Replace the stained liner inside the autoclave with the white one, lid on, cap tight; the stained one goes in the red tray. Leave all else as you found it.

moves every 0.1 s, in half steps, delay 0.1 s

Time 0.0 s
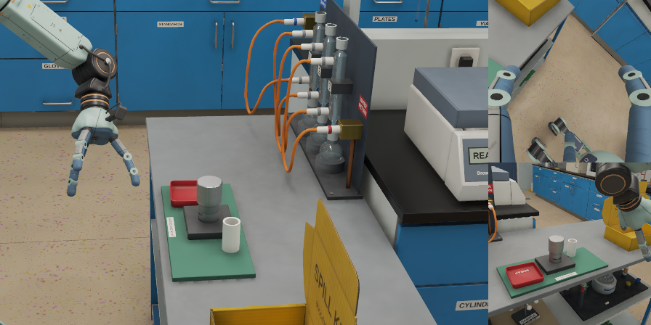C527 R435695617510566426404488476142t500418647i571541647m429541647e363601641

hold
B502503506
B508510521
B514518539
B519524551
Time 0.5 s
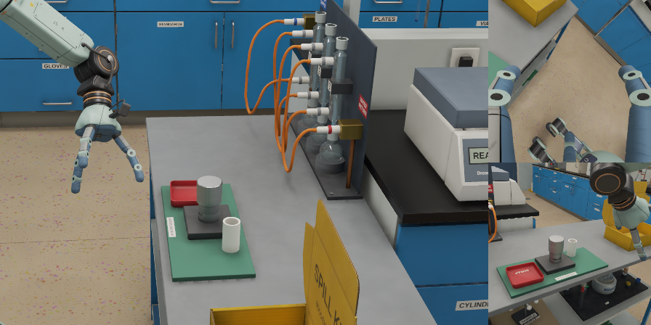C527 R438695622513567427405488472142t500418647i571541647m429541647e364601643

B520526554
B518523548
B513517535
B505508516
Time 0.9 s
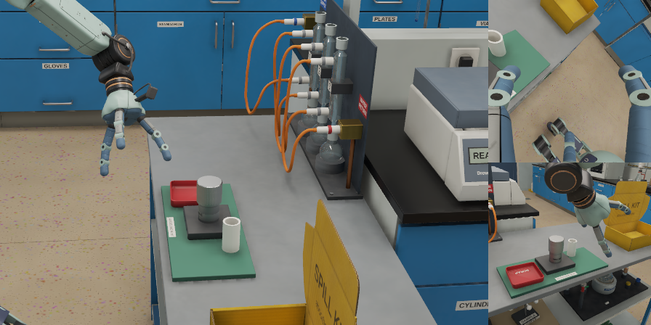C527 R450695646524566429410488458142t500418647i571541647m429541647e374601655

hold
hold
hold
hold
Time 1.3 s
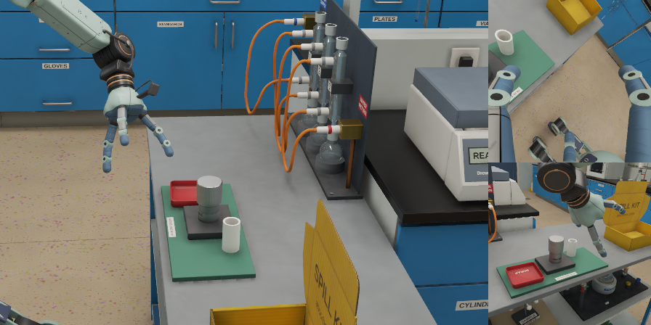C527 R450695648525566430411488457142t500418647i571541647m429541647e375601657

hold
hold
R517502506514532475500t500511500i491495500m509495500
R533502513527564449500t500512500i490494500m510494500
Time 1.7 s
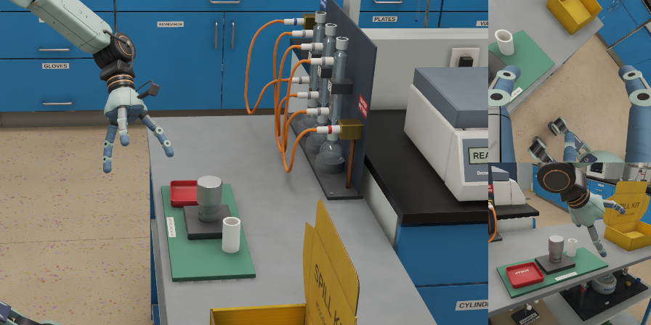C527 R451695648525567430409491459142t500419647i570541647m430541647e375601657

R538502515531576441500t500511500i491495500m509495500
R533502511528580439500t500507499i491495499m509495499
R529502509527582439500t500506500i491495500m509495500
R527502510527584439500t500505500i491495500m509495500
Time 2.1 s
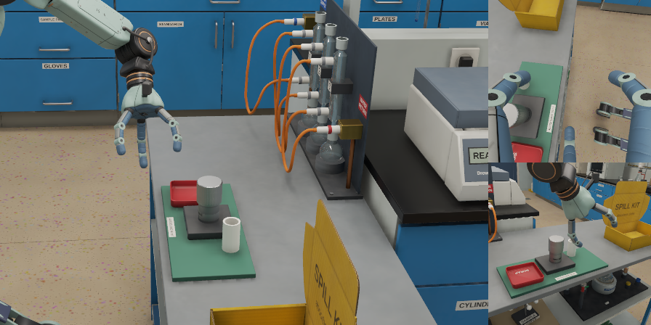C527 R458696651516573434409537519116t500433647i557533647m443533647e382603660

R527502510525584441500t500506500i491495500m509495500
R525502510523586442500t500507500i496498500m504498500
R525502508521588444500t500508500i496498500m504498500
R523500506519590446500t500500501i499499500m501499500
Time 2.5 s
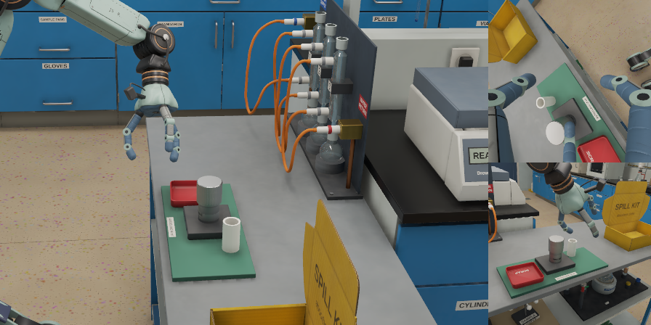C527 R464696654508580440464559573098t500441647i549528647m451528647e387606661

R523500508517588448500t500503500i489493499m511493499
R523502508517588448500t500502500i499499500m501499500
R523502506515592450500t500504499
R521502506516594452500t500503499
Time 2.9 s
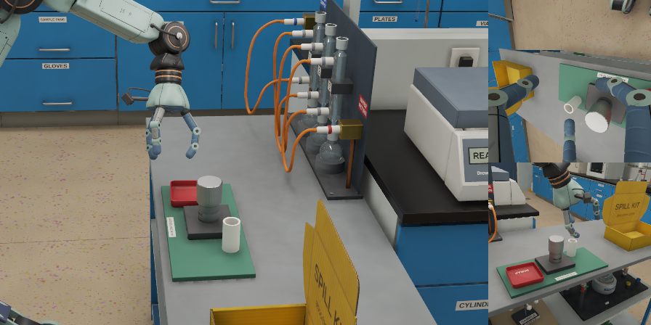C527 R469697656502585448541547578088t500444647i543525647m457525647e392608661

R521502506514594455500t500502500
R521500508514596455500
R521502506512596457500
R521502506510598461500
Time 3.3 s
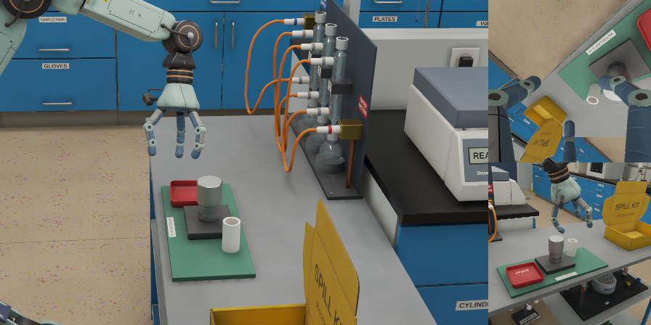C527 R473697657498590457594516529091t500447647i546527647m454527647e396610661

R521502506511598463500
R521504506511600463500
R521504506511600465500
R521504506511600467500
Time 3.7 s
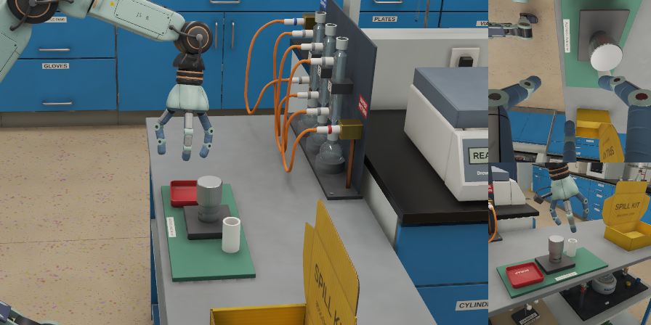C527 R478698659495594467589490456091t500447647i546527647m454527647e400613661

R521504506509600471500
R521504508510600473500
R523508508510604475500
R523508506510604477500
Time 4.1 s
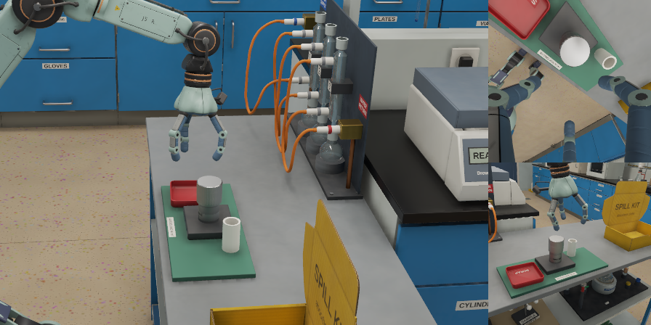C527 R482699661495597478530481407091t500447647i546527647m454527647e403615659

R523510506510604481500
R523510508512604483500
R523516508513604485500
R523520508513602487500
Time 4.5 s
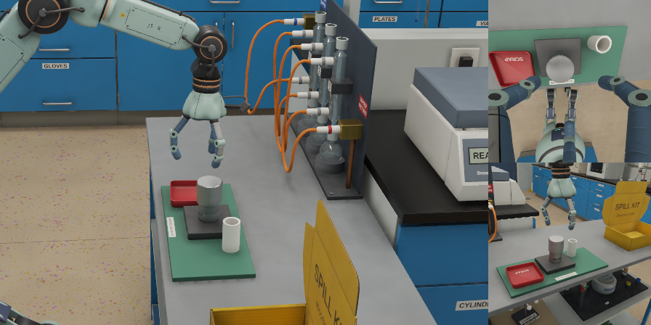C527 R487702663496599490451489413091t500447647i546527647m454527647e406617658

R519528506511600489500
R514532505511590491500
R506520503508554495500
R502506500
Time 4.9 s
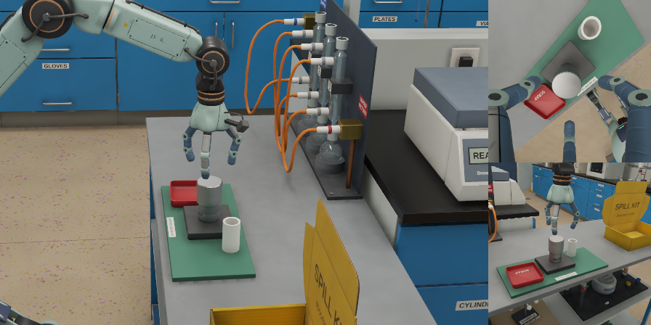C527 R491708665500600500407500464091t500447647i546527647m454527647e409619657

R500500500500502500500
hold
hold
R500514504t500505500i496498500m504498500
R501528508
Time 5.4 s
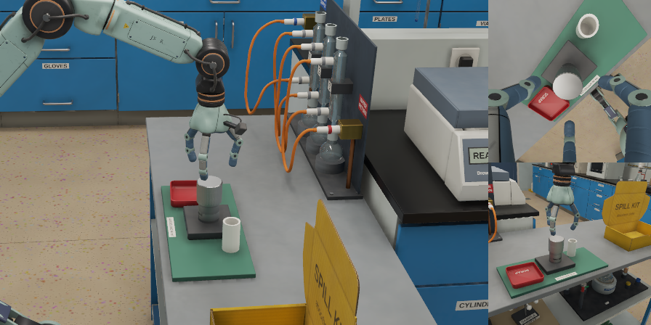C527 R491708665500600500405500468091t500447647i546527647m454527647e409619657

R501542506500498500500i496498500m504498500
R500550502t500505500i496498500m504498500
R502548500t500505500i496498500m504498500
R500544500t500505500i496497500m504498500
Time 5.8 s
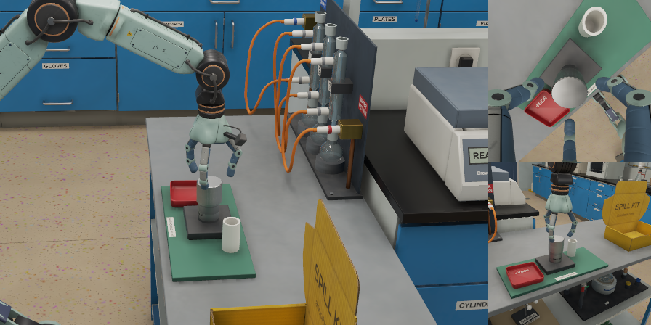C527 R491716666500600500406500467081t500452647i542524647m458524647e411621657

R500534500t500505500i496497500m504497500
R500522500t500505500i496497500m504497500
Rt500505500i495498500m504497500
R500502500t500505500i495498500m505498500
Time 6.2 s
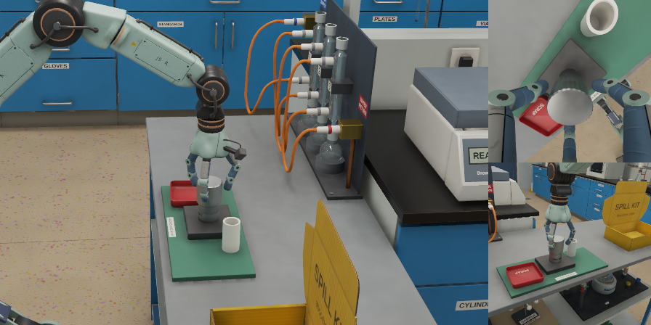C527 R492724666500600500406500467069t500459647i538521647m462521647e414624657

Rt500506500i495497500m505498500
Rt500506500i495497500m505498500
Rt500506500i495497500m505497500
Rt500500499i495497500m505497500
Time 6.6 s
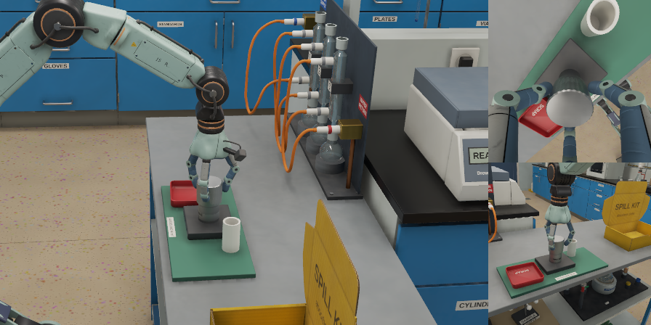C527 R492724666500600500406500467057t500465647i532518647m468519647e414624657

Rt500507498i492495498m508495498
Rt500518494i480488492m520488492
Rt500528489i469482484m531482484
Rt500529487i466481481m534481481
R500498500500492500500t500528488m533481482
R500498500500450500500
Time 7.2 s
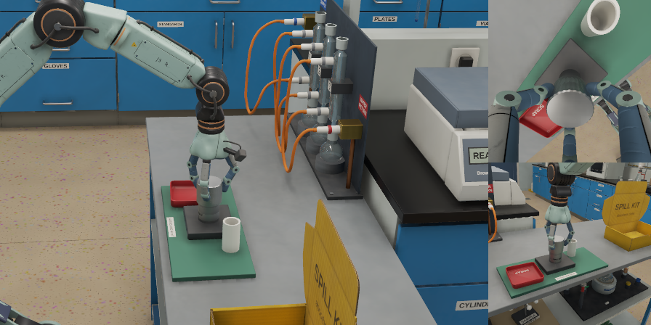C527 R492724666500600500406500466052t500467646i530517646m470517646e414624657

R498498500500406500500
R498498500500384500500i470479482m536484482
R498496500498378500500
R498496500498378500500
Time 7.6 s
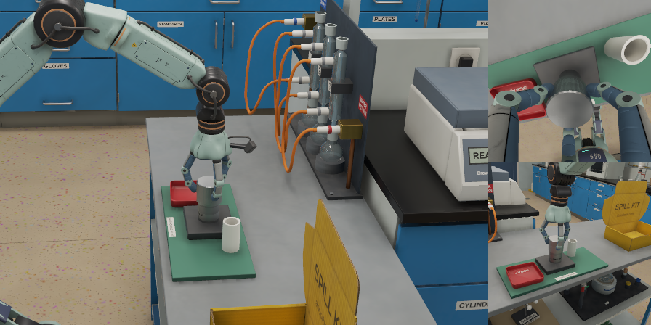C527 R492724666500600500449500414052t500467646i528517646m469517646e414624657

R498496498500380500500
R500496498500380500500
R500496498500382498500
R500496498498380498500
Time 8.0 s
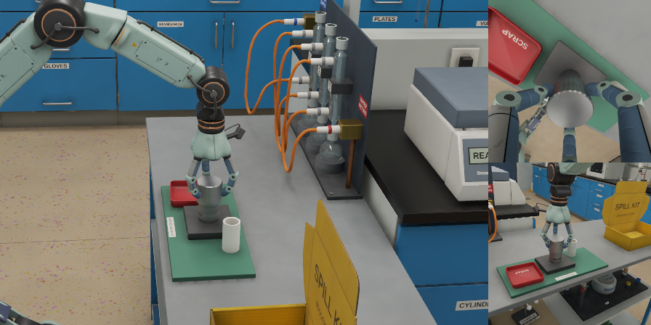C527 R491724666500600500535500406052t500467646i529517646m469517646e414624657

R500496498498380498500
R502496498500380500500
R502496496500382500500
R502496498500382498500
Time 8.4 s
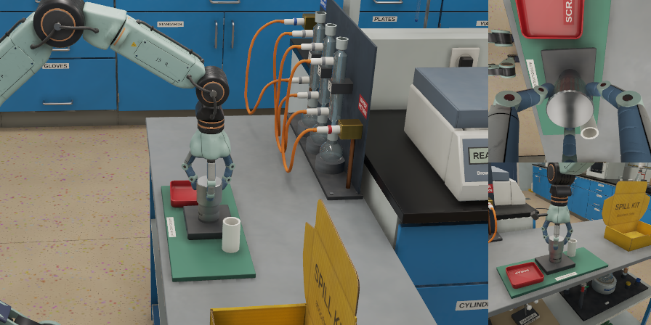C527 R491724666499600500595501469052t500467646i529517646m470517646e414624657

R502494498498380498500
R504494498498382498500
R504494500500382498500
R502494500500380498500
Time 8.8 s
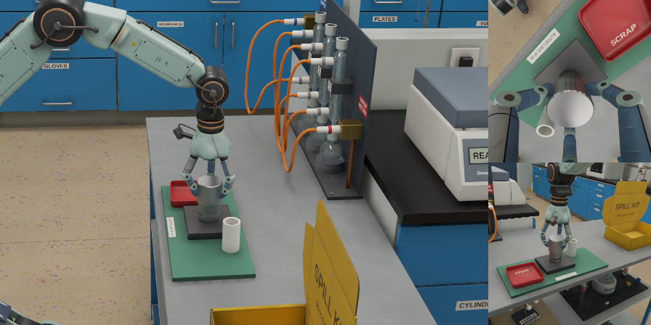C527 R491724666499600500583501555052t500467646i530516646m470518646e414624657

R502494500500380498500
R502494500500380500500
R502494500500384500500
R502494502500382498500
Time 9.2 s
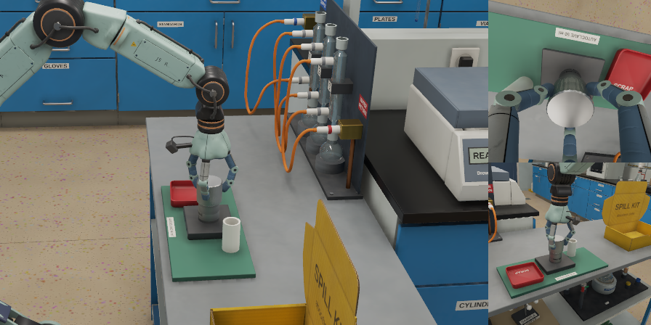C527 R491724666499600500508500600052t500467646i530517646m470518646e414624657

R502494502500382498500
R500494502500382500500
R500494502500382500500
R500494500500384498500
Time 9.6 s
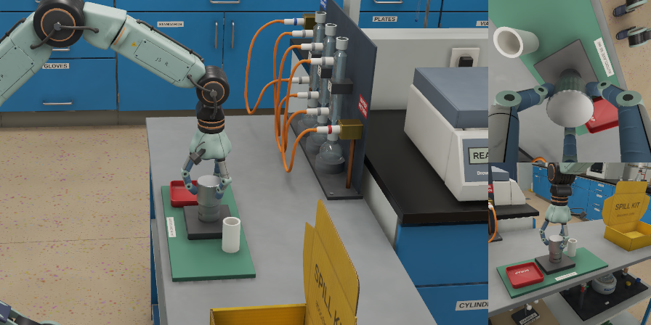C527 R492724666500600500427500569052t500467646i530517646m470518646e414624657

R500492500500390498500
R500494500500432500500
R498494500500476500500
hold
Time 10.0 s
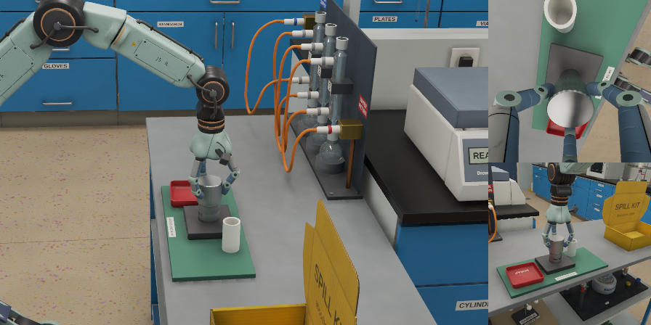C527 R492724666500600500401500512052t500468646i530517646m470518646e414624657

hold
Rt500514495i482490493m518490493
Rt500501500i499500500m500500501
Rt500498500i502501500m498501500
R500494500t500496500i503502500m497502500
Rt500494499i504503499m496502499
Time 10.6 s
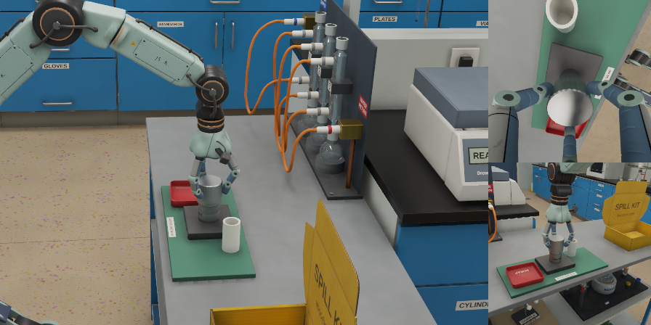C527 R492723666500600500401500511057t500465647i532518647m468519647e413623657

Rt500495500i504503500
Ri502502500m498501500
hold
R500502500500526500500
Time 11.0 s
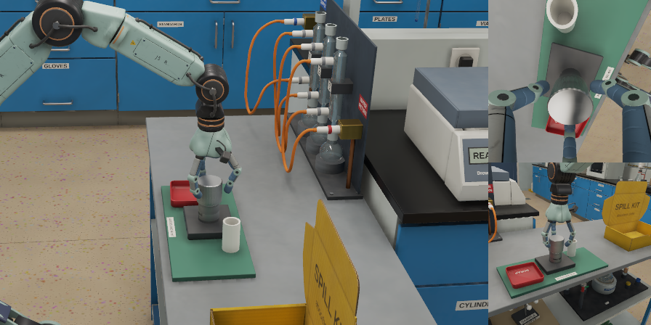C527 R492723666500600500401500511065t500459646i535521646m465521647e413623657

R500502500500574500500
R498500500500606500500
R498500500502618500500
R500500500502618500500
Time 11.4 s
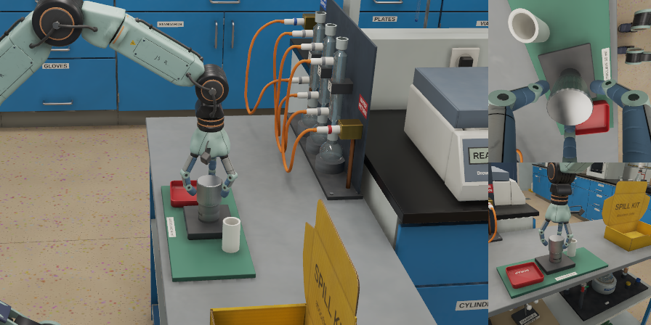C527 R491723666500600500424501565066t500459647i535521646m464521647e413623657

R502500500500618502500
R500500500500618502500
R500502500502618500500
R500500500502620500500
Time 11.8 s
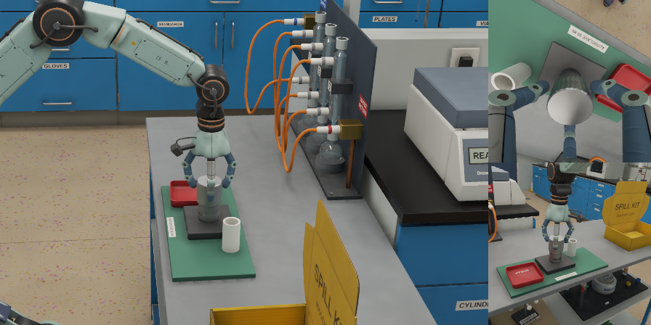C527 R491723666500600500503500600066t500459647i535521646m464521647e413623657

R500500500500618500500
R500500500500618500500
R500500500502616500500
R500500500502618500500
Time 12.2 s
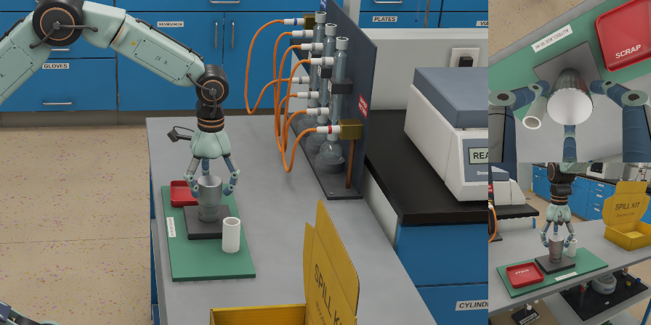C527 R491723666500600500580500560066t500459647i535521646m464521647e413623657

R500502500500620500500
R500502500500618500500
R500500500502616500500
R500500500502620500500
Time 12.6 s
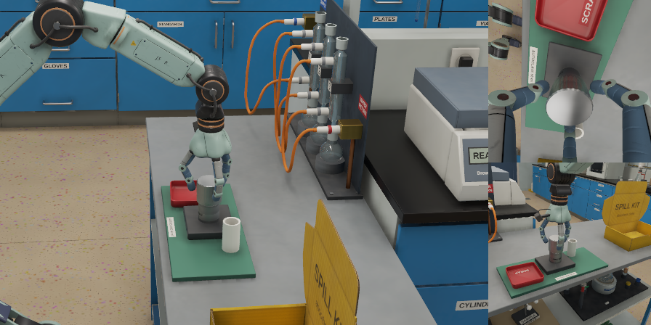C527 R492724666500600500597500475066t500459647i535521646m464521647e413623657

R500500500502618500500
R500500500500620500500
R500500498500618500500
R500500500502616500500
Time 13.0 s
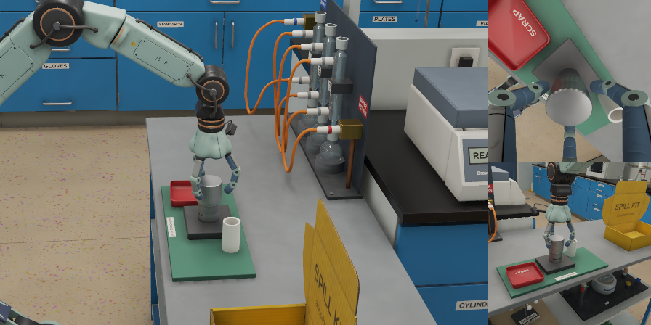C527 R492724666500600500540500408066t500459647i535521646m465521647e413623657

R500500500502616500500
R500500500500618500500
R500502500500618500500
R500502500500618500500
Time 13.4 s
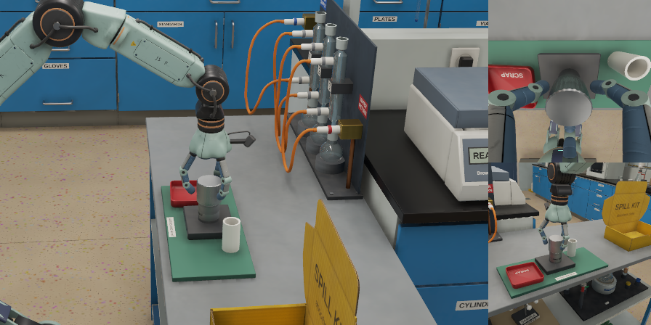C527 R492724666500600500453500412066t500459647i535521646m464521647e413623657

R500500500502618500500
R500500500502590500500
R500500500500544500500
hold
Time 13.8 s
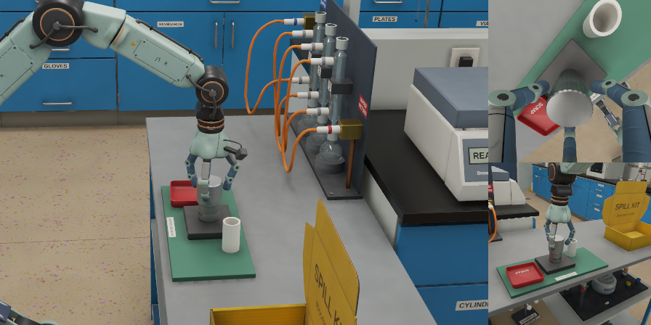C527 R491724666500600500406500466066t500459647i535521646m465521647e413623657

hold
hold
Rt500505500i496497500m504497500
hold
Rt500505500i496497500m504497500
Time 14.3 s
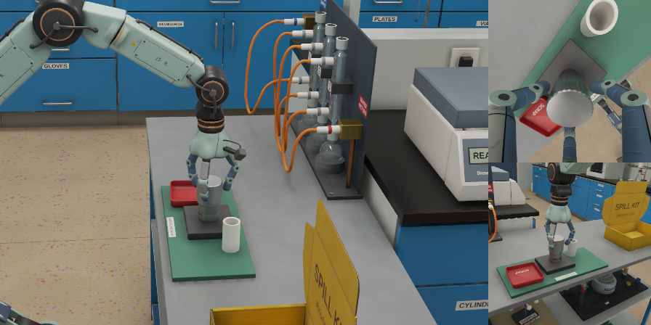C527 R492724666500600500406500467061t500462647i534520646m466520647e413623657

Rt500505500i496498500m505497500
Rt500505500i496498500m501500500
Rt500501500i499500500m502499500
Rt500511497i486492496m515491495
Rt500521492i474485488m528484488
Rt500528488i467481482m535480481
hold
R500498500500474500500
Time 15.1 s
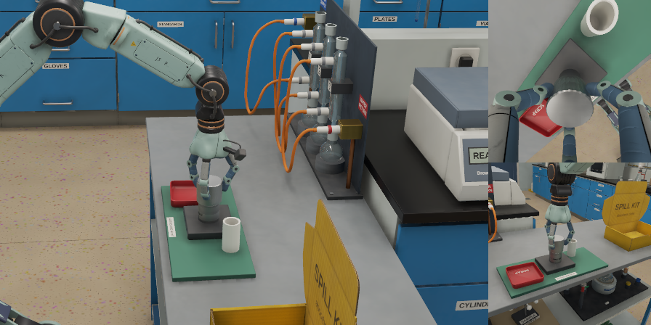C527 R492724666500600500406500467052t500467646i529517646m469517646e413623657

R498498500500426500500t500526489
R498498500498394500500m534481482
R500498498498384500500
R500498498500382500500
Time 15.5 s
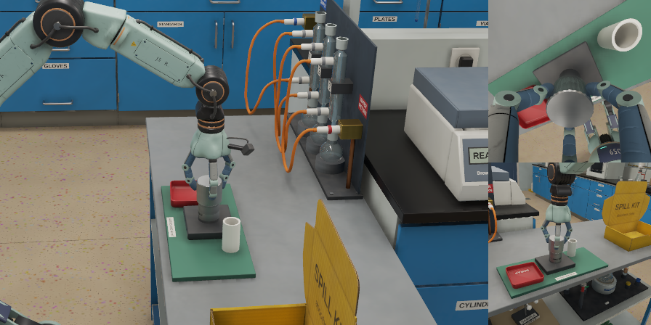C527 R492724666500600500432500427052t500467646i529517646m469517646e413623657

R500498498500380500500
R500496498498382500500
R500496498498382500500
R500496498500380500500
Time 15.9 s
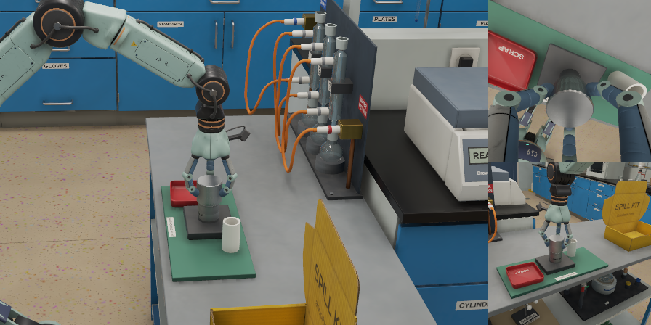C527 R491724666500600500514500401052t500467646i529517646m469517646e414624657

R500496498500382498500
R502496498500382498500
R502496498498382500500
R502496498498380500500
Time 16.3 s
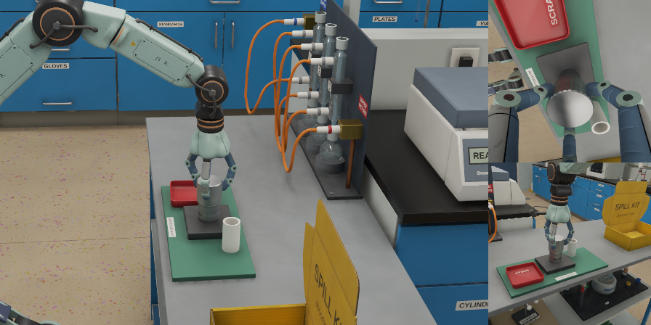C527 R491724666500600500586500449052t500467646i529517646m470517646e413623657

R502496498500384498500
R502496498500382498500
R502496498500380498500
R502496500500382498500
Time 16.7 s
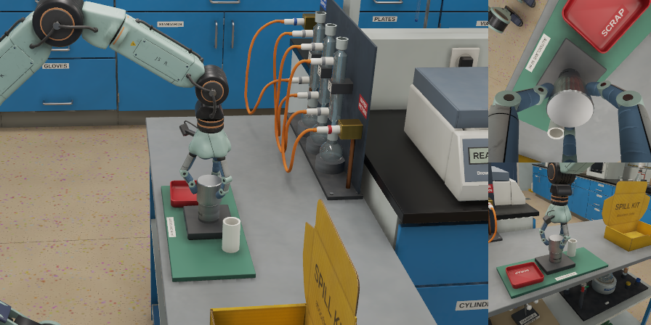C527 R491724666500600500593500536052t500467646i530517646m470517646e413623657

R502494500498382498500
R502494500498382498500
R502494500500380500500
R502494500500380500500
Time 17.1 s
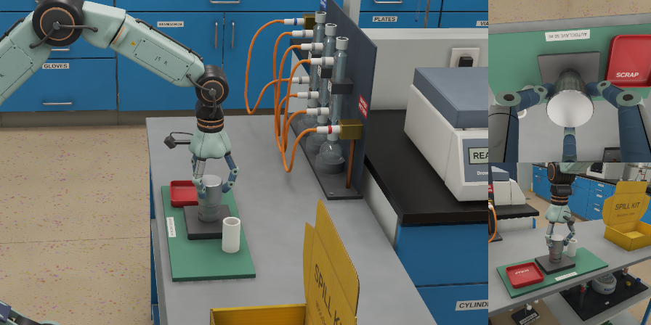C527 R491724666500600500531500595052t500467646i530517646m470517646e413623657

R502494500500384498500
R502494502500382498500
R500494502500382500500
R500494502500382500500
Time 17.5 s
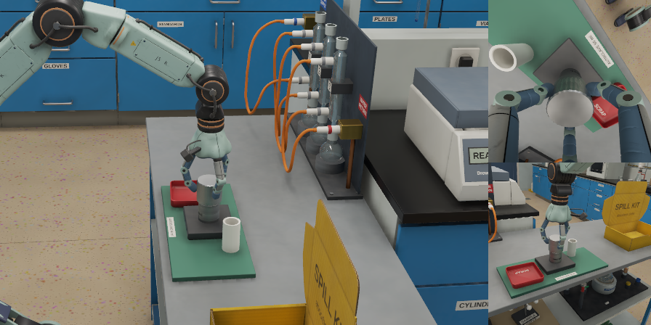C527 R491724666500600500444500583052t500467646i530517646m470518646e413623657

R500494500500382498500
R500494500500410498500
R500494500500456500500
hold
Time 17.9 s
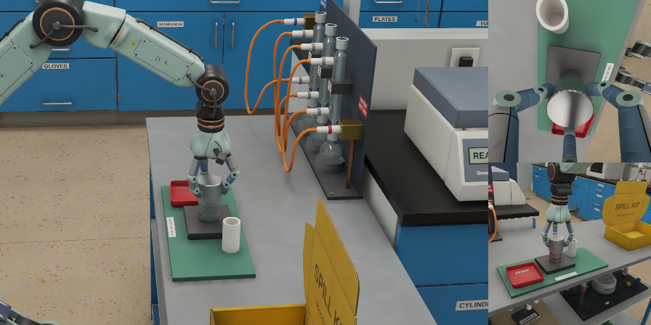C527 R492723666500600500401500516052t500467646i530517646m470517646e413623657

hold
Rt500520492i474486488m526485488
Rt500507498i491495497m510495497
Rt500499500i501500500m499500500
Rt500497500i502501500m497501500
Rt500495500i504502500m496502500
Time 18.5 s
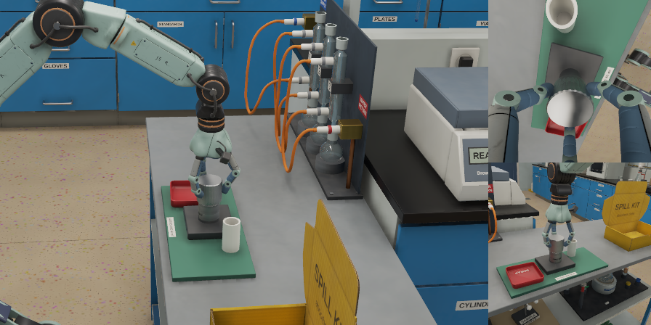C527 R492723666500600500401500511054t500466646i531517646m469518647e413623657

Rt500494500i504503500m496502500
Ri503502500m498501500
Rt500498500
R498502500500508500500
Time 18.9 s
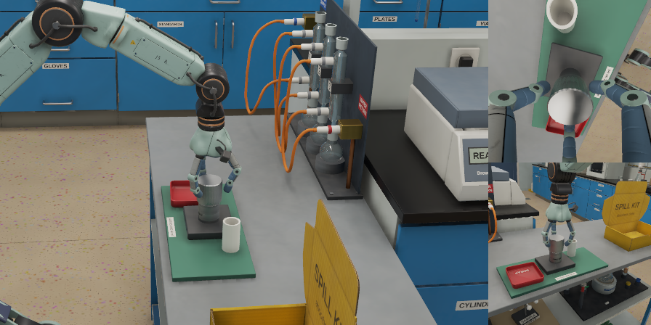C527 R492723666500600500401500512064t500460646i535520646m465520647e413623657

R498500500500550500500
R500500500500594500500
R500502500500614500500
R500502500500616500500
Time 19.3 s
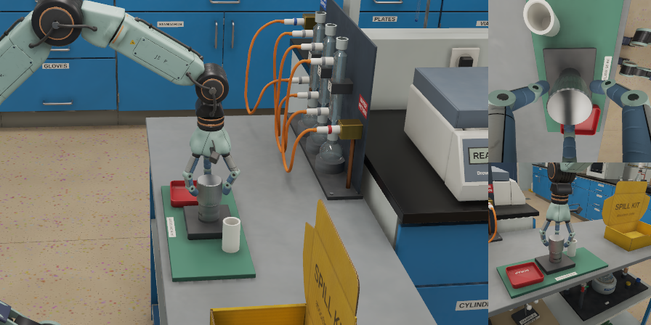C527 R491723666500600500412500547065t500460646i535520646m465520647e413623657

R500500500502618500500
R500500500502620500500
R500500500502618500500
R500500500500618500500
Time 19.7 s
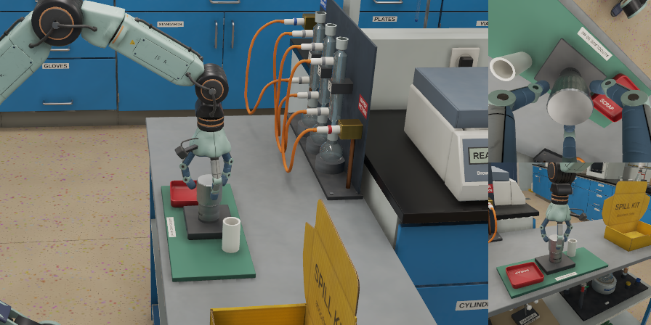C527 R491723666500600500481500598065t500460646i535520646m464520647e413623657

R500500500500616502500
R502502500502618502500
R502502500502616500500
R500500500500618500500
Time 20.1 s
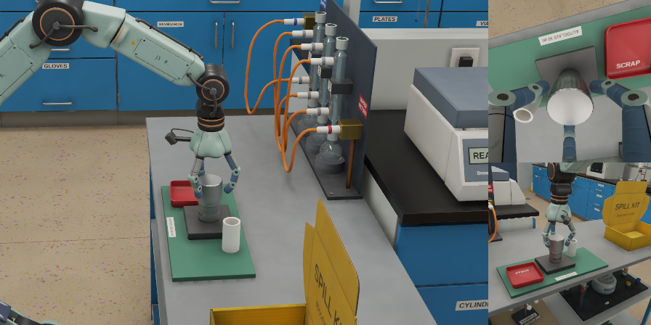C527 R492723666500600500565500576065t500460646i535520646m464520647e413623657

R498500500500618500500
R500500500502618500500
R500500500502618500500
R500500500500620500500
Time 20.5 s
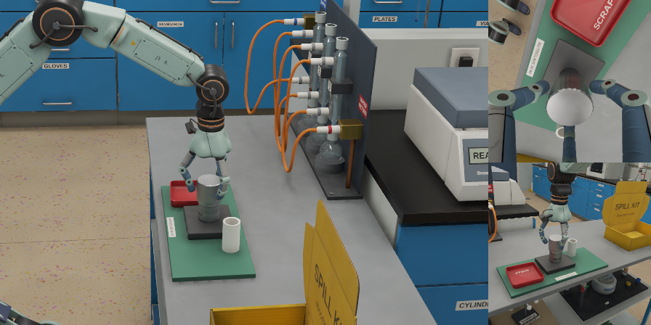C527 R492723666500600500600500497065t500460646i535520646m464520647e413623657

R500500500500618500500
R500500500502616500500
R500500500502618500500
R500500500500620500500
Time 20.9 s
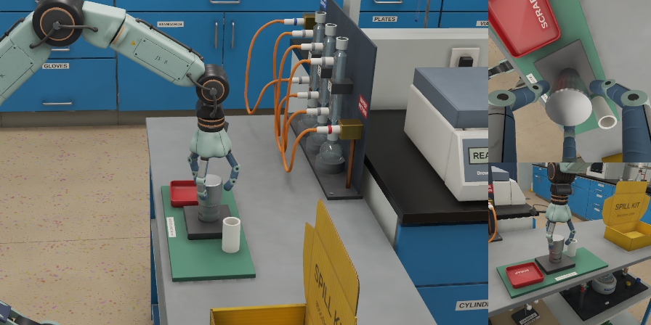C527 R492723666500600500560500420065t500460646i535520646m464520647e413623657

R500502500500616500500
R500502500500618500500
R500500500502620500500
R500500500502618500500
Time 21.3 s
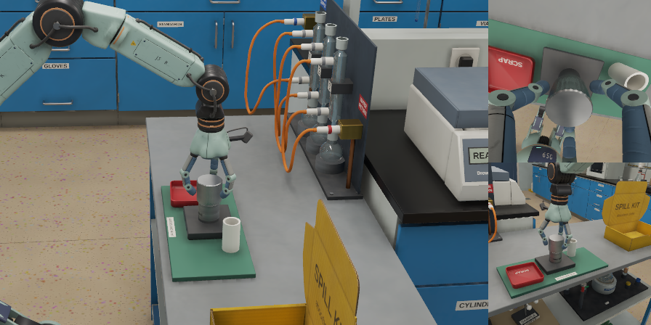C527 R492723666500600500475500403065t500460646i535520646m464520647e413623657

R500500500500618500500
R500500500500610500500
R500500500500568500500
hold
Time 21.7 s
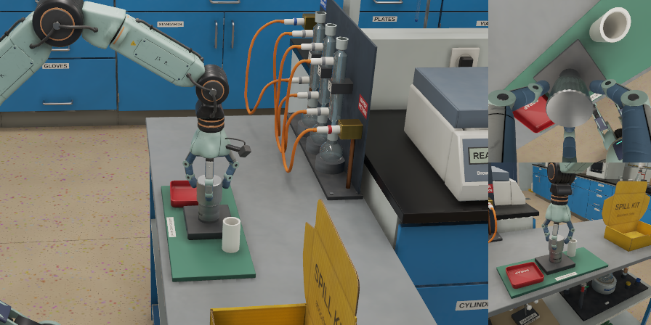C527 R492723666500600500409500458065t500460646i535520646m464520647e413623657

hold
hold
Rt500505500i496498500m505498500
hold
Ri496498500m505498500
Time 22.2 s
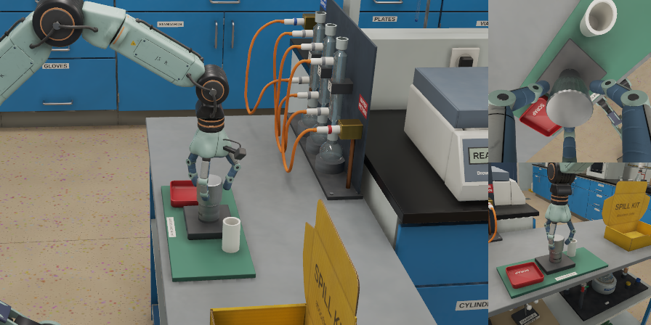C527 R492723666500600500406500467063t500461646i535520646m465520647e413623657

Rt500504500i496498500m501500500
Rt500501500i496498500
Ri499500500m501499500
Rt500510497i488493496m514491495
Rt500521493i476486489m527484488
Rt500528488i467481482m535480481
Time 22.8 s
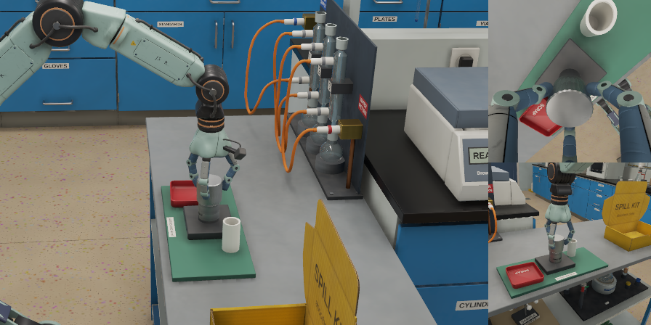C527 R492723666500600500406500467054t500466646i530517646m469518646e413623657

Rt500527489m534480482
R500498500500474500500
R500498500500426500500i469482483
R500498500500394500500
R500498500498382500500
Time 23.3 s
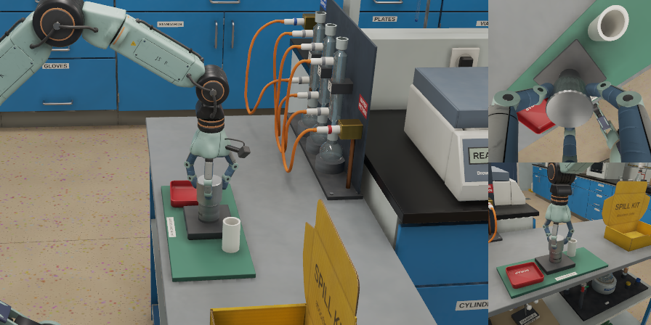C527 R492724666500600500417500444052t500467646i529517646m470518646e413623657

R500498500498384500500
R500498500500382500500
R500498500500380500500
R500496500500380500500
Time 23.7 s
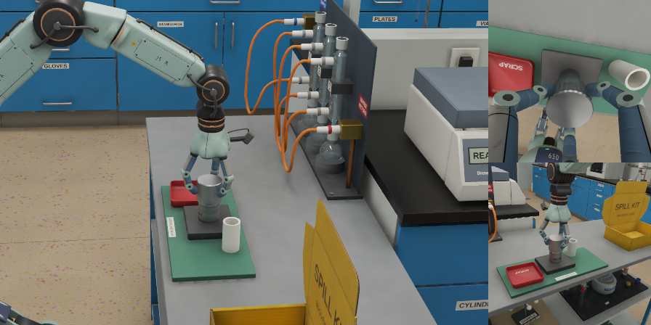C527 R492723666500600500491500400052t500467646i528517646m469518646e414624657

R500496498498382500500
R500496498498382498500
R500496498500382498500
R500496498500382500500
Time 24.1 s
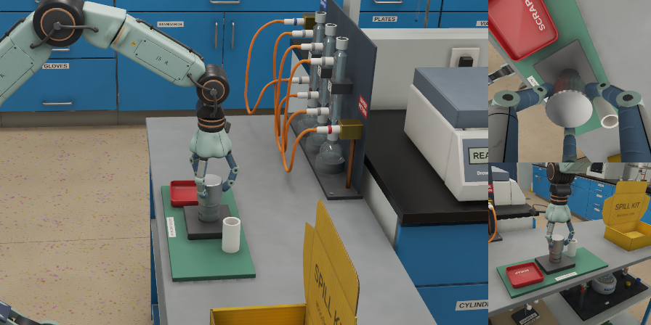C527 R491723666500600500572500431052t500466646i529517646m470518646e413623657

R502496498498382500500
R502496498498382498500
R502496498500380498500
R502496498500382500500
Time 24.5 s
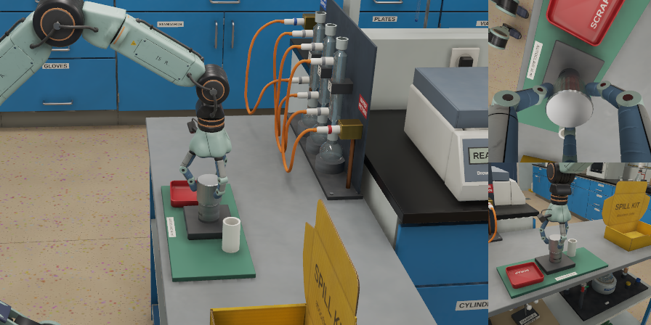C527 R491723666500600500599500514052t500466646i529516646m470518646e413623657

R502496500500384498500
R502496500500382498500
R502496500498382498500
R504494500498382498500m532480483
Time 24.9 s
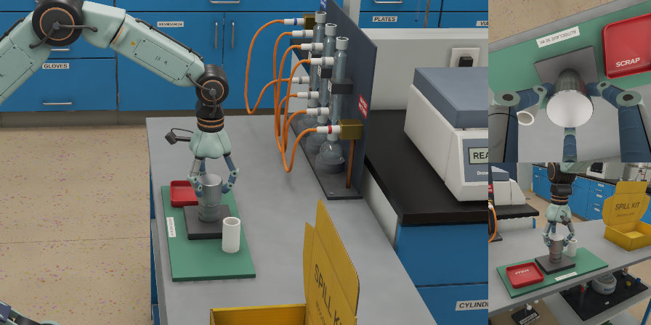C527 R491723666500600500551500586052t500467646i529516646m470518646e413623657

R502494500500382500500
R502494500500380500500
R502494500500382498500
R502494502500384498500
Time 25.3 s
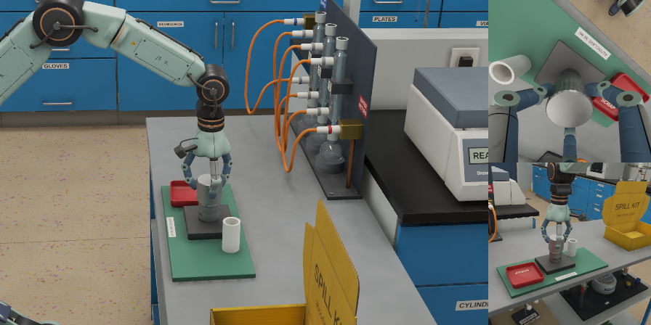C527 R491723666499600500464500593052t500467646i529517646m470518646e413623657

R502494502500382500500
R502494502500380500500
R502494502500408500500
R500494502500458498500
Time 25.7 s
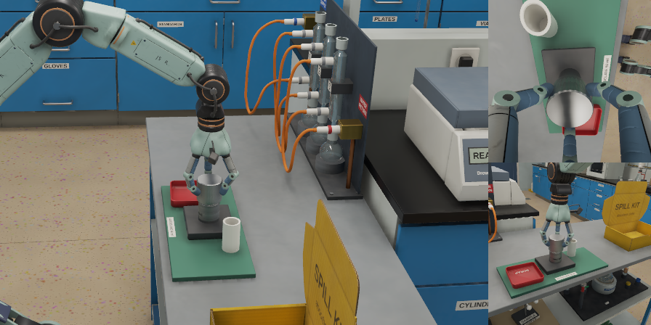C527 R491723666500600500405500530052t500467646i529517646m470518646e413623657

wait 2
Rt500520493i475486489m525484489
Rt500507498i491495497m509494497
Rt500499500i501500500m499500500
Rt500497500i502501500m497501500
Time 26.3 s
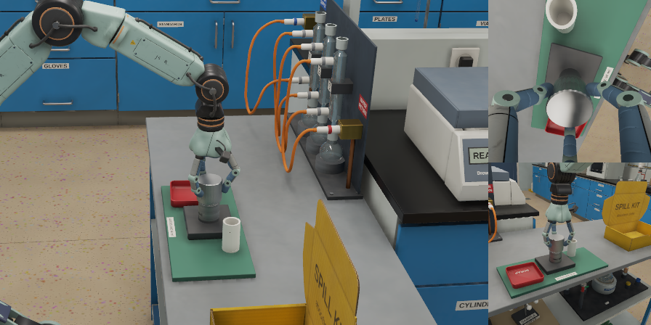C527 R491723666500600500401500511053t500466646i530517646m469518646e413623657

Rt500496500i503502500m496502500
R500498500
Rm499501500
Rt500499500i501501500
R500502500500508502500t500499500i502501500
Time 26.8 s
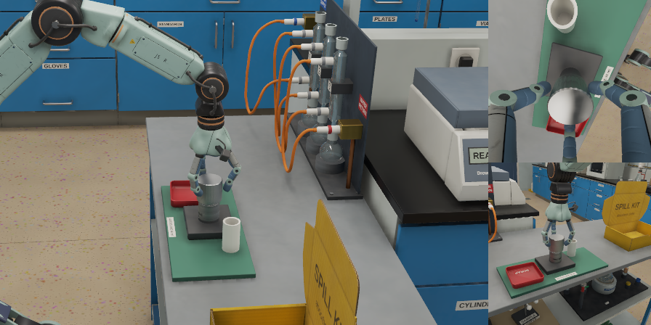C527 R492722666501600500401501512062t500462646i533519646m466520646e413623657

R500502500500548502500t500498500m499500500
R500502500500592500500
R500500500502612500500
R500500500502614500500
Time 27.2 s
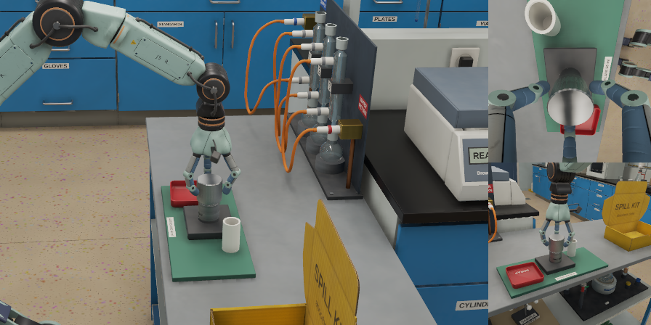C527 R492723666500600500411500546064t500460646i535520646m465520646e413623657

R500502500500614500500
R500502500500616500500
R500502500500616500500
R500502500502608500500
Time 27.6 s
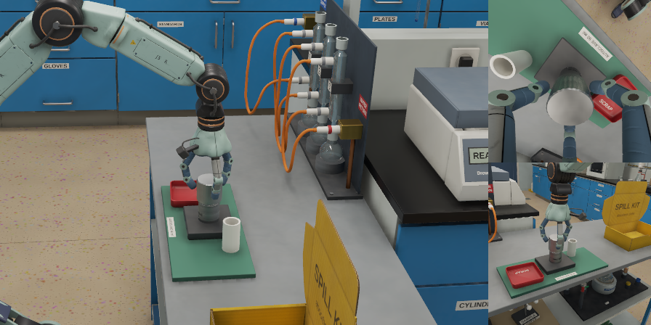C527 R492723666500600500479500598064t500460646i535520646m465520646e413623657

R500502500502568500500
R500500500500522500500
hold
R500500500
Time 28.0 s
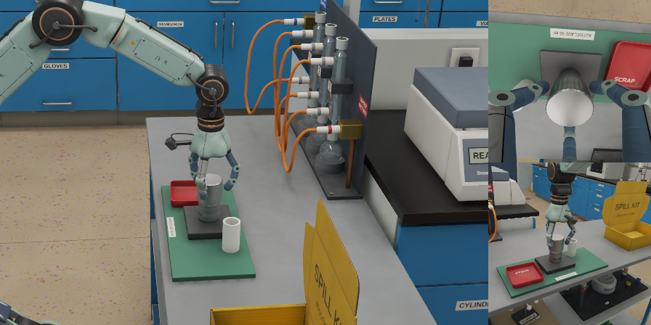C527 R492723666500600500530500595064t500460646i535520646m465520646e413623657

Rt500504500i496498500m504498500
hold
Rt500504500i496498500m504498500
Rt500504500i496498500m504498500
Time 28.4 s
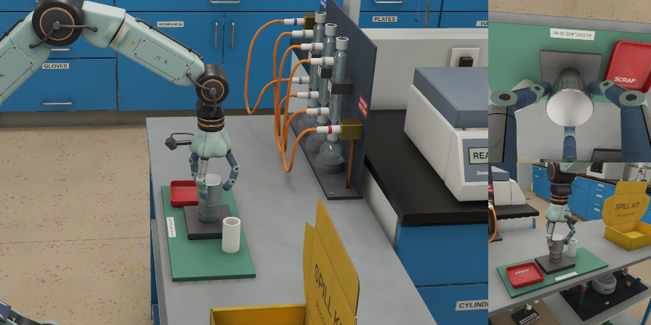C527 R492723666500600500530500595058t500463646i532519646m468519646e413623657

Rt500499500i501500500m504498500
Rm504497500
Rt500505499i493495498m506496498
Rt500517495i479488492m519489492
Rt500526491i468482485m530483484
Rt500527489i467481483m532481482
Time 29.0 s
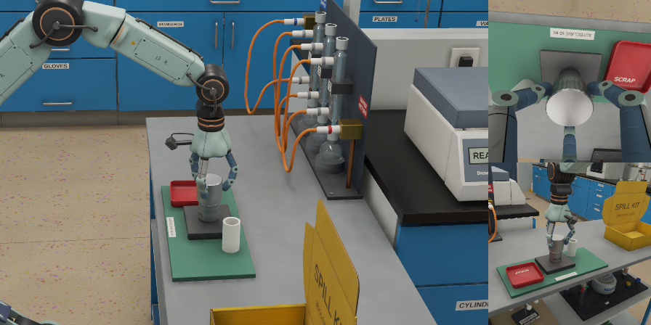C527 R492723666500600500530500595053t500465646i530518646m471517646e413623657

R500498500500492500500
R500498498500450500500
R500496498500408500500t500526490
R500496498498390500500i468479483
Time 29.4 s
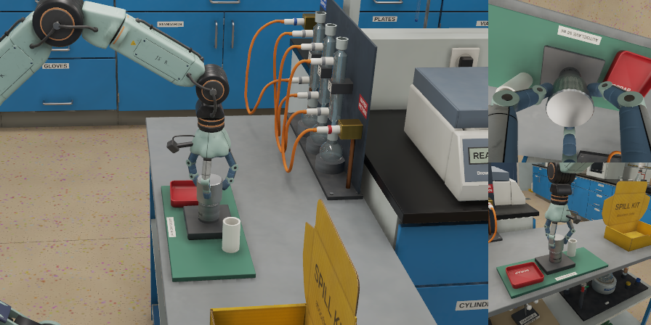C527 R492723666500600500504500600052t500466646i529519646m471516646e413623657

R500496498498386500500
R500494498500384500500
R500494498500384500500
R500494498498382498500i469479483m533482482
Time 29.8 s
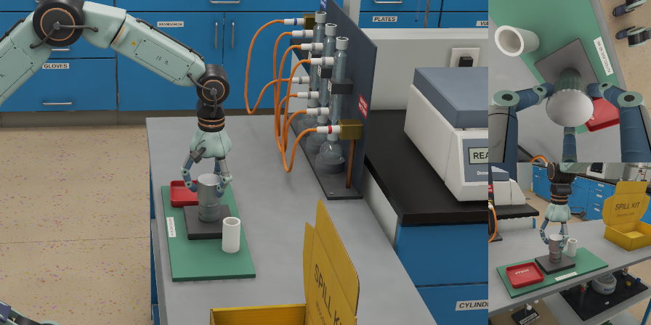C527 R492723666500600500426499567052t500466646i529519646m471516646e413623657

R500494498498392498500
R500494498500432500500
hold
hold
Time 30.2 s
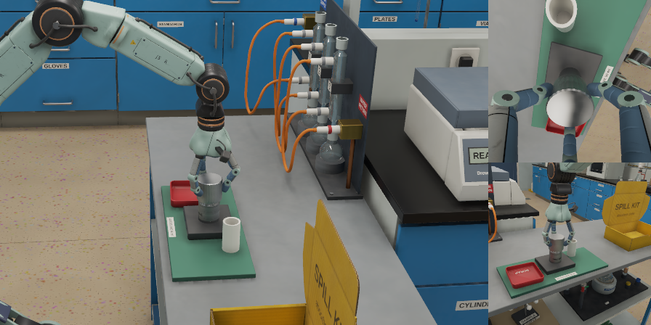C527 R491723666500600500401500510052t500466646i530518646m472517646e413623657

hold
R502486498
R502472498
R500454498
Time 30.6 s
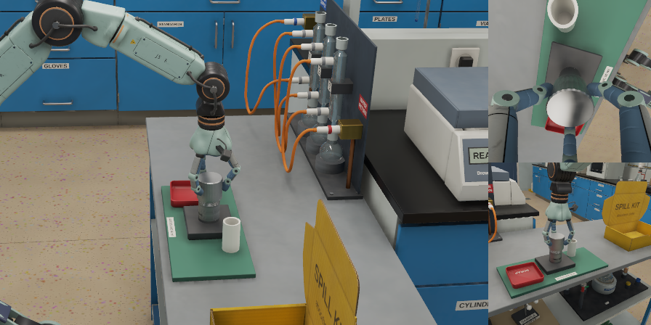C527 R492721666500600500401500510052t500466646i530518646m472517646e413623657

R497444494
R485448467500504500500
R472464434500508500500
R464488415500514500500
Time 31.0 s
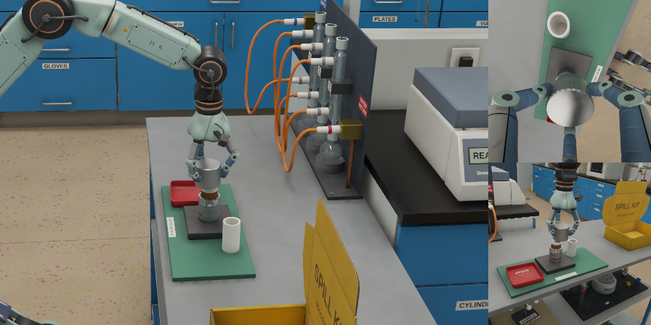C527 R490711661500600500401500513052t500466646i530518646m472517646e409619656

R461512407500518500500
R464538415500520500500i468480483m532482483
R469558427498520500500
R480580454498518500500
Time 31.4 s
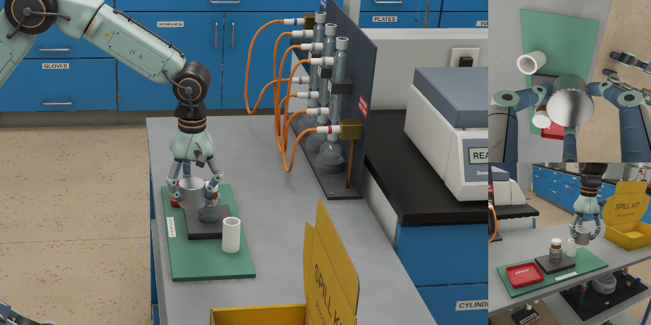C527 R482716642500600501403500526052t500466646i530518646m472517646e403615649

R492592481500516500500
R498586496500510500500
R500570500498506500500
R500550500
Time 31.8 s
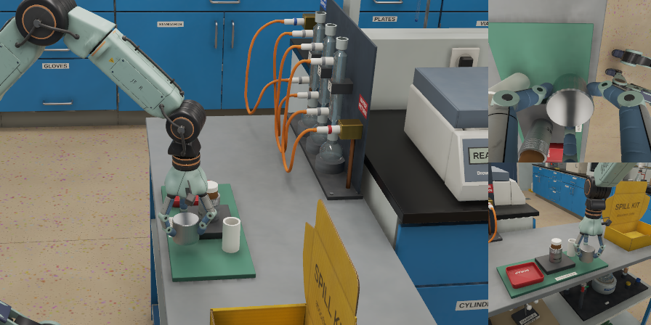C527 R480735637500600500406500535052t500466646i530518646m472517646e409620647

R500530500500500500500
R500512500
hold
hold
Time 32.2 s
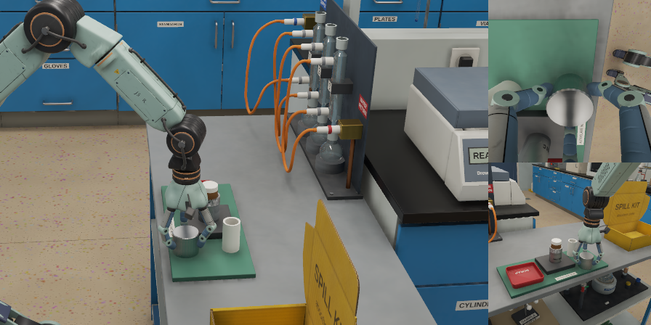C527 R480741637500600500407500536052t500466646i530518646m472517646e413623646

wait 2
R498500500t500514496i482489494m517490494
Rt500501500i499500500m501500500
Rt500498500i502501500m498501500
Rt500496500i503502500m497502500
Rt500494500i505503500m493504500
Rt500494500i505503500m493504500
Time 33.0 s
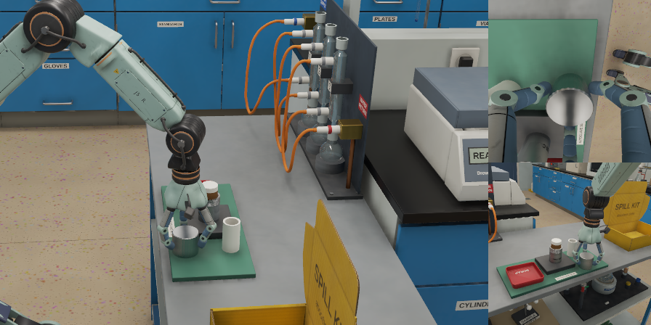C527 R480741637500600500407500536059t500462646i533519646m469518646e413623646

Rt500497500i503501500
Rm498501500
hold
hold
R500466500t500502500i497498500m503498500
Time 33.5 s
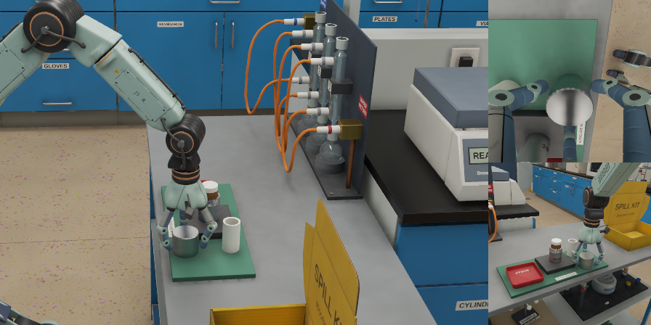C527 R480741637500600500407500536068t500458646i537521646m464522646e413623646

R502432502t500508499i490494498m510494498
R503408510500494500500t500504500i495498500m504497500
R510402525500486500500t500499501i502501501m498501501
R523424556500480500500t500496501
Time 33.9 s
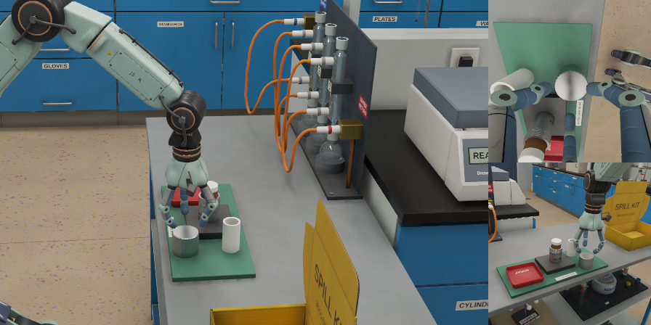C527 R480726639501600500406500533056t500463646i531518646m469518646e407618647

R536450585500476500500
R541468599500476502500
R541480595500480502500
R531496571500486500500
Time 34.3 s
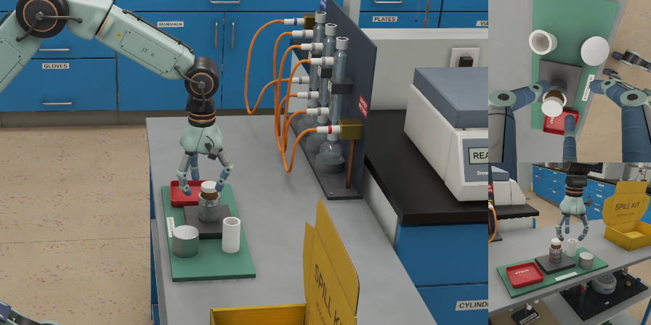C527 R488715657500600500401500516065t500459647i535520647m465520647e407618653

R520510546
R510510521
R503504506
hold
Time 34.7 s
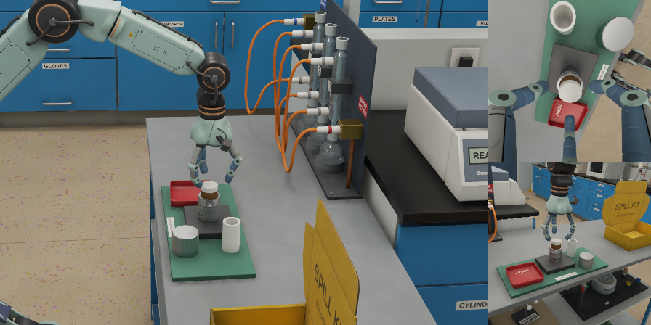C527 R492716666500600499401500512065t500459647i535520647m465520647e411621657

hold
R498524500t500505500i495498500m505497500
R498544500
R500544500t500505500i495497500
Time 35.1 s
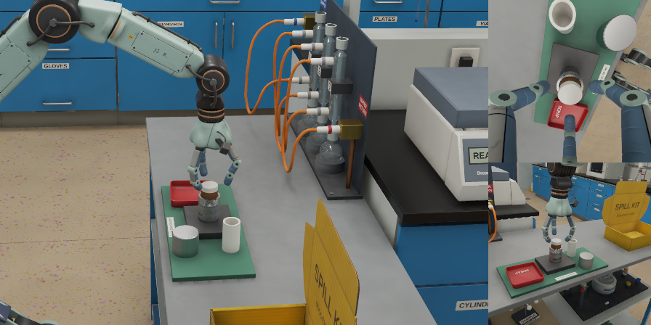C527 R491719666500600500401500512061t500462647i533519647m467519647e412622657

R500532500t500505500i495497500m505497500
R498518500t500505500i495497500m505497500
Rt500505500i495497500m505497500
Rt500505500i495497500m505497500
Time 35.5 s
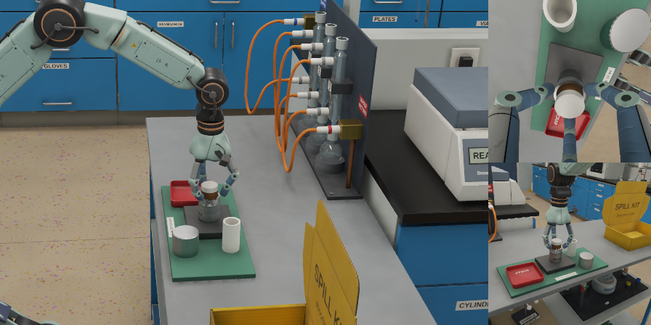C527 R491725666500600500401500512047t500468647i527516647m473516647e414624657

Rt500505500i495497500m505497500
Rt500505500i495497500m505497500
Rt500505500i495497500m505497500
Rt500505500i498499500m505497500
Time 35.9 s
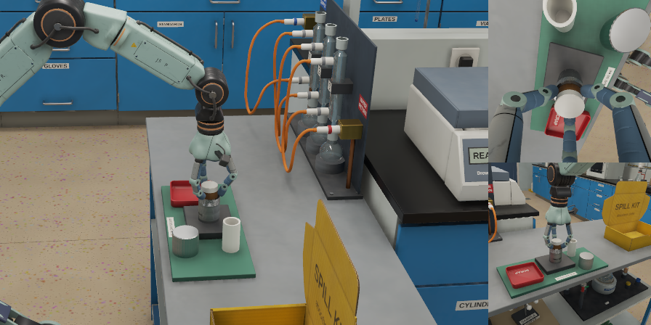C527 R491725666500600500401500512035t500474647i522513647m478513647e414624657

Rt500505498i493496497m506496497
Rt500509496i487492494m512493494
Rt500513493i482489490m517490490
Rt500513494i483490491m517490491
Rm516491492
R500496500i483491492
R500480500
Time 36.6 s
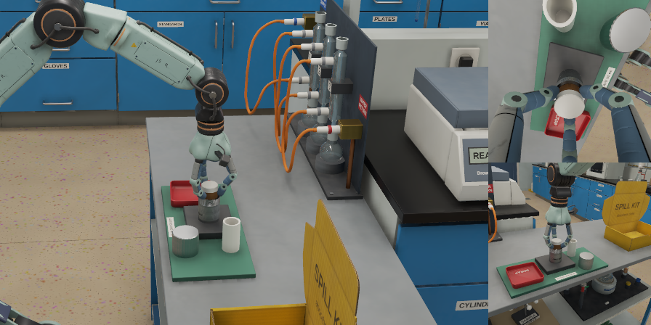C527 R491725666500600500401500512032t500475646i521512646m480512646e414624657

R500462500
R500452500
R500448500
R500448500
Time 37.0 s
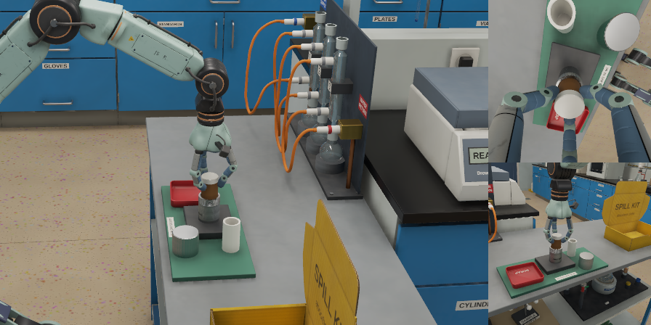C527 R491718666500600500401500512032t500475646i521512646m480512646e412622657

R498450504
R490460525
R483468552
R475490577
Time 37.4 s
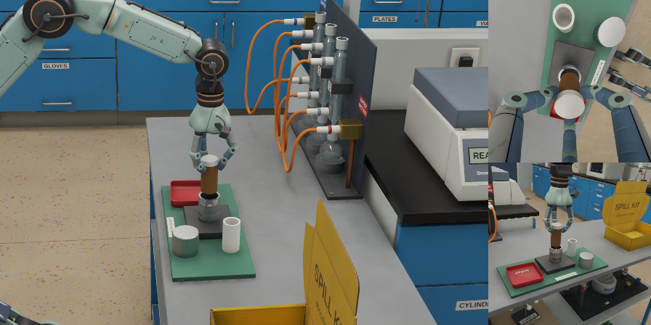C527 R491708668500600500401500512032t500475646i521512646m480512646e408619658

R468510591
R467518597
R468524593
R475544575
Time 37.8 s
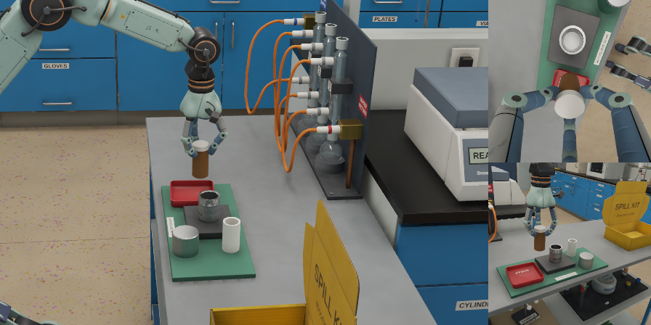C527 R484708687500600499401500512032t500475646i521512646m480512646e405617664

R483562552
R492562527
R497550508
R498526500
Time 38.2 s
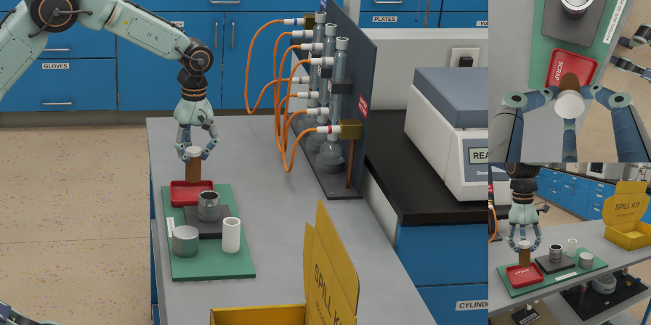C527 R480720699500600499401500512032t500475646i521512646m480512646e407620669

hold
hold
hold
hold
R502520500
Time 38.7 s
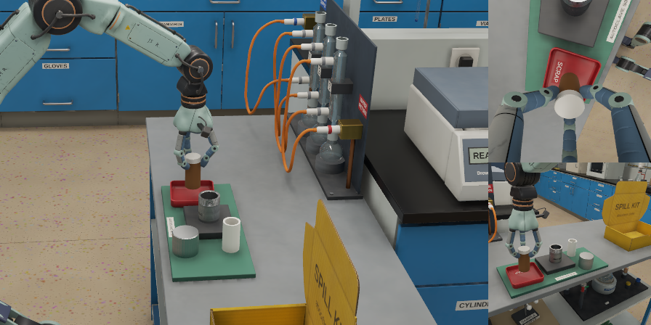C527 R480724699500600500401500512032t500475646i521512646m480512646e408621670

R502540500
R502538500
R500524500
R498512500
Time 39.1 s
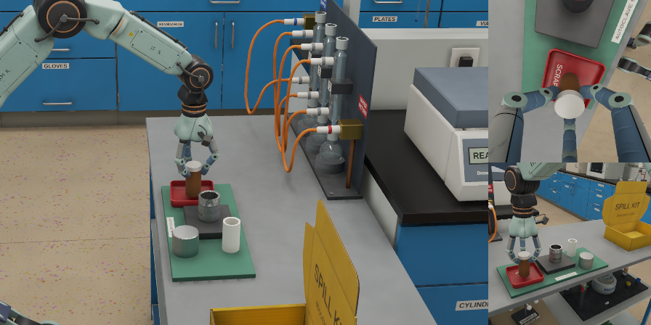C527 R480730699500600500401500512032t500475646i521512646m480512646e411623670

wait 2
Rt500506498i491495497m508495497
Rt500499500i499500500m501500500
Rt500498500i502501500m498501500
Rt500496500i504502500m497502500
Rt500494500i506504500m493504500
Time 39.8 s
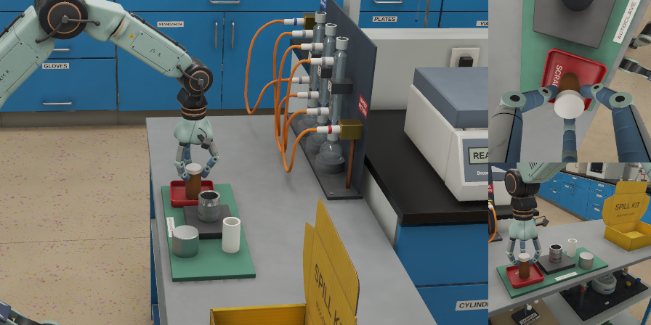C527 R480731699500600500401500512036t500473646i523513647m478513647e411623671

Rt500494500i506504500
Rt500497500i503502500
Rm499501500
hold
hold
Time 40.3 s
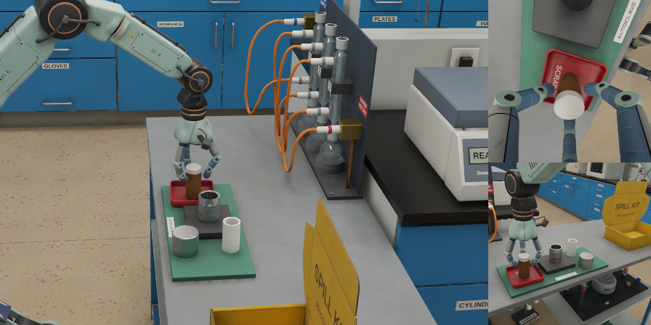C527 R480731699500600500401500512049t500467646i528516647m472516647e411624671

R500474500t500492500i507504500m493504500
R501446494502500498500
R511438467503502484500
R524448434503504468500i503502500
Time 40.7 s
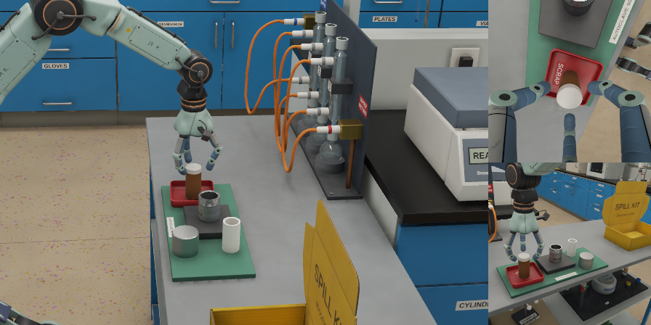C527 R481724698503600500401503512062t500461646i533519647m467519647e409621670

R534470408506506455500
R540490394507510449500
R542498390506512461500
R546500387504512482500
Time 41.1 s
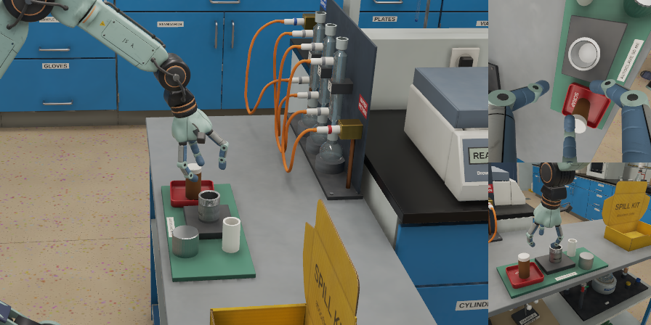C527 R489718678534594504408533519065t500459646i535520647m465520647e398612660

R550500387501512512500
R552500389499510536500
R553502395496508549500
R547508401494508549500
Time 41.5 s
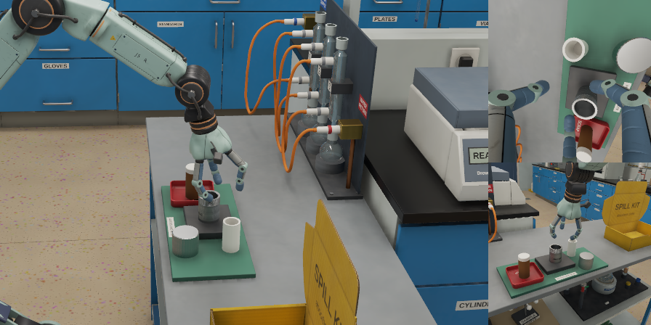C527 R500718653522598503406520527065t500459646i535520647m465520647e405616653

R532524433495506533500
R515536466497502516500
R505526487
hold
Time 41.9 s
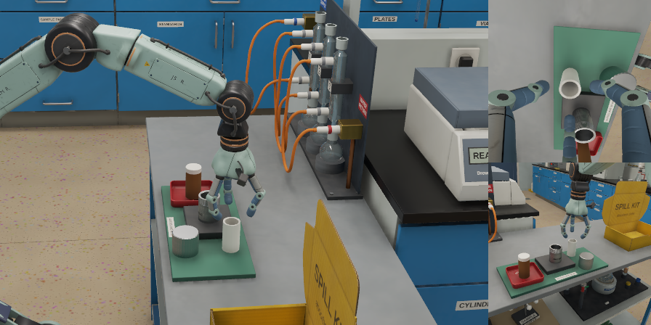C527 R505723641500600500404500529065t500459646i535520647m465520647e422633647

hold
hold
R498518504t500505500i495497500m505497500
R499534506
R499534506t500505500i495497500
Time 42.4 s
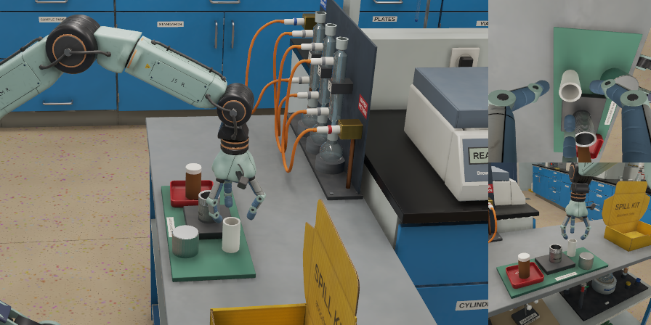C527 R505725641500600500404500529063t500460646i534520647m466520647e423634647

R500526502t500505500i495497500m505497500
R498514500t500505500i495497500m505497500
R500504500t500504500i495497500m505497500
Rt500504500i495497500m505497500
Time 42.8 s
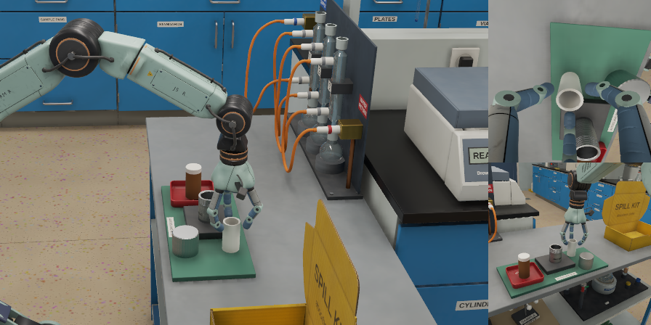C527 R505731641500600500404500529049t500467646i528516647m472516647e424636648

Rt500504500i495497500m505497500
Rt500504500i495497500m505497500
Rt500504500i495497500m505497500
Rt500504501i499499500m502499500
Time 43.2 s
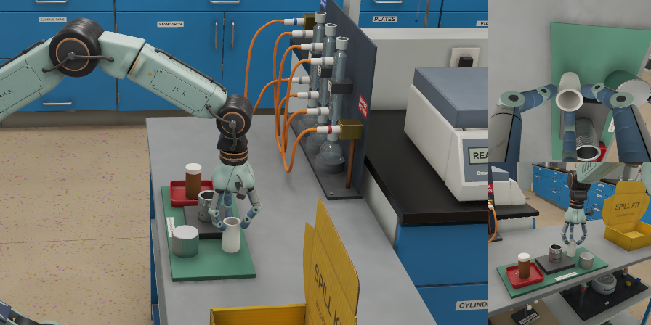C527 R505731641500600500404500529037t500472646i523513647m478513647e424636648

Rt500502499i496498498m504498498
Rt500507497i489494495m510494495
Rt500511495i483490492m516491492
Rt500513495i482490492m517490492
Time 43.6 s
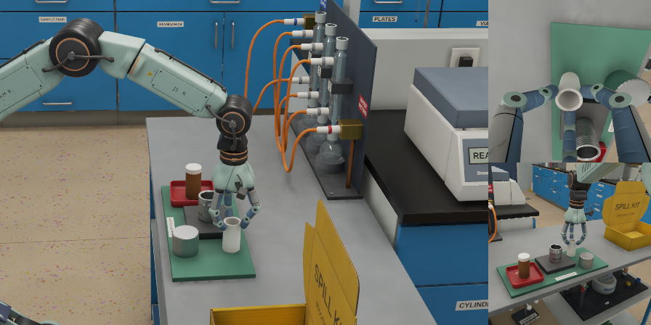C527 R505731641500600500404500529034t500474646i521512647m479512647e424636648

R500500500m517491492
Ri484491492
R500494500
R500484500m517492492
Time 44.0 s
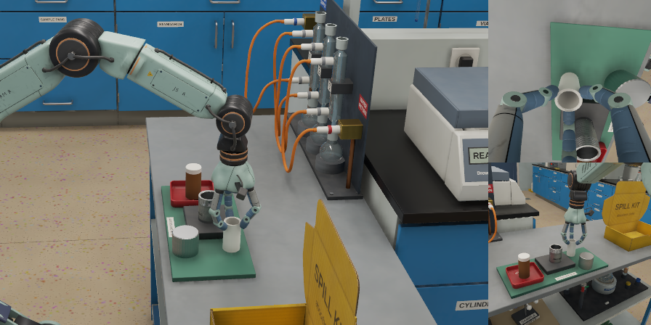C527 R505731641500600500404500529032t500474646i520512646m479511646e424636648

R500464500
R498444502500498500500
R489424515500492502500
R481416534500486502500
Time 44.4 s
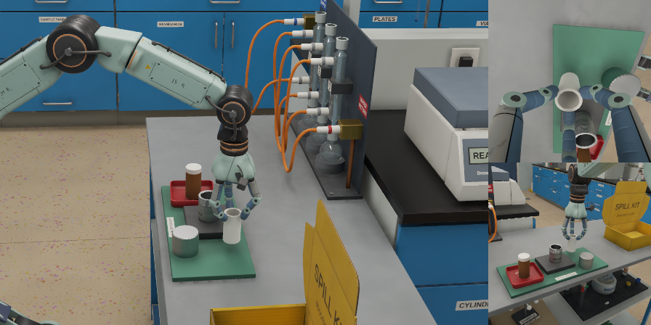C527 R505724642501600500404501529032t500474646i520512646m479511646e422633648

R467430559500484500500
R457454578500482500500
R456470584500484500500
R459482576500490502500
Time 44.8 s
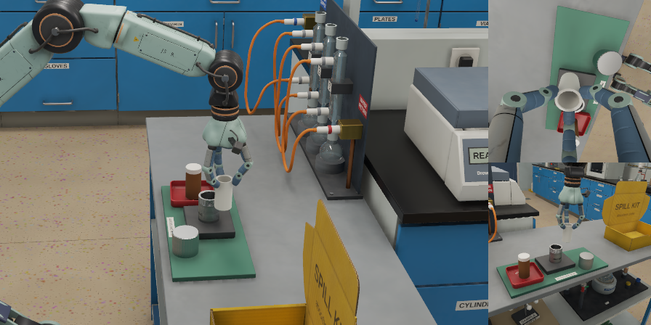C527 R498709654501600500401501517032t500474646i520512646m479511646e414624653

R471498551500494502500
R482510528
R493510513
hold
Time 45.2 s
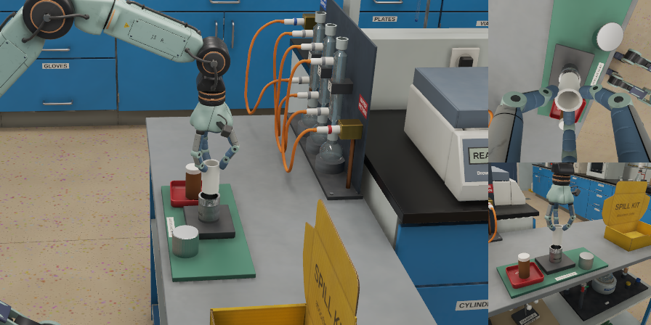C527 R492708665500600499401500512032t500474646i520512646m479511646e409619657

hold
hold
R500508498i485490492m517493492
R500516498
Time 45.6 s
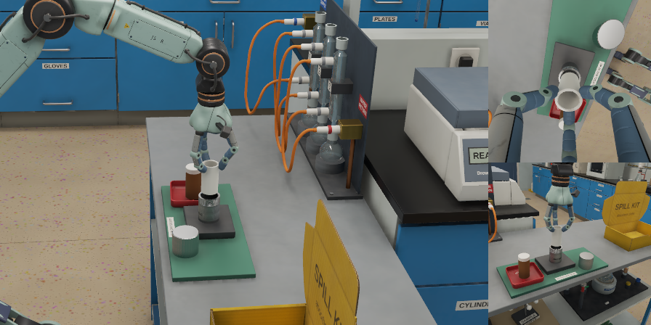C527 R491708666500600500401500512032t500474646i520512646m479511646e409619657

R500518500
R500520500
R500530500
R500540500
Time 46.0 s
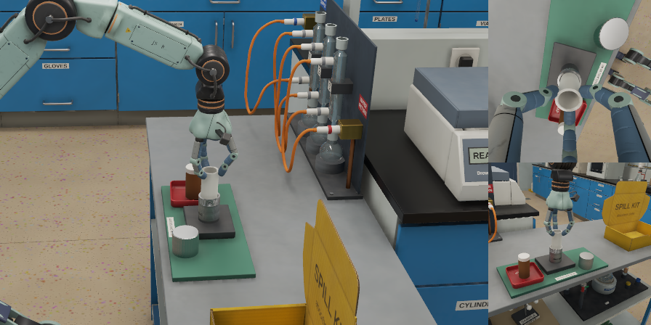C527 R491713666500600500401500512032t500474646i521511647m480512646e410620657

R500546500
R500546500
R500536500
R500524500
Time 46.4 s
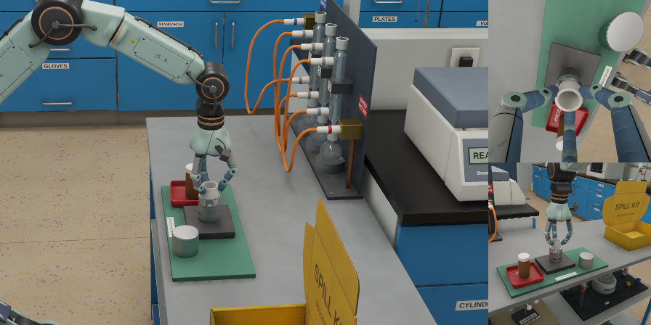C527 R491723666500600500401500512032t500474646i521511647m480512646e413623657

R500512500
hold
hold
Rt500509496i487493494m512493495
Rt500503499i496497499m504498499
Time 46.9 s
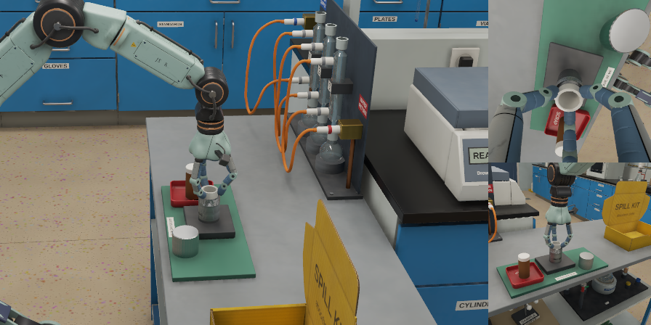C527 R491725666500600500401500512032t500475646i521511646m480512646e414624657

Rt500499500i501500500m499500500
Rt500497500i503501500m498502500
Rt500495500i504502500m496502500
Rt500493501i507504500m493504500
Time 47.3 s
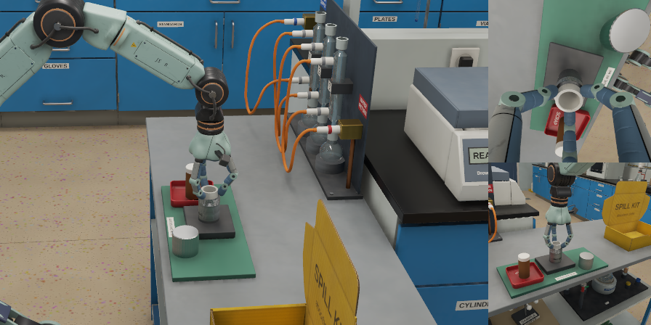C527 R491725666500600500401500512037t500472646i523513647m478513647e414624657

Rt500496501i505503500m494503500
Ri503502500m497502500
hold
hold
R500484500t500492500i507505500m493504500
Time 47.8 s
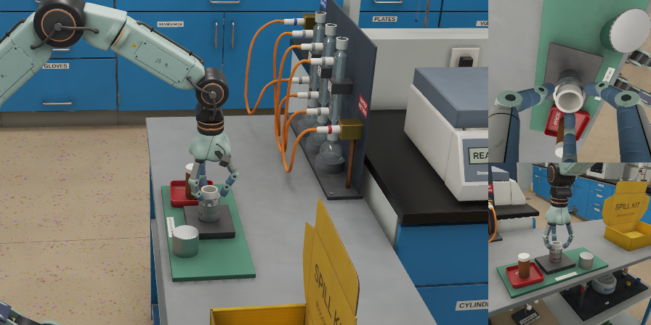C527 R491725666500600500401500512049t500467647i528516647m472516647e414624657

R498468504
R489462529502500498500
R479464560502500496500
R472478585501500494500
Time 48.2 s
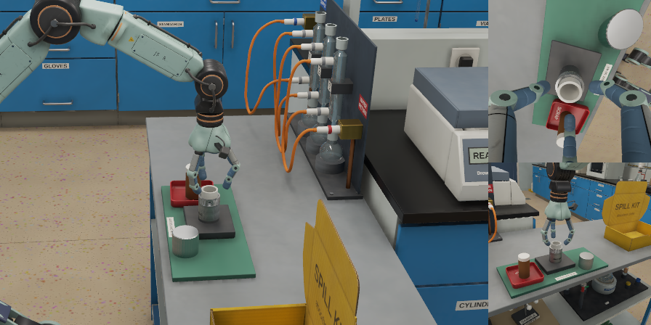C527 R490720668501600500401501512063t500460647i535520647m466520647e411621658

R469494595m499500500
R469500597500500502500
R470504593499500506500
R479512572
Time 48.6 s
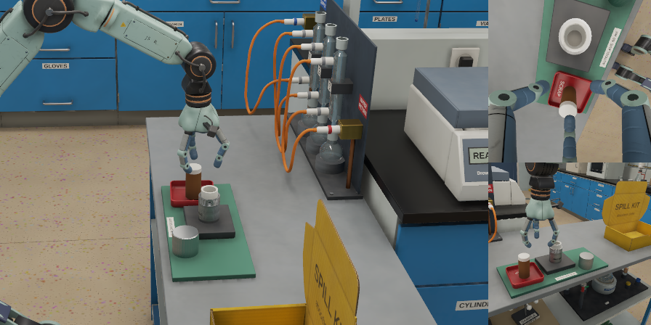C527 R484717688503600500401503512065t500459647i535521647m465520647e406618665

R486518545500500504500
R494514521
hold
hold
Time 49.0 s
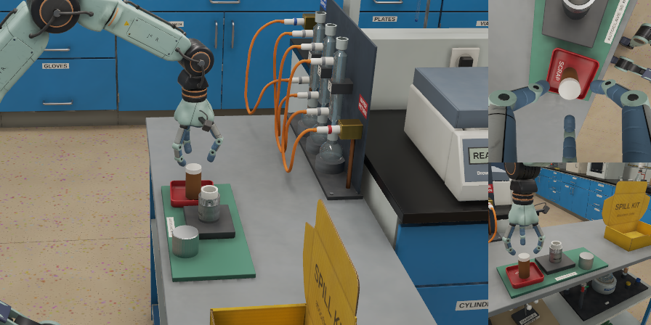C527 R480720699500600499401500512065t500459647i535521647m465520647e408620669

hold
hold
R500518500t500506500i495497500m504498500
R498536500
R500538500t500506500m504498500
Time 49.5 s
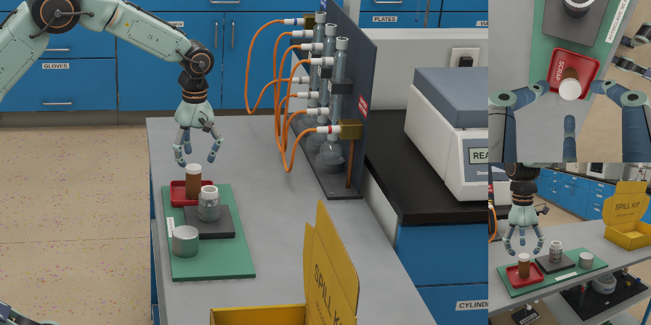C527 R480721699500600500401500512064t500461647i535520647m465520647e408620669

R500526500t500506500i495497500m504497500
R500514500t500506500i495497500m504497500
Rt500506500i495497500m504497500
Rt500506500i495497500m505498500
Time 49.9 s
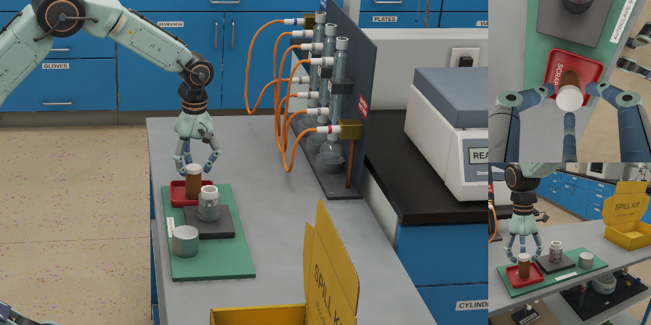C527 R480727699500600500401500512049t500469647i528517647m470517647e410622670

Rt500506500i495497500m505498500
Rt500506500i495497500m505498500
Rt500506500i495497500m504497500
Rt500500499i499499499m504497500
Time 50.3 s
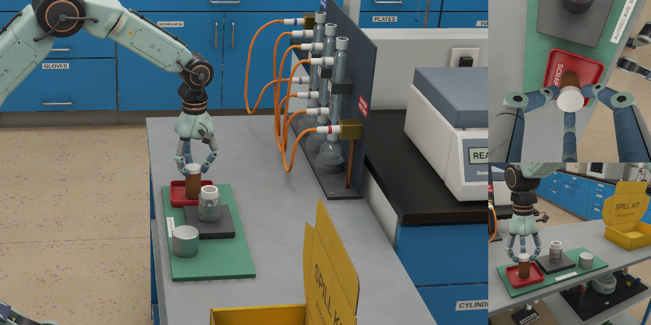C527 R480727699500600500401500512037t500476647i523514647m476514647e410622670

Rt500504498i495497498m504498499
Rt500509496i490494495m509495496
Rt500512495i486492494m512494494
Rt500509497i489493496m509495496
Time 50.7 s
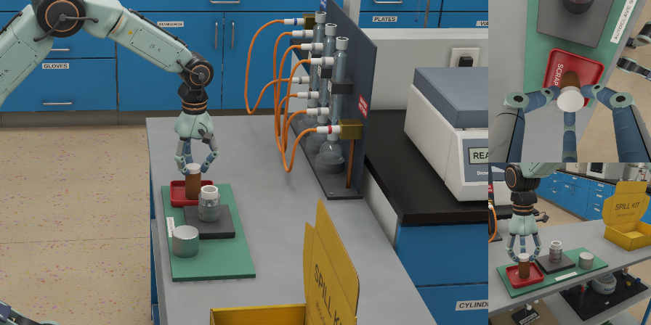C527 R480727699500600500401500512034t500477647i522513647m477513647e410622670

hold
R500498500
R500490500
R500480498
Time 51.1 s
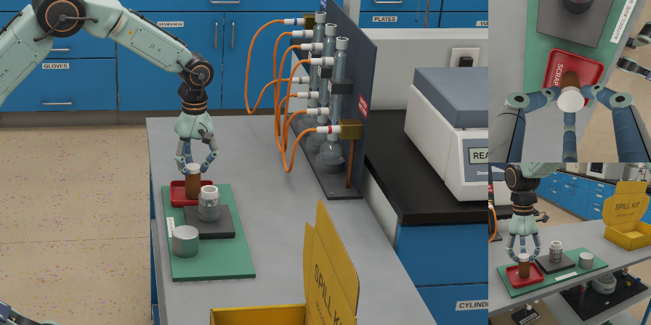C527 R480727699500600500401500512033t500477647i522513647m477513646e410622670

R503470488
R508464473
R517470448
R527478423
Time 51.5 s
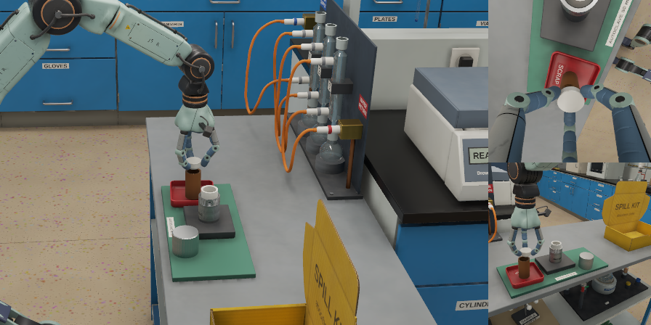C527 R481721696500600500401500512033t500477647i522513647m477513646e408620668

R532484409
R531486405
R528488411
R525490423
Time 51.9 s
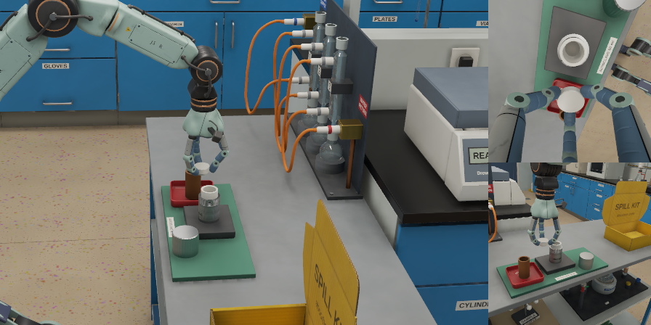C527 R487717678500600500401500512033t500477647i522513647m477513646e409620661

R517504448
R510514473
R505512489
hold
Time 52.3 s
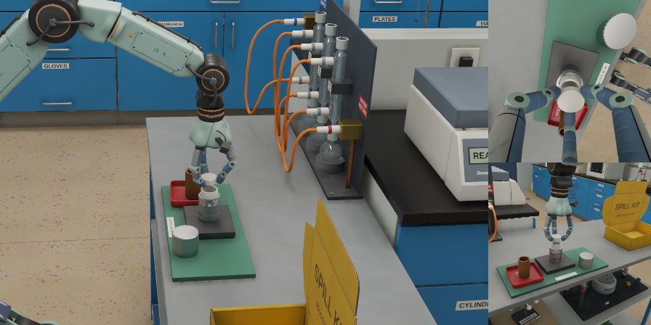C527 R491718666500600500401500512033t500477647i522513647m477513646e412622657

hold
hold
R500504502
R500510502
R500512500
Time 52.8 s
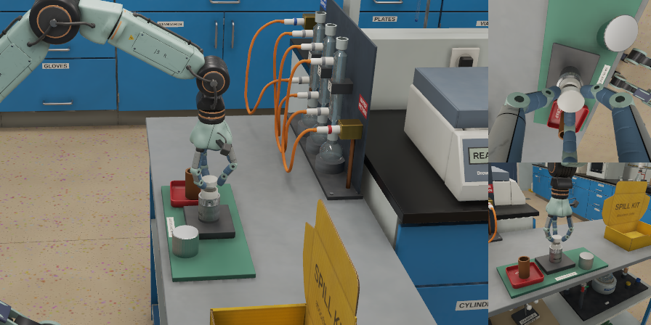C527 R492719666500600500401500512033t500477647i522513647m477513646e412622657

R500512500
R500512500
R502510500
R500506500
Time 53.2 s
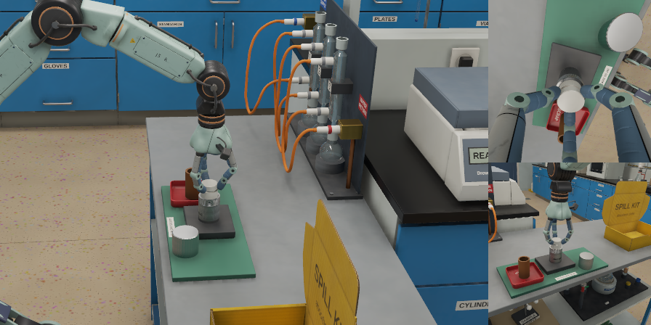C527 R492721666500600500401500512033t500477647i522513647m477513646e413623657

R500502500
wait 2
Rt500504499i495496498m505498499
Rt500500501i499500500m501500500
Rt500498500i502501500m498501500
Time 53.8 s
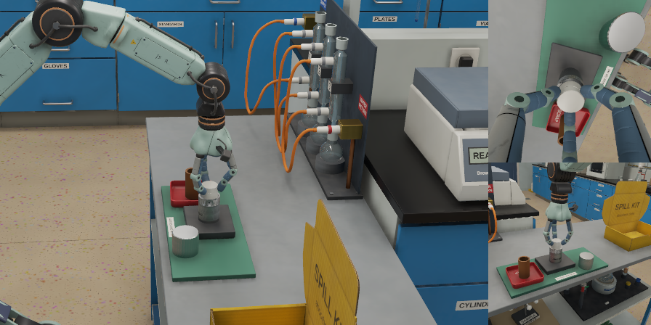C527 R492722666500600500401500512034t500477647i522513647m477513647e413623657

Rt500496500i503502500m496502500
Rt500491499i506504500m493504500
Ri505503500
Ri503501500m498501500
Rt500499500
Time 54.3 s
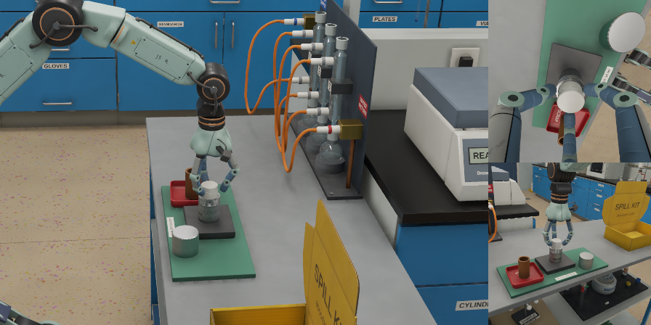C527 R492722666500600500401500512048t500469647i528516647m471517647e413623657

hold
hold
R500484500t500488500i510506500m490505500
R497470494t500482500i516509500m485509500
R485466465500506500500t500484500
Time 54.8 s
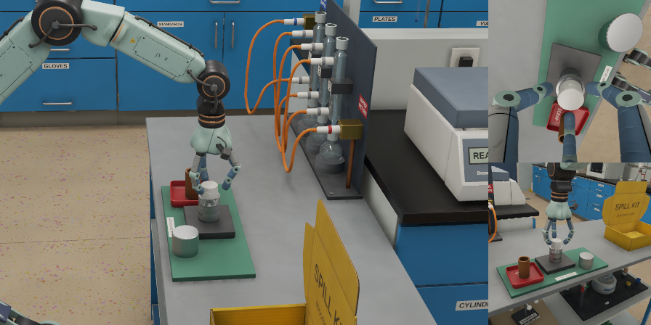C527 R492720666500600500401500512060t500461647i533519647m467519647e413623657

R472472432500512500500i508505499
R463490409500518500500
R459512399500524500500
R461536405500526500500
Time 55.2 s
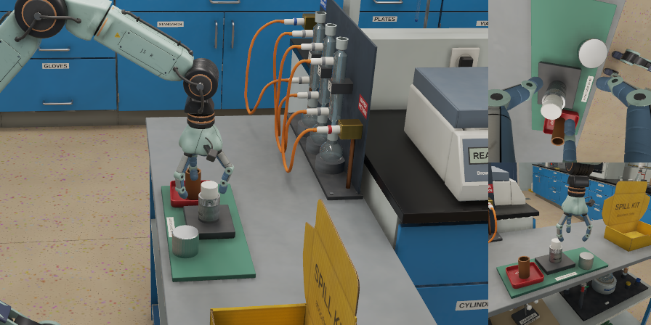C527 R485716650500600500403500522084t500449647i544525647m457525647e407618652

R469552423498522500500
R482558457498514500500
R495554486
R500532500500502500500
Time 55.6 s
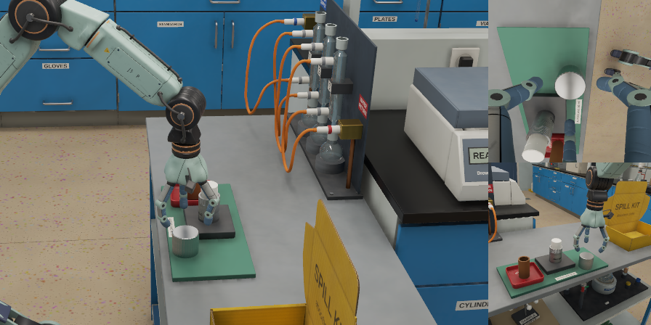C527 R480727637500600500407500536085t500449647i544525646m457525647e406617647

R500510502
hold
hold
R500518500t500505500i496497500m504497500
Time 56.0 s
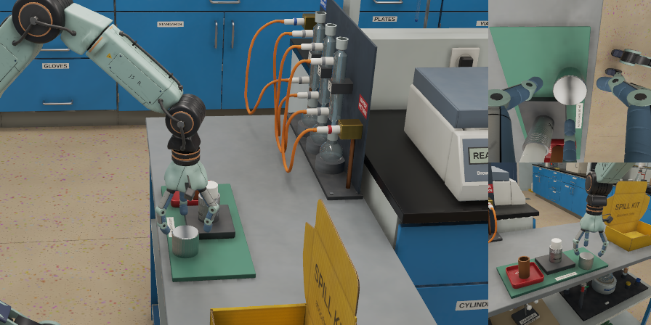C527 R480730637500600500407500536085t500449647i544525646m457525647e408619647

R500536500
R500542500t500505500i496498500m504497500
R500540500t500505500i496498500m504498500
R500532500t500505500i496498500m504498500
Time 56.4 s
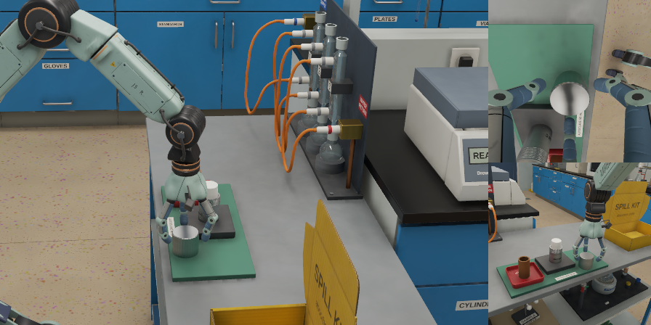C527 R480737637500600500407500536075t500454647i540523647m460523647e411621646

R500520500t500505500i496498500m505498500
R500510500t500505500i496498500m505497500
Rt500506500i496498500m505497500
Rt500506500i496498500m505497500
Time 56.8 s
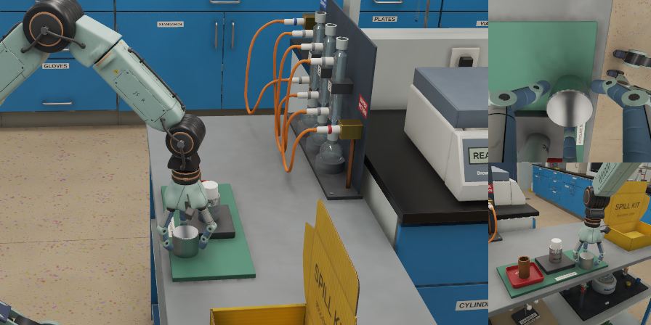C527 R480741637500600500407500536064t500461647i536521647m466520647e413623646

Rt500506500i496497500m505497500
Rt500506500i496497500m505497500
Rt500501500i496497500m500500499
Rt500506498i494497499m507496498
Rt500517494i481490493m520488492
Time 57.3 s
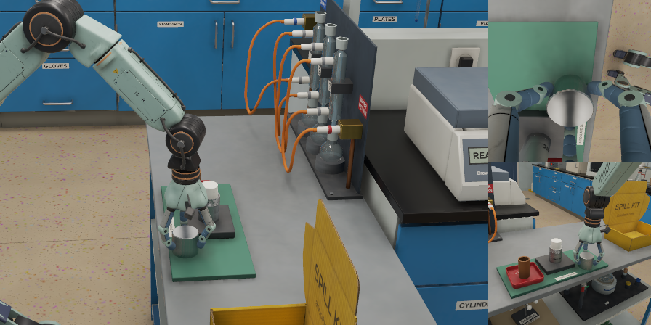C527 R480741637500600500407500536055t500466647i531518647m469518647e413623646

Rt500527489i470483486m532481485
Rt500529487i467481482m535480481
hold
hold
Rt500527488
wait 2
R498490500
R498478500
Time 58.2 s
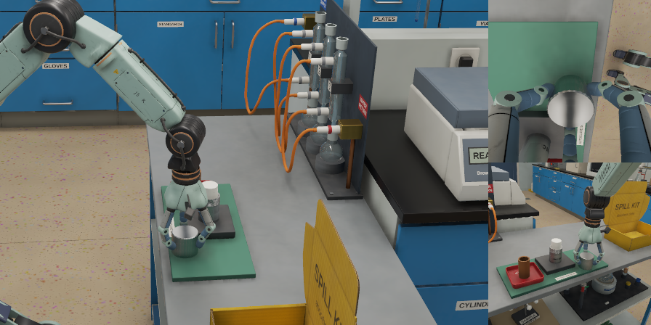C527 R480741637500600500407500536052t500468646i530518646m470518646e413623646

R500452500500498500500
R500424502500496500500
R503400510500490500500
R508392523500482500500
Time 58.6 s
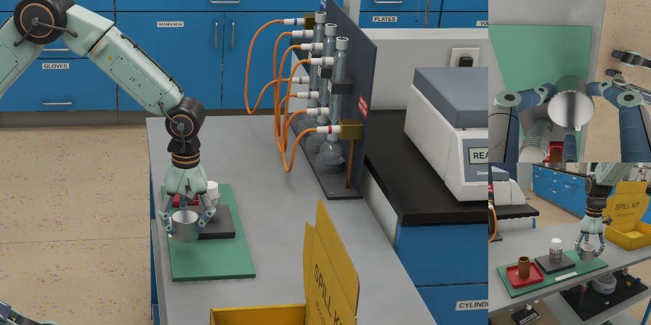C527 R480729637500600500406500534052t500468646i530518646m470518646e408619647

R521412554500478502500
R534436585500478502500
R541462601500482500500
R539478601500484500500
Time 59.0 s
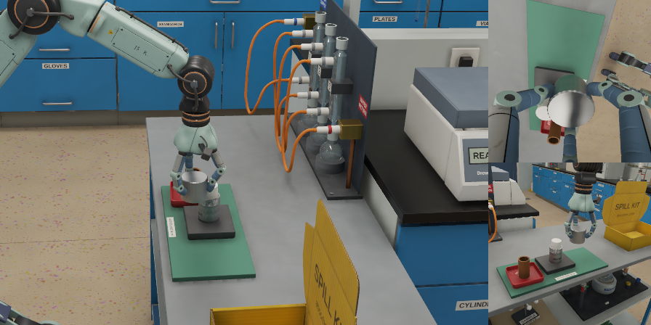C527 R485711651500600500402500518052t500468646i530518646m470518646e404615651

R529496578500490500500
R521510548
R510510523502498500500
hold
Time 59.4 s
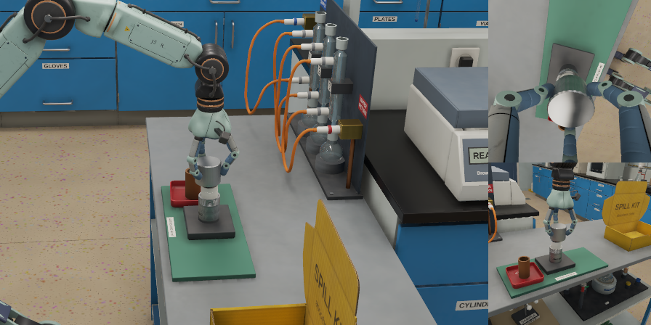C527 R491712666500600499401500512052t500468646i530518646m470518646e409620657

hold
hold
hold
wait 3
R500516498
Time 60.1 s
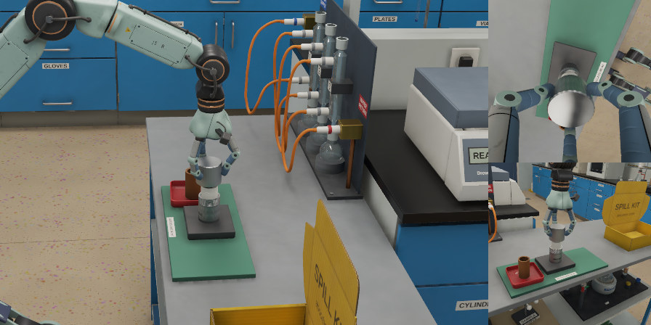C527 R491712666500600500401500512052t500468646i530518646m470518646e410620657

R502532498
R504536500
R502530500
R500524500
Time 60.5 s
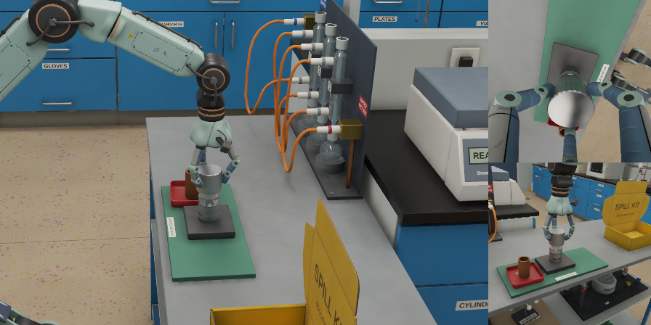C527 R492718666500600500401500512052t500468646i530518646m470518646e412622657

R498518500
R500514500
R500512500
hold
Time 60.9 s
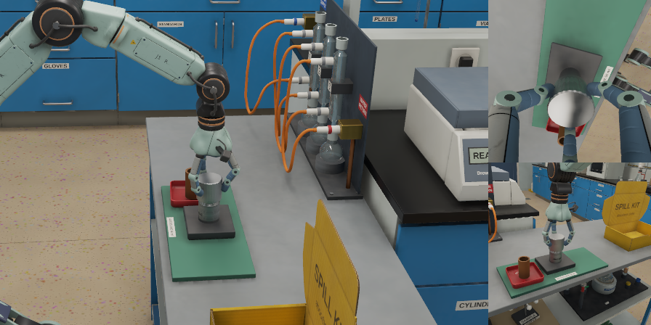C527 R492723666500600500401500512052t500468646i530518646m470518646e413623657

R498504500
hold
Rt500527489i467481482m533479482
R498504500500508500500
R498504500500550500500
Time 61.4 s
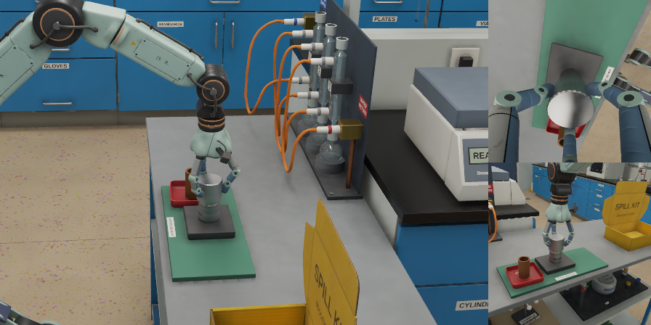C527 R492723666500600500401500513052t500468646i530518646m470518646e413623657

R498504500500596500500
R498504500500616500500
R498504500500618500500
R498504502502620502500
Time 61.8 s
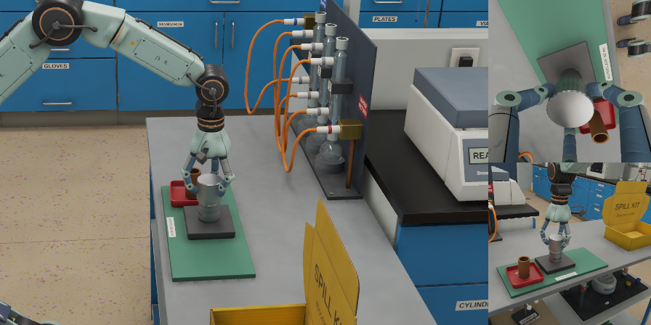C527 R492723666501600500431501573052t500468646i530518646m470517646e413623657

R498504502502620502500
R498504502500620500500
R498504502500620500500
R500504502502620500500
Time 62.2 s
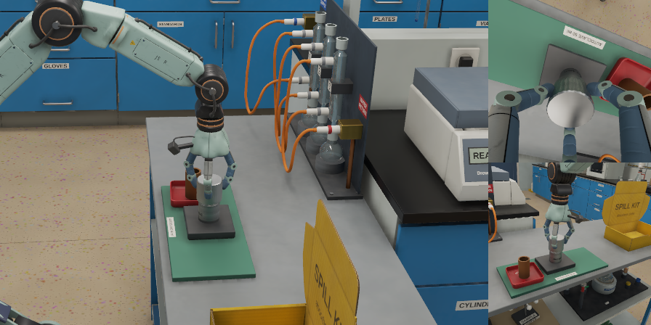C527 R491723666500600499515501599052t500468646i530518646m470517646e413623657

R500502502502620500500
R500502502502620500500
R502504502502618500500
R502502500502618500500
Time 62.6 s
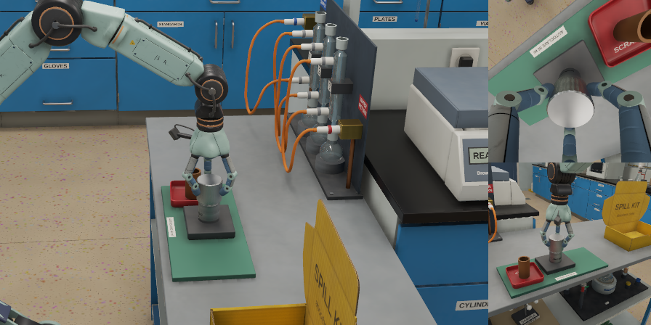C527 R491723666500600500586500550052t500468646i530518646m470517646e413623657

R502502500502620500500
R502502500502620500500
R502502500502616500500
R502502498502616500500
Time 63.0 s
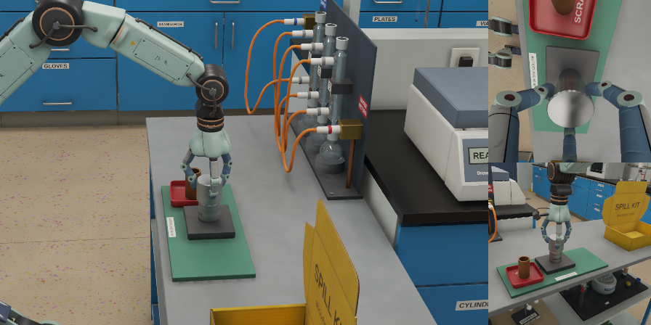C527 R491723666500600500593500463052t500468646i530518646m470517646e413623657

R502502498500618498500
R500502498500620498500
R500502498500620500500
R500502498502620500500
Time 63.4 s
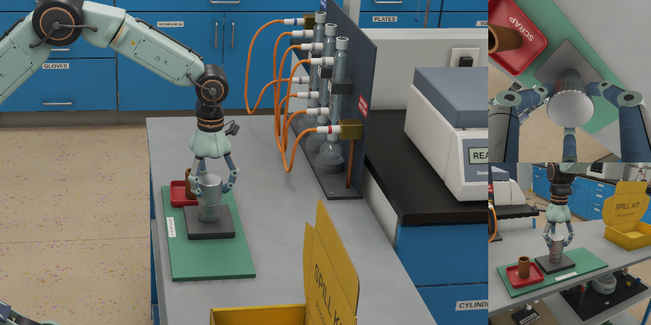C527 R491723666500600500530500405052t500468646i530517646m470517646e413623657

R500502498500620500500
R498502496500620500500
R498502498500618500500
R498502498500618500500
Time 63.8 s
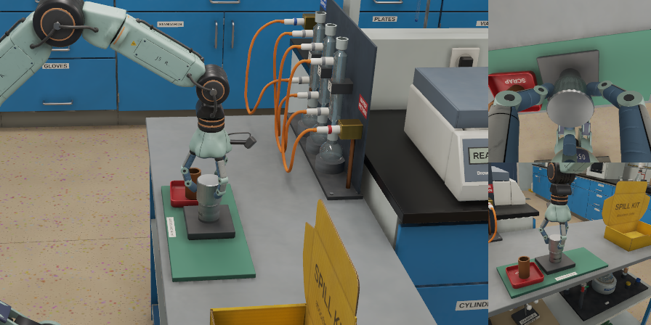C527 R492723666500600500444500417052t500467646i530517646m470517646e413623657

R498502498500610500500
R498502498500570500500
R498502498500526500500
hold
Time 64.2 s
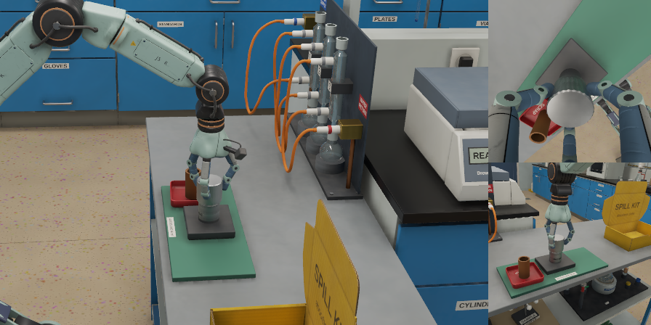C527 R492723666500600501405500467052t500467646i530517646m470517646e413623657

hold
R496504500t500521492i474485488m526485488
Rt500507498i491495497m510495497
Rt500499500i501500500m499500500
Rt500497500i502502500m497502500
Rt500496500i504503500m496503500
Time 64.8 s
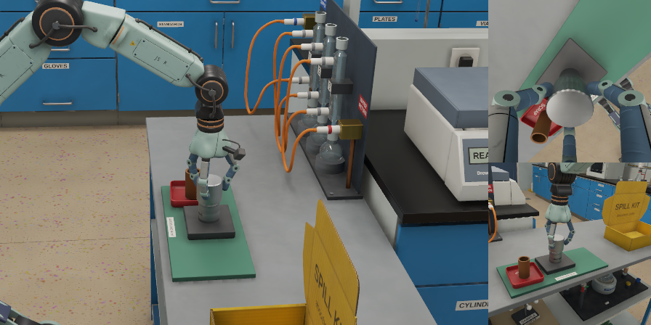C527 R491724666500600501405501468055t500465647i532518646m469517646e413623657

Rt500495500i504503500m495503500
Rt500495500m497502500
Rt500498500i501501500
R502500498498492500500
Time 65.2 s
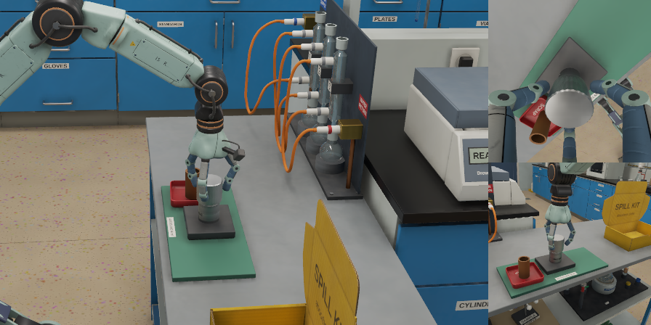C527 R491724666500600500405500468066t500459647i536520646m465520646e413623657

R502500498498450500500
R500500500500406500500
R500500500500386500500
R500498500500382500500
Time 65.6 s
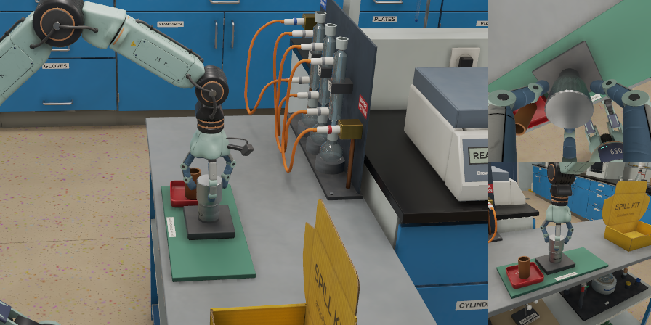C527 R491724666500600500431500428066t500459647i536521646m465520646e413623657

R500500500500380500500
R502500500500382500500
R502500500498382500500
R500500500498382500500
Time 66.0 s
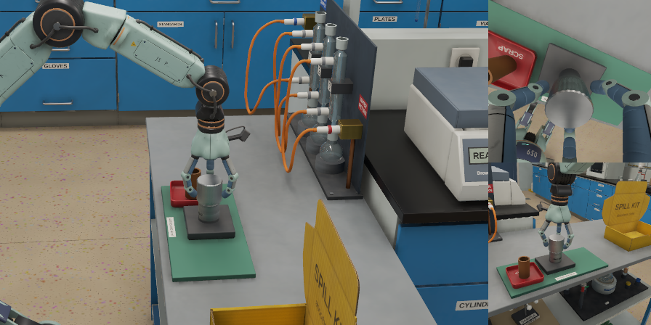C527 R492724666500600500513500401066t500459647i536521646m465520646e414624657

R498500500500380500500
R500498500500380500500
R500498500500384500500
R500500500500382500500
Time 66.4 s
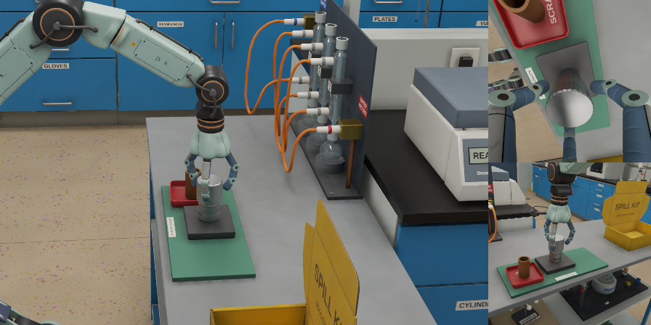C527 R491724666500600500586500449066t500459647i536521646m465520646e413623657

R500500500500382500500
R500500500498382500500
R500500500498382500500
R500500500500382500500
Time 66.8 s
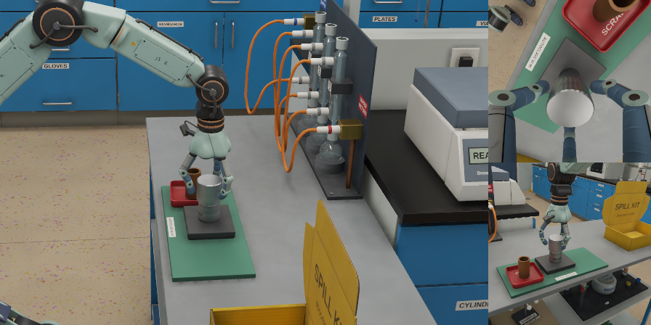C527 R491724666500600500593500536066t500459647i536521646m465520646e413623657

R500500500500384500500
R500500500500384500500
R500500500498380500500
R500500500498380500500
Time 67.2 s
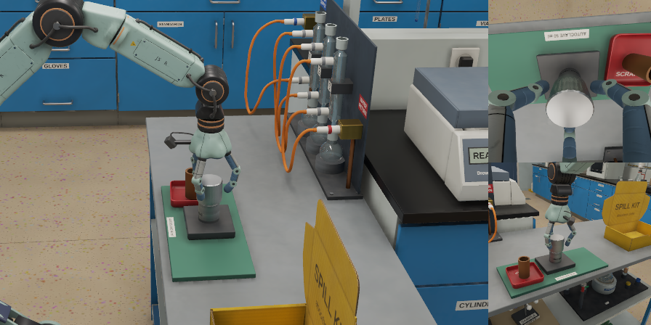C527 R491724666500600500531500595066t500459647i536521646m465520646e413623657

R500500500500384500500
R500500500500382500500
R500498500500380498500
R500498500500382498500
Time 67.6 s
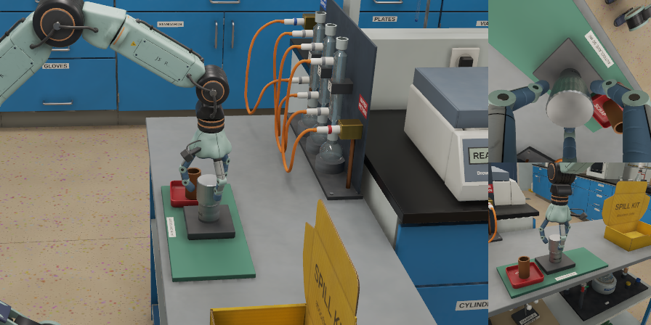C527 R491724666500600500445500583066t500459647i536521646m465520646e413623657

R500500500498382500500
R500500500498392500500
R500500500500432500500
R500500500500478500500
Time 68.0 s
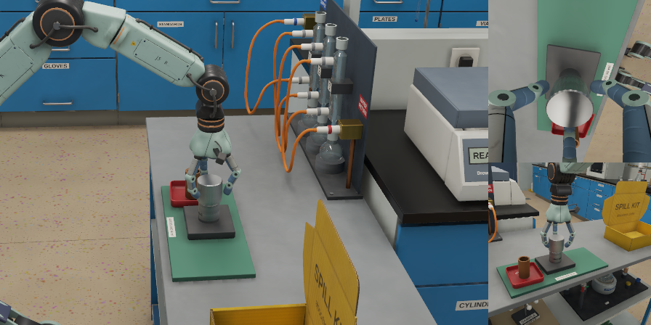C527 R491723666500600500401500516066t500459647i536521646m465520646e413623657

R500500500500496500500
R500500500
hold
Rt500505500i496498500m504498500
hold
Rt500505500i496498500
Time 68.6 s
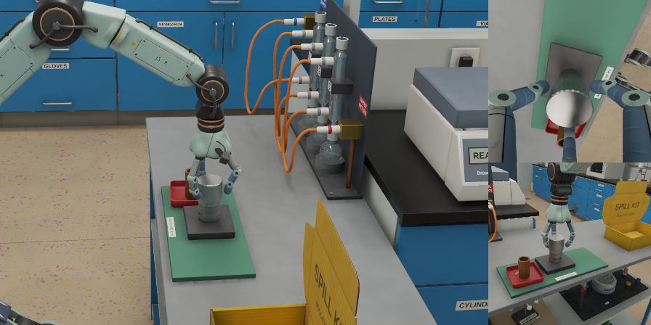C527 R491723666500600500401500512064t500460647i535520646m465520646e413623657

Rt500505500i497498500m504498500
Rt500501500i497498500m504498500
Ri497498500m499500500
Rt500511497i489493497m512493497
Rt500522492i477486490m524486490
R500500500500508500500t500529488i468481483m534481482
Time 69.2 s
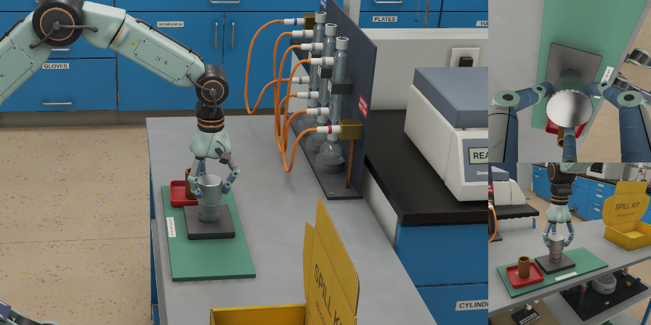C527 R491723666500600500401500512054t500465647i530518646m469518646e413623657

R500500500500550500500
R500500500500594500500m531481483
R500500500500614500500
R500500500502616500500
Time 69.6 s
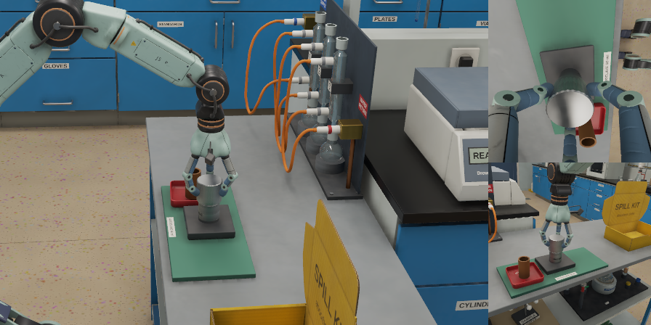C527 R492724666500600500417500556052t500467646i530517646m471518646e413623657

R500500500502618500500
R500500500500618500500
R500500500500618500500
R502500500502618500500
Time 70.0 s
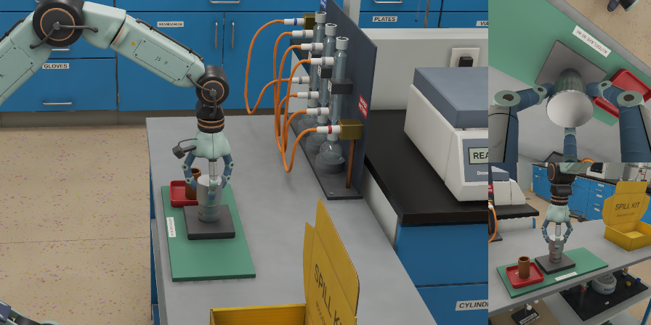C527 R491724666500600500493500600052t500467646i530517646m471518646e413623657

R502500500502618500500
R502500500500620500500
R502500500500618500500
R502500500502618498500
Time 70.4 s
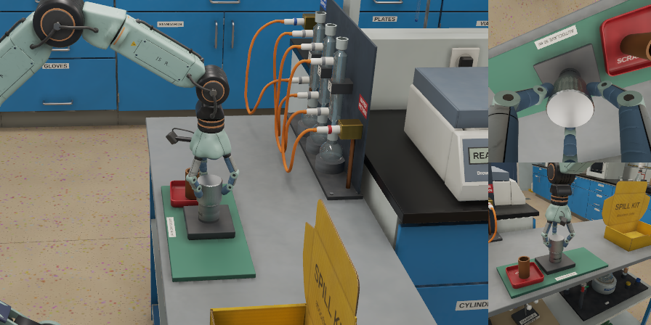C527 R491724666500600500574501568052t500466646i530517646m471518646e414624657

R502500500502618498500
R502500500500616500500i467482483m530480484
R502500500500616500500
R502500500502618498500
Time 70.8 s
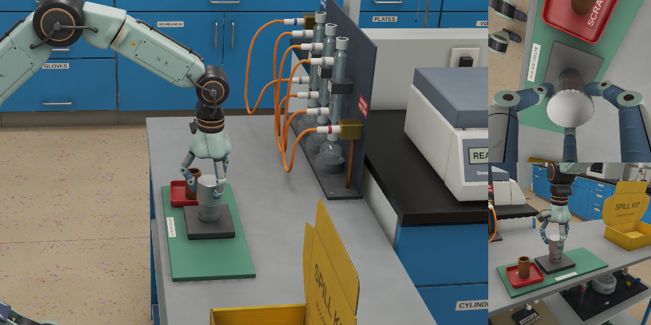C527 R491724666499600500599500485052t500466646i530517646m471517646e414624657

R502500500502618498500
R502502498500618500500
R502502498500618500500
R502502498500618500500
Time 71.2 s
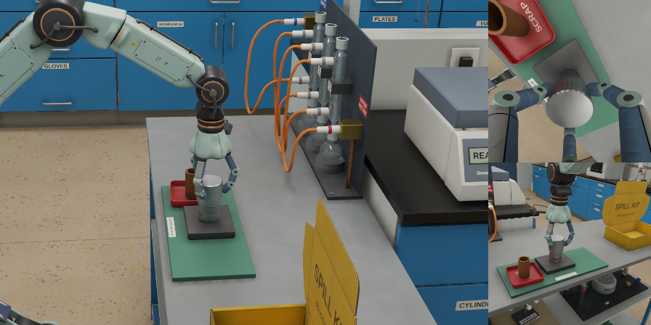C527 R491724666500600500550500414052t500466646i529517646m470517646e414624657

R502502498500620500500
R502502498500620500500
R500502498500616500500
R500502498500618500500i469481483m531481483
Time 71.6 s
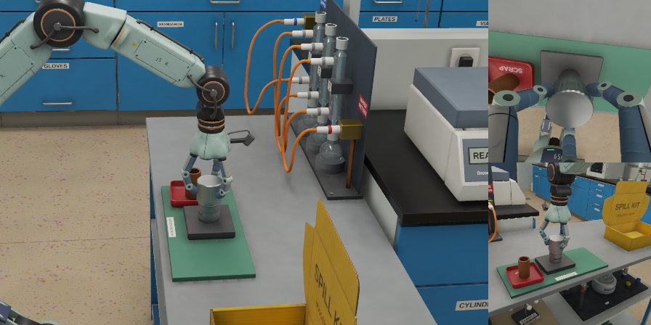C527 R492724666500600500464500407052t500466646i529518646m470517646e414624657

R500502498500620500500
R500502500500610500500
R500502500500568500500
hold
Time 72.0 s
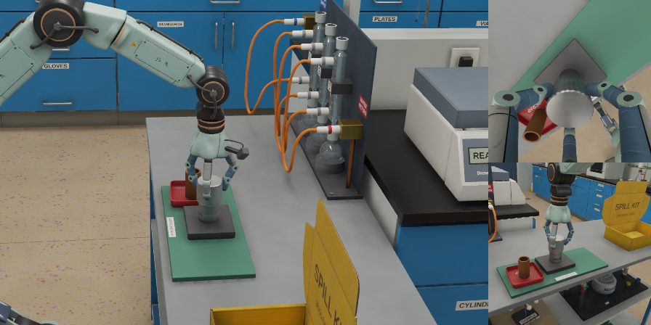C527 R492724666500600500407500464052t500466646i529518646m470517646e414624657

hold
R500502500500500500500
hold
Rt500521493i476484489m524485489
Rt500507498i491494497m509494497
Rt500499500i501501500m499500500
Rt500497500i502502500m498501500
Rt500496500i503502500m497502500
hold
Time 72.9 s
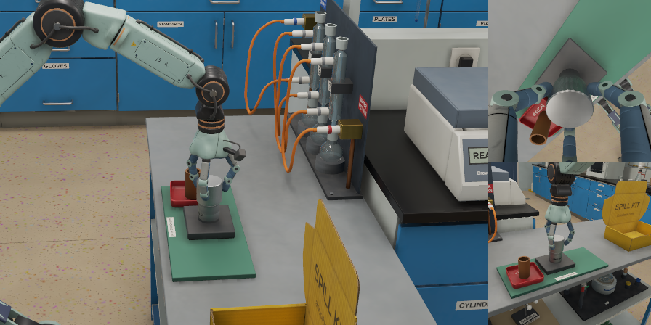C527 R492724666500600500405500468056t500464646i531519646m468518646e414624657

Ri502501500m498501500
Rt500498500
R500500500500492500500i502500500m499501500
R502498500500450500500
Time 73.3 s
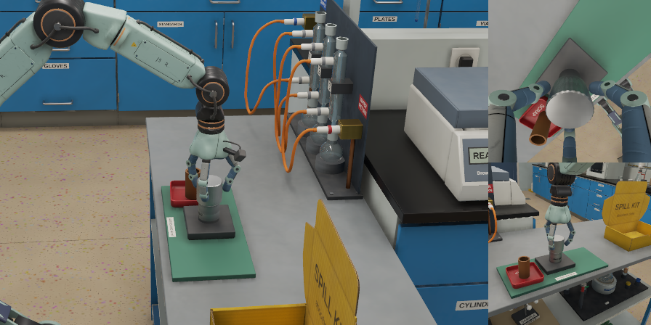C527 R492724666500600500406500467062t500460646i533520646m466519646e414624657

R502498500500406500500
R500500500500386498500
R500500500500384498500i501500501
R500500498498382500500
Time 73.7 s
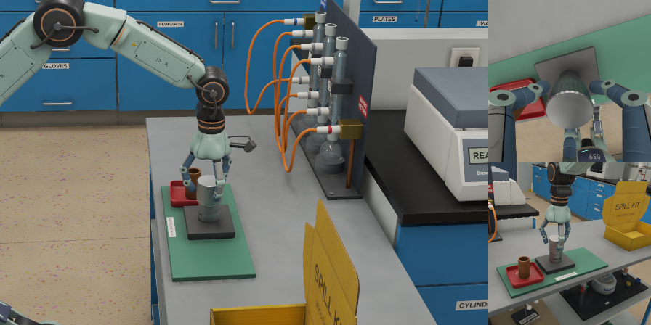C527 R492724666500600500449500414064t500460646i535520646m466520646e414624657

R500500498498382500500
R500500500500382500500m499500501
R500500500500384500500
R500500500498380500500
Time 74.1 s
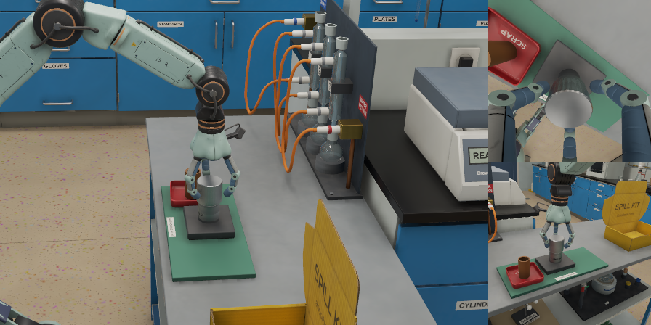C527 R492724666500600500535500406065t500460646i536520647m465520647e414624657

R500500500498380500500
R500500500500382500500
R500500500500384500500
R500498500500380500500
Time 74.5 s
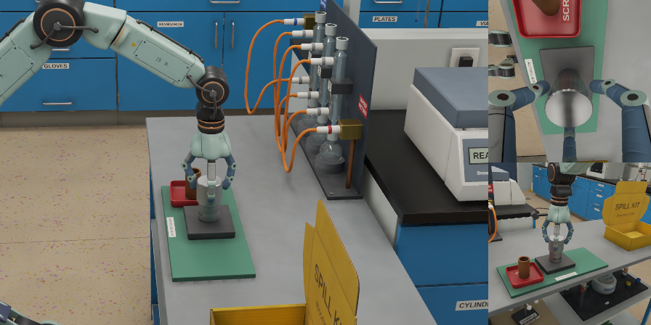C527 R492724666500600500595500468065t500460646i536520647m465520647e414624657

R500498500498380500500
R500500500498382500500
R500500500500384500500
R500500500500382500500
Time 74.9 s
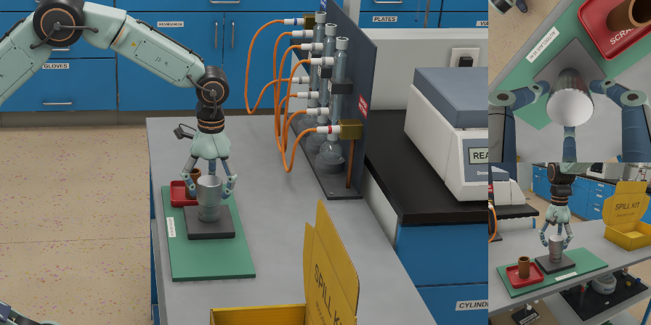C527 R492724666500600500583500555065t500460646i536520647m465520647e414624657

R500500500498382500500
R500500500498382500500
R500500500500384500500
R500500500500382500500
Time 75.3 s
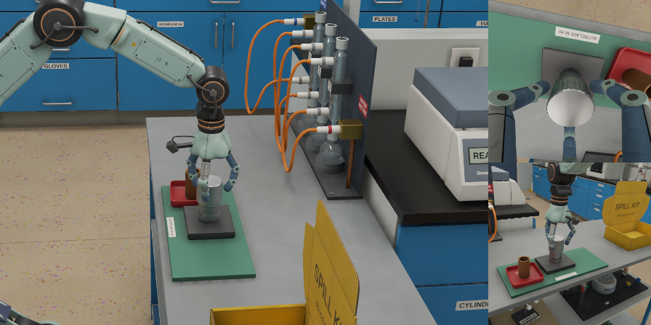C527 R492724666500600500509500600065t500460646i536520647m465520647e414624657

R500500500498380500500
R500500500498384498500
R500500500500382500500
R500498500500382500500
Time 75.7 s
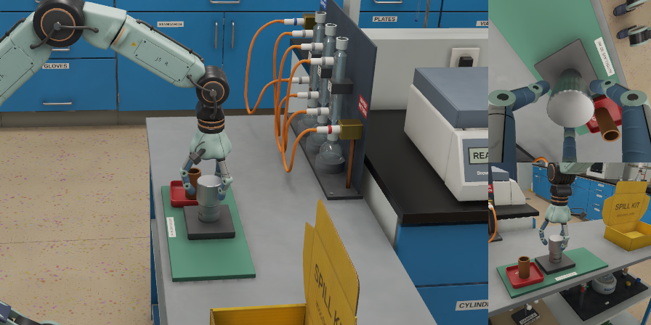C527 R492724666500600500427500569065t500460646i536520647m465520647e414624657

R500500500500390500500
R500500500500430500500
hold
hold
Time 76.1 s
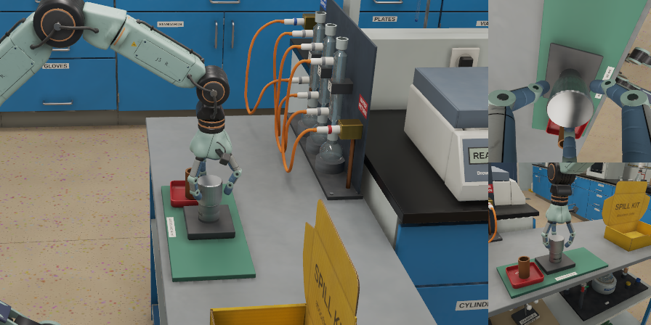C527 R492724666500600500401500512065t500460646i536520647m465520647e414624657

hold
Rt500504501i495498500m505497500
hold
Rt500505500i495497500m505497500
Rt500506500i495497500m501500500
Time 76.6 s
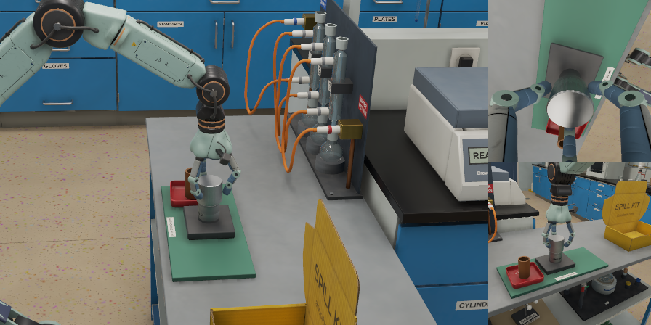C527 R492724666500600500401500512058t500463647i532519647m468518647e414624657

Rt500506500i499499500
Rt500505499i493496498m508495498
Rt500515494i480488491m522487491
Rt500525489i468481483m533481483
R500500500500526500500t500527488i466480481m535480481
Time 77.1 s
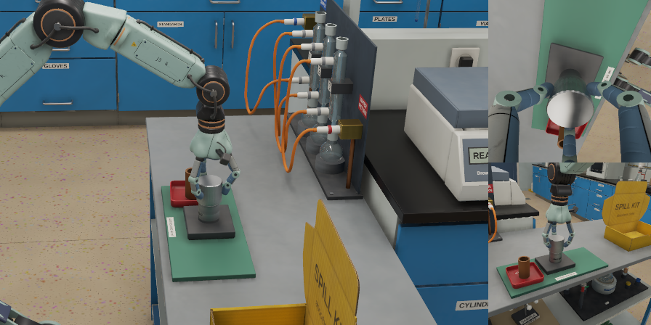C527 R492724666500600500401500512053t500466647i530517646m469518647e414624657

R500498500500574500500
R500498500500606500500
R500498502500614500500i466482482m533479482
R500498502500618500500
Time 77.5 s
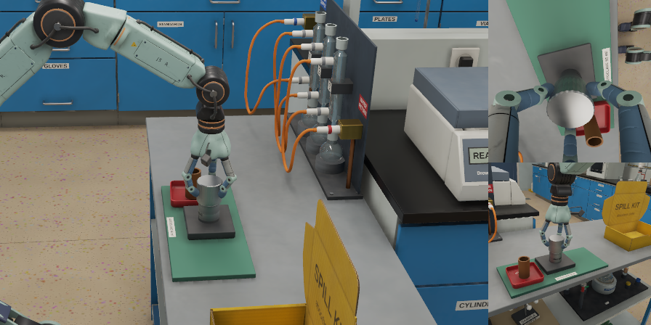C527 R492724666500600500424500565052t500467646i530517646m471519646e414624657

R500500502500618500500
R500500502502618500500
R502500502502620500500
R502500502500620500500
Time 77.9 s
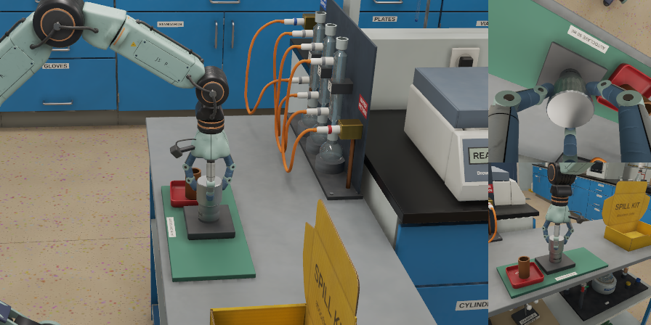C527 R491724666500600500504500600052t500467646i530516646m471518646e414624657

R502500502500618500500i465483482m532478482
R502500502502620500500
R502500502502618500500
R504500500502620500500
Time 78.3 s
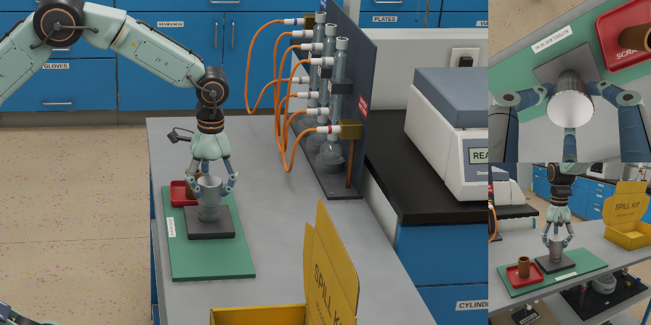C527 R491724666500600500580500560052t500467646i530516646m470518646e414624657

R504500500500620498500
R504500500500618498500i465485482
R504500500502618500500
R502500498502618500500
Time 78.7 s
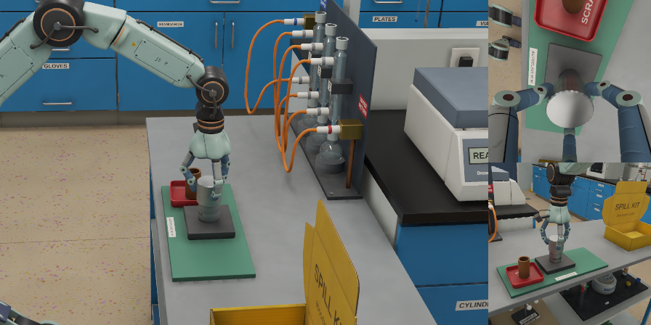C527 R491724666500600500597500475052t500466646i529516646m470517646e414624658

R502500498500620500500
R502500498500618498500
R502500498500620498500
R502500498502618500500
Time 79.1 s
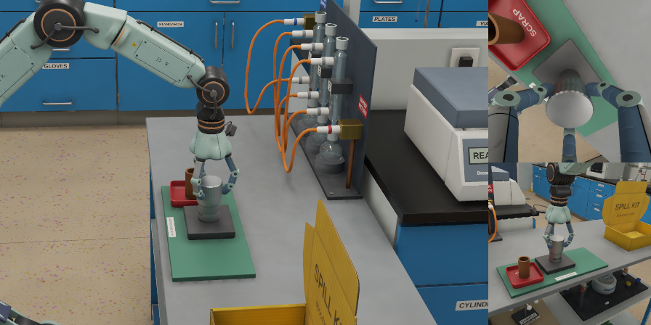C527 R492724666500600500540500408052t500466646i529517646m470517646e414624658

R502500498502618500500
R500500498500620500500
R500502498500618500500
R500502500500618500500
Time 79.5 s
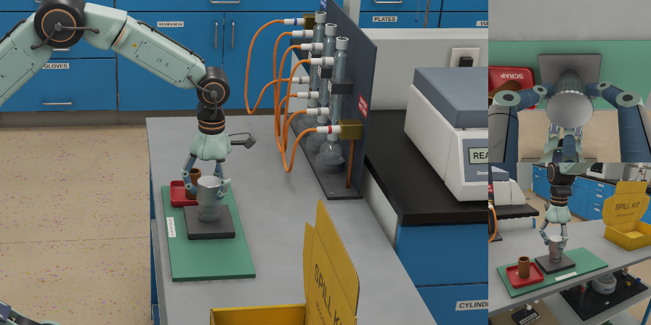C527 R492725666500600500453500412052t500467646i529517646m469517646e414624657

R500500500500618500500
R500502500500594500500
R500502500500544498500
hold
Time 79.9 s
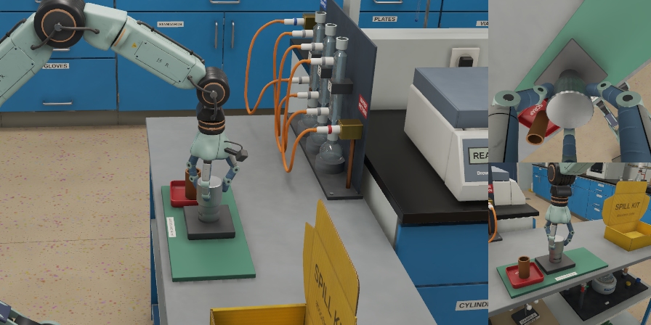C527 R492725666500600500406500467052t500467646i529517646m469517646e414624657

hold
Rt500521492i474487488m526484488
Rt500507498i491495497m510494497
Rt500499500i501500500m499500500
Rt500497500i502501500m498501500
Rt500495500i504502500m496502500
Rt500495500i505503500m496502500
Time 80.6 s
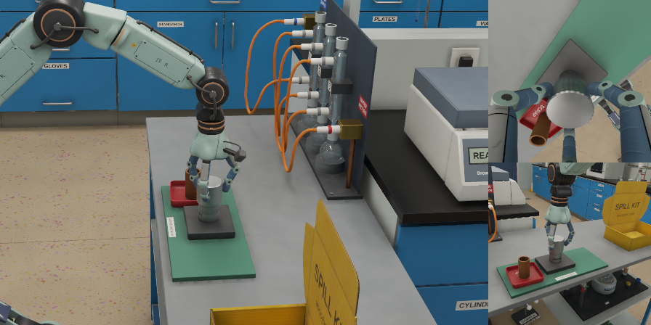C527 R492725666500600500405500468057t500464646i531519646m467518646e414624657

Ri504502500m498502500
Ri502501500
R500498500500492500500
R500498500500452500500
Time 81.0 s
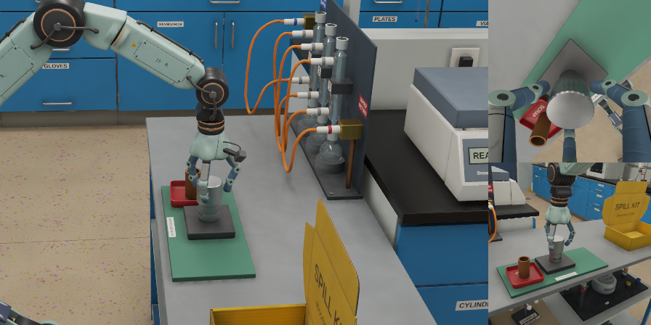C527 R492725666500600500406500467065t500460646i535521646m464520646e414624657

R500500500498408500500
R500500500498388500500
R500498500500384500500
R500498500500382500500
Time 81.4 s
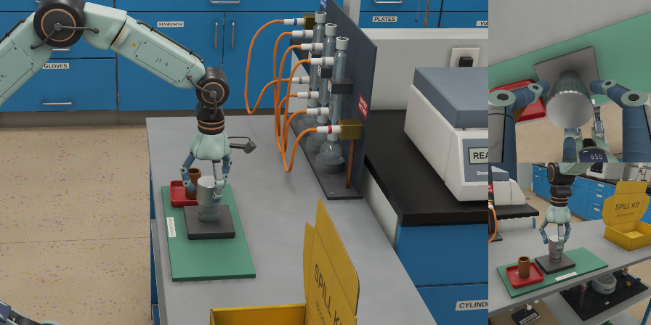C527 R492725666500600500448500415065t500460646i535521646m465520646e414624657

R500500500498384500500
R500500500498386500500
R500500500500384500500
R500498500500386500500
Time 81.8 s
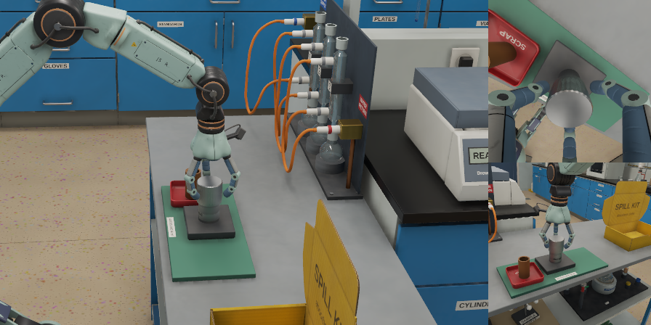C527 R492724666500600500533500406065t500460646i535521646m465520646e414624657

R500498500500392500500
R500500500500434500500
R500500500500476500500
R500500500
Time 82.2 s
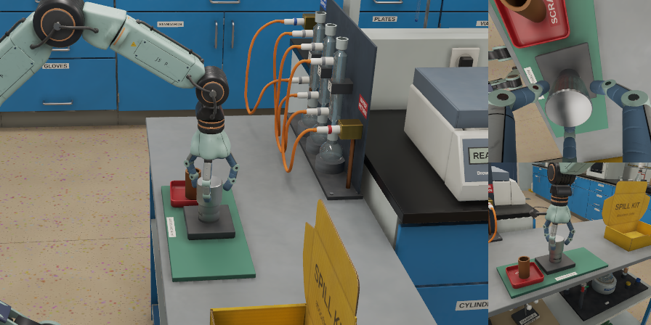C527 R492724666500600500582500443065t500460646i535521646m465520646e414624657

hold
Rt500504500i496497500m504498500
hold
Rt500504500m504498500
Rt500504500i496498500m504498500
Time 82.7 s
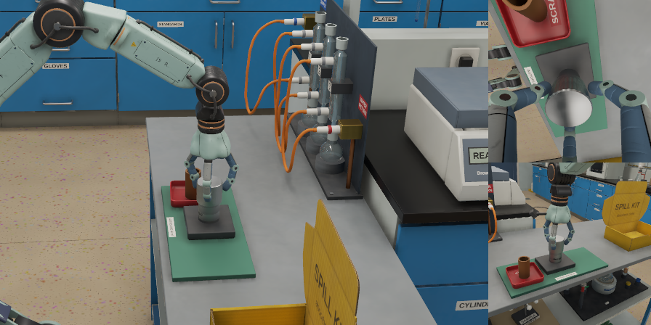C527 R492724666500600500582500443058t500463646i532518646m467519646e414624657

Rt500499500i496498500m504497500
Ri496498500m499500500
Rt500510497i489493496m512493496
Rt500521494i476486490m525486490
R500500500500508500500t500529489i467481482m534480482
R500500500500548500500
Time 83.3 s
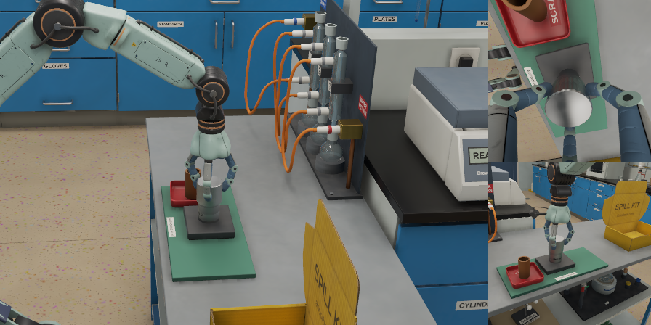C527 R492724666500600500581500442052t500465646i529516646m470518646e414624657

R500500498500594500500
R500500500500612500500t500526490
R500502500500616500500i468483483
R500502500502618500500
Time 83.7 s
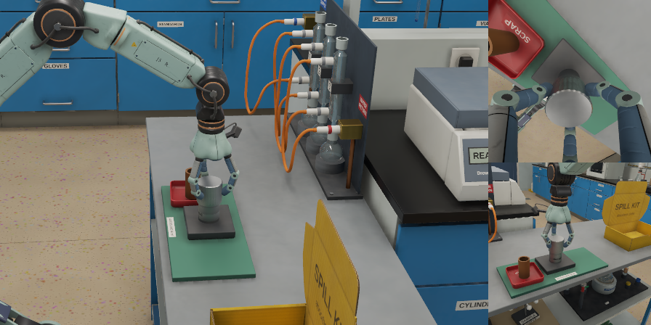C527 R492724666500600500526500403052t500465646i528516646m470518646e414624657

R500502500502618500500
R502502500500618500500
R502502500500610500500
R502502500500568500500i466486483m529476483
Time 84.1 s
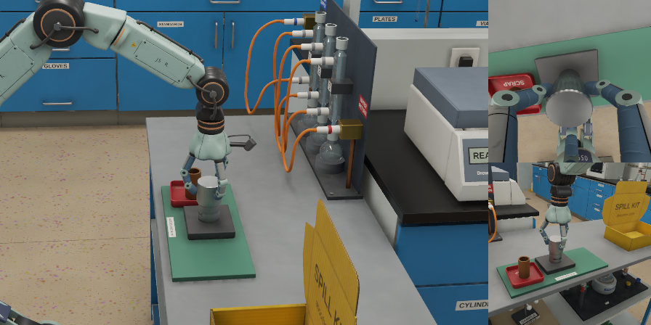C527 R492725666500600500442500418052t500466646i531512646m473522646e414624657

R500502500500528500500i463493483m526470483
Rt500525490i462497484m523466483
Ri461499484m522464483
Rt500519493i469497488m520472487
Rt500507499i490498498m508492498
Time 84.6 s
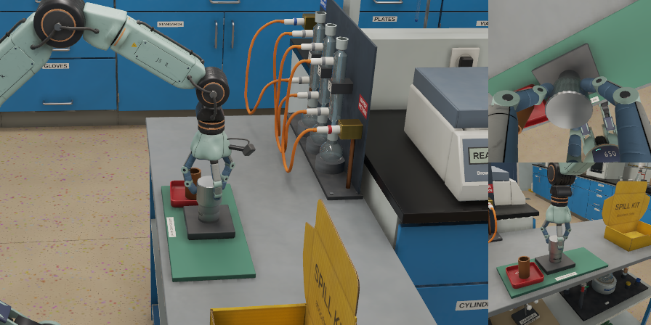C527 R492725666500600500428500431051t500466646i531507645m476526645e414624657

Rt500499500i501500500m500501500
Rt500497500i503502500m497501500
Rt500495500i503503500m495502500
Rt500492500i507509501m490498501
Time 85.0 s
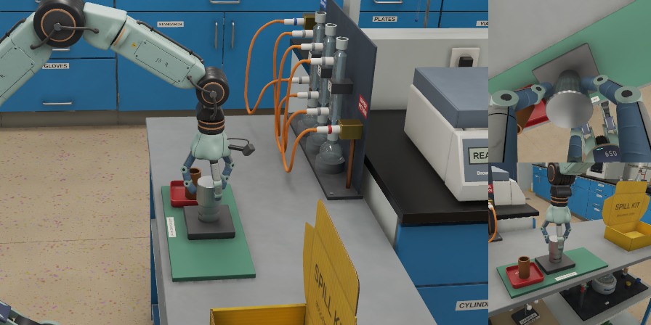C527 R492725666500600500427500432057t500464646i535507645m474528645e414624657

Rt500494500i505513501m490496501
Ri502510501m493495501
Ri499506500m496496500
hold
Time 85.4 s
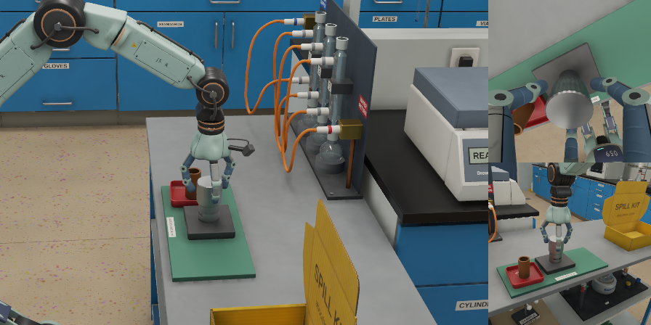C527 R492725666500600500426500432070t500457646i539519647m465524647e414624657

hold
R500476500t500488500i510507500m489505500
R500452500t500479500i517511500m482510500
R496428500501500492500
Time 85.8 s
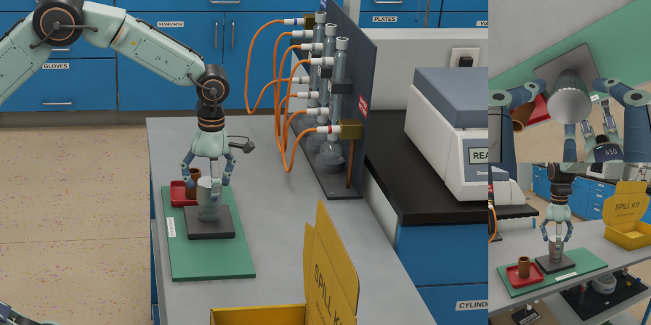C527 R492721666500600500426500432081t500451646i542524647m458525647e413623657

R488414499502500482500t500490500m490505500
R468416497503500468500
R449430497502500460500
R437440496502500458500
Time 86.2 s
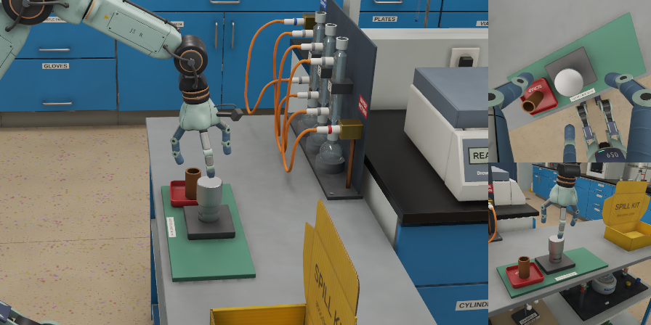C527 R487704665519598501428515432110t500436646i554531646m445532647e399612656

R431452494502498462500
R441466495504498476500
R457478496501500490500
R478490498500500498500
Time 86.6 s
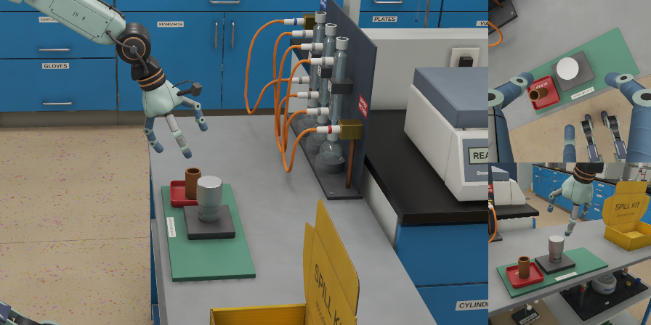C527 R475694664542591504434533433110t500436646i554531646m445532647e373600653

R494498501500500500500
hold
hold
R500500500
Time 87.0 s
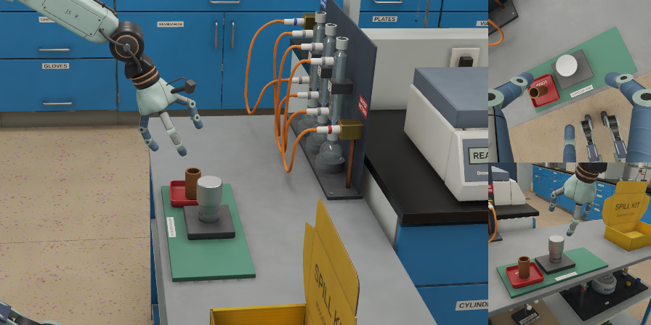C527 R473694664542591504434533432110t500436646i554531646m445532647e369599653

hold
hold
hold
hold
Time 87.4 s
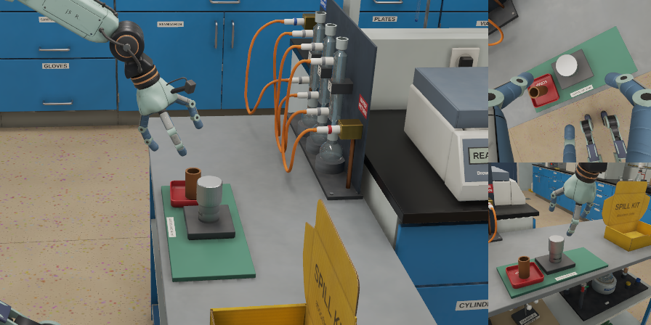C527 R473694664542591504434533433110t500436646i554531646m445532647e369599653

hold
hold
hold
hold
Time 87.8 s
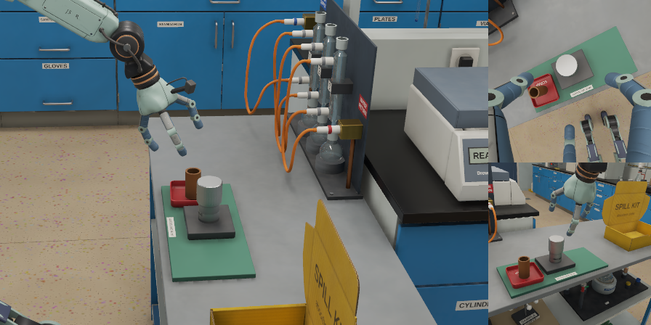C527 R473694664542591504434533433110t500436646i554531646m445532647e369599653

done
